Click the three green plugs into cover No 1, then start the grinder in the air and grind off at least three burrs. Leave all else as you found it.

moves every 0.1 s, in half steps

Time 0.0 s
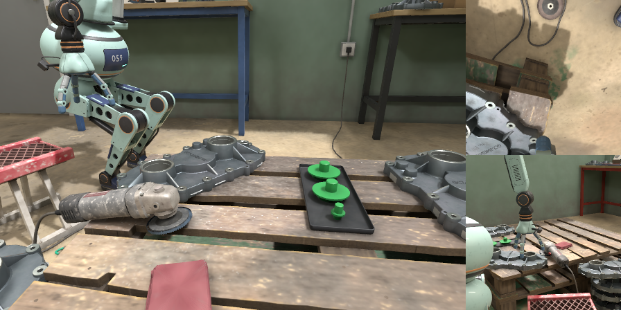C522 R385546478500600500534500594142t500418647i571541647m429541647e397400500

hold
B504501500
B513503500
B525506500
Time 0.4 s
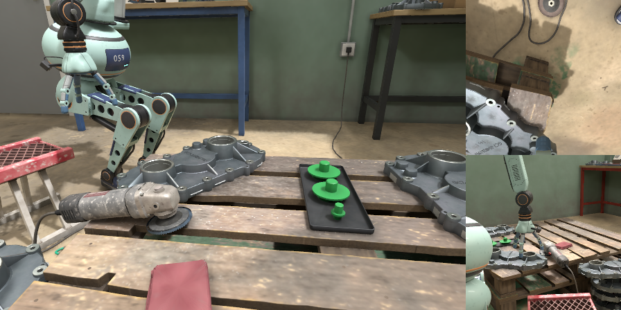C522 R389546477500600500534500594142t500418647i571541647m429541647e399400500

B537509499
B547512499
B554513499
B560515499
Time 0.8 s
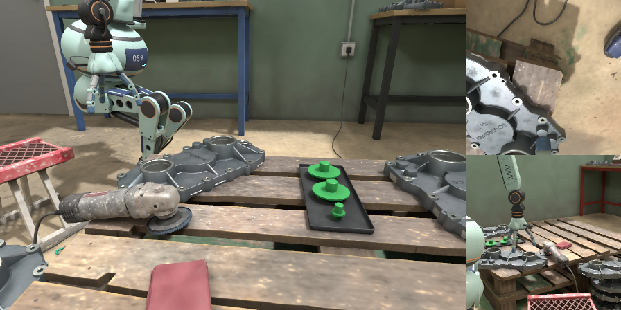C522 R410546475500600500535500594142t500418647i571541647m429541647e419400498

B561515499
B560515499
B557514499
B551512499
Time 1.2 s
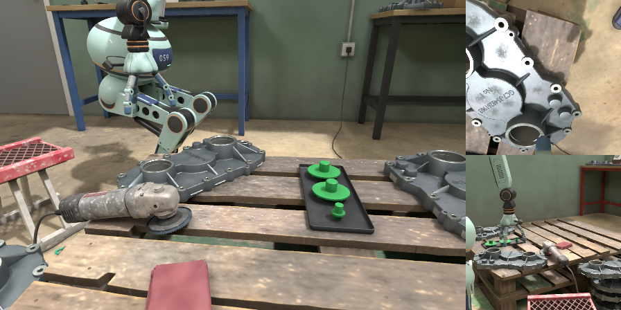C522 R437546471500600500535500594142t500418647i571541647m429541647e445400494

B542510499
B531508499
B520505500
B509502500
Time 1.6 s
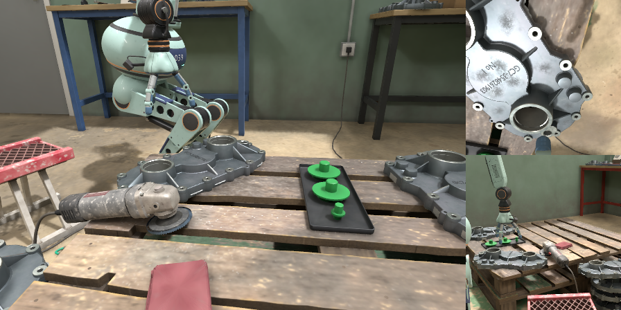C522 R449546470499600500535500594142t500418647i571541647m429541647e460400493

B505501500
B509502500
B518503500
B527505499
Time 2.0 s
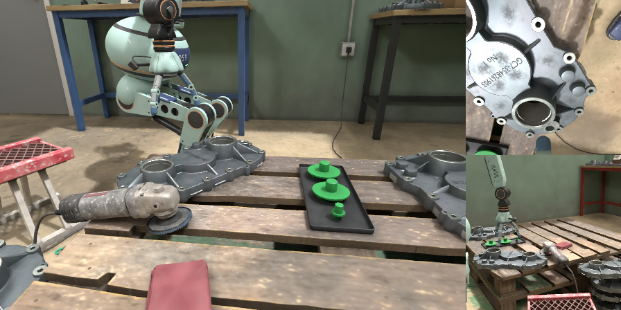C522 R454546469500600500535500594142t500418647i571541647m429541647e464400492

B534506499
B541507499
B547509499
B552510498
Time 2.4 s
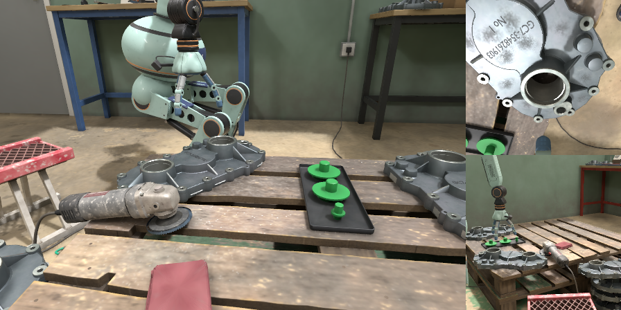C522 R472546465500600500536500593142t500418647i571541647m429541647e481400488

B557510498
B561510499
B564511499
B567512498
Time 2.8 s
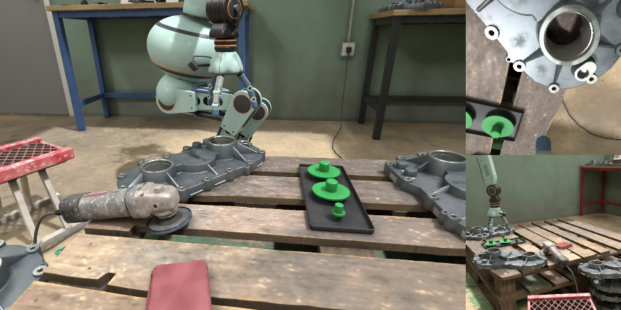C522 R499546460500600500536500593142t500418647i571541647m429541647e507400483

B570513498
B569513498
B569512498
B569512498
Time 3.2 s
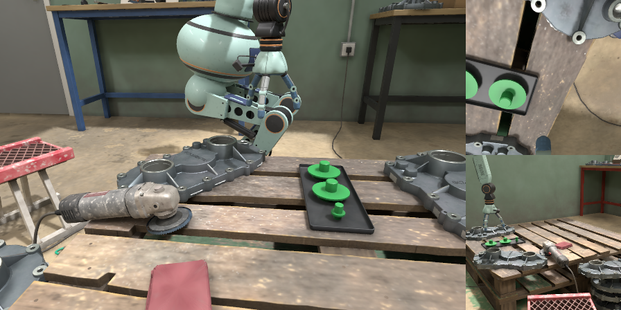C522 R529546454500600500537500593142t500418647i571541647m429541647e537400477

B568512499
B564512499
B561511499
B557510498
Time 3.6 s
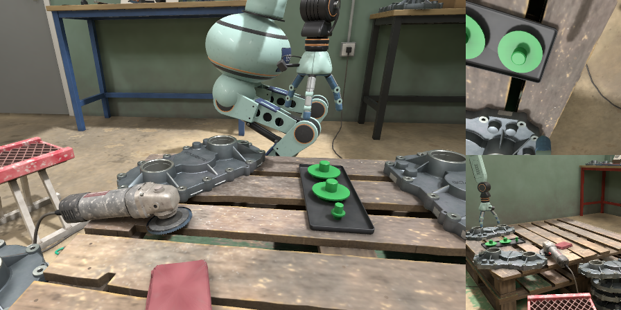C522 R557546448500600500537500593142t500418647i571541647m429541647e565400471

B552509498
B546509499
B540508499
B533506499
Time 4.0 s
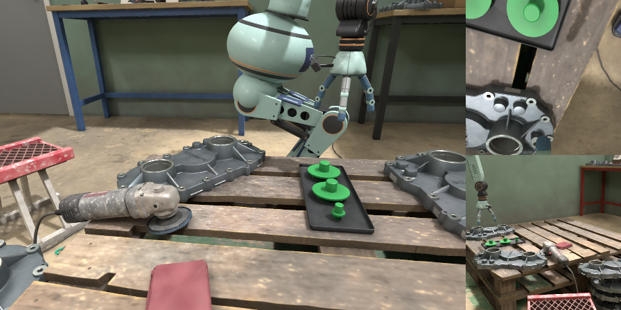C522 R576546444500600500537500593142t500418647i571541647m429541647e586400467

B526504499
B519503500
B512502500
hold
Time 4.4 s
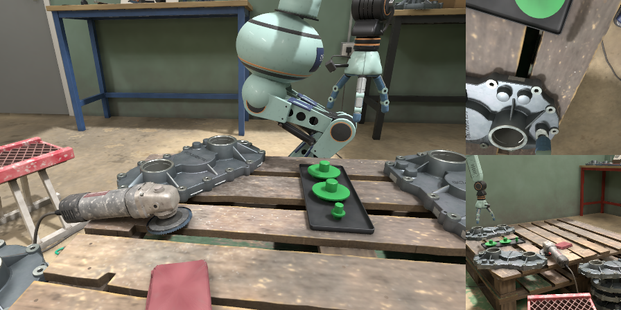C522 R583546443500600500537500593142t500418647i571541647m429541647e595400465

hold
B500500500
R500506500
R503520499e503520497
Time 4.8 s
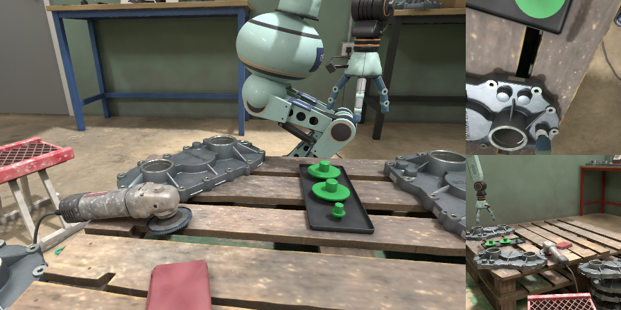C522 R583547443500600500537500593142t500418647i571541647m429541647e595400465

R503534499e506534496
R500538500e506538496
R497530501e503530499
R497518501
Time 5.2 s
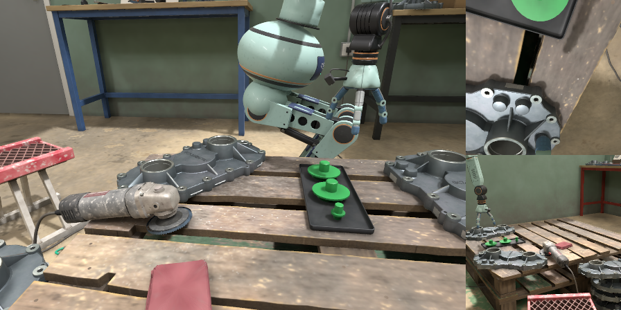C522 R583555443500600500537500593142t500418647i571541647m429541647e596408464

hold
hold
hold
hold
R496502490495510502500t500508500i493496500m507496500
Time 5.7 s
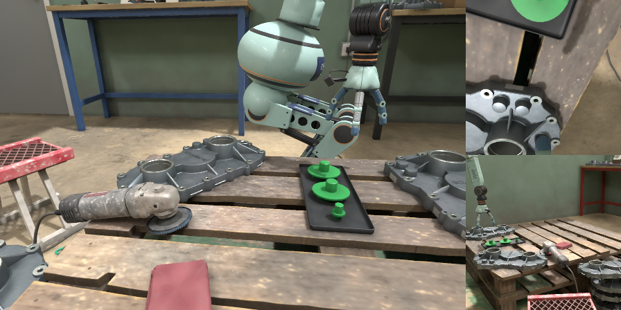C522 R583555443500600500537500593142t500418647i571541647m429541647e596408464

R491504479489520506500t500512500i490494500m510494500
R486504470485526509500t500511500i490495500m510495500
R484504465485528511500t500508499i491495499m509495499
R485506463485530511500t500506500i491495500m509495500
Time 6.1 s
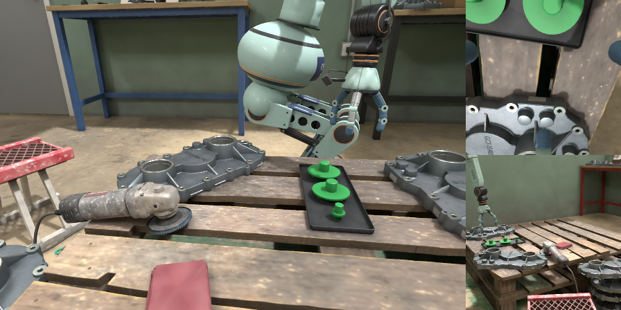C522 R580556436493599491553511584120t500432647i558534647m442534647e597410463

R486506461485532511500t500505500i491494500m509494500
R484506461485532511500t500506500i490494500m510494500
R484506461485532511500t500507500i490494500m510494500
R486506461486532512500t500508500i490494500m510494500
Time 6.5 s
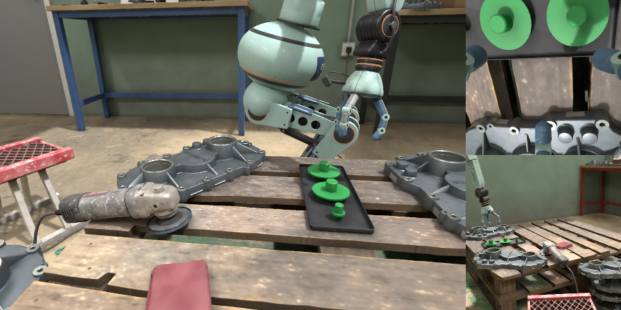C522 R576558428482597483570525567096t500439647i547527647m453527647e598413462

R485506459487532510500t500508500i490494500m510494500
R484508461490534509500t500508500i490494500m510494500
R486510461492534510500t500508500i489494500m511494500
R486510461491536507500t500508500i495498500m505498500
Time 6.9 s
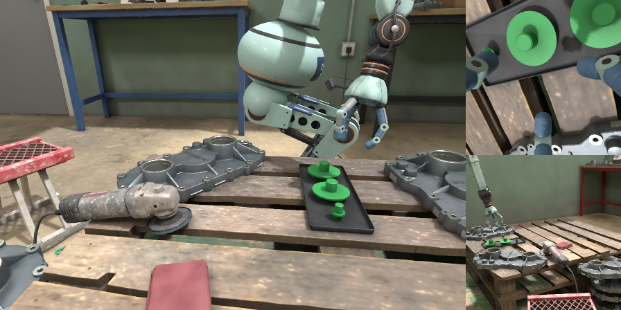C522 R572559420470594482582535545071t500450647i535520647m465520647e599418460

R486510461491536505500t500512500i495497500m505497500
R486510461492536503500t500512500
R485512463493536501500t500503500i494497499m506497499
R484512465493536497500t500512497i483490494m518490494
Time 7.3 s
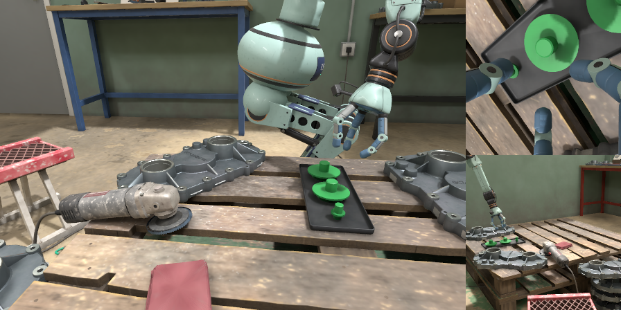C522 R568562412463592486590539519055t500462647i529517647m471517647e598425458

R484512465493534495500t500505499i496498499m504498499
R484512465495536496500t500502500i505503501m495503501
R484514465496536494500
R484514465496534490500
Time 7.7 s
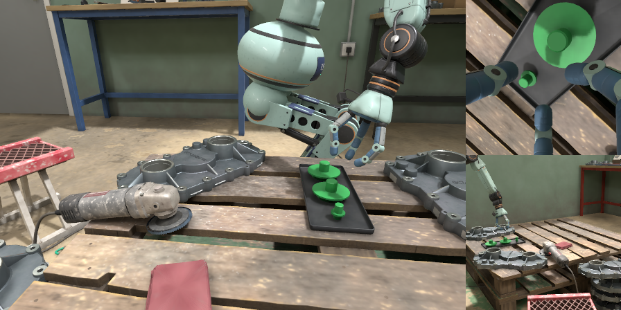C522 R565565405464593492593536492049t500466646i527516646m473516646e593432455

R485514470496532488500
R485514470496532488500
R485514468495534485500
R485514468496532483500
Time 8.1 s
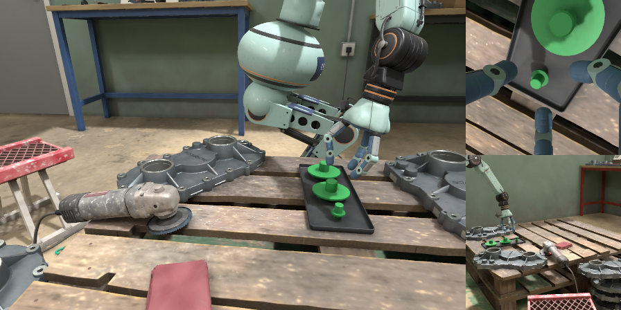C522 R562568398472596498591526467053t500465646i529517646m471517646e586438452

R483514469496532483500
R484514471497530481500
R484514471496530479500
R484514471497528477500
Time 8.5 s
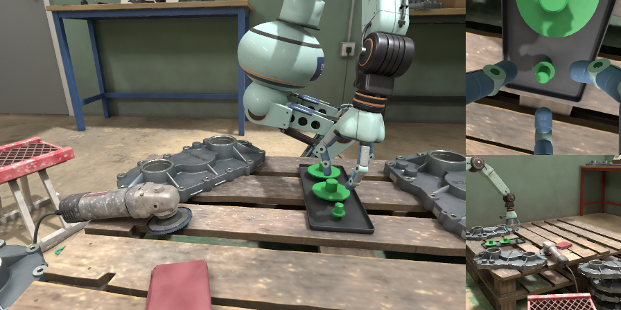C522 R559571392485599501583513446053t500465646i530517646m471517646e578446450

R484514471497526477500
R486512477497520481500
R491508485496514488500
R495504491
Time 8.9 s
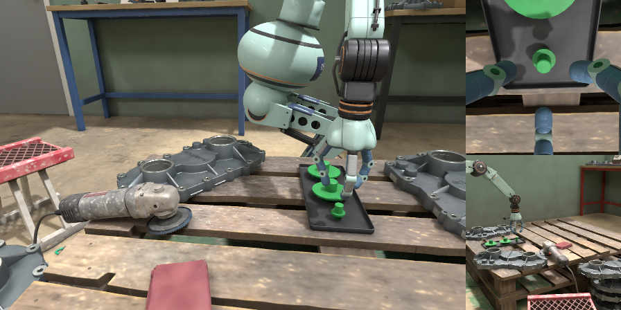C522 R556574387499600500574501433053t500465646i530517646m471517646e570452450

R499502497499502497500
hold
hold
R501522503t500505500i495497500m505497500
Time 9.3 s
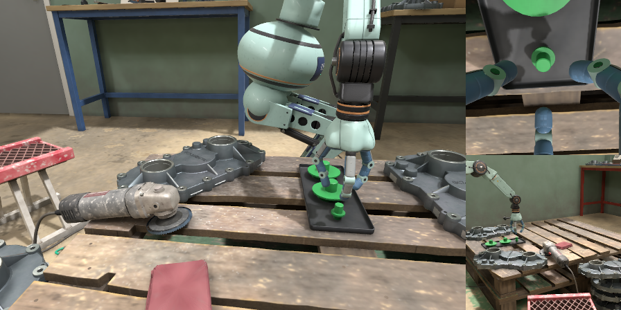C522 R556574387500600500574500433053t500465646i530517646m471517646e569453450

R501544503t500511500i490494500m510494500
R501546503t500511500i490494500m510494500
R502536501t500511500i490494500m510494500
R500530500t500508500i493496500m507496500
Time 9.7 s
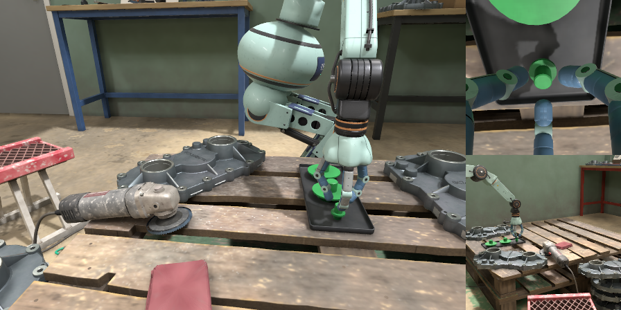C522 R557583387500600500574500433029t500478646i519511647m481511647e569461451

R500528500t500505498i493496497m507496497
R500516500t500503500i496498500m504498500
Rt500504499i494497498m506497498
Rt500511496i487492493m513492493
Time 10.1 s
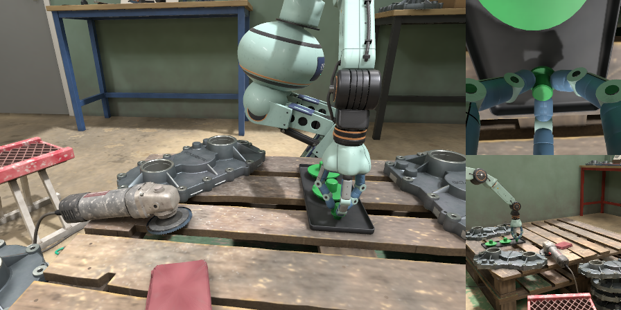C522 R557586387500600500574500433016t500483646i513508646m487508646e568466451

Rt500517491i479488485m521487485
Rt500517490i479488485m521488485
Ri480488486
Rt500516491
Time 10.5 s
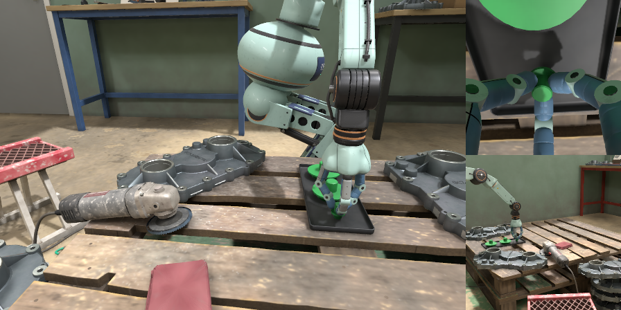C522 R557586387500600500574500433012t500485645i511507644m489507645e568466451

hold
hold
R500468500
R498436504500502500500
R489426521500512500500
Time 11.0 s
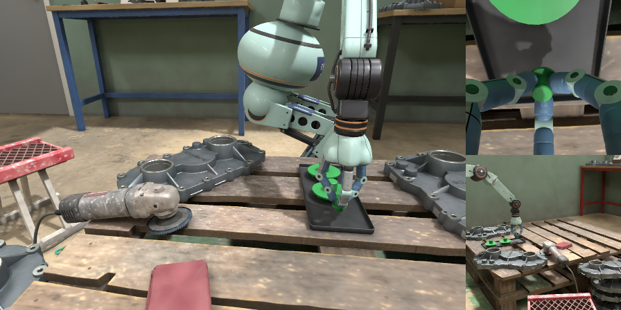C522 R556580387500600499573500432012t500485645i511507644m489507645e569457450

R480436543502522501500
R471460559502530501500
R467486569502536501500
R465498574503538499500
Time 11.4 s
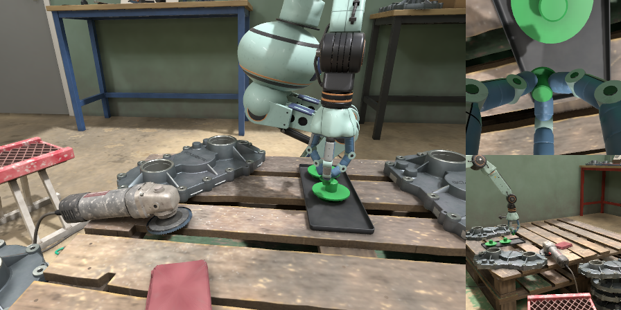C522 R551571399500600500557500418012t500485645i511507644m489507645e569439451

R463498573501538498500
R463498571500538500500
R463500571502536501500
R465500572502536501500
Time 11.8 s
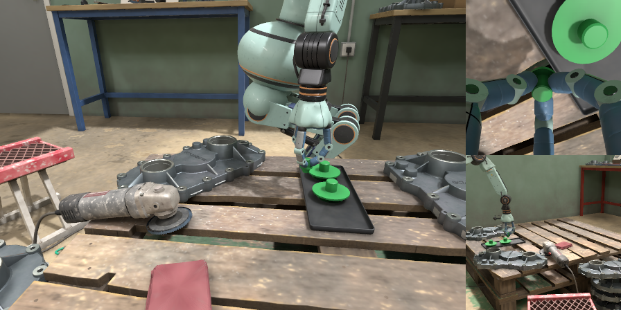C522 R543570415500600500532500405012t500485645i511507644m489507645e565431452

R463500571500538500500
R463498571500538500500
R465500572502536501500
R465500572502536501500i481488487m519487487
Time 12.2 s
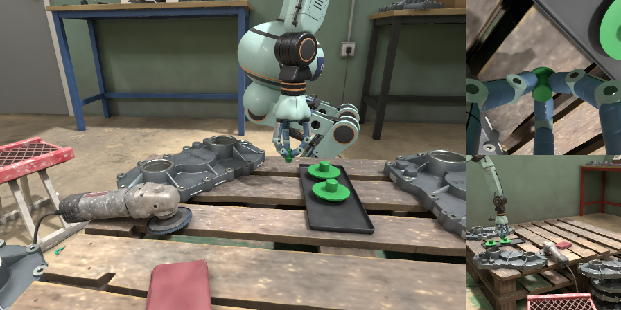C522 R535570431500600500504500400012t500485645i511507644m489507645e559426454

R465500572502538501500
R465498572500538500500
R465500572501536498500
R463500571503536499500
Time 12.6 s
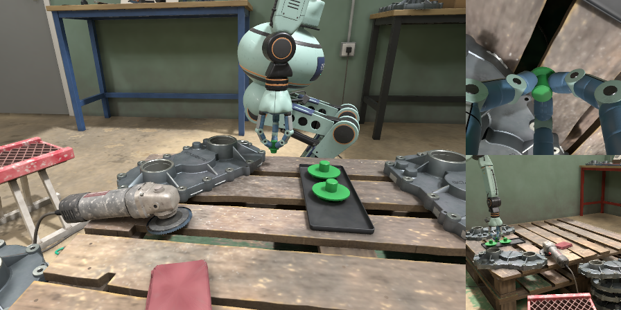C522 R528570446500600500476500403012t500485645i511507644m488507645e551423456

R465500574502538501500
R465500572500538500500
R465500572500536500500
R465498572502536501500
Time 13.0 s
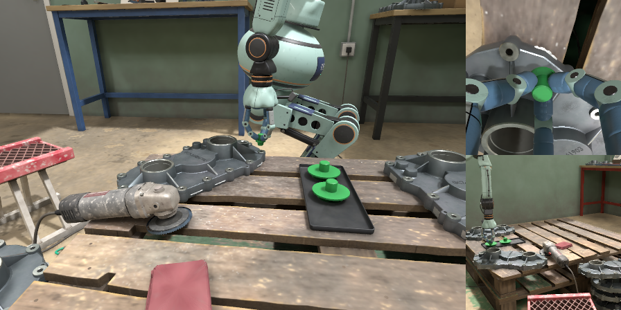C522 R520570462500600500449500414012t500485645i511507644m488507645e541422460

R465498572502538501500
R465500572500538500500
R467500569500534500500
R473500554502528501500
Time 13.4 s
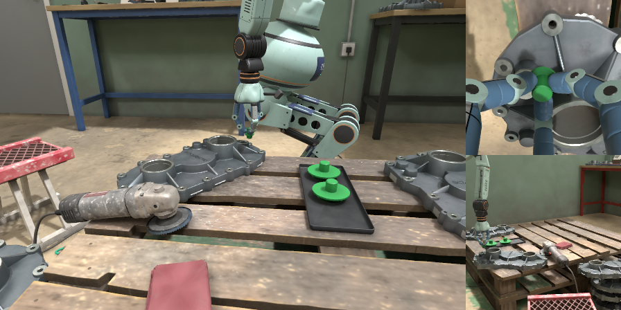C522 R512569477500600500428500431012t500485645i511507644m488507645e528421465

R482500538502520501500
R491500520500510500500
R497500507500504500500
hold
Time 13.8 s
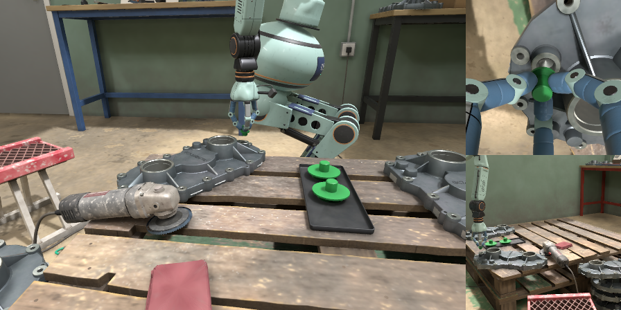C522 R510569483500600500421501438012t500485645i511507644m488507645e524421468

hold
R497516497
R495532496
R494534498
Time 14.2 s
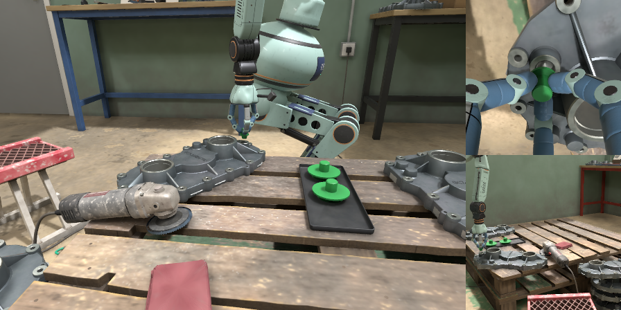C522 R509573482500600501421501438012t500485645i511507644m488507645e523425467

R498528499
R499522497t500517490i482487487
R500520500
R500518500
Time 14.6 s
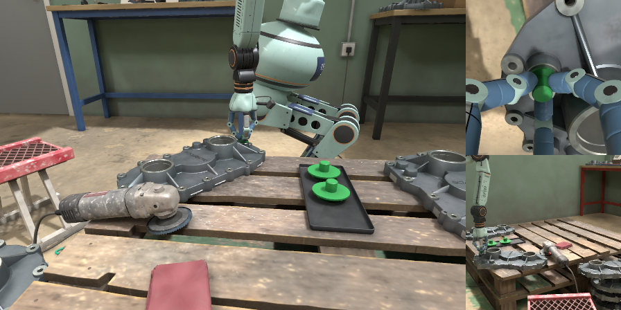C522 R509578482500600500421501438012t500486644i512507644m488507644e522430466

R500520500
R500520500t500515492i480488487m520488486
hold
hold
R502504501
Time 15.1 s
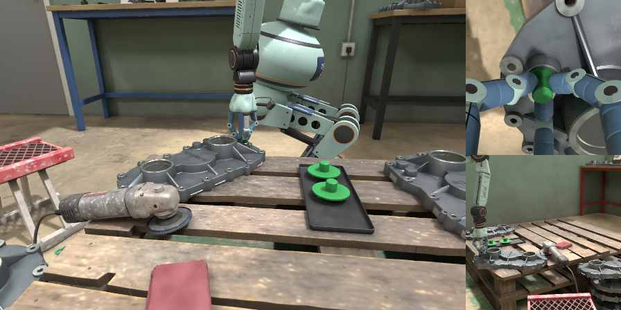C522 R509578482500600500421500438011t500486644i511507644m489507644e522431466

R502494501
R501494503
hold
hold
R500500500t500508496i489493494m511493494
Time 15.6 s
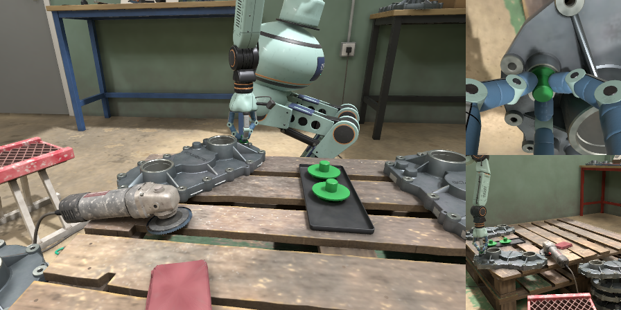C522 R509578482500600500421500438012t500485644i512507645m488507644e522430466

Rt500499500i499500500m501500500
R502478501t500498500i502501500m498501500
R509456495t500496500i503502500m497502500
R532460475500498500500t500489501i510505500m490505500
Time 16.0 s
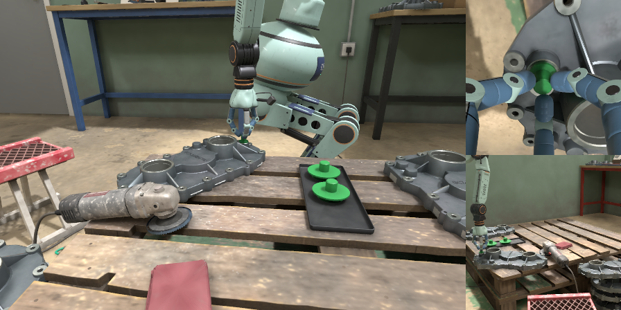C522 R510573482500600500421500438017t500483645i513509645m486509645e524425467

R559478453500494500500t500480501i519510501m481510501
R574494442500492500500t500483501
R579502440500494500500i511506501m489506501
R580506438498494499500
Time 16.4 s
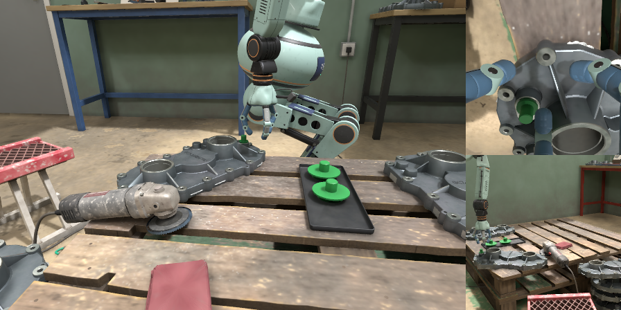C522 R524571470500600501424500435056t500463646i531518646m469518646e542423459

R581506436498494499500t500498501
R578504437500492500500i501501500
R578504437500492500500
R580504438499494497500
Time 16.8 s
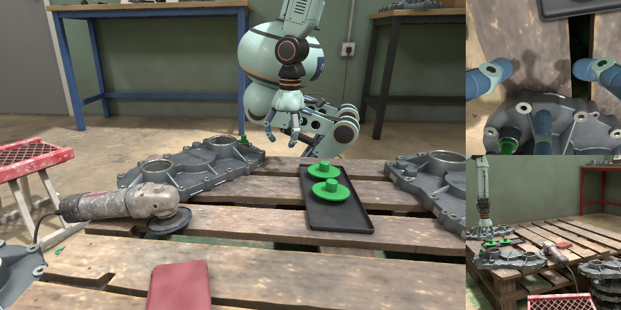C522 R542572456499600501428500431060t500461647i533519646m467519646e562424454

R580504438499494497500
R578506439498494499500
R573504440498494499500
R557502452
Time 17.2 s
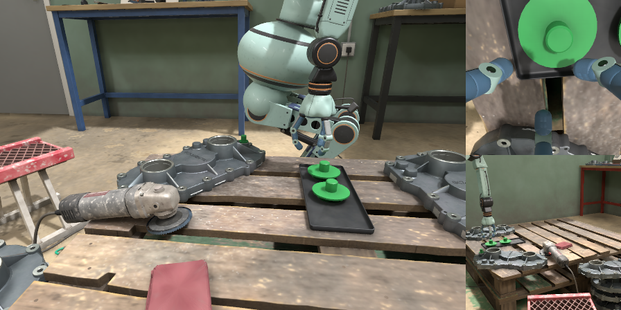C522 R559573443500600500432500427061t500461647i533519646m467519646e578425454

R540502467501496498500
R522502483
R507500494
hold
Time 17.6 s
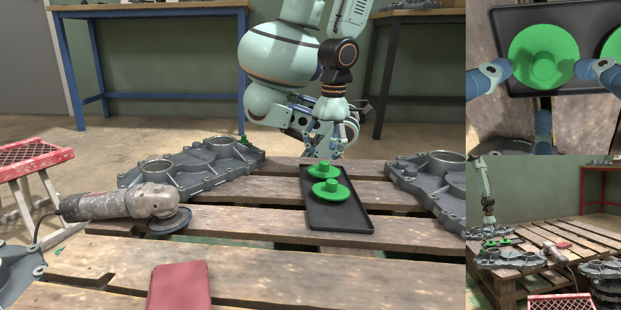C522 R564573439500600501433501426061t500461647i533519646m467519646e582426454

hold
R497524501t500507499i495497500m505497500
R499546502t500513500i490494500m510494500
R499548502t500512500i490494500m510494500
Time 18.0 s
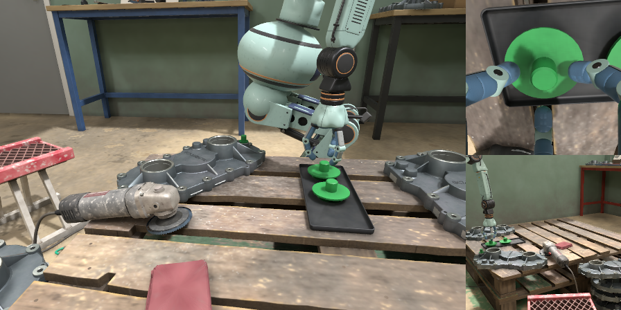C522 R564580439500600501433501426045t500470647i527516647m473515647e581431453

R500536500t500512500i490494500m510494500
R500530500t500502500i498498500m502499500
R500526500t500507498i492495497m508496497
R500516500t500504500i496498500m504498500
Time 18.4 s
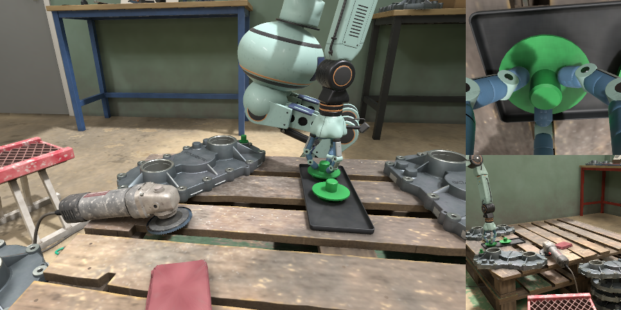C522 R564586439500600501433501426027t500479646i519511645m481511645e581438451

Rt500504500
Rt500502499i498499499m502499499
Rt500509495i488493493m512493493
Rt500516491i480488487m521488487
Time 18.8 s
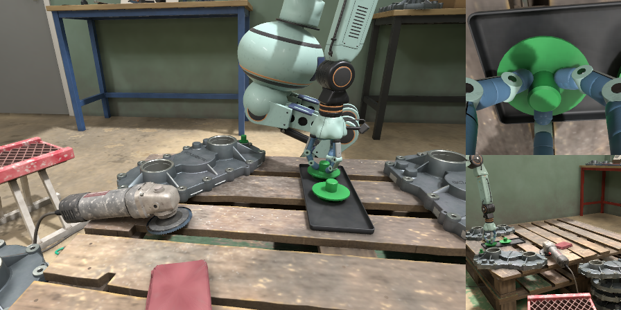C522 R564586439500600500433501426023t500481645i517510645m483510645e581438451

Rt500517491i478488486m522488486
Ri479488487
Rm521488487
hold
hold
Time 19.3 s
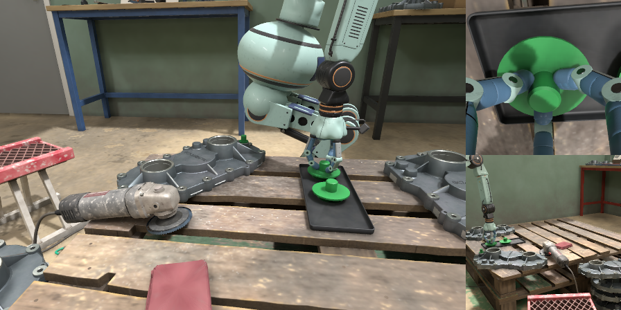C522 R564586439500600500433500426022t500482645i517509645m483509645e581438451

R500468500
R497434501
R487416505
R470420514i477491487m522490487
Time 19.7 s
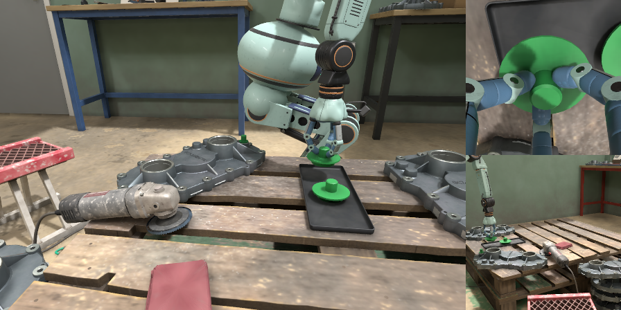C522 R562572440500600500433500426021t500483644i518507645m482508645e581427453

R442442525
R417470537
R404488542
R402494543t500514493m524491487
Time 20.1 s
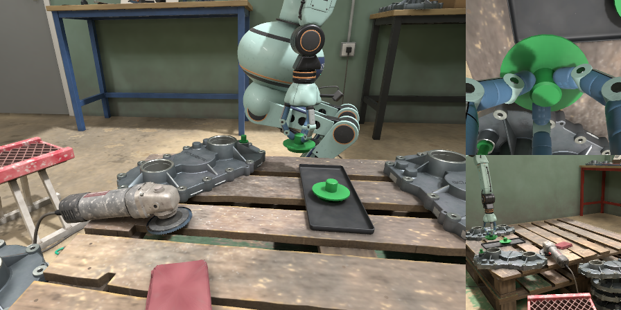C522 R544565447501600500433501426021t500483644i518508645m482508645e568418456

R401496545
R402496543
R402496543i476491487m524491487
R400496542
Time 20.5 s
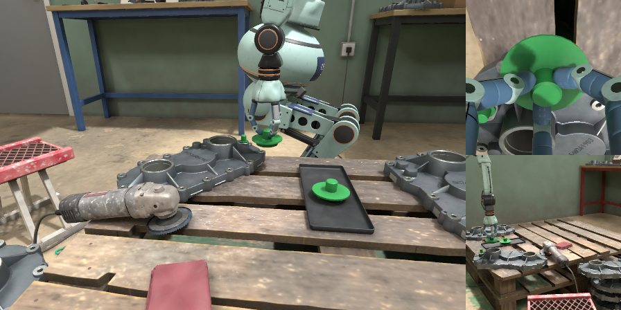C522 R522565457501600500433501426021t500484644i518509645m482509645e548418459

R401496541
R402496541
R402496541t500513494i475491486m525491486
R408496539
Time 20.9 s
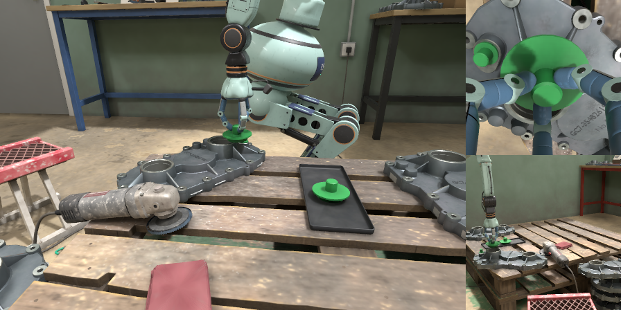C522 R501564466501600500433501426021t500484644i518509645m482509645e528417467

R427498530
R448498521
R474498511
hold
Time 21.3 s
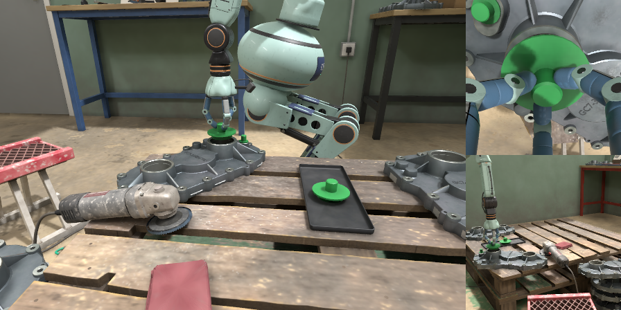C522 R492563470501600500433501426021t500484644i518509645m482509645e519418473

R500500500501500503500t500512494i475492486m526492486
R500500500
hold
R500502500
R504512502
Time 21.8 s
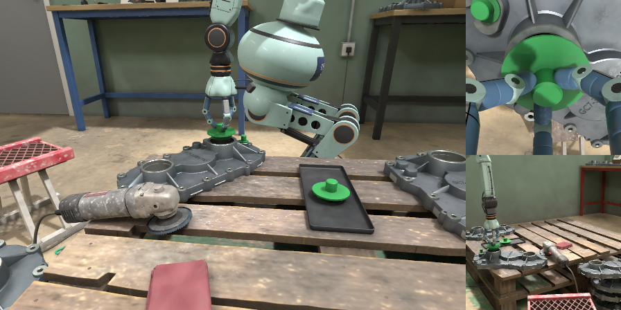C522 R492563470500600500433500426021t500484644i518509645m482509645e519418473

R507522505
R503526503
R502524501
R500522500
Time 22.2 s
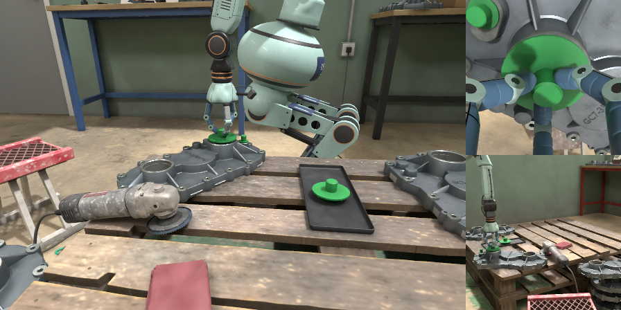C522 R492569471500600500433500426021t500485644i518509645m482510645e518422471

R500520500t500510495i475493486m525492486
R502520501
R502528501t500513493i478488488m522488487
R502534501
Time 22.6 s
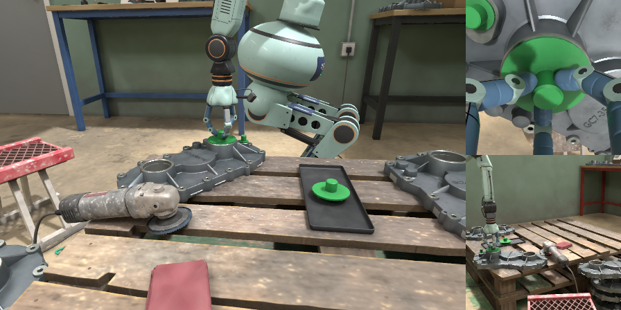C522 R492570470499600500433499426021t500485644i517510644m482510644e518424471

R502538501
hold
hold
R503530503
hold
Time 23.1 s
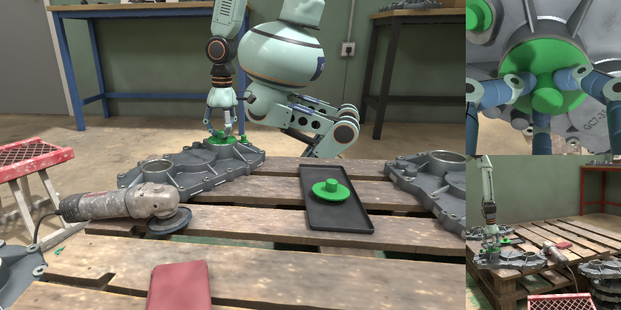C522 R492571470499600500433499426021t500485643i517509643m482508643e518425471

hold
R503512503
R503496503
R503496503
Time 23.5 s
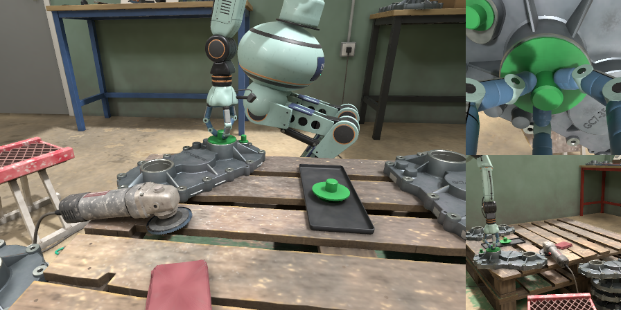C522 R492570470500600500433500426021t500485644i517509645m482509644e518424471

hold
R504498502
hold
Rt500510495i483491491m518491491
R501502503t500503498i494497497m506497497
R504500502t500499500i501500500m499500500
R504478502t500497500i503501500m498502500
R509458495t500495500i504502500m497502500
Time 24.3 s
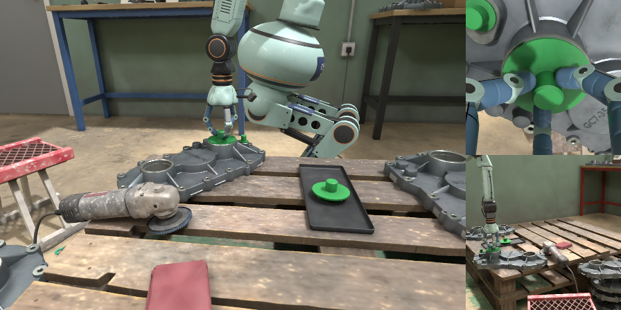C522 R492569470500600500433500426026t500483644i519510645m479511645e519422471

R531462474t500481502i515509501m486509501
R557484452t500482502i513508501
R571502439500498500500t500486501i509506501m491506501
R575508436
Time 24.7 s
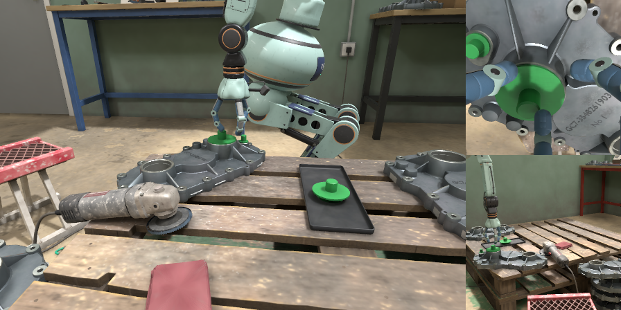C522 R503564461499600500433500426058t500464646i532518646m467519646e530418466

R574510433
R574512433499498497500
R574512433i501501500
R575512434
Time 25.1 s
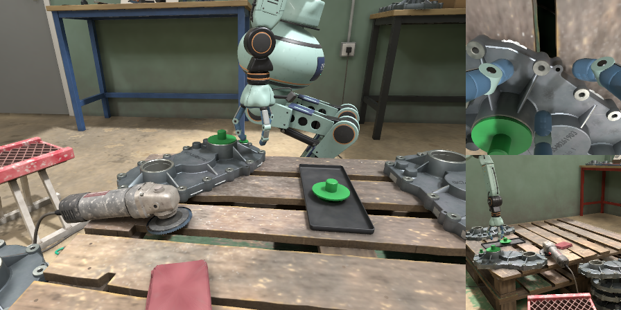C522 R519567447500600500434500425060t500462646i533519646m467519646e545421459

R576510432498498499500
R574510431
R574512433500498500500
R574512433500498500500
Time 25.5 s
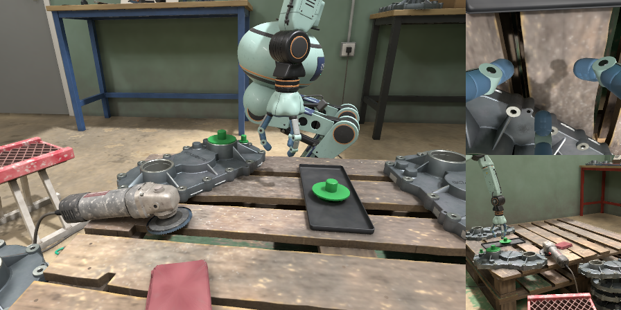C522 R535569432500600500435500424061t500462646i533519646m467519646e559425454

R574512433
R574510433498498499500
R574510433
R569510440
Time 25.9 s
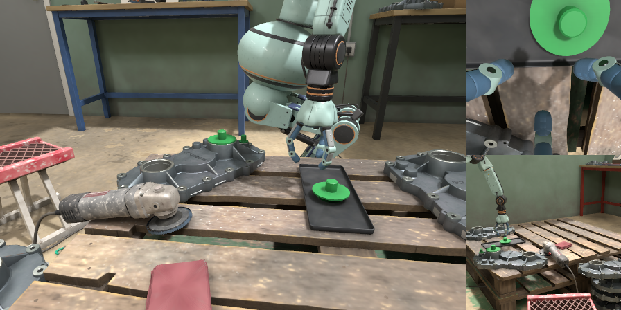C522 R551572418499600500436500423061t500462646i533519646m467519646e571431452

R555508452
R538506466499498497500
R519502482
R504502495
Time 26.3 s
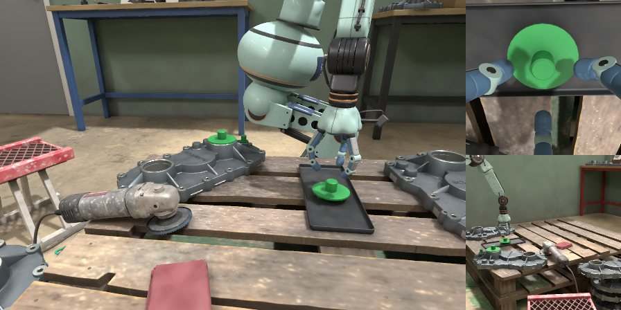C522 R560573410500600500437500423061t500462646i533519646m467519646e576435451

R500500500
hold
R500504500t500505500i495497500m505498500
R499524502t500511500i490494500m510495500
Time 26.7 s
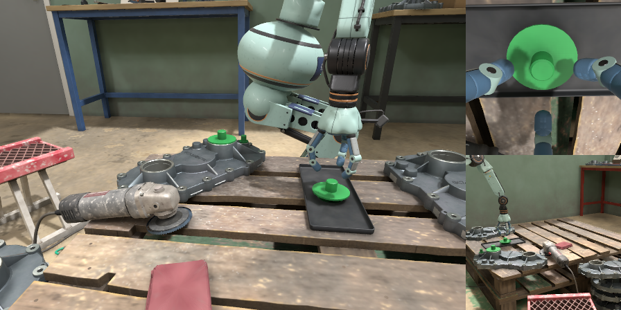C522 R560573410500600500437500423059t500463646i532519646m467519646e576435451

R498544504t500511500i490494500m510494500
R497546503t500511500i490494500m510494500
R497538501t500510500i491495500m510494500
R500532500t500504499i494496498m506496498
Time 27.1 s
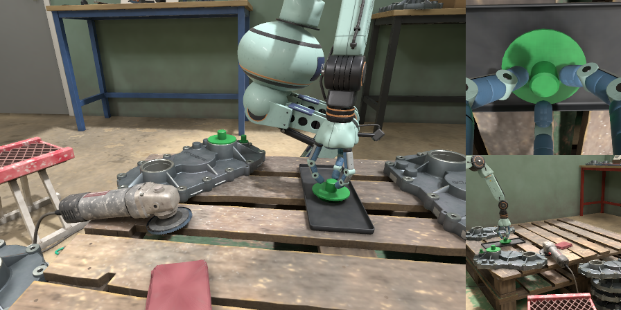C522 R560582411500600500437500423030t500478646i520512646m480512647e575443450

R502526501t500503500i497498500m503498500
R500516500t500504499i494497498m506497498
R500506500t500512496i485492493m515492493
Rt500518491i477487486m524487486
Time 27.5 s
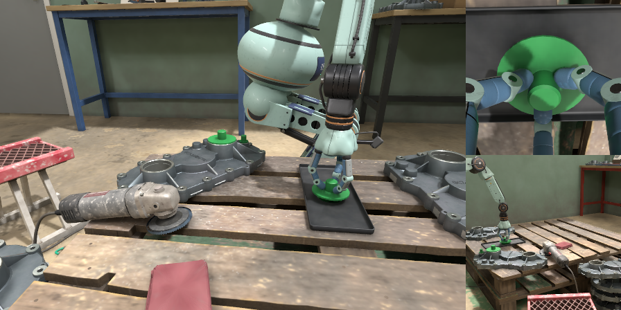C522 R560586411500600500437500423022t500482646i517509646m483509646e575447450

Ri477487485m523487485
Ri478488486m522488486
Rt500515492i479488487m521488487
hold
Rt500516492m522488487
hold
Rt500516491i478488486m522488486
R500496500
R500470500
R497440501
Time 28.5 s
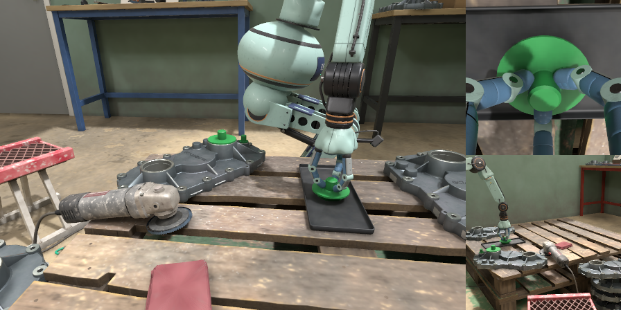C522 R560583411500600500437500423022t500482645i517509645m483509645e575444450

R484422506
R466424514
R439448526
R415474536
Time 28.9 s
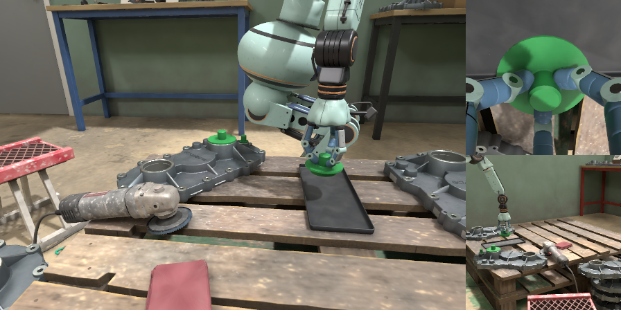C522 R552569414500600499437500423022t500482645i517509645m483509645e571429452

R405488540
R402492541502502501500
R405494540
R409494540
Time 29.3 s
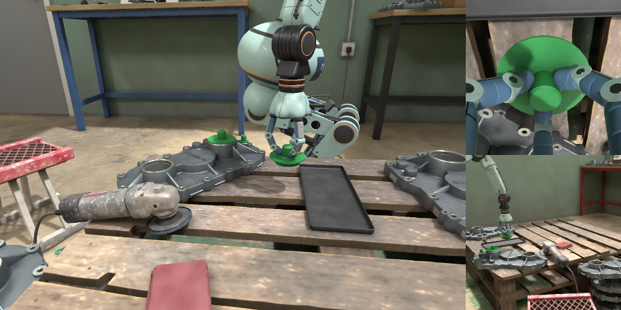C522 R531567423501600500436500423022t500482645i517509645m483509645e557426454

R428494533
R451496523
R476498511
hold
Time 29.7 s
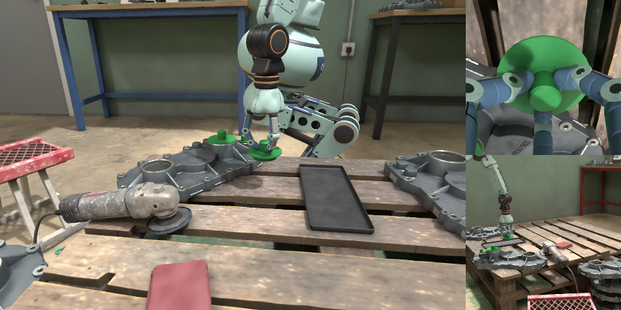C522 R520566428501600500436500423022t500482645i517509645m483509645e548425456

hold
hold
Ri477488486m523488486 B498500501
B493500504
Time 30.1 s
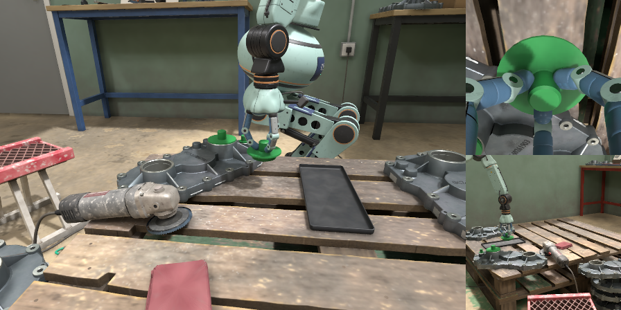C522 R520566428500600500436500423021t500482645i517509645m483509645e548425456

B485499507
B477499511
B469499516
B462498520
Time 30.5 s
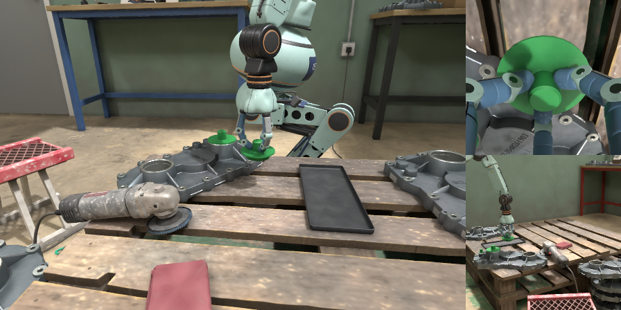C522 R515566430500600500439500421021t500482645i517509645m483509645e543425459

B454497523
B449497525
B444497528
B440497530
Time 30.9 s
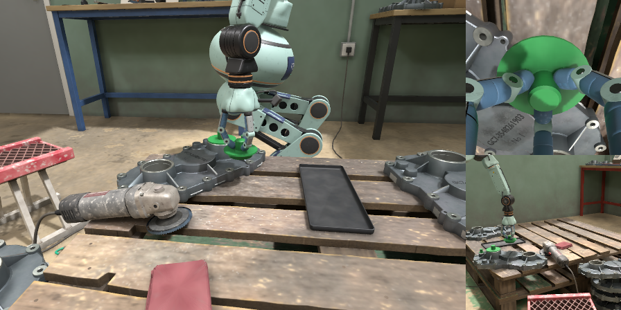C522 R503566432500600500445500417021t500482645i517509645m483509645e528425463

B436496533
B433496534
B431496535
B430495535
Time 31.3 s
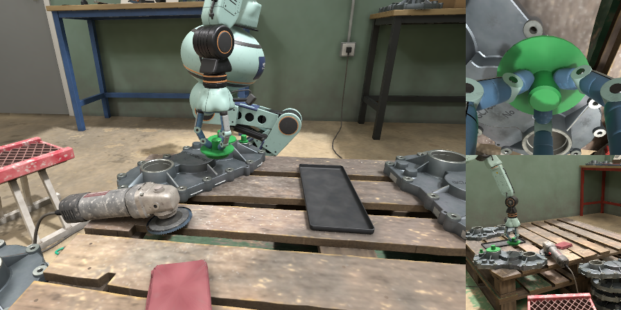C522 R487566434500600500454500411021t500482645i517509645m483509645e509425468

B430495535
B431495535
B432496535
B435496533
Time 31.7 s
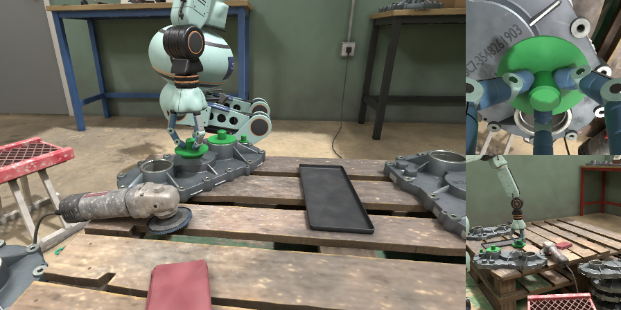C522 R470566435500600500463500407021t500482645i517509645m483509645e488425470

B438496531
B443497529
B448497526
B453498524
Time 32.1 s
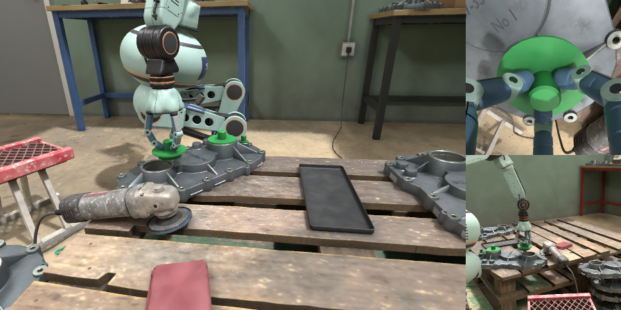C522 R455566434500600500472500404021t500482645i517509645m483509645e471425471

B460498520
B467498517
B474499513
B481500509
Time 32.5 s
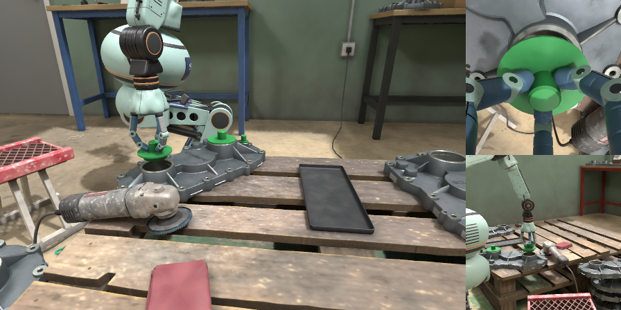C522 R447566432500600500477501403021t500482645i517509645m483509645e460425470

B490500505
hold
hold
hold
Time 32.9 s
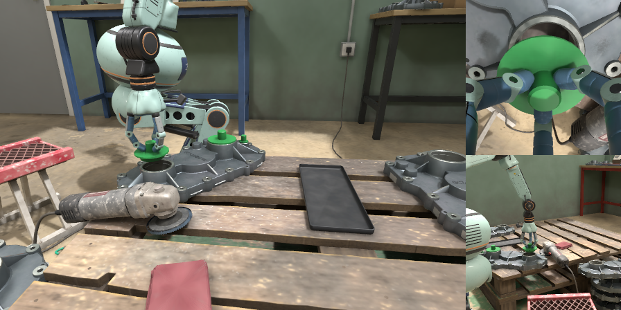C522 R446566432500600500478500402021t500482645i517509645m483509645e458425470

hold
R508518501
R516536500
R512538498
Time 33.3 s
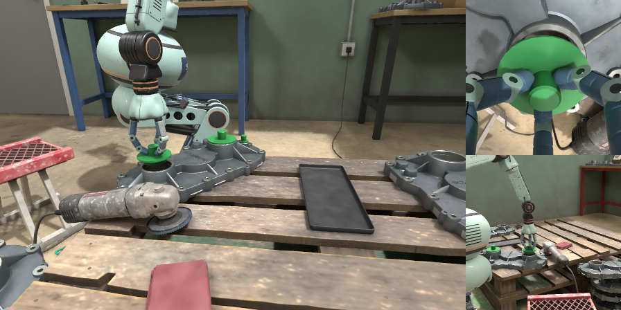C522 R447570432500600501478501402021t500482645i517509645m483509645e460429469

R504532499
R502526499
R500524500
R500522500
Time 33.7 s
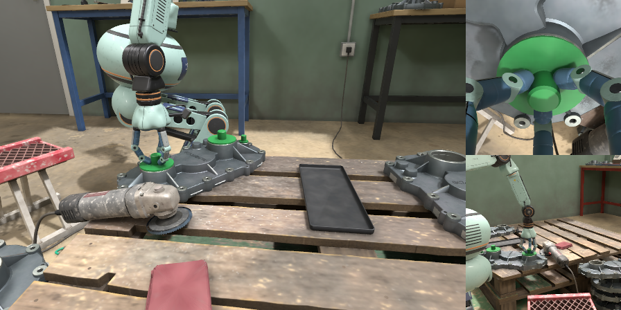C522 R448575432500600500478500402021t500482645i517509645m484509645e460434468

R500526500t500516492i477490486
R500526500t500517492i477488487
R498526501
hold
hold
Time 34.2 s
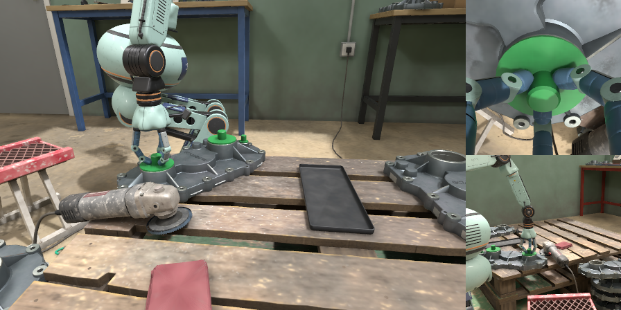C522 R448575432500600500478500402021t500481644i517508645m484508645e460434468

R498508501
R498494501
R498492501
hold
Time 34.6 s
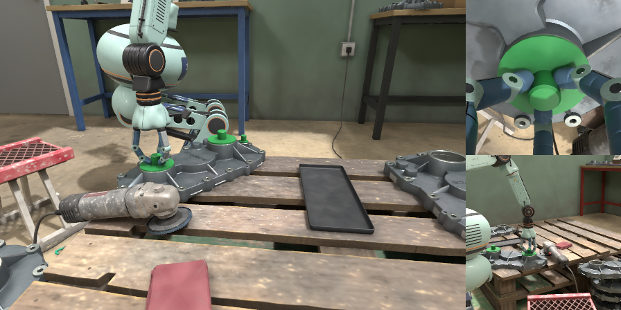C522 R448575432500600500478501402022t500482645i517509646m484509645e460434468

hold
R500494500t500489500i506503499m494503499
Rt500484503i511506503m489506503
Rt500482504i512507504m488507504
Rt500481503i512508503m488507503
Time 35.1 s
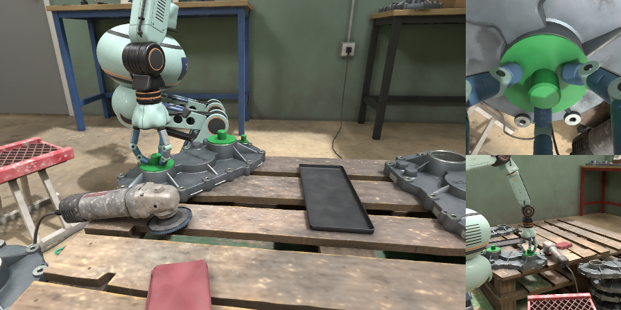C522 R448574432500600500478500402045t500467648i526514648m475514648e460433469

Rt500484500i512508502m487508502
Rt500486499i513508501m487508501
Rt500486498i513508501m487508501
Rt500489498i513508500m487508500
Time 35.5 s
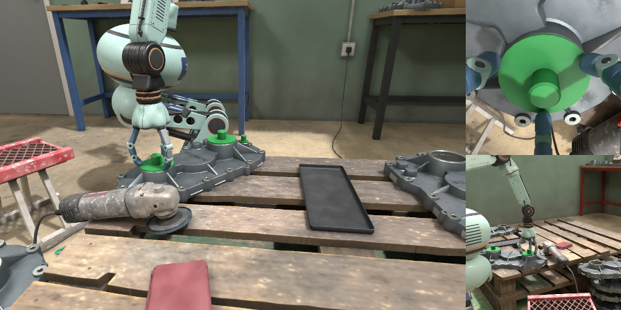C522 R448574432500600500478500402081t500448648i541523650m460523650e460433469

Ri513508499m488507499
Rt500497500i513508499m489506499
Ri513508498m490506498
Rt500499500i511506497m491505497
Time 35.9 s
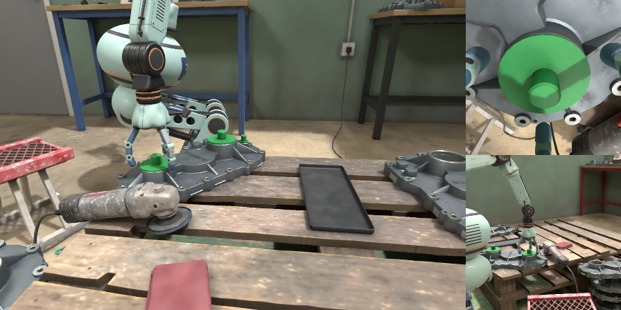C522 R448574432500600500478500402108t500441647i556533649m446531649e460433469

R500496500i511506498
R500474500
R499450496i505503499
R493446480499500498500
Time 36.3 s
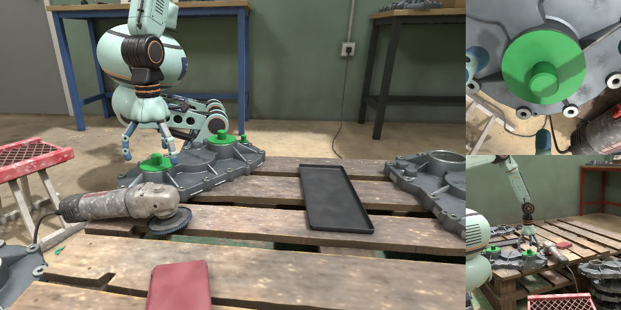C522 R448569432500600500478500402121t500440646i567539647m441534646e460428470

R486454459498498494500
R480472439495498491500
R477492423494498490500
R474502417494498490500
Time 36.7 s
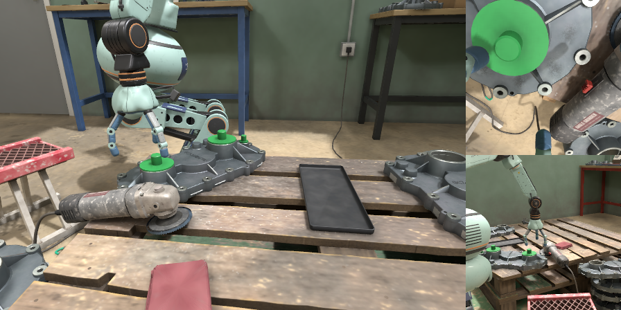C522 R444562419506600497479498402122t500440646i568539647m440534646e453427468

R474502417494498490500
R474502417493498488500
R473502415491498489500
R474502417491498489500
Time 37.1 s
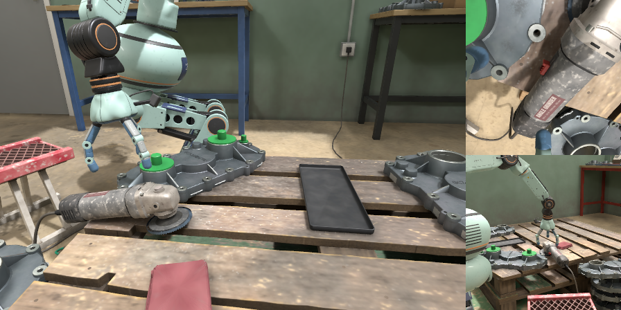C522 R439563401514599493481495402122t500440646i568539647m440534646e443439465

R477506423491498489500
R485518448
R493528477497500497500
R499520493
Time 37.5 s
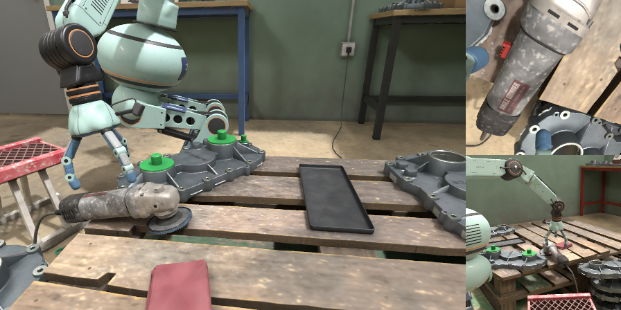C522 R435566389519598490481493402122t500440646i568539647m440534646e436453465

R500508497
hold
hold
R498522501
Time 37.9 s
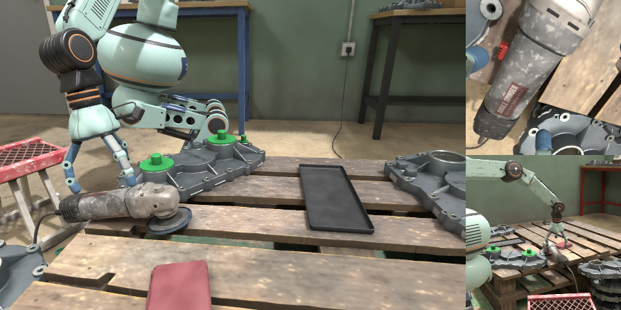C522 R435567389519598489481493402122t500440646i568539647m440534646e436454465

R498544501
R500550500
R500546500
R500542500499500498500
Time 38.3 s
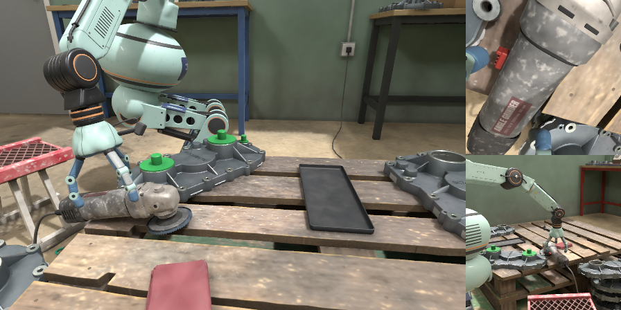C522 R435577389519598489481493402122t500440646i568539647m440534646e435464466

R500538500
R500534500
R500530500
R499518498
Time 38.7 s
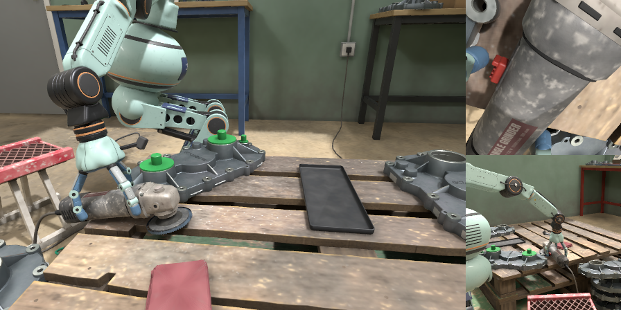C522 R435584389520597489481493402122t500440646i568539647m440534646e433475468

hold
R500502500
hold
hold
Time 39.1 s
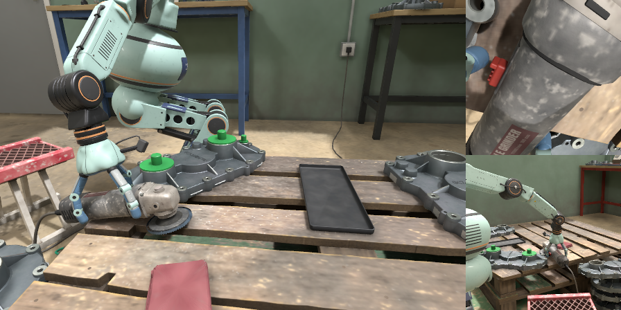C522 R435585389520597489481493402122t500440646i568539647m440534646e433476468

hold
Rt500518500i491495501m517490501
Rt500525502i479488505m520488502
Rt500516504i479488504m512493504
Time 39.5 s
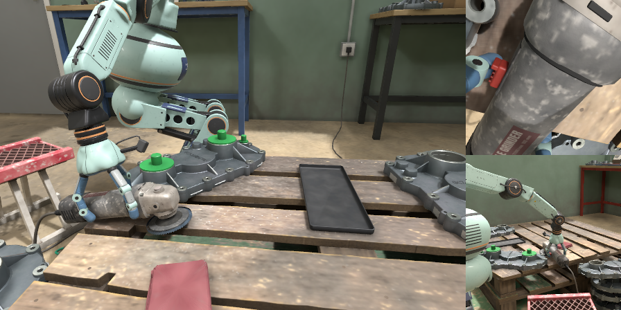C522 R435585389520597489481493402095t500453648i557535649m455527648e433476468

Rt500514504i480487502m509495504
Rt500516503i482484501m508494504
Rt500522500i484481500m508494503
Rt500530496i486477499m510490502
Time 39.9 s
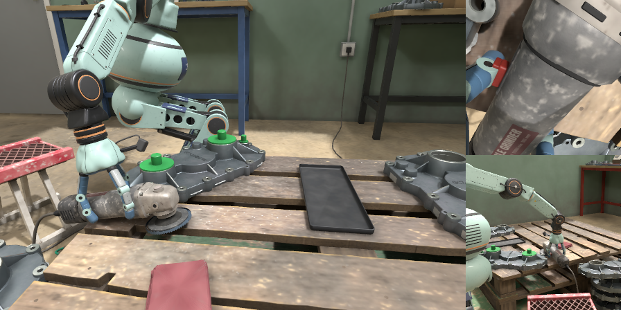C522 R435585389520597489481493402089t500453653i549534650m458527653e433476468

Rt500534493i487475499m509490501
Rm507489500
hold
hold
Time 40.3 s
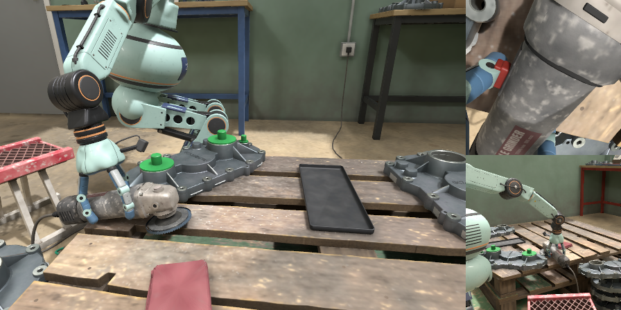C522 R435585390520597489481493402088t500455652i550534649m459529653e433476468

R502482499
R502462499
R499444496
R499434496
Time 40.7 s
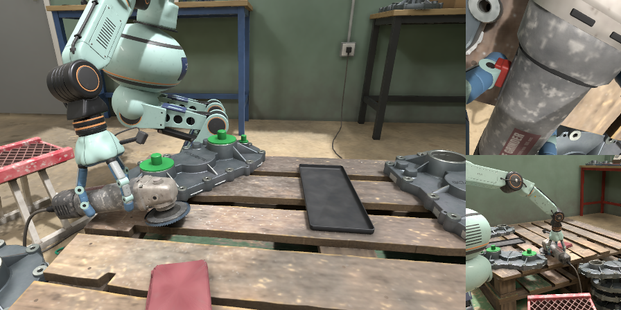C522 R435579390519597489481493402088t500455653i547532650m457532653e435468466

R497432497
R499444498
R499464498
hold
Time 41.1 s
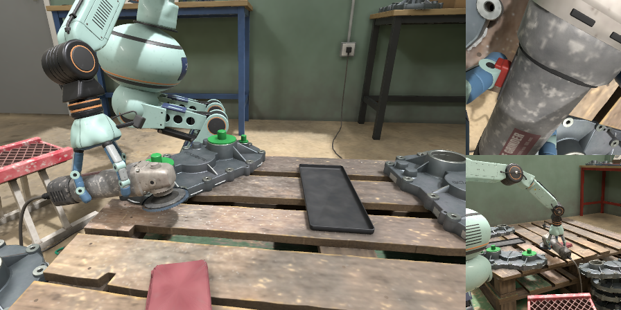C522 R435572389519597489481493402088t500455653i547532650m457532653e436458465

hold
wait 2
R500486500
R501486502502500499500
hold
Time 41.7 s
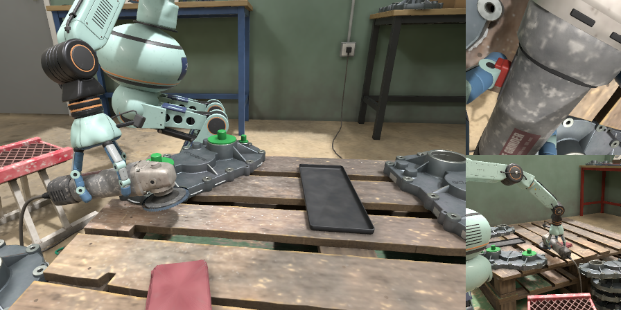C522 R435571389520598490481493402088t500455653i547532650m457532653e436458465

hold
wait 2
R497478500498500488500
R497468503496502477500
R495460504494504468500
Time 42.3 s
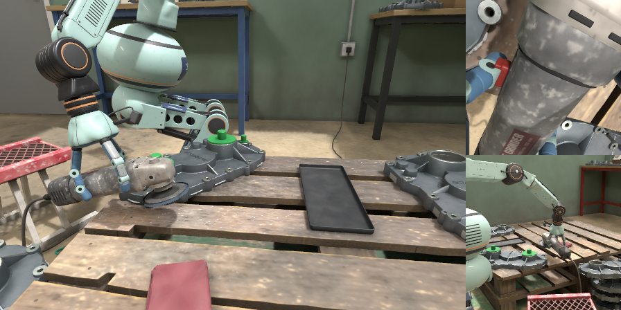C522 R435569389527596488480494402088t500455653i547532650m457532653e433456465

R495458504496504464500
R494458502495504463500
R495458504495504463500
R495458504496504461500
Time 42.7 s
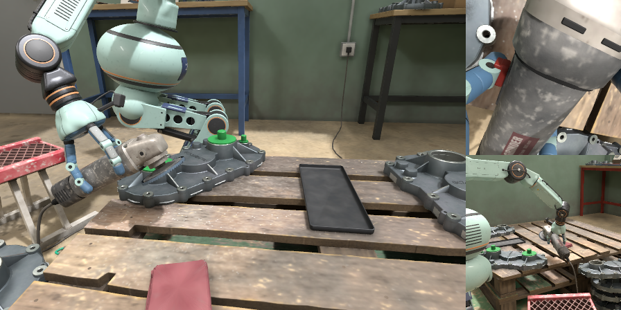C522 R436562390550585483475495403086t500455653i542531651m456534652e425454466

R495458504496504461500
R497464503494504468500
R493472504496502477500
R478486511499500496500
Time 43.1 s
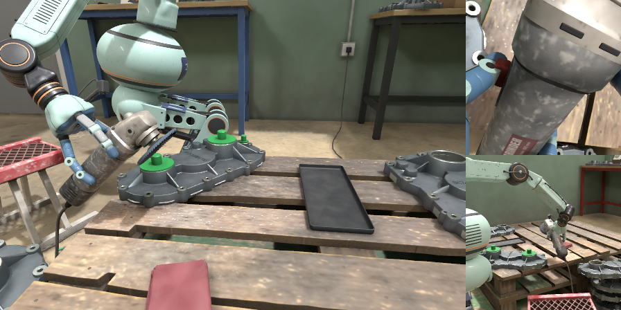C522 R436556390567571479472498404086t500455653i542531651m456534652e418457467

R456496519502498514500
R443504525506494526500
R433508525506494532500
R429512528506494535500
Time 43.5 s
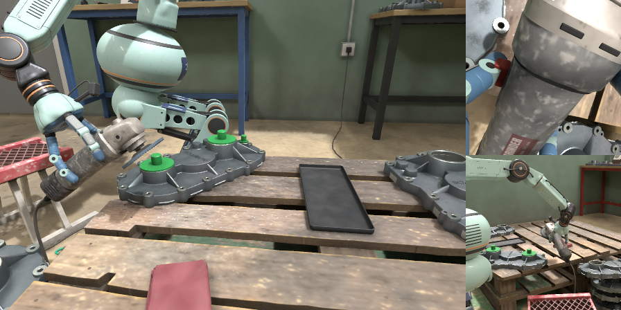C522 R424559395555582483475496403086t500455653i542531651m456533652e417452467

R429510528506494535500
R429510528507494536500
R429508528506494535500
R429510534507490533500
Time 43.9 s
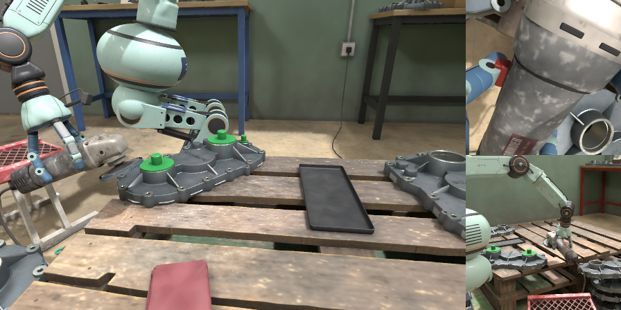C522 R408564401533594488481494402086t500455653i542531651m456534652e416447467

R428510542506486532500
R428508551503480529500
R430506556504474523500
R435506560504470520500
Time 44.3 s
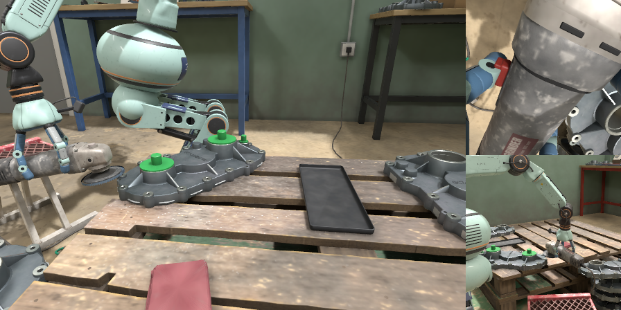C522 R393568411515599494496495400086t500455653i542531651m456534652e413444468

R441506563504468517500
R458506559503466513500
R471508553502466512500
R486510546502466512500
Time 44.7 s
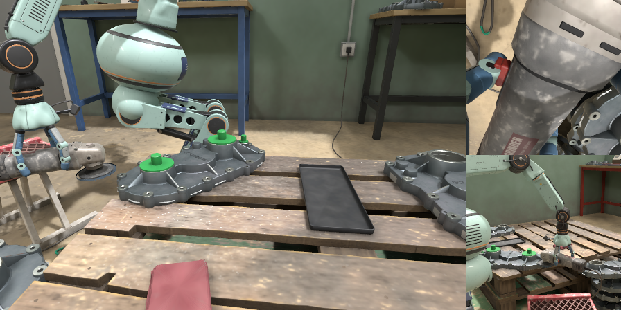C522 R383572424506600498521497402086t500455653i543531651m457534653e410441469

R497510539502468509500
R503506529502474506500
R502500521501482504500
R502494512503492503500
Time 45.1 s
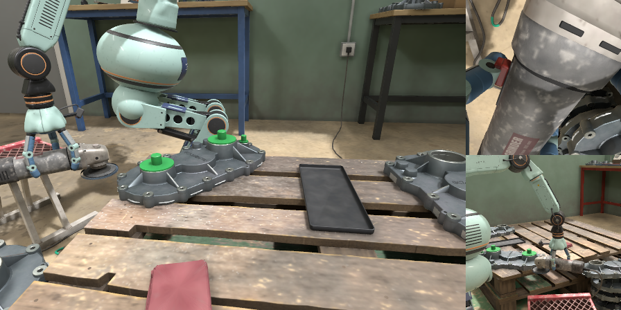C522 R383576431502600499540499409086t500455653i543531650m457534653e411440469

hold
R500488500500500500500
hold
hold
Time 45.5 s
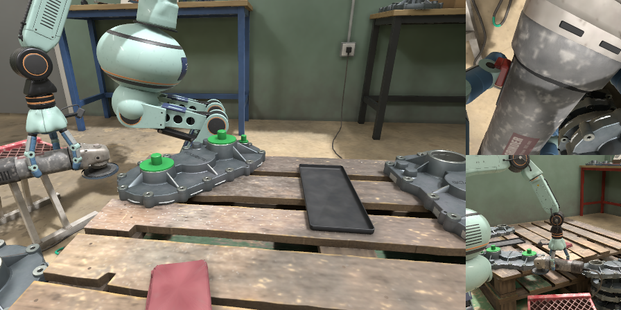C522 R383576431501600500541499409086t500455653i543531650m458534653e411440469

hold
hold
hold
hold
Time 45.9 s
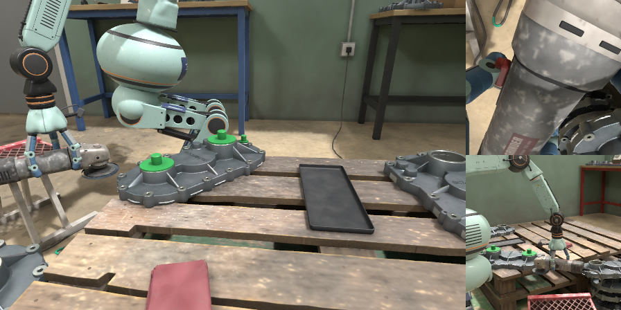C522 R383576431501600500541499409086t500455653i543531650m458534653e411440469

hold
hold
hold
hold
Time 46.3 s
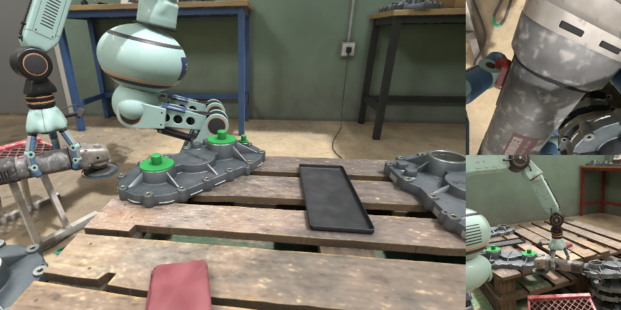C522 R383576431501600500541499409086t500455653i543531650m458534653e411440469

hold
hold
hold
hold
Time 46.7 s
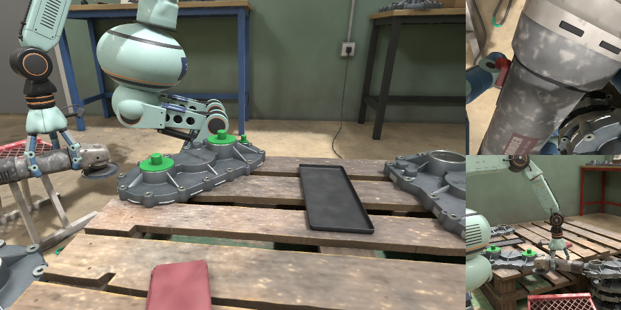C522 R383576431501600500541499409086t500455653i543531650m458534653e411440469

hold
hold
hold
R517500499500504500500
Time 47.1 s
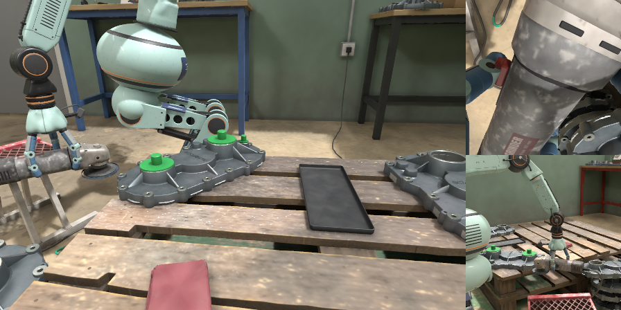C522 R383576431501600500541499409086t500455653i543531650m458534653e411440469

R533508496498506501500
R534508497498506501500
R526498497
R520492499
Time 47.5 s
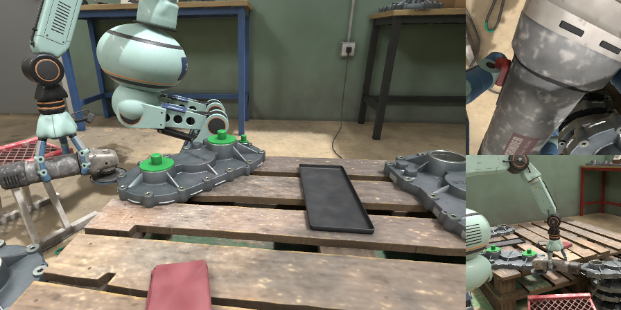C522 R389579430501600499538499407086t500455653i543531650m458534653e416442468

R516490497
R512488495
R508488494
hold
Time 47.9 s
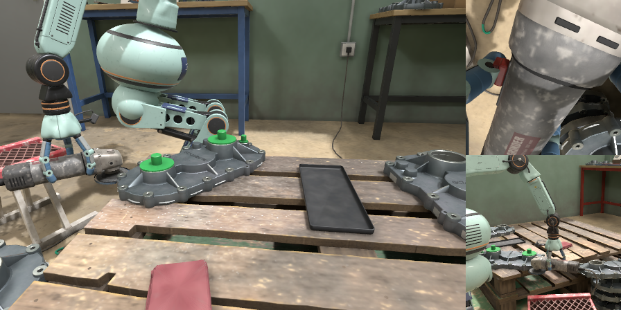C522 R392579430500600499539499408085t500454652i545528651m461535652e418442467

hold
R503488500
hold
hold
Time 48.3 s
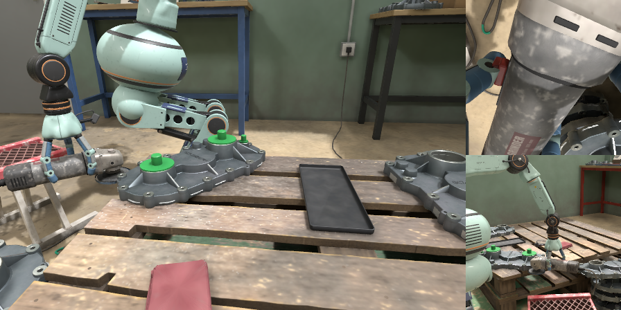C522 R392579430500600499539499408085t500454652i546528651m461535652e418442467

hold
R500488500
hold
R501488502
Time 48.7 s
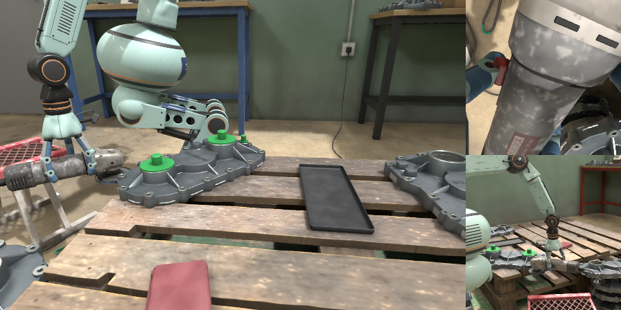C522 R392579430500600499539499408085t500454652i545528651m461535652e418442467

hold
hold
R500488500
R501488504
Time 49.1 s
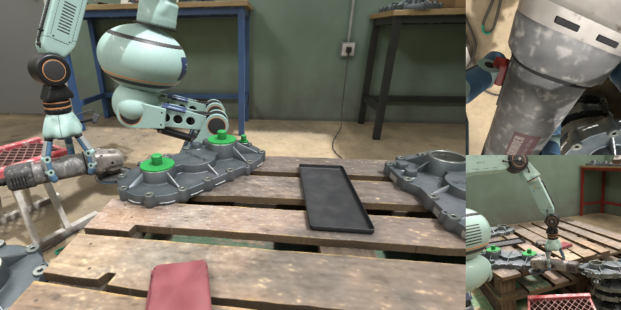C522 R392579430500600499539499408085t500454652i545528651m461535652e418441467

R503488510
R505490512
R503490510
R503488510
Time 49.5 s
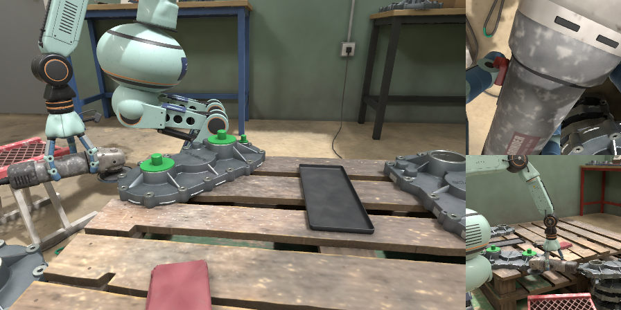C522 R393579433500600499539499408085t500454652i545528651m461535652e419440467

R503488510
R505488509
R506490510
R506490510
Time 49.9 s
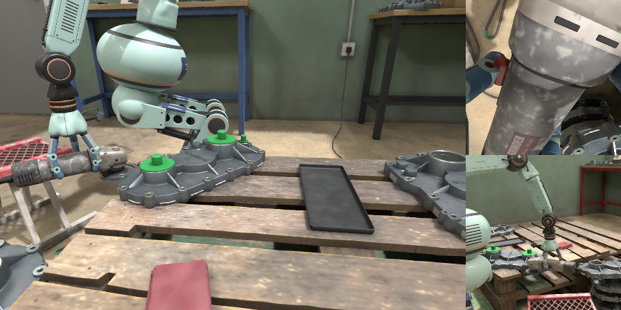C522 R394579435501600499539499408085t500454652i545528651m461535652e419439467

R506488508
R504488505
hold
hold
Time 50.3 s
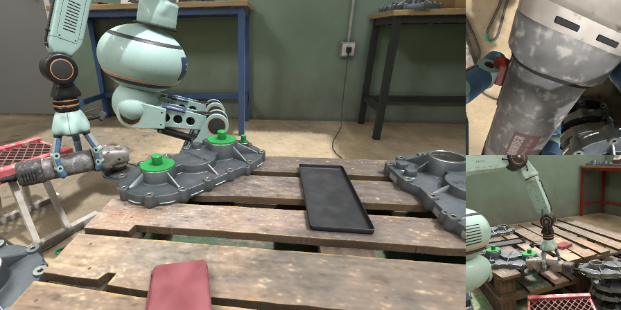C522 R394579436500600499539499408085t500454652i545528651m462535652e420438467

R501488502
hold
hold
R502490499
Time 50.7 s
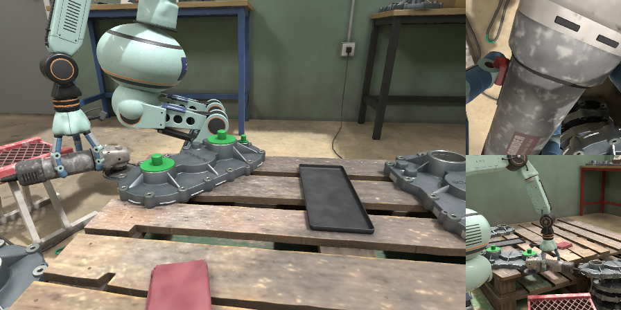C522 R395579436501600499539499408085t500454652i545528651m462535652e420438467

R503490500
hold
R500488500
R500488500
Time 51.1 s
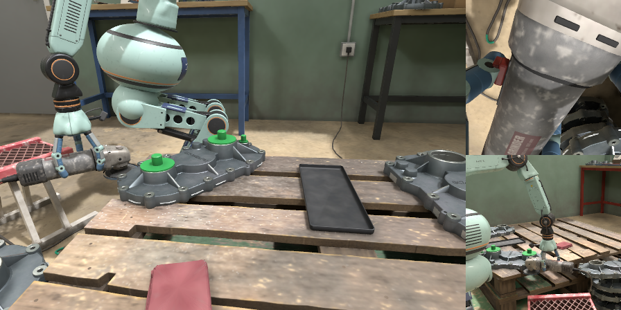C522 R395579437501600499539499408085t500454652i545528651m462535652e420438467

hold
R501488502
hold
R491488502
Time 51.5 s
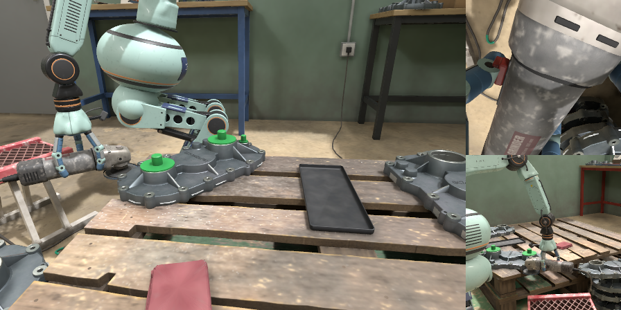C522 R395579437500600499539499408085t500454652i545528651m462535652e420438467

R483488504
R479486510
R482484515502500499500
R490484532503494497500
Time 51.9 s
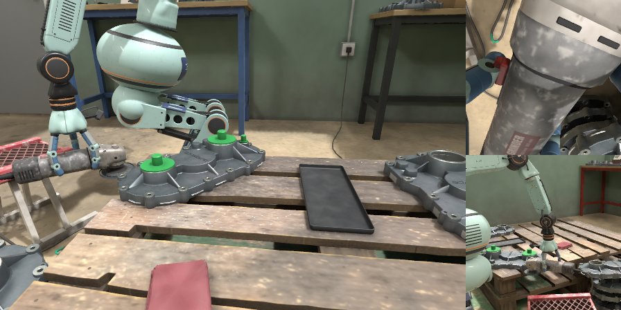C522 R391579439501600499538499408085t500454652i545529651m461535652e417437468

R500484552505486496500
R506484566506480495500
R505484569508480494500
R503484560506482495500
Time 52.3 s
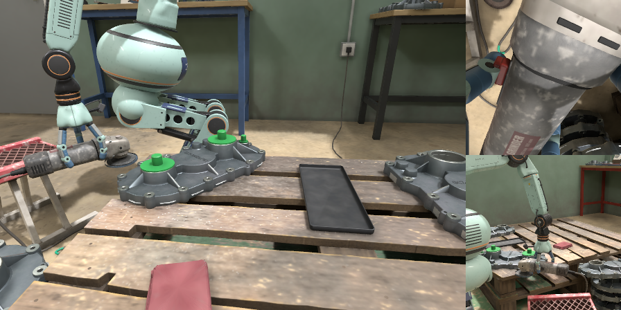C522 R392577452505600503550500413085t500454652i545529651m461535652e414433469

R502486543505488496500
R502488521503494497500
R502490509
hold
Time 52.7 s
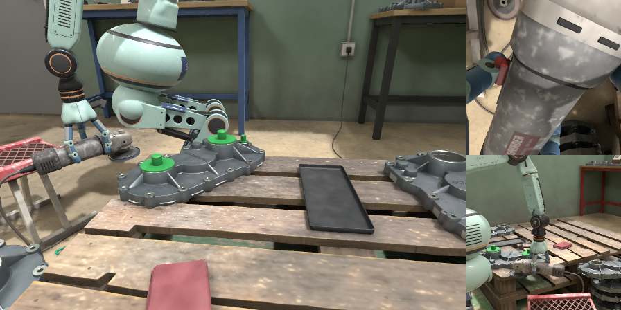C522 R392577457507600505555500416085t500454652i545529651m461535652e413432470

hold
hold
hold
R501490502
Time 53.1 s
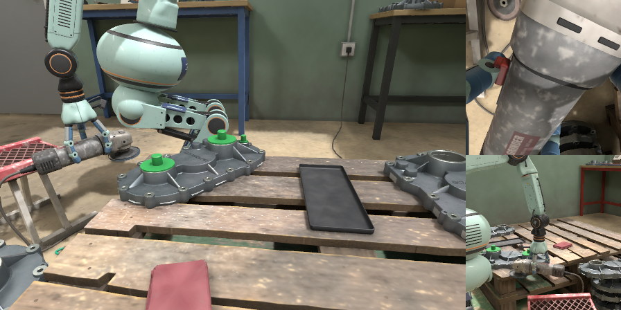C522 R392577457507600505555500416085t500454652i545529651m461535652e413432470

hold
R500490503
hold
hold
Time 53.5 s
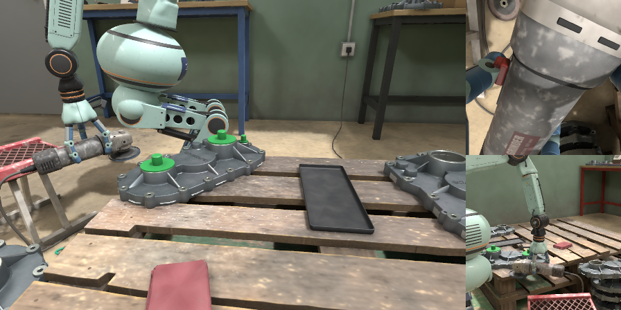C522 R392577458507600505555500416085t500454652i545529651m461535652e413432470

R500490500
hold
hold
hold
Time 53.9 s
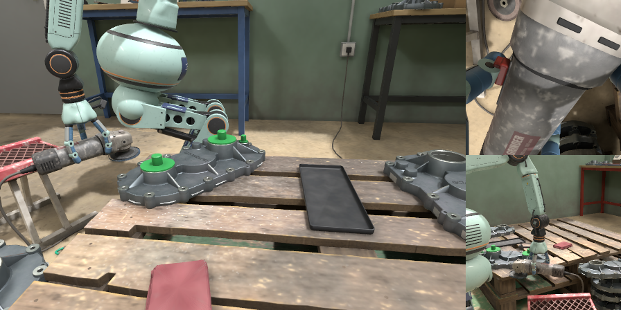C522 R392577457507600505555500416085t500454652i545529651m461535652e413432470

hold
hold
hold
hold
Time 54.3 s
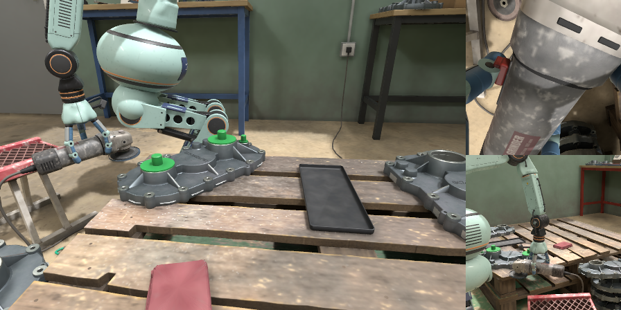C522 R392577457507600505555500416085t500454652i545529651m461535652e413432470

hold
hold
hold
hold
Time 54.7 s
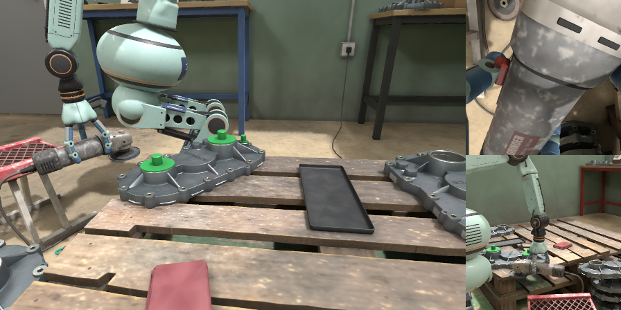C522 R392577457507600505555500416085t500454652i545529651m461535652e413432470

hold
hold
hold
R487488475498506501500
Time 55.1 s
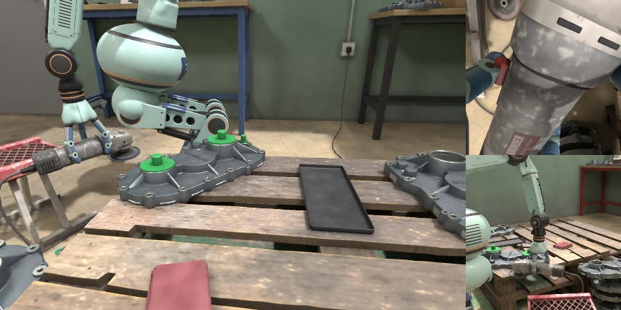C522 R392577457507600505555500416085t500454652i545529651m461535652e413432470

R473488447496514501500
R464488426494522502500
R464488420493524504500
R466488413493528504500
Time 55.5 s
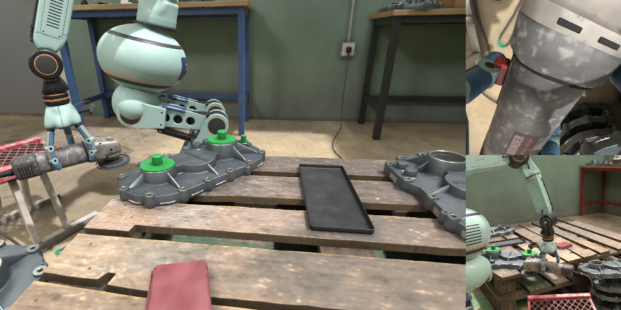C522 R385577443505600500542498409085t500454652i545529651m461535653e410436470

R473488413494532502500
R482490413497534503500
R489490418498532501500
R498490426498532501500
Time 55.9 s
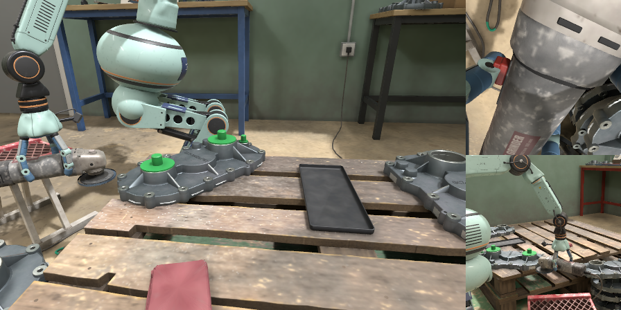C522 R381577425503600497519497402085t500454652i545529651m461535653e409445469

R506490432496534501500
R518490443496536501500
R529490454497534500500
R539490462496534498500
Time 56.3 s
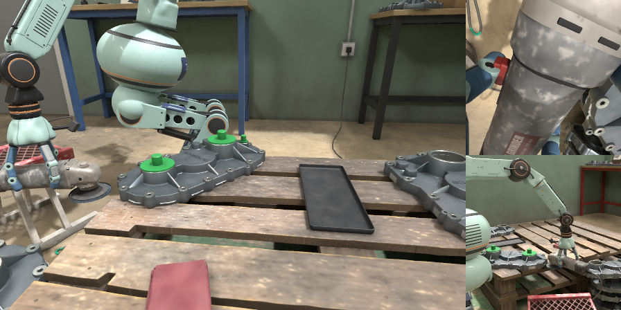C522 R384578412502600495493495400085t500454652i545529651m461534653e413452468

R544490465494534500500
R554490468496530501500
R556490471496524501500
R537490482497514500500
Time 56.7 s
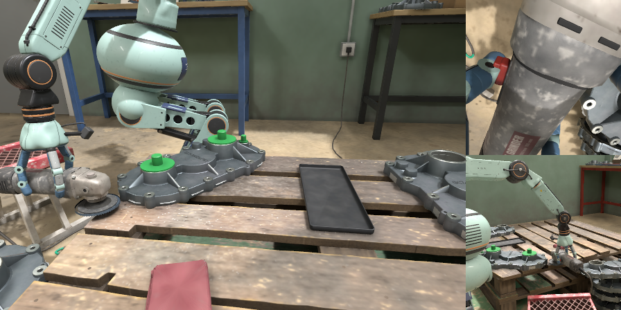C522 R395578405499600492471492405085t500454652i545529651m461534653e420454466

hold
R500488500
hold
hold
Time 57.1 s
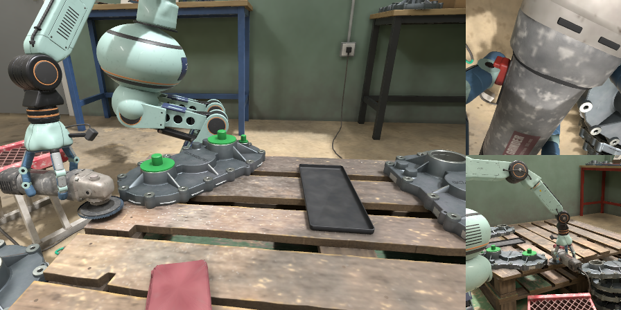C522 R397578404499600492469492405085t500454652i545529651m461534653e421454466

hold
R499486498
hold
hold
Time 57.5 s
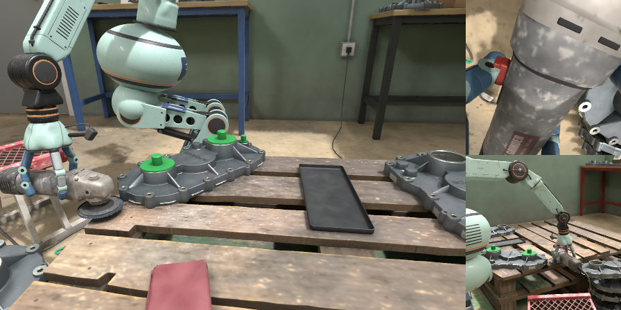C522 R397578403499600491469492405085t500454652i545529651m461534653e421454466

R498488501
hold
hold
hold
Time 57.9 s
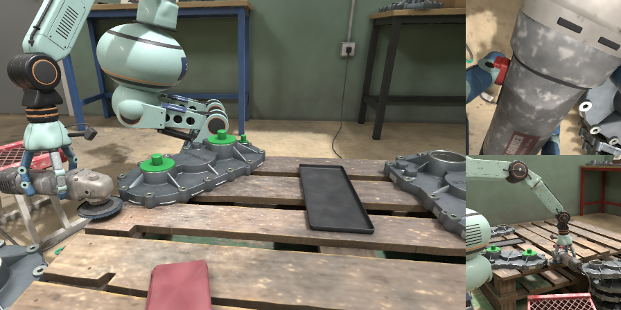C522 R396578404499600491469492405085t500454652i545529651m461534653e421454466

R526488491500506500500
R550490484498510501500
R545492494498508501500
R526492509
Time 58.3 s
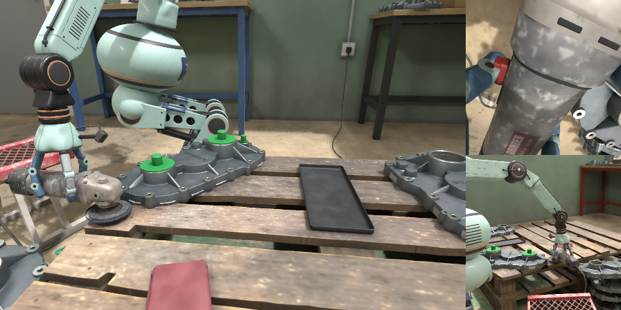C522 R404579402498600491464491407085t500454652i544529651m461534653e426454465

R514492514
R510490512
R506488510
R504488507
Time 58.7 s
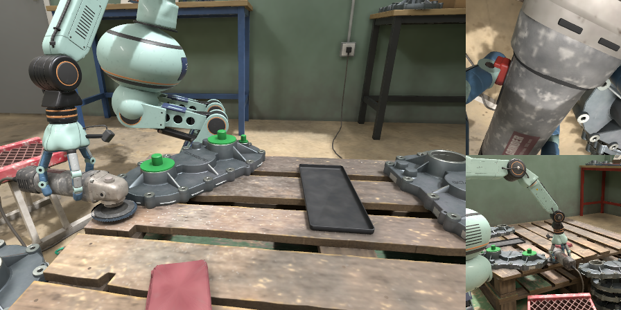C522 R406579404498600491464490407085t500454652i544530651m460534653e428452465

R504490505
hold
R504488502
hold
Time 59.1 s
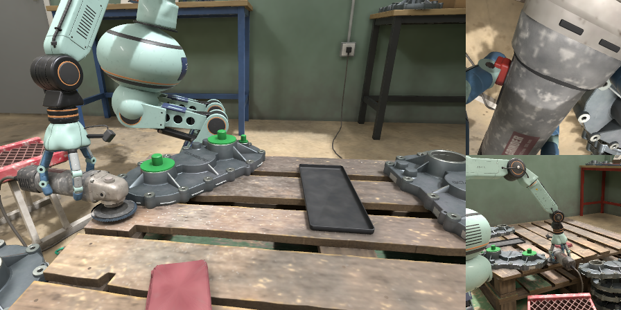C522 R406579404497599490464490407085t500455652i543530651m460534653e429451465

R504488502
R504490502
hold
R504490502
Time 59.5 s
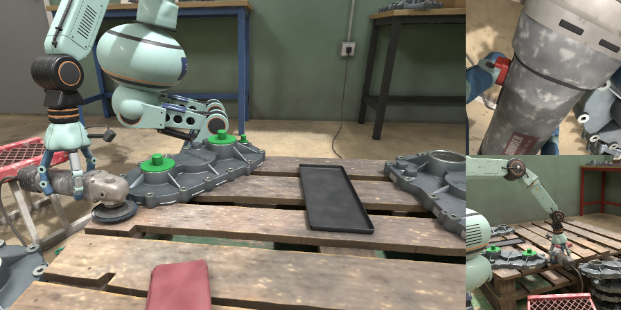C522 R406579404497599490464490407085t500455653i543530651m460534653e429451465

hold
R504488502
R504488502
R506488500
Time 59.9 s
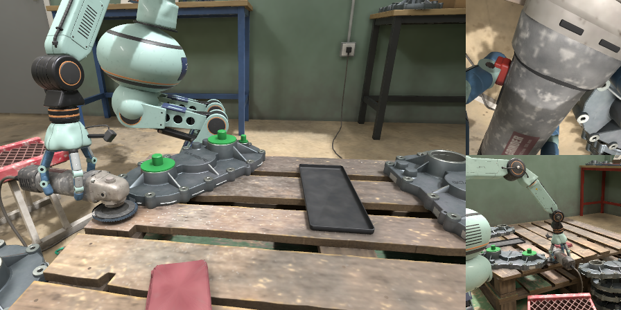C522 R407579404497599490464490407085t500455653i543530651m460534653e429451465

R509490498
R510490497
R513490497
R513488497
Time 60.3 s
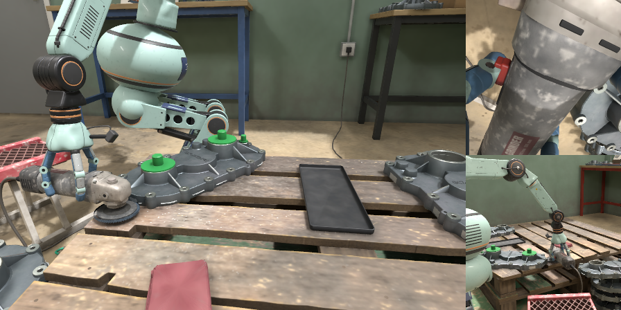C522 R408579403497600490464490407085t500455653i543531651m459534653e430452465

R513488497
R514490498
R514490498
R516490500
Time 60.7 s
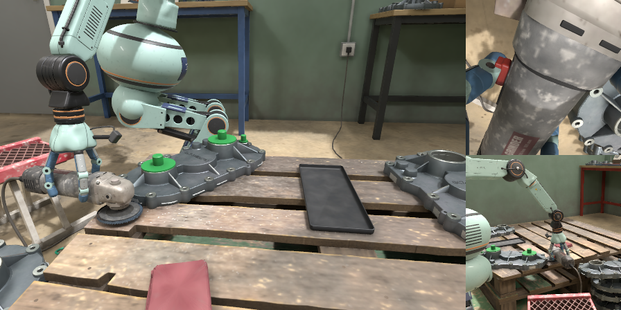C522 R410579402497599490464490407085t500455653i543531651m459534652e431452465

R516488500
R516488500
hold
R507490502
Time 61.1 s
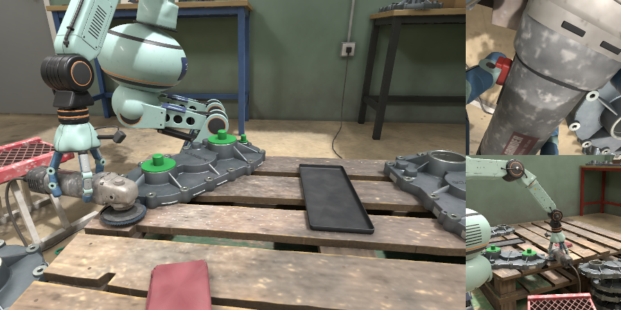C522 R413579401497599490463490408085t500455653i542532651m459534652e433452465

hold
hold
R504490505
hold
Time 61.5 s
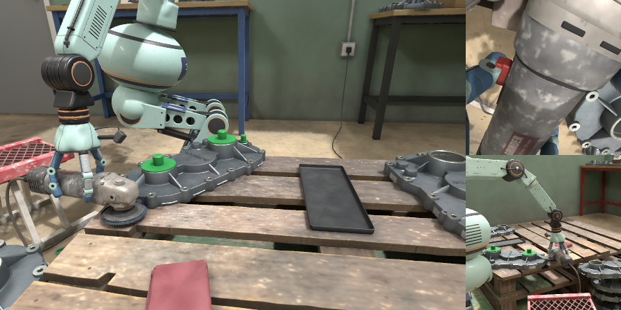C522 R413579401497599490463490408085t500455653i542532651m459534652e433452465

R505490503
hold
hold
R505490503
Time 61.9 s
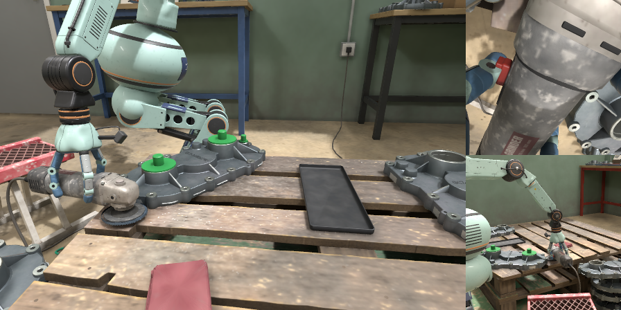C522 R413579401497599490463490408085t500455653i542532650m459534652e433452465

hold
hold
hold
R504488502
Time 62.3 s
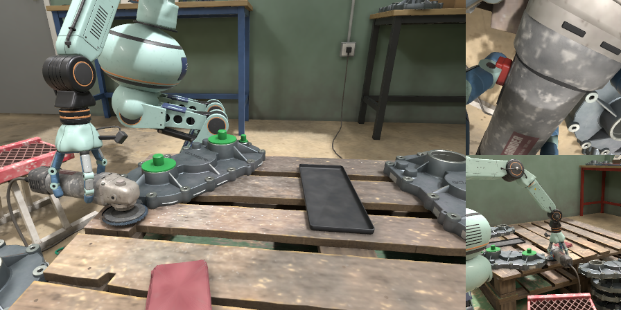C522 R414579401497599490463490408085t500455653i542532650m459534652e433452465

R499488493
R493490485
R489486481
R490482479
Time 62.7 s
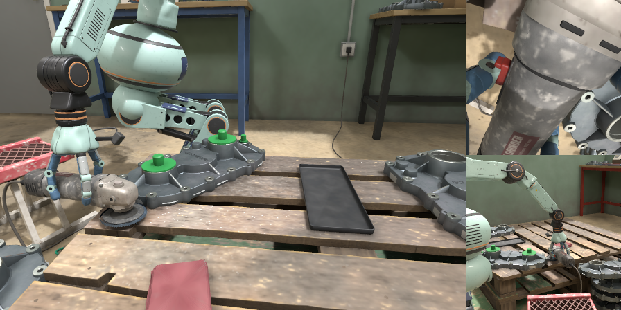C522 R413579399498600491464491407085t500455653i543531651m459534653e432456465

R494484487
hold
R500488500
hold
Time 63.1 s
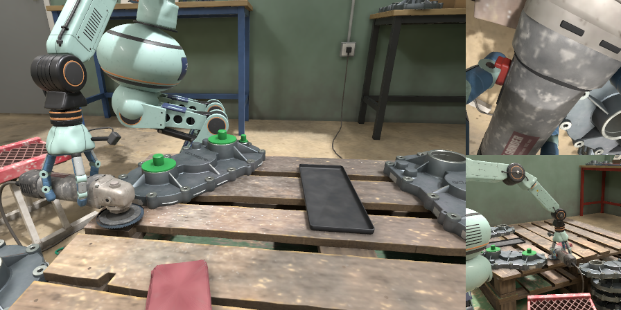C522 R412578397498600491464491407085t500455653i543531651m459534653e431457465

hold
hold
hold
hold
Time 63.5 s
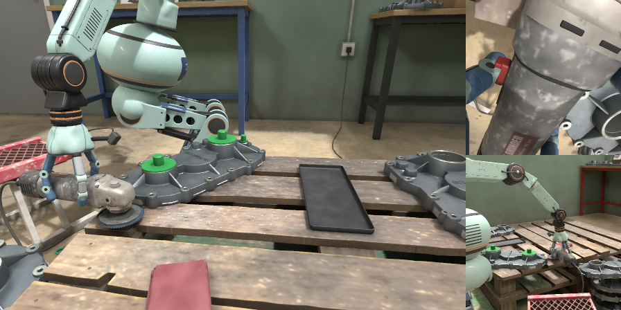C522 R412578397498600491464491407085t500455653i543531651m459534653e431457465

hold
hold
hold
hold
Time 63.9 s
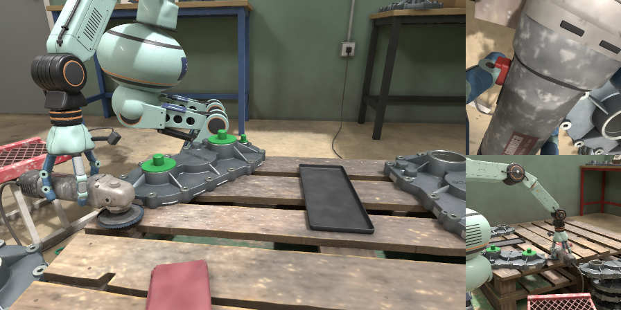C522 R412578397498600491464491407085t500455653i543531651m459534653e431457465

hold
R520488486500492500500
R541486471499484498500
R553486463499478498500
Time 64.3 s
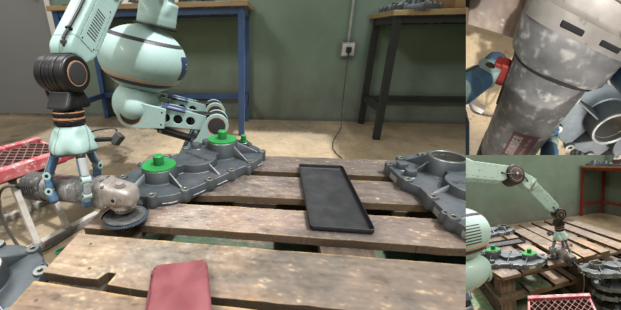C522 R416578394499600491470491405085t500455653i543531651m459534653e432460465

R554486465499478498500
R559488474499476498500
R562490484499476498500
R560492497497478497500
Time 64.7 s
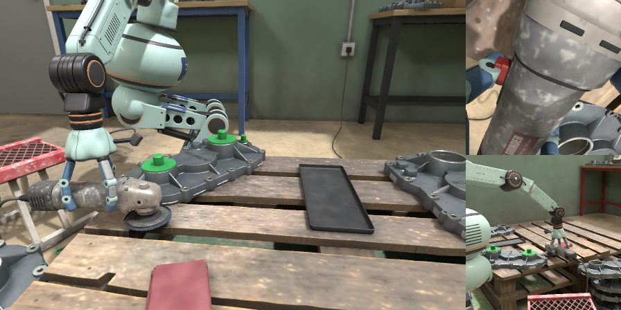C522 R429578388501600490487490401085t500455653i543531651m459534653e437466466

R554492505497480497500
R533492514499486498500
R512494521
R500492518
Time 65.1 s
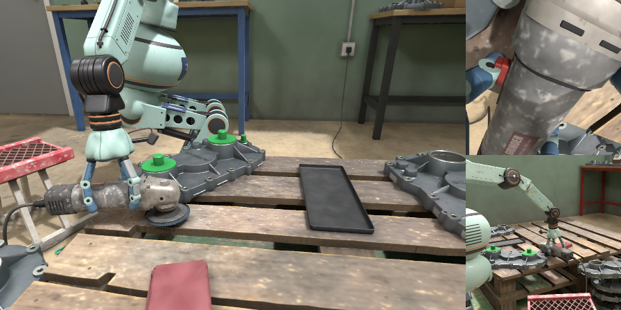C522 R437579390503599489497489401085t500455653i543531651m459534653e442462465

R497490515
R498486513
R498488510
R499490508
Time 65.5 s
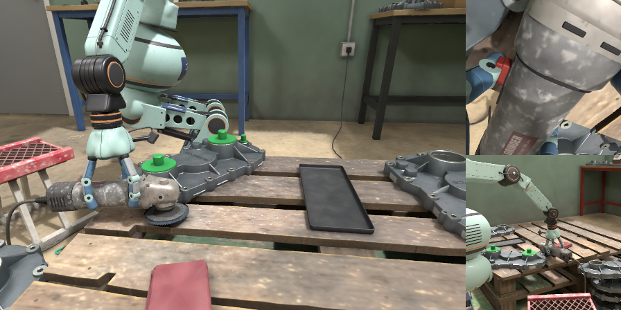C522 R436579392503599488496488401085t500455653i542532650m458533653e443459465

hold
hold
R502488506
hold
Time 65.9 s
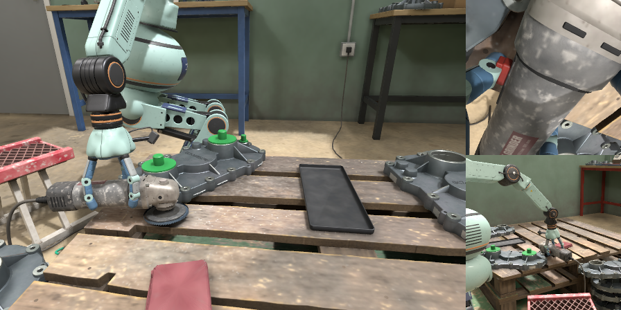C522 R436579393503599488496488401085t500455653i541532650m458533653e443459465

R504490505
R504490505
hold
hold
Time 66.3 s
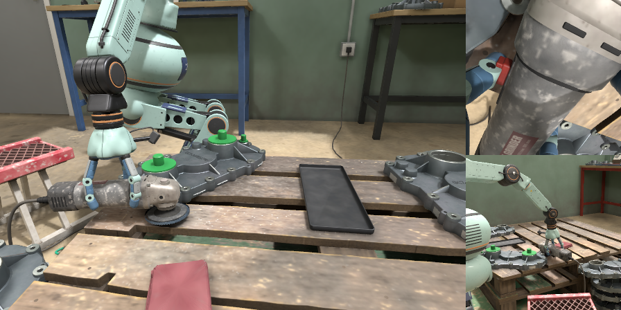C522 R437579393503599488496488401085t500455653i541532650m458533653e443459465

R502488506
hold
R504490505
R507490505
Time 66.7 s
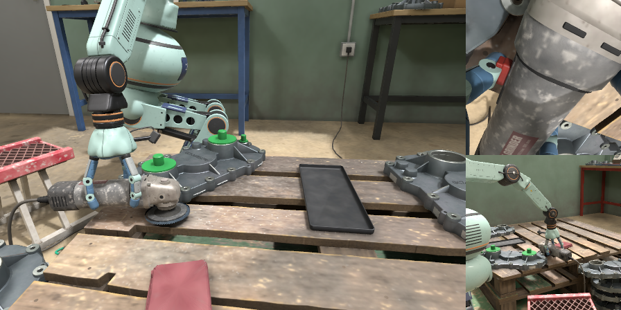C522 R437579393503599488496488401085t500455653i541532650m458533653e444459465

R511490507
R514488507
R514488507
R512490508
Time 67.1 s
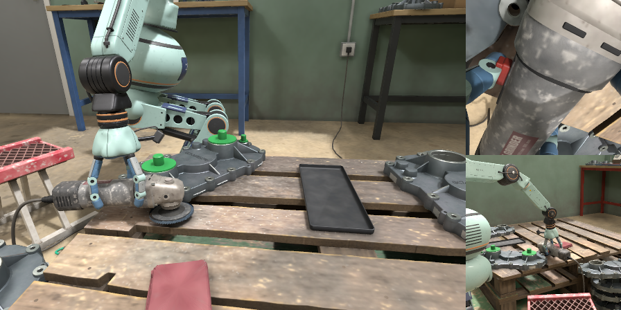C522 R439579393503599488496488401085t500455653i541532650m458533653e445458465

R511490509
R511490509
R511490509
R512490511
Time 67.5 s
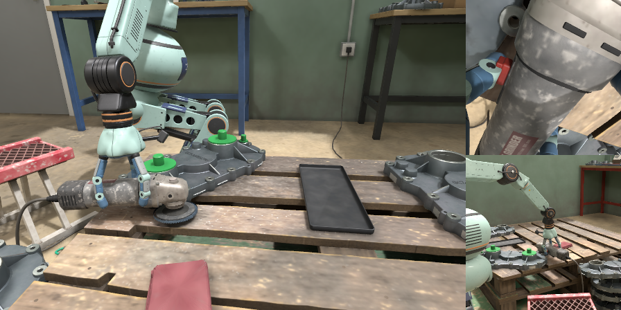C522 R441579394503599488496488401085t500455653i541533650m458533653e447457465

R511488509
R508488509
hold
R502490506
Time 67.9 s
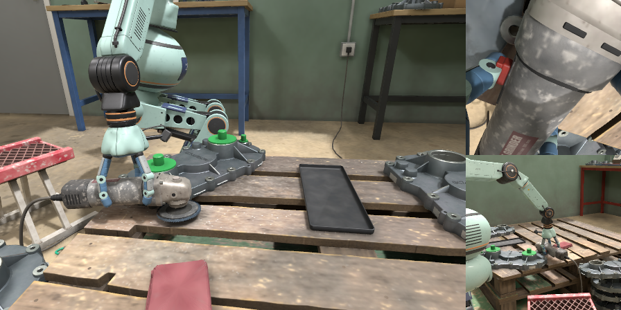C522 R443579395503599488495488401085t500455653i541533650m458533653e448456465

R502490506
hold
R502490506
R502490506
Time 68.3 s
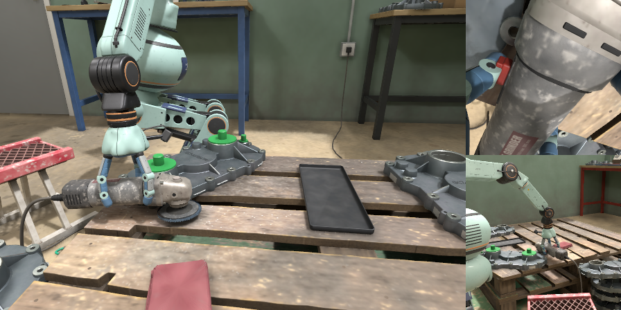C522 R443579395503599488495488401085t500455653i541533650m458533653e448456465

hold
R502488506
hold
R502490506
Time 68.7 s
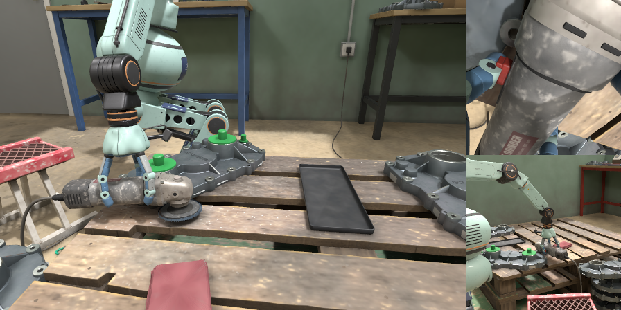C522 R443579395503599488495488401085t500455653i541532650m458533653e448456465

hold
R501490507
R502490506
R503490497
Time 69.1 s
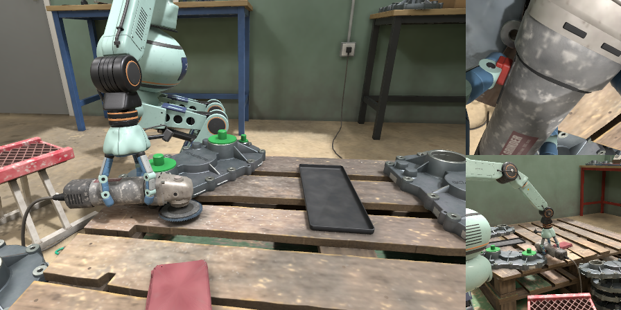C522 R444579395503599488495488401085t500455653i541532650m458533653e448456465

R504490489
R506486482502498499500
R505480478
R485478476498504501500
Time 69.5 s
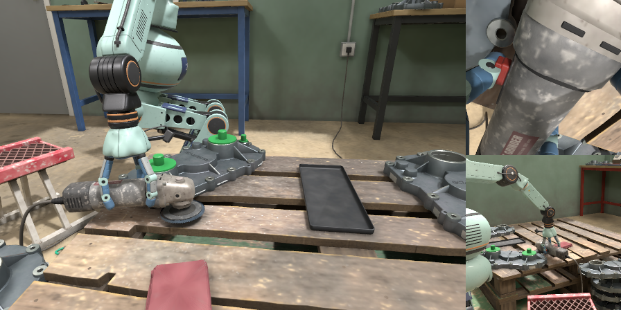C522 R445579392504599489496489401084t500455653i542531650m459533653e447460465

R460476471497510503500
R443472467495514504500
R439470465495516504500
R451472470495512504500
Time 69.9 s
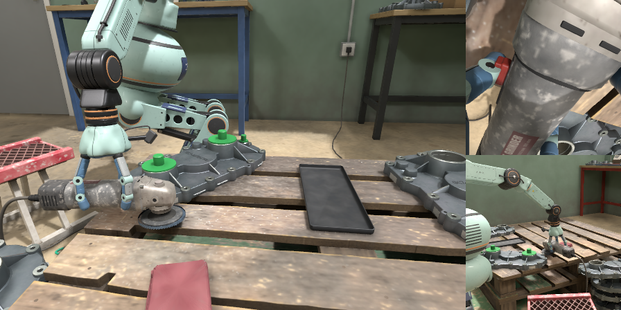C522 R434575385500599487487487402084t500455653i542531650m459533653e441464466

R464478478498508504500
R483484489
R495488497498502501500
R500488500
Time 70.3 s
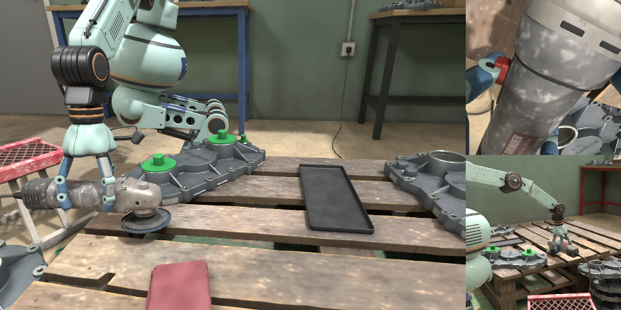C522 R429574382498599486483485402084t500455653i542531650m459533653e438468466

hold
hold
hold
hold
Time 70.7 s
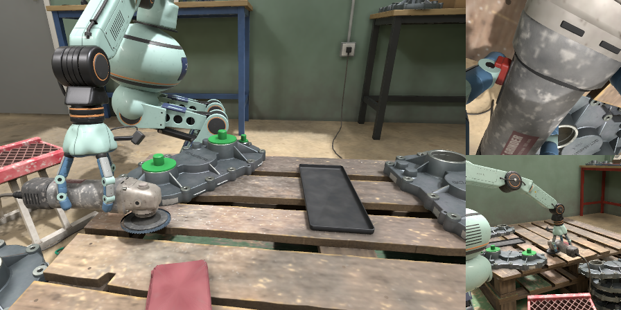C522 R429574382498599485483485403084t500455653i542531650m459533653e438467466

hold
hold
hold
hold
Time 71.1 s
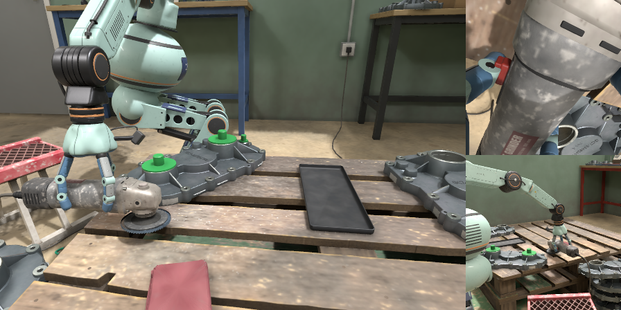C522 R429574382498599485483485403084t500455653i542531650m459533653e438467466

hold
hold
hold
hold
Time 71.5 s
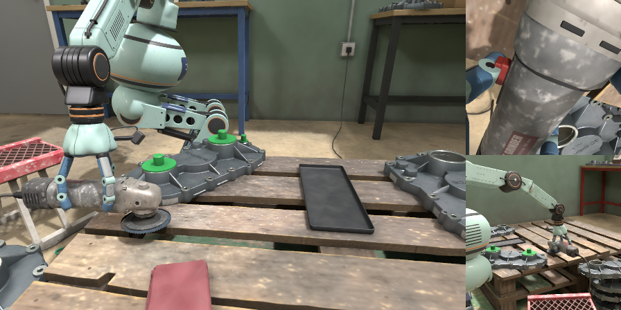C522 R429574382498599485483485403084t500455653i542531650m459533653e438467466

hold
hold
hold
hold
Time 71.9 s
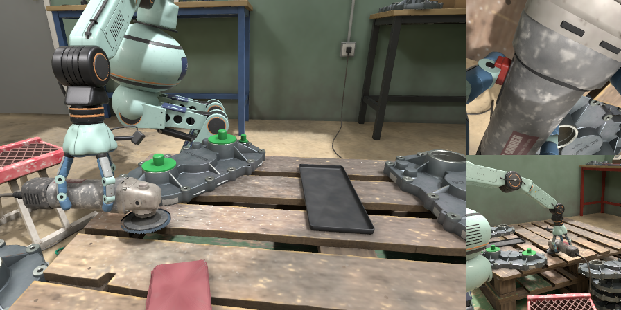C522 R429574382498599485483485403084t500455653i542531650m459533653e438467466

hold
hold
hold
hold
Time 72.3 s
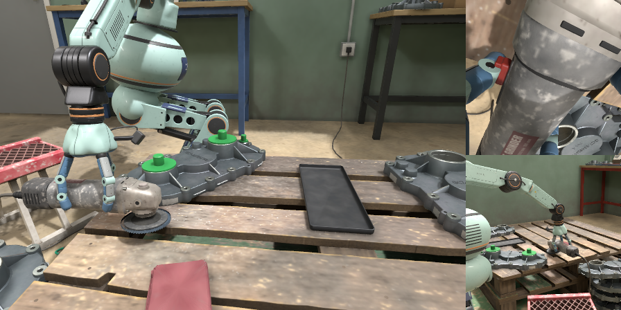C522 R429574382498599485483485403084t500455653i542531650m459533653e438467466

hold
hold
hold
hold
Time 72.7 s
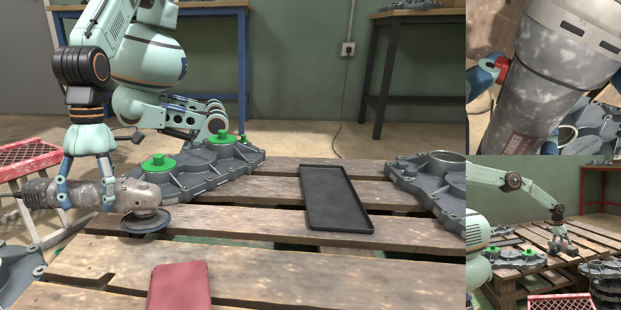C522 R429574382498599485483485403084t500455653i542531650m459533653e438467466

hold
hold
hold
hold
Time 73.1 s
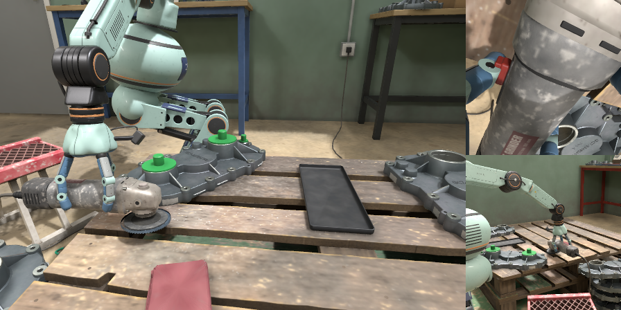C522 R429574382498599485483485403084t500455653i542531650m459533653e438467466

hold
hold
hold
hold
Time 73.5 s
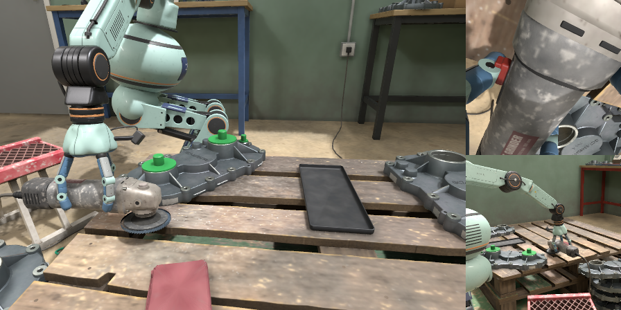C522 R429574382498599485483485403084t500455653i542531650m459533653e438467466

hold
hold
hold
hold
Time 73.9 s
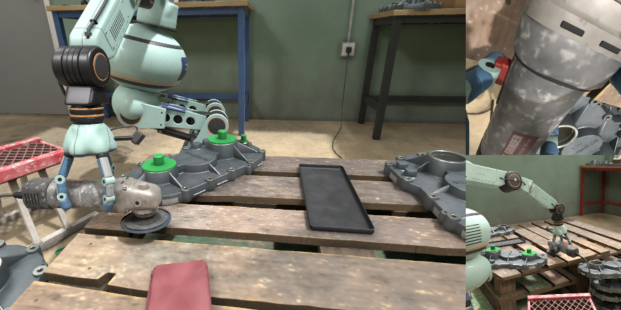C522 R429574382498599485483485403084t500455653i542531650m459533653e438467466

hold
hold
hold
hold
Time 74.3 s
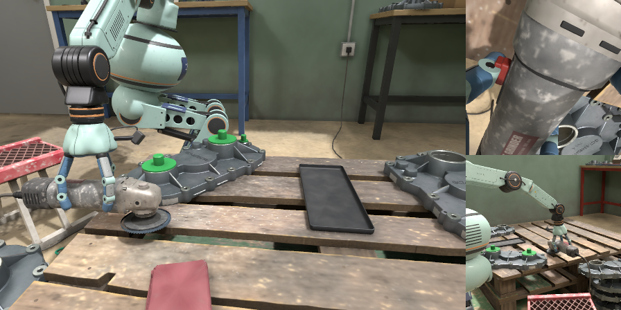C522 R429574382498599485483485403084t500455653i542531650m459533653e438467466

hold
hold
hold
hold
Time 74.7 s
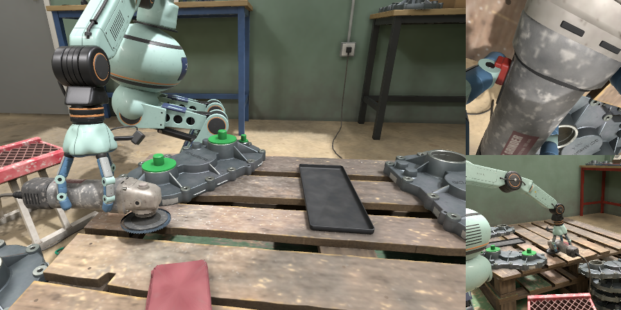C522 R429574382498599485483485403084t500455653i542531650m459533653e438467466

R512472505501504489500
R526458509503510479500
R536444512504512473500
R538444515504512471500
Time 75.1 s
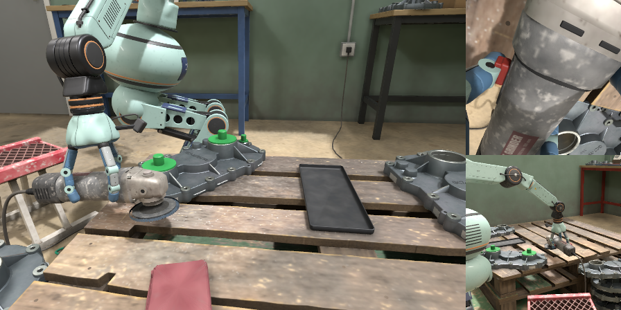C522 R434568384509599487476489404084t500454653i542531651m459533653e438459465

R532450513504510473500
R522462510505508481500
R510476505502504490500
hold
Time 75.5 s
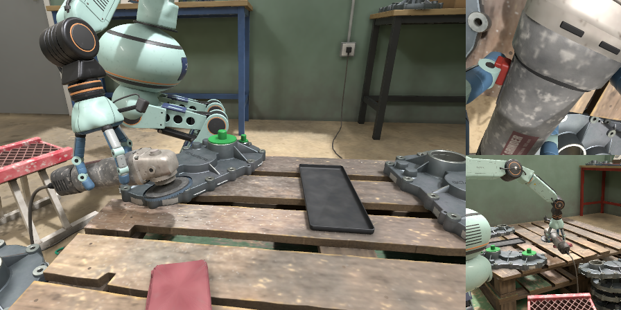C522 R440562385522597487469495405084t500455653i542531650m459533653e438452465

hold
R500488500
hold
hold
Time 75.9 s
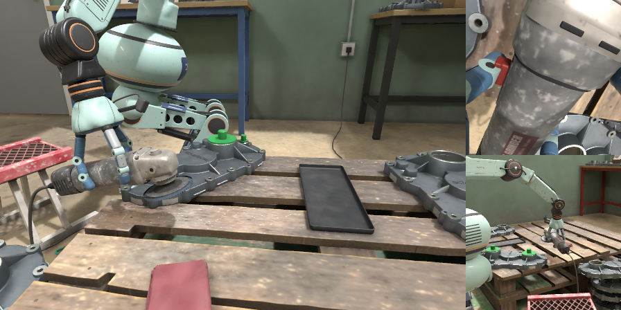C522 R440562385522597487469495405084t500455653i542531650m459533653e437452465

hold
hold
hold
hold
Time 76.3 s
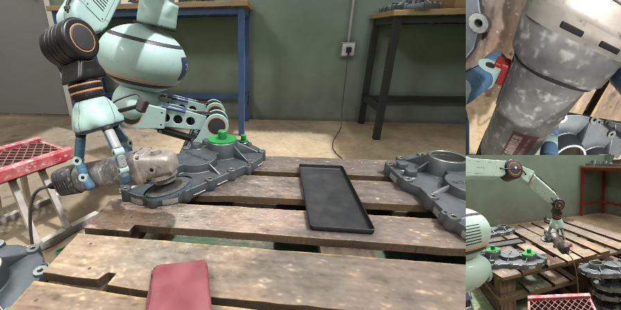C522 R440562385522597487469495405084t500455653i542531650m459533653e437452465

hold
hold
hold
hold
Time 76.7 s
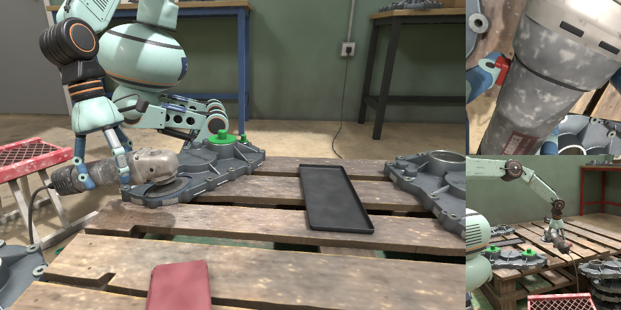C522 R440562385522597487469495405084t500455653i542531650m459533653e437452465

hold
hold
hold
hold
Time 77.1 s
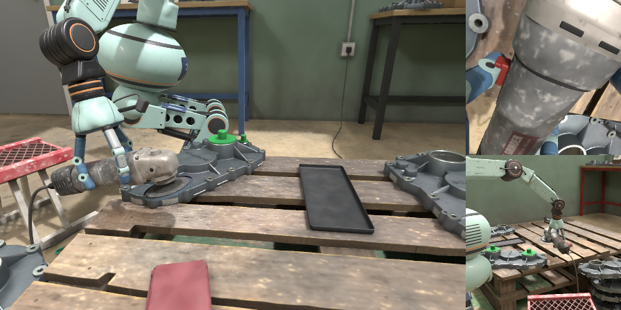C522 R440562385522597487469495405084t500455653i542531650m459533653e437452465

hold
hold
hold
hold
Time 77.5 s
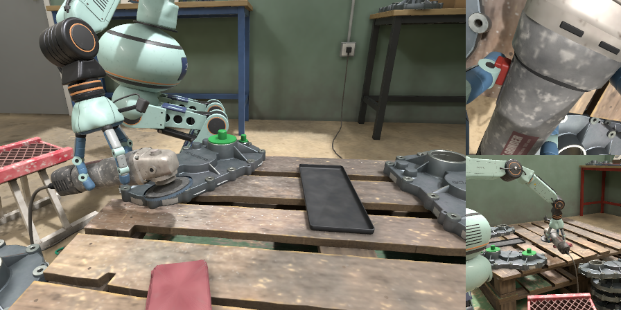C522 R440562385522597487469495405084t500455653i542531650m459533653e437452465

hold
hold
hold
hold
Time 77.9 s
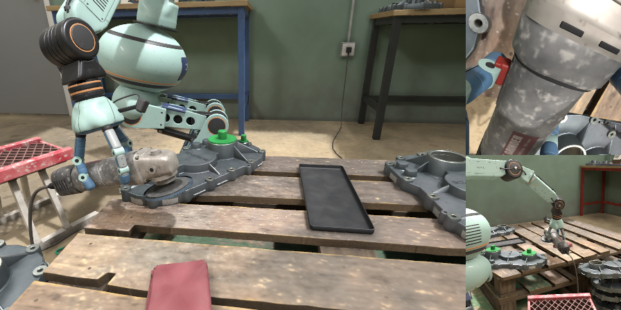C522 R440562385522597487469495405084t500455653i542531650m459533653e437452465

hold
hold
hold
hold
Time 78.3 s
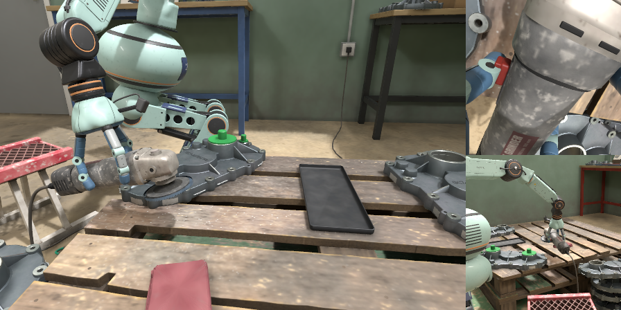C522 R440562385522597487469495405084t500455653i542531650m459533653e437452465

hold
hold
hold
hold
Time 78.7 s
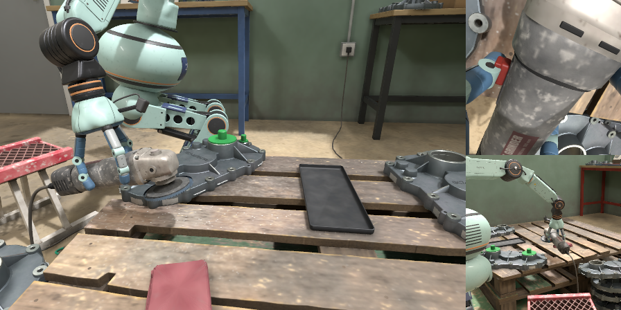C522 R440562385522597487469495405084t500455653i542531651m459533653e437452465

hold
hold
hold
hold
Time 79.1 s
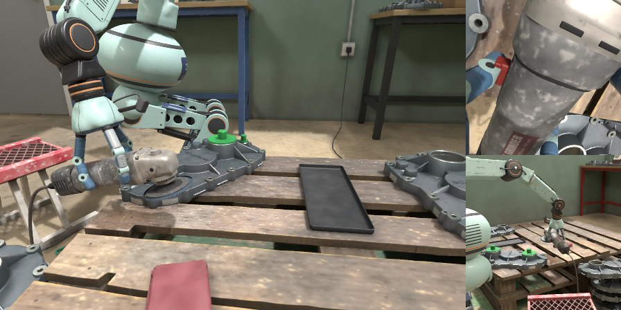C522 R440562385522597487469495405084t500455653i542531650m459533653e437452465

hold
hold
hold
hold
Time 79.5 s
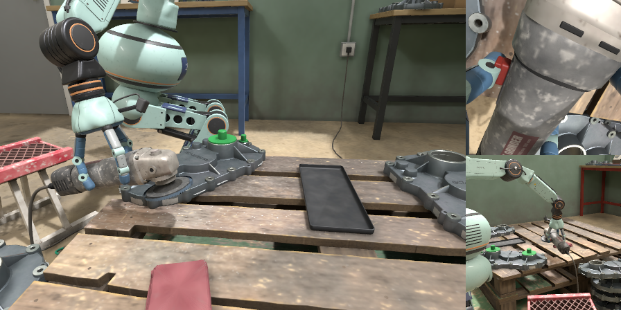C522 R440562385522597487469495405084t500455653i542531651m459533653e437452465

hold
hold
hold
hold
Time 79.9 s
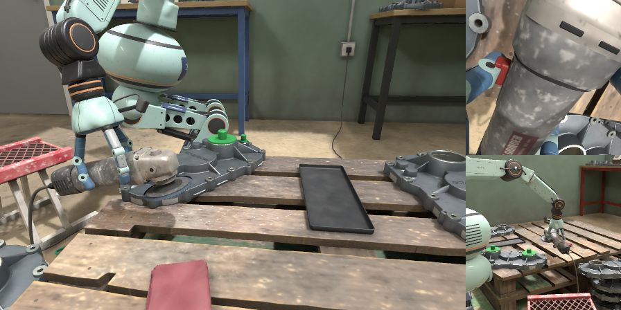C522 R440562385522597487469495405084t500455653i542531650m459533653e437452465

hold
hold
hold
hold
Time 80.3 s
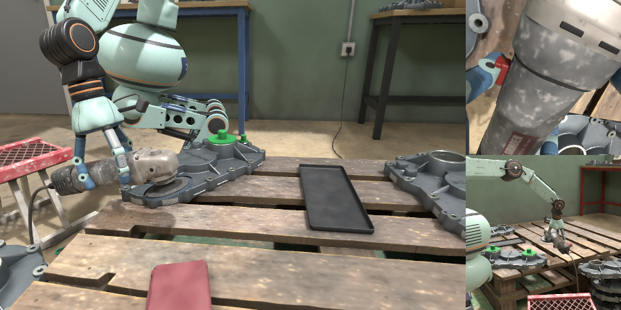C522 R440562385522597487469495405084t500455653i542531651m459533653e437452465

hold
hold
hold
hold
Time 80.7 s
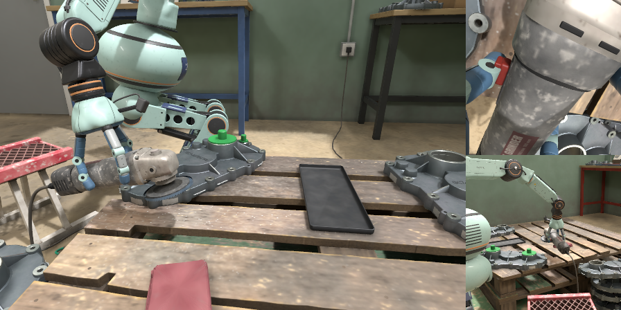C522 R440562385522597487469495405084t500455653i542531650m459533653e437452465

hold
hold
hold
hold
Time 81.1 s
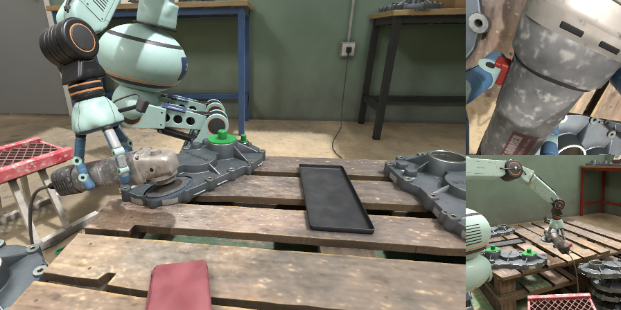C522 R440562385522597487469495405084t500455653i542531651m459533653e437452465

hold
hold
R473502502501500507500
R447518503503500516500
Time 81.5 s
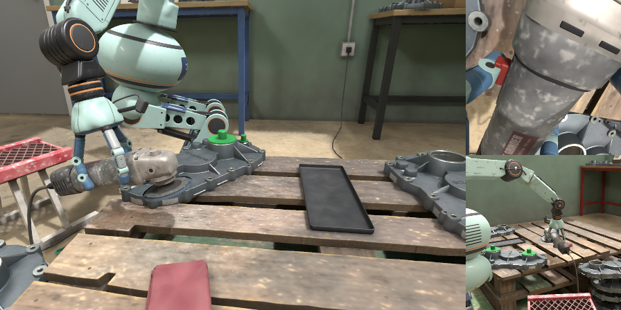C522 R438563385520597488469494405084t500455653i542531650m459533653e437453465

R430530504505500519500
R430530504504498520500
R433528514503500519500
R438526526501502517500
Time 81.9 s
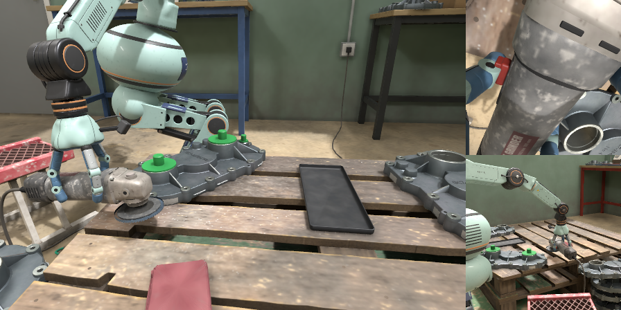C522 R423572387506599491471493405084t500455653i542531650m460533653e432463466

R447520539500504513500
R461514546501504510500
R482506541500502506500
R500500534500502503500
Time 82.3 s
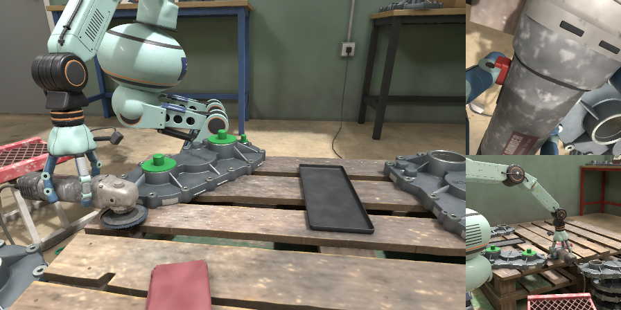C522 R414578396499600491469491405084t500454653i542531651m460533653e432458465

R507492523
R506488516
R506488510
R506490510
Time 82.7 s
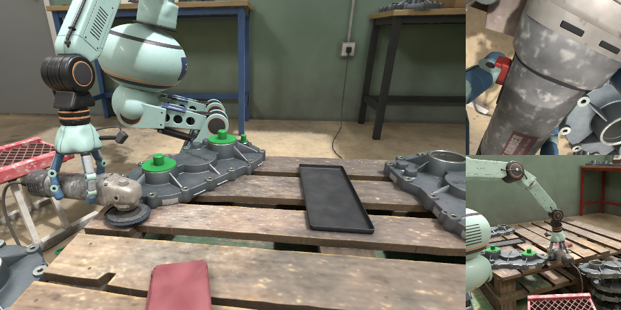C522 R415579399498600490468490406084t500455653i542531650m459533653e433454465

hold
R505488506
hold
hold
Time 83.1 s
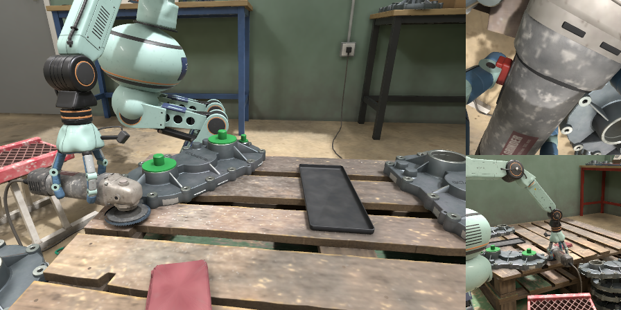C522 R415579400497599490468490406084t500455653i542532650m459533653e434453465

hold
hold
hold
R503490503
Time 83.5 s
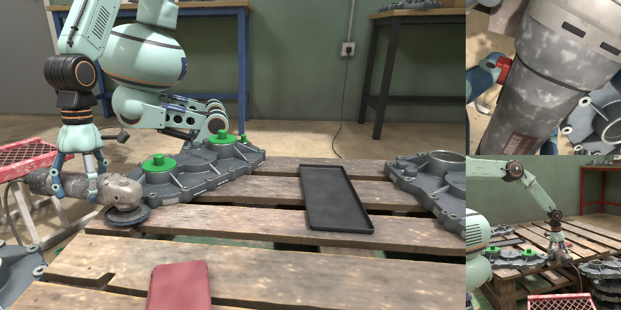C522 R415579400497599490468490406084t500455653i542532650m459533653e434453465

R499490496
R495490488
R493486482
R492482478
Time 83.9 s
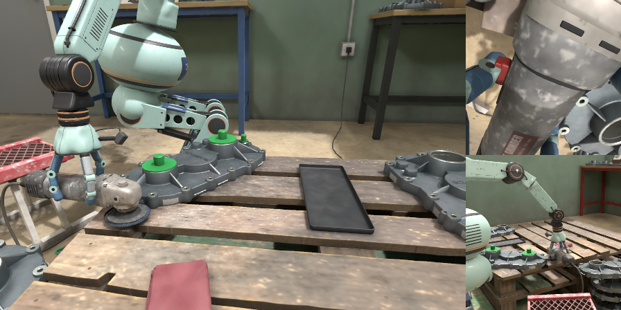C522 R415579398498600491468491406084t500455653i542531650m460533653e433456465

R504476468500496497500
R522468458500496494500
R539462457499496490500
R549458462498496488500
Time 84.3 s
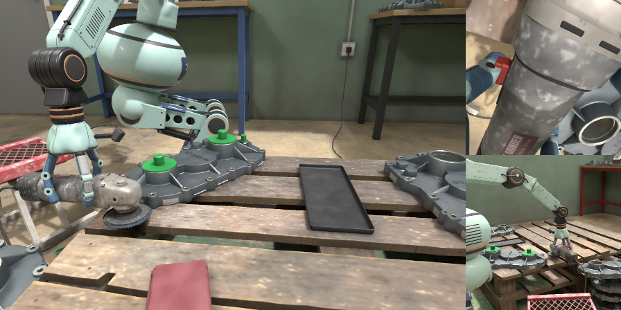C522 R419575390502600491470492405084t500455653i542531650m460533653e432462465

R555454475497498484500
R559450487497500481500
R559450495496502480500
R558454498496502483500
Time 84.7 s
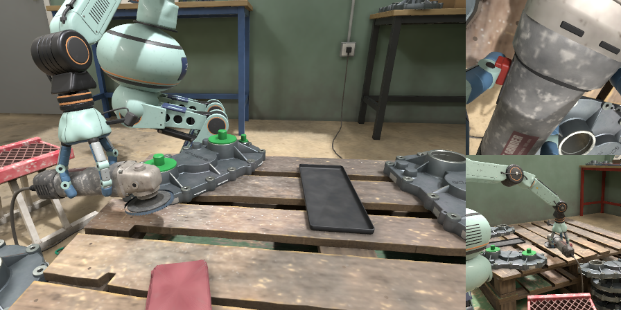C522 R432567386515598489469494405084t500455653i542531650m460533653e435457465

R547460500496500485500
R534468500498500488500
R516478500
R504486502500500497500
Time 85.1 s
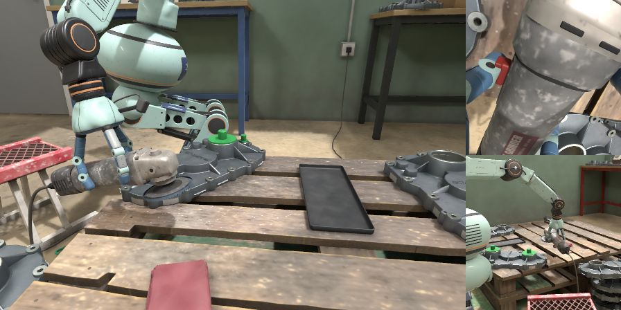C522 R440562385522597487469494405084t500455653i542531650m459533653e438452464

R498488501
hold
hold
hold
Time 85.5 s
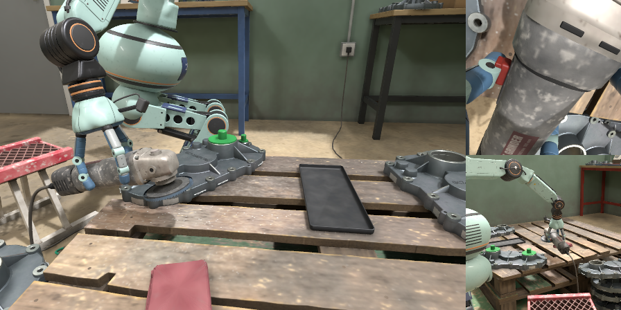C522 R440562385522597487469495405084t500455653i542531650m459533653e438452464

hold
hold
hold
hold
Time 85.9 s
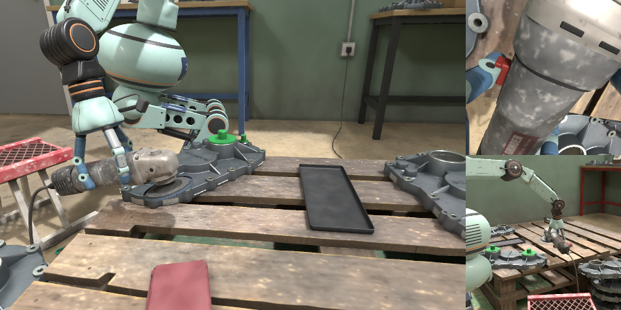C522 R440562385522597487469495405084t500455653i542531650m459533653e438452465

hold
hold
hold
hold
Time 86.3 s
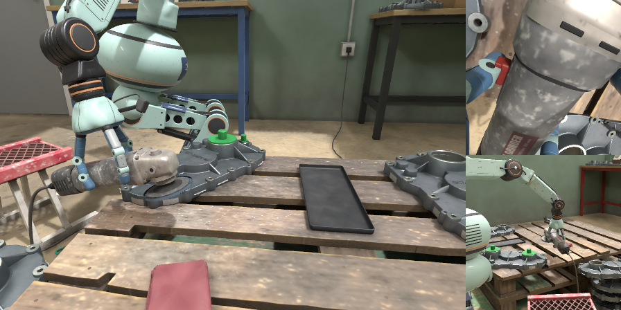C522 R440562385522597487469495405084t500455653i542531650m459533653e438452464

hold
hold
hold
hold
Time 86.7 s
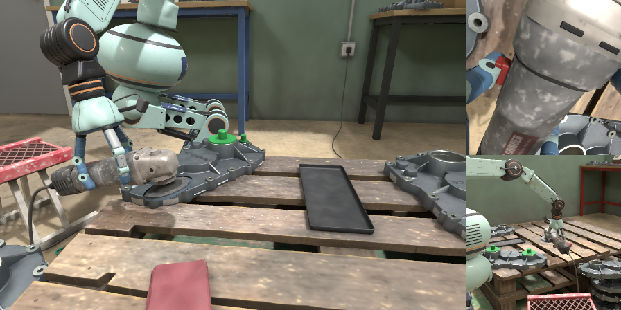C522 R440562385522597487469495405084t500455653i542531650m459533653e438452464

hold
hold
hold
hold
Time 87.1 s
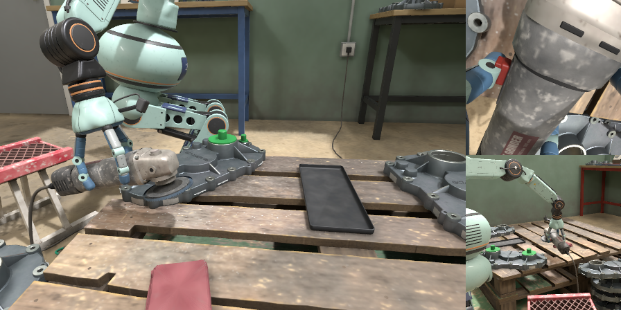C522 R440562385522597487469495405084t500455653i542531650m459533653e438452464

hold
hold
hold
hold
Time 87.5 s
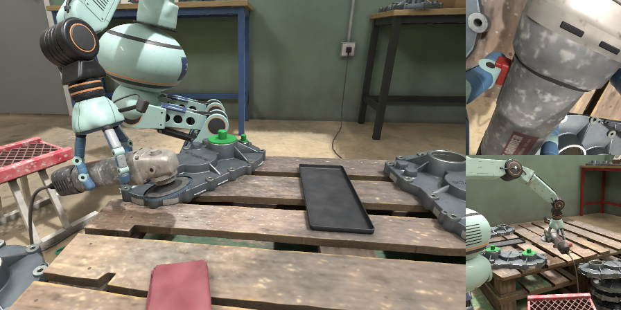C522 R440562385522597487469495405084t500455653i542531650m459533653e438452464

hold
hold
hold
hold
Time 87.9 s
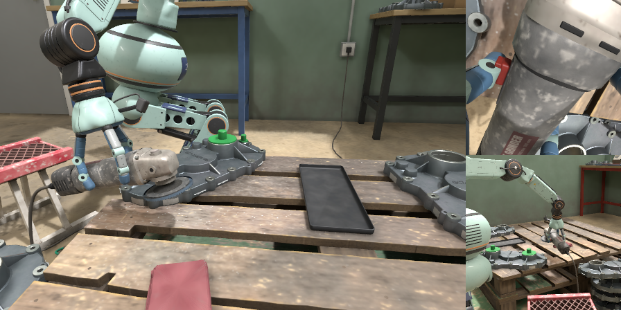C522 R440562385522597487469495405084t500455653i542531650m459533653e438452464

hold
hold
hold
hold
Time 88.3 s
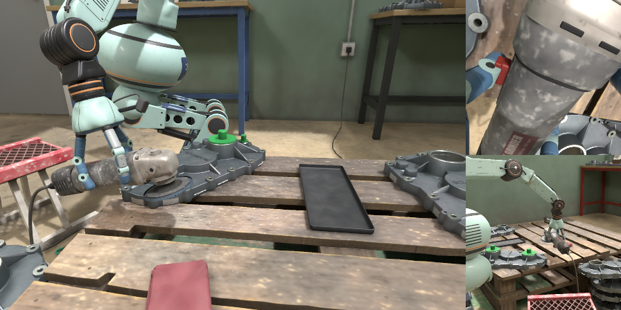C522 R440562385522597487469495405084t500455653i542531650m459533653e438452464

hold
hold
hold
hold
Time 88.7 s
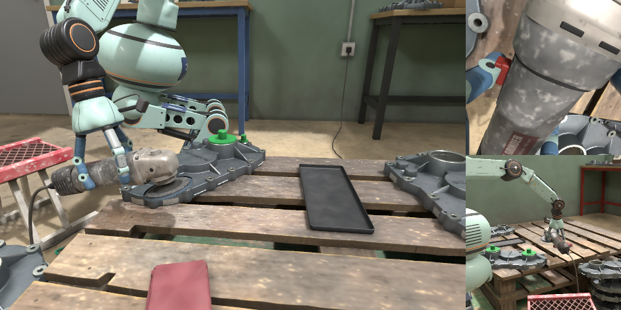C522 R440562385522597487469495405084t500455653i542531650m459533653e438452464

hold
hold
hold
hold
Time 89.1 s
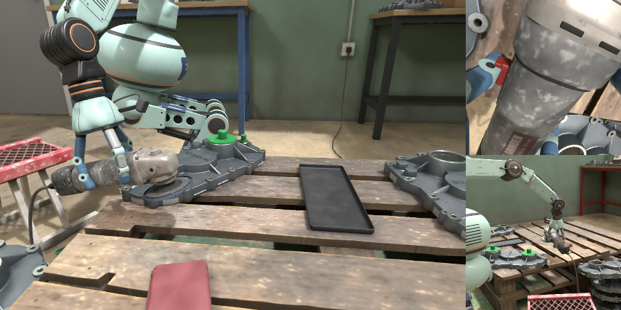C522 R440562385522597487469495405084t500455653i542531650m459533653e438452464

hold
hold
hold
hold
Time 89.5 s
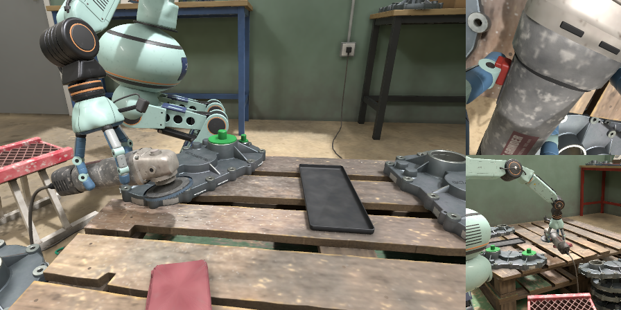C522 R440562385522597487469495405084t500455653i542531650m459533653e438452464

hold
hold
hold
hold
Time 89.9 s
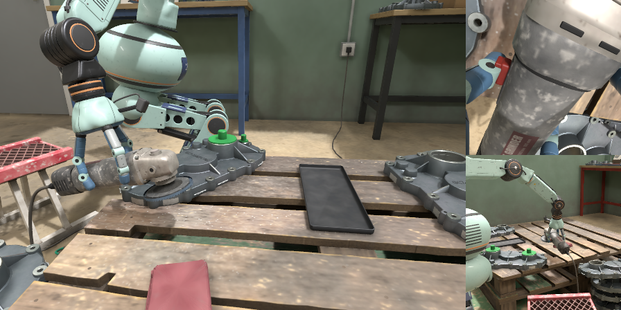C522 R440562385522597487469495405084t500455653i542531650m459533653e438452464

hold
hold
hold
hold
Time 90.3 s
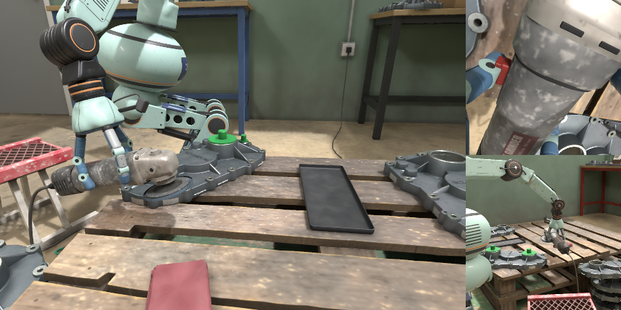C522 R440562385522597487469495405084t500455653i542531650m459533653e438452465

hold
hold
hold
hold
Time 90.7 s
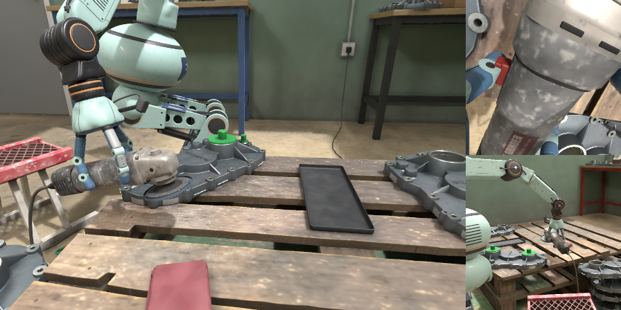C522 R440562385522597487469495405084t500455653i542531650m459533653e438452464

hold
hold
hold
hold
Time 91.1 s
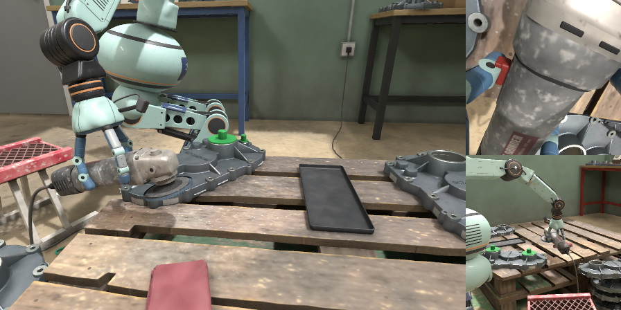C522 R440562385522597487469495405084t500455653i542531650m459533653e438452464

hold
hold
hold
hold
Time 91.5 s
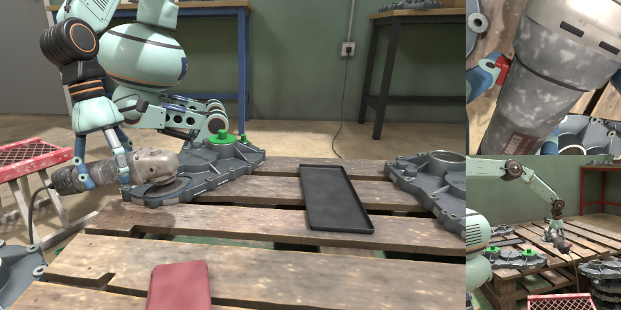C522 R440562385522597487469495405084t500455653i542531650m459533653e438452464

hold
hold
hold
hold
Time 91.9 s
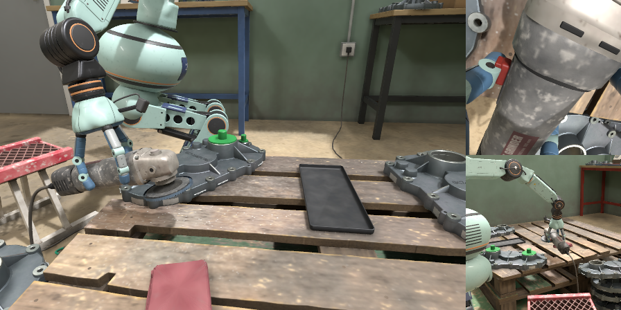C522 R440562385522597487469495405084t500455653i542531650m459533653e438452465

hold
hold
hold
hold
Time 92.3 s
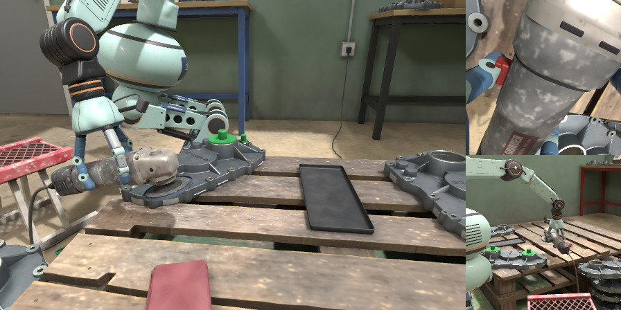C522 R440562385522597487469495405084t500455653i542531650m459533653e438452464

hold
hold
hold
hold
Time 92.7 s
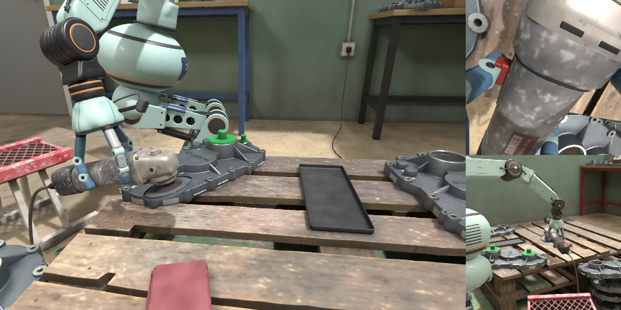C522 R440562385522597487469495405084t500455653i542531650m459533653e438452464

hold
hold
hold
hold
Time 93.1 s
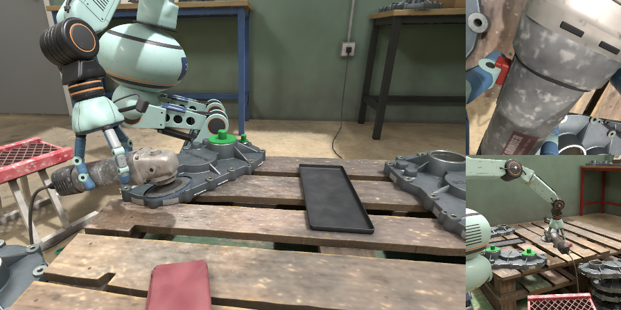C522 R440562385522597487469495405084t500455653i542531650m459533653e438452464

hold
R500478506502500509500
R501470510504500520500
R502462512505500530500
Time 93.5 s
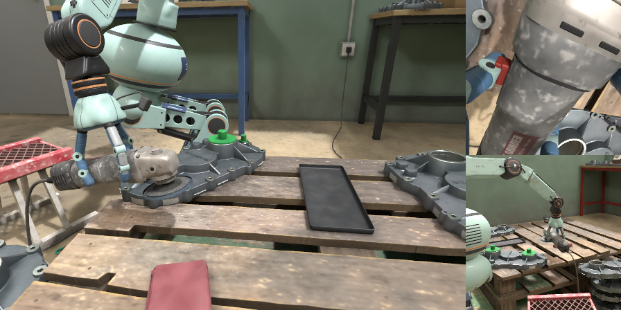C522 R440561386515598488469494405084t500455653i542531650m459533653e440449464

R502462514506498535500
R502458514506498535500
R503458516507500536500
R502458514507500536500
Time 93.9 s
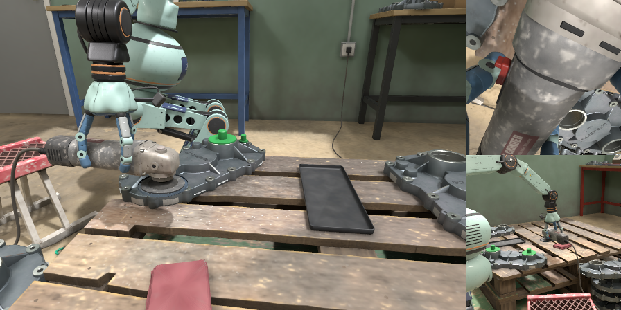C522 R439554389490599493472490405084t500455653i542531650m460533653e450442465

R503462516507498536500
R502462514507498536500
R502462514505500537500
R500464516505500537500
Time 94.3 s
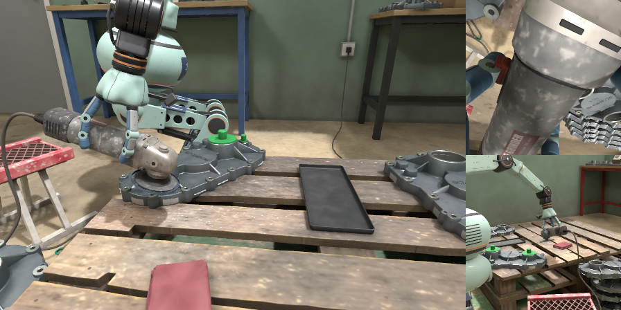C522 R438548392465594497476488404084t500455653i544530650m461534653e458441467

R499466517507498536500
R494468518507498536500
R494470518507500536500
R493474519507500539500
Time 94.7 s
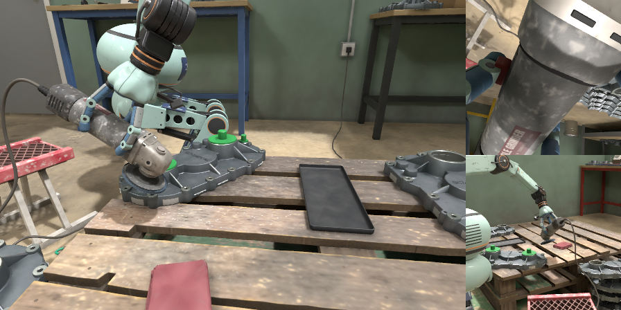C522 R436543396442581501480487403084t500455653i548532650m466531653e464444468

R491474518507500539500
R487476519507500536500
R487478519507500536500
R486482520507500536500
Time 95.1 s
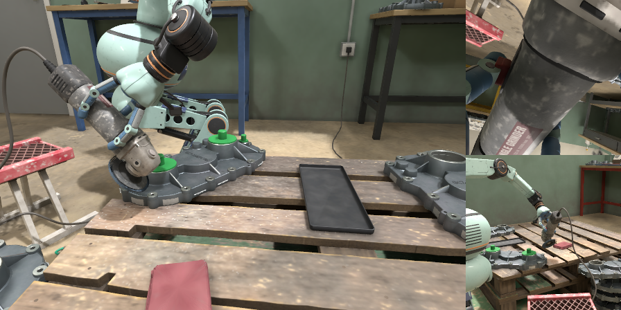C522 R433539400422563504484487402084t500455653i552533649m469530653e468452469

R486482520507500536500
R484482521507500536500
R486482520507500536500
R486484517506500532500
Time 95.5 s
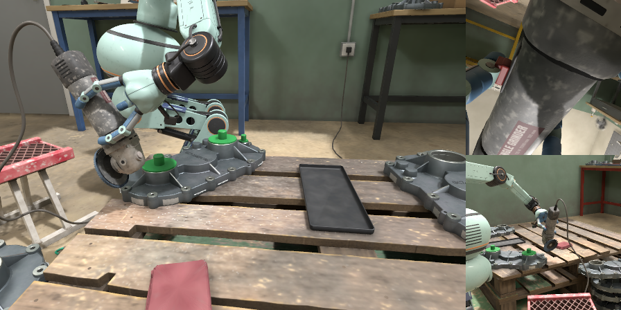C522 R429536404409540507487488402083t500455653i552532649m471531653e470462471

R490486513504500523500
R495490507503500513500
R500492503
hold
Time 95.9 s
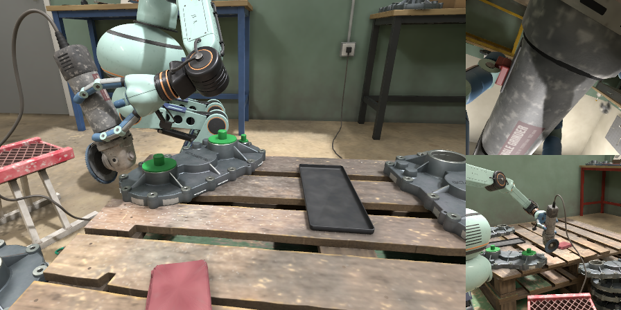C522 R427535406405530507489489401083t500455653i552532649m471531653e470467471

hold
hold
hold
hold
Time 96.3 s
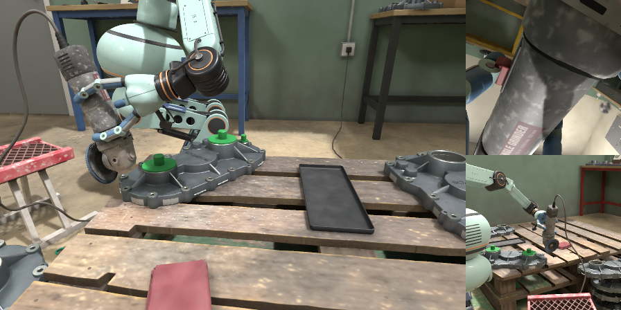C522 R427535406405530507489489401083t500455653i552532649m472531653e470467471

hold
hold
hold
hold
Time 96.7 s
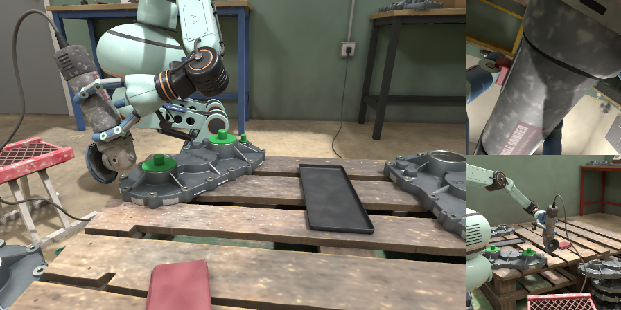C522 R427535406405530507489489401083t500455653i552532649m472531653e470467471

hold
hold
hold
hold
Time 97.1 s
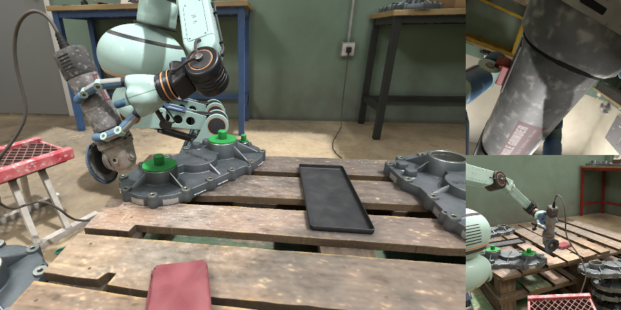C522 R427535406405530507489489401083t500455653i552532649m472531653e470467471

hold
hold
hold
hold
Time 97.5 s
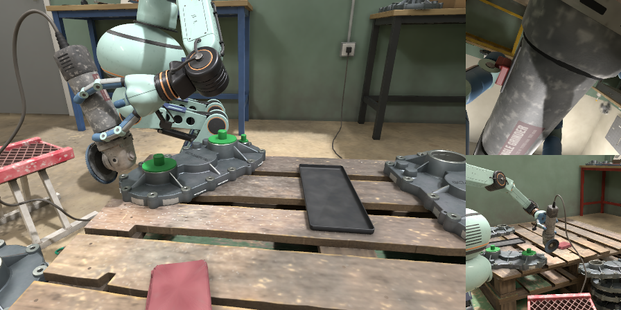C522 R427535406405530507489489401083t500455653i552532649m472531653e470467471

hold
hold
hold
hold
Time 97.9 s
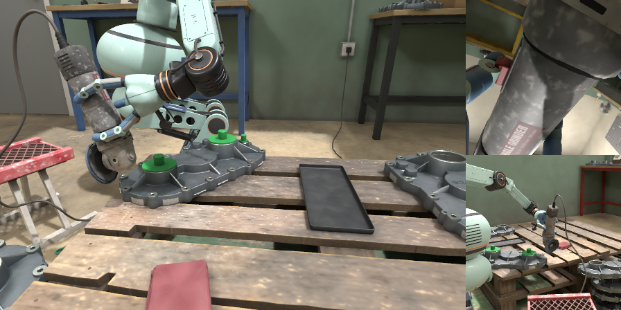C522 R427535406405530507489489401083t500455653i552532649m472531653e470467471

hold
hold
hold
hold
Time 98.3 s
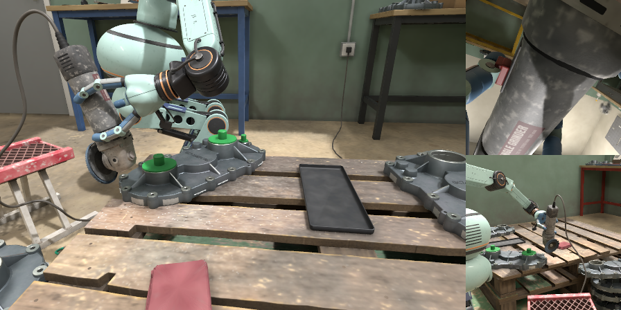C522 R427535406405530507489489401083t500455653i552532649m472531653e470467471

hold
hold
hold
hold
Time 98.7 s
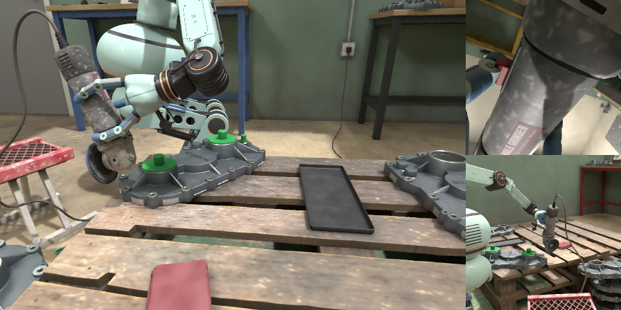C522 R427535406405530507489489401083t500455653i552532649m472531653e470467471

hold
hold
hold
hold
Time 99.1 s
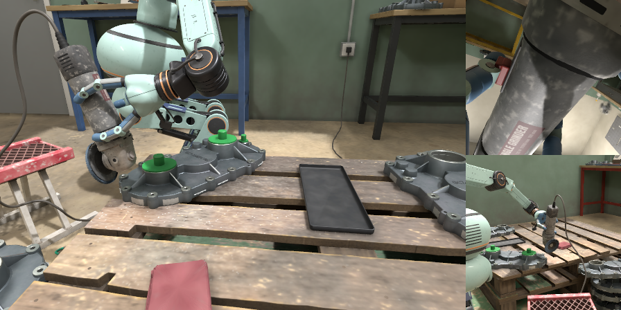C522 R427535406405530507489489401083t500455653i552532649m472531653e470467471

R508496494498500491500
R512500487496500480500
R516500481497498471500
R517502480496498467500
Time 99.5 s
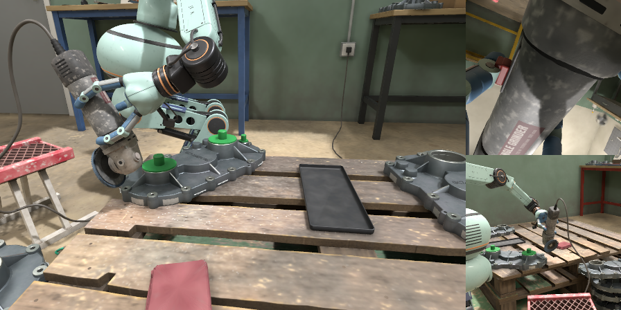C522 R429537403410543506488488401083t500455653i552531649m472531653e469462470

R519502479494500465500
R516506479496500467500
R518508477494498465500
R520510478494498465500
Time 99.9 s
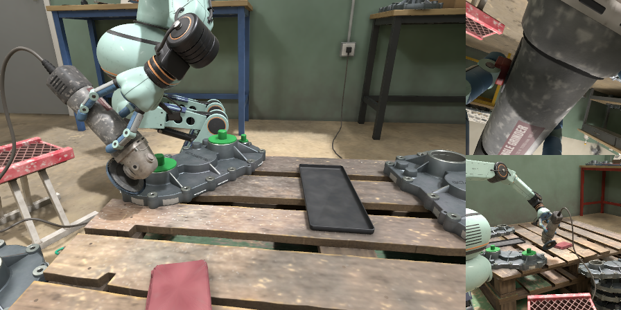C522 R433541398424564504485488402083t500455653i552531649m472531653e467454469

R520514478494498465500
R522520479493498467500
R523528478493500467500
R523536478494500468500
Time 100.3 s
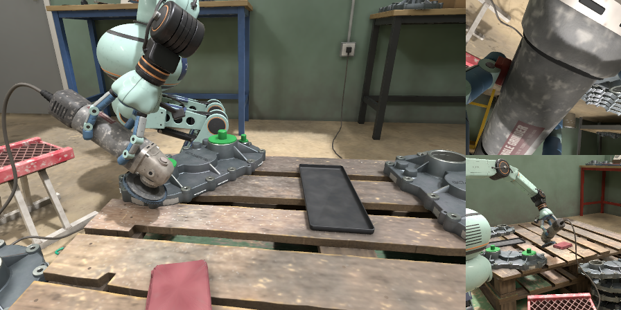C522 R437548393442581500482487403083t500455653i552532650m471531653e463452468

R523542481494498468500
R521540482494498471500
R518530485495500475500
R515520490497500481500
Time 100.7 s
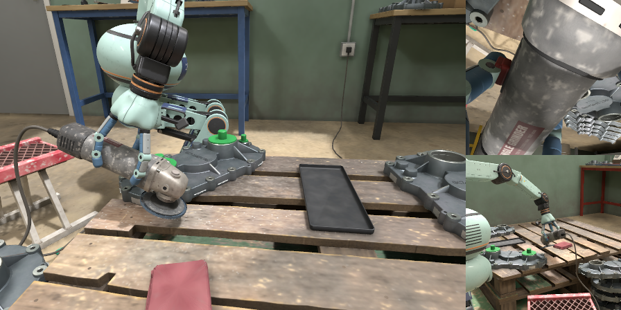C522 R442559390460592496479487403083t500455653i551532650m471531653e459458467

R510504494
hold
R502488499499500498500
hold
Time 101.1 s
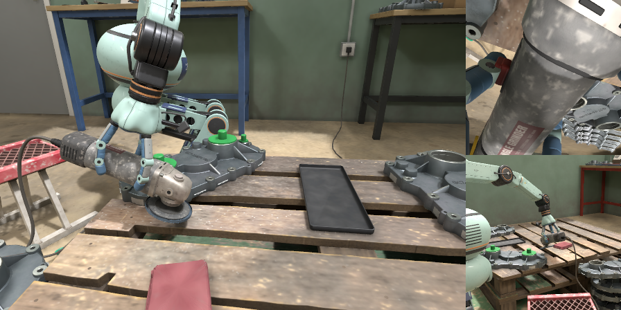C522 R443561389463593495479487403083t500455653i551532650m471531653e458460467

hold
R503488500
R503490500
R503506500
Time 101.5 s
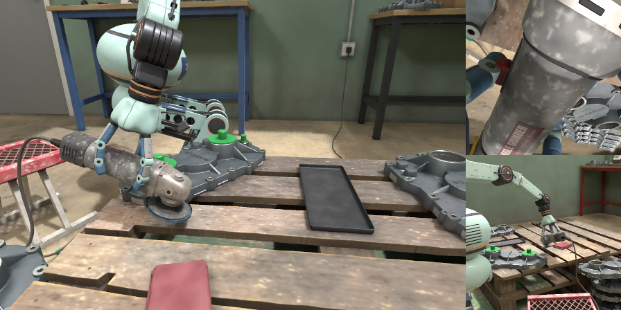C522 R443561389464593495479487403083t500455653i551532650m471531653e458460467

R503522500500500497500
R503526500
R503522500500498497500
R497518500501500492500
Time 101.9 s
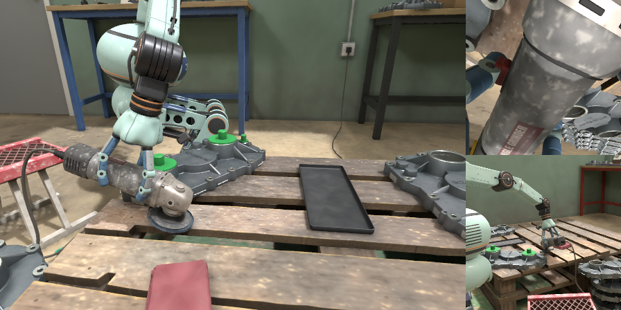C522 R443569389465593495479488403083t500455653i551532650m470531653e456468468

R489516499500500484500
R480520501499500477500
R476524502499500474500
R476526502499500474500
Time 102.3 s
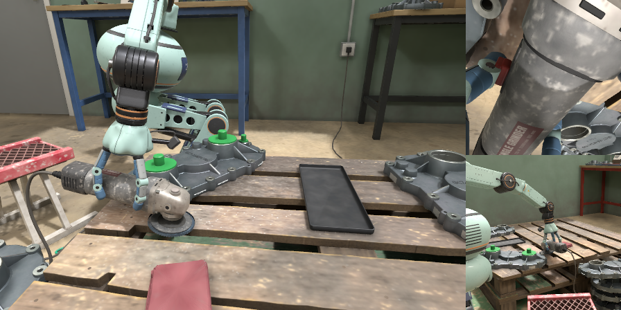C522 R440575389480598495477491403083t500455653i550532650m470531653e450469467

R479524502499500474500
R483518501499500477500
R487514500500500484500
R493502498499500493500
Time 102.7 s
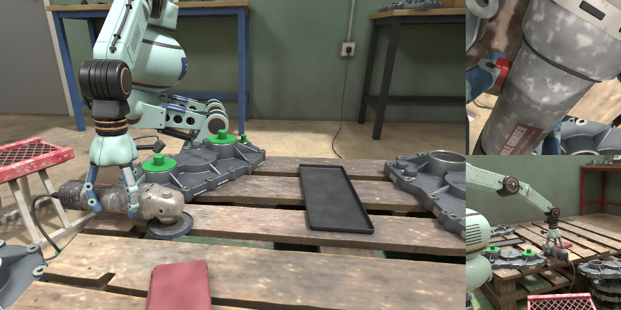C522 R437581389497600495476494403083t500455653i550532650m469531653e442474468

hold
hold
hold
R496500501499500493500
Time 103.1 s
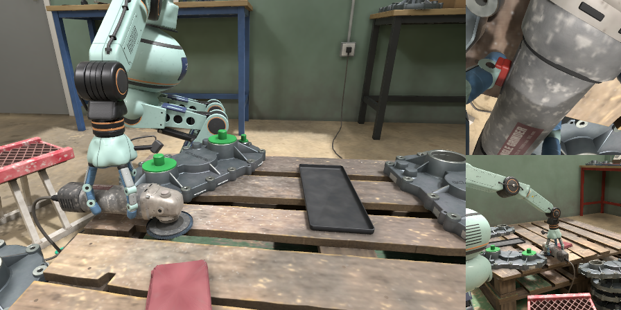C522 R437581389498600495476494403083t500455653i550532650m469531653e441474468

R490504501496500485500
R486506502495500481500
R486506502496500480500
R488504502497500484500
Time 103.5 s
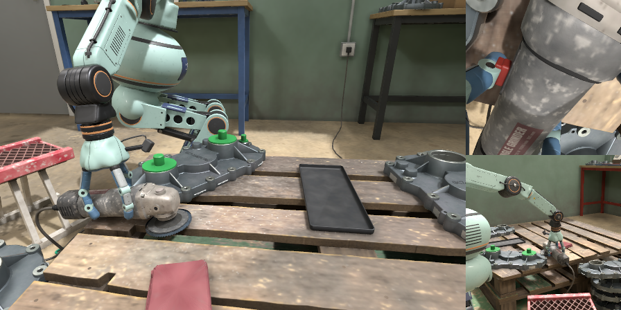C522 R435583390512599492474495403083t500455653i549532650m468531653e436474468

R491500502498500488500
R496498501498500494500
hold
R499494498
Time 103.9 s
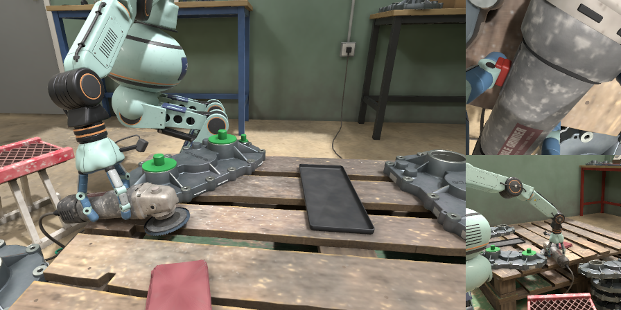C522 R434584390517598490474495404083t500455653i548532650m467531653e434475468

hold
hold
Rt500509499i506502501m490506500
Rt500480496i512505499m477509498
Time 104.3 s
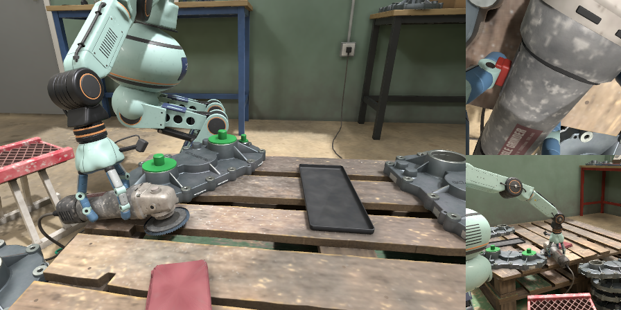C522 R434584390517598491474495404085t500455653i548533650m466532653e433475468

Rt500482496i516505498m475506498
Rt500482495i520505495m476507495
R501510502t500494496i513505496m487503495
Rt500504499i505502499m495500497
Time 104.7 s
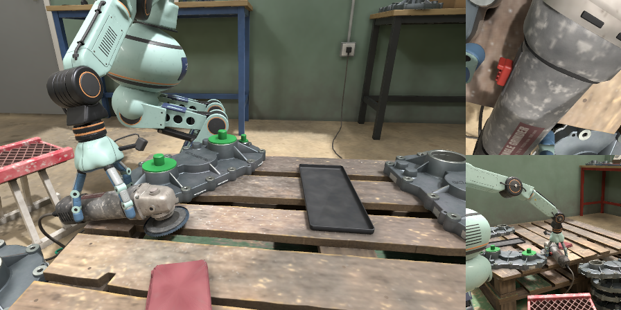C522 R434584389517598490474495404130t500435647i569540647m438541649e433475468

Rt500508500i499500500m501498499
Rt500507501i497499501m503497500
Rt500505500
Rt500505500
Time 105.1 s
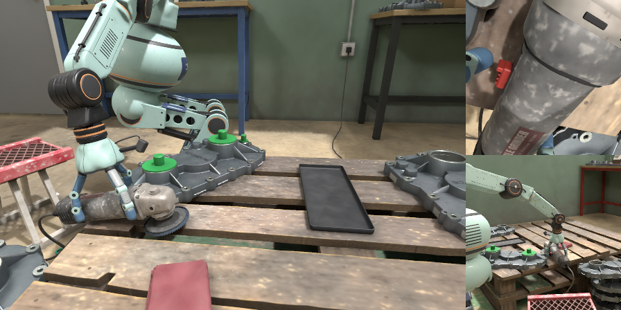C522 R434584389517598490474495404121t500444648i568540647m440538648e433476468

hold
hold
hold
Rt500499500
R501502502
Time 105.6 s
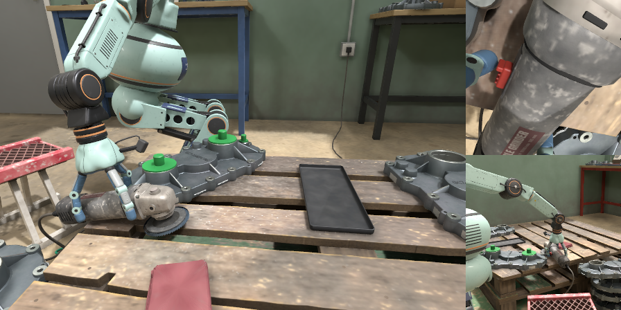C522 R434585390517598490474495404119t500447647i567540647m440537648e433476468

R500504503
Rt500499500
R500500500
hold
hold
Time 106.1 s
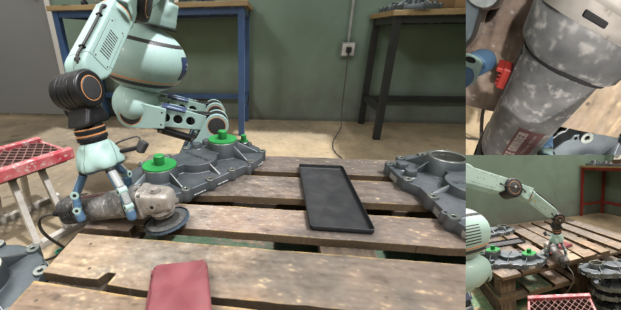C522 R434585390517598490474495404119t500446647i567540647m440537648e433476468

Rt500513499i496496500m510492501
Rt500523501m520486503
Rt500515504i496497500m519486502
Rt500513503i495497499m518484500
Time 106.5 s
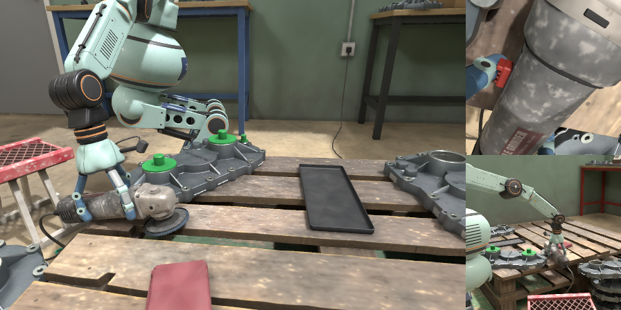C522 R434585390517598490474495404100t500456651i563538647m452532650e433476468

Rt500516501i495495499m516481499
Rt500523498i495493499m515478498
Rt500528495i493489500m513475497
Rt500533492i489485501m512474497
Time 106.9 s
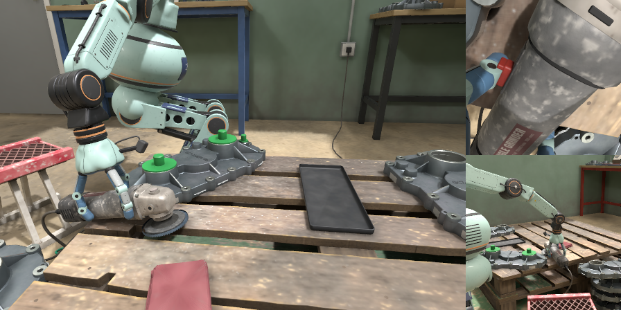C522 R434585390517598491474495403096t500456653i560538645m456529650e433476468

Rt500534492i488483502
hold
hold
Rt500491498i504502501m488507499
Rt500478496i502501502m482509497
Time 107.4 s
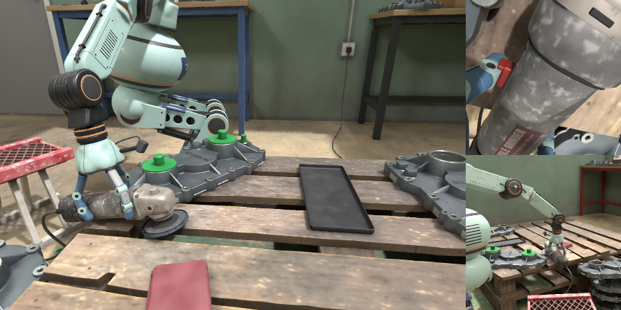C522 R434585390517598491474495403102t500453652i560539646m451531650e433476468

Rt500478496i502499502m479511495
Rt500476494i504499501m486508497
Rt500490498i507500500m498501501
Rt500498500i509501499m505498503
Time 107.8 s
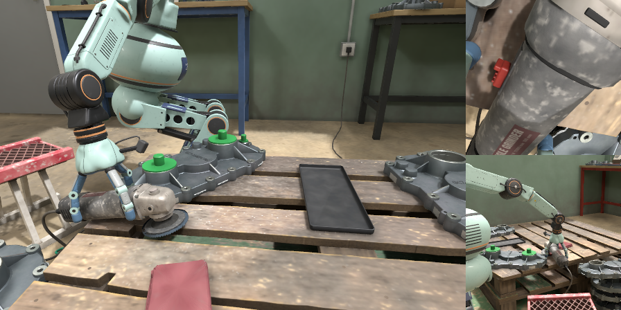C522 R434585390517598490474495404131t500433648i567540647m436540648e433476468

Rt500501501i509503497m507497502
Rt500501501i506503496m505498501
Rt500500501i501503497
Rt500498500i496501499
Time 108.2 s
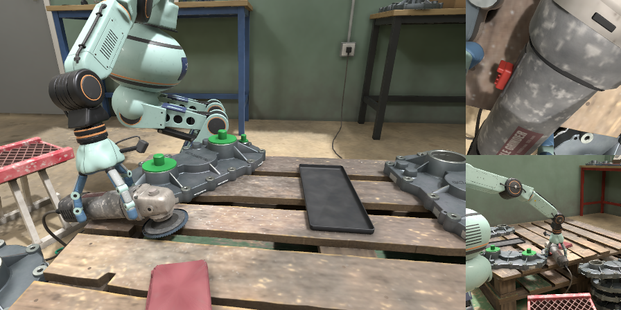C522 R434585390517598490474495404130t500435649i572544643m442537649e433476468

Rt500498501i494498502
Ri490495504
R500498500i488493505
R500482500t500499500i487493505
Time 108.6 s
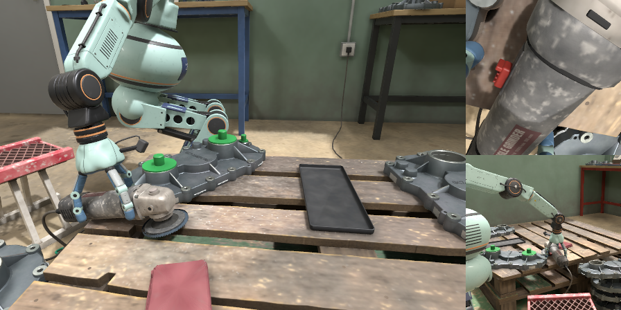C522 R434584390517598491474495404123t500434650i562540647m442537649e433476468

R500460500t500499500i492494503
R501444502i500497501
R500436506t500500501i510502498
R500428513i518506494
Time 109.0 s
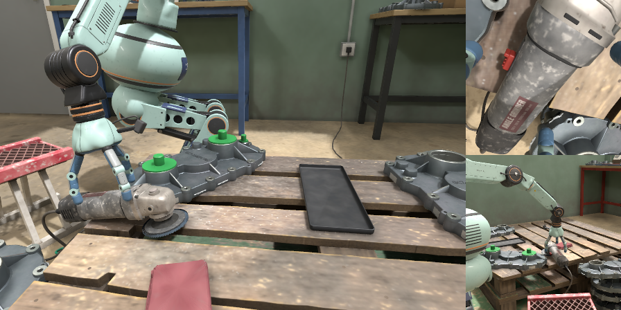C522 R434572391517598490474495404124t500433651i563538648m442537649e436460465

R502424521i513505495m499499499
R503424529i503501499m498499499
R503426531i497499501m497499498
R502436527i496498502
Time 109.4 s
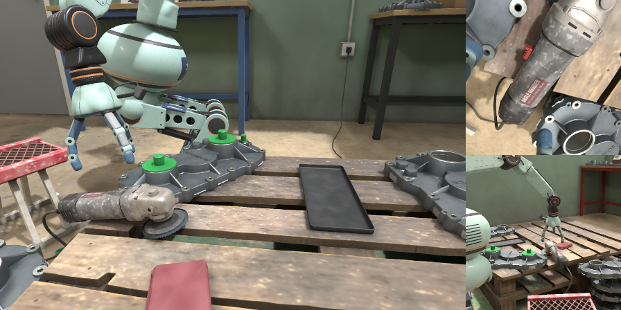C522 R435556397517598489474494404129t500433651i570540645m440536648e439437465

R501454520
R502476512
hold
hold
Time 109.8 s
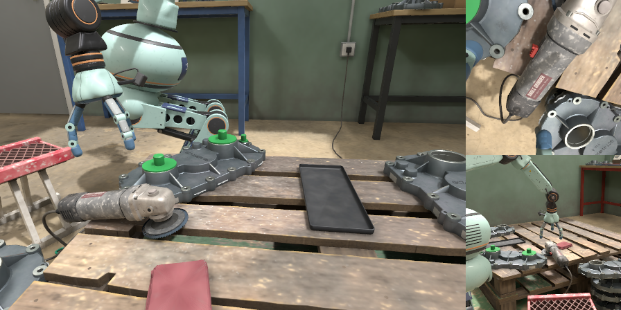C522 R435551399517598490474495404128t500433651i568540646m439536647e441430467

hold
hold
hold
hold
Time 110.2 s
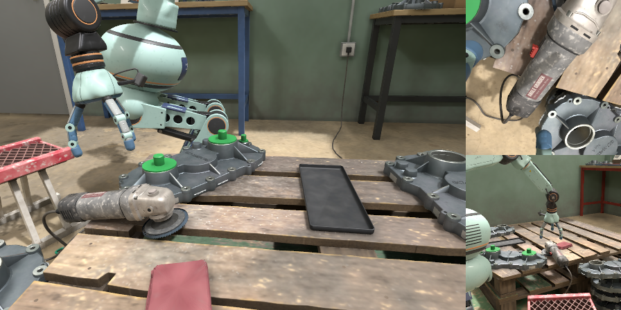C522 R435551399517598490474495404128t500433651i568539646m439536647e440430467

hold
hold
hold
hold
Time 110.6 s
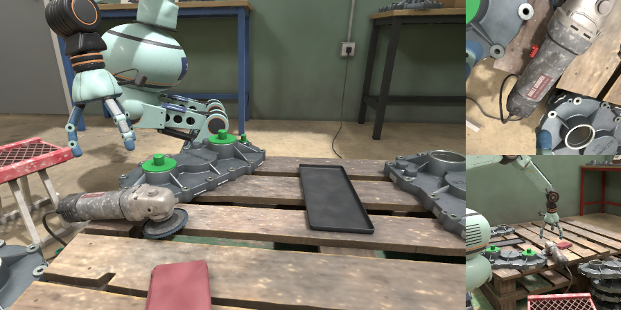C522 R435551399517598490474495404128t500433651i568539646m439536647e440430467

done
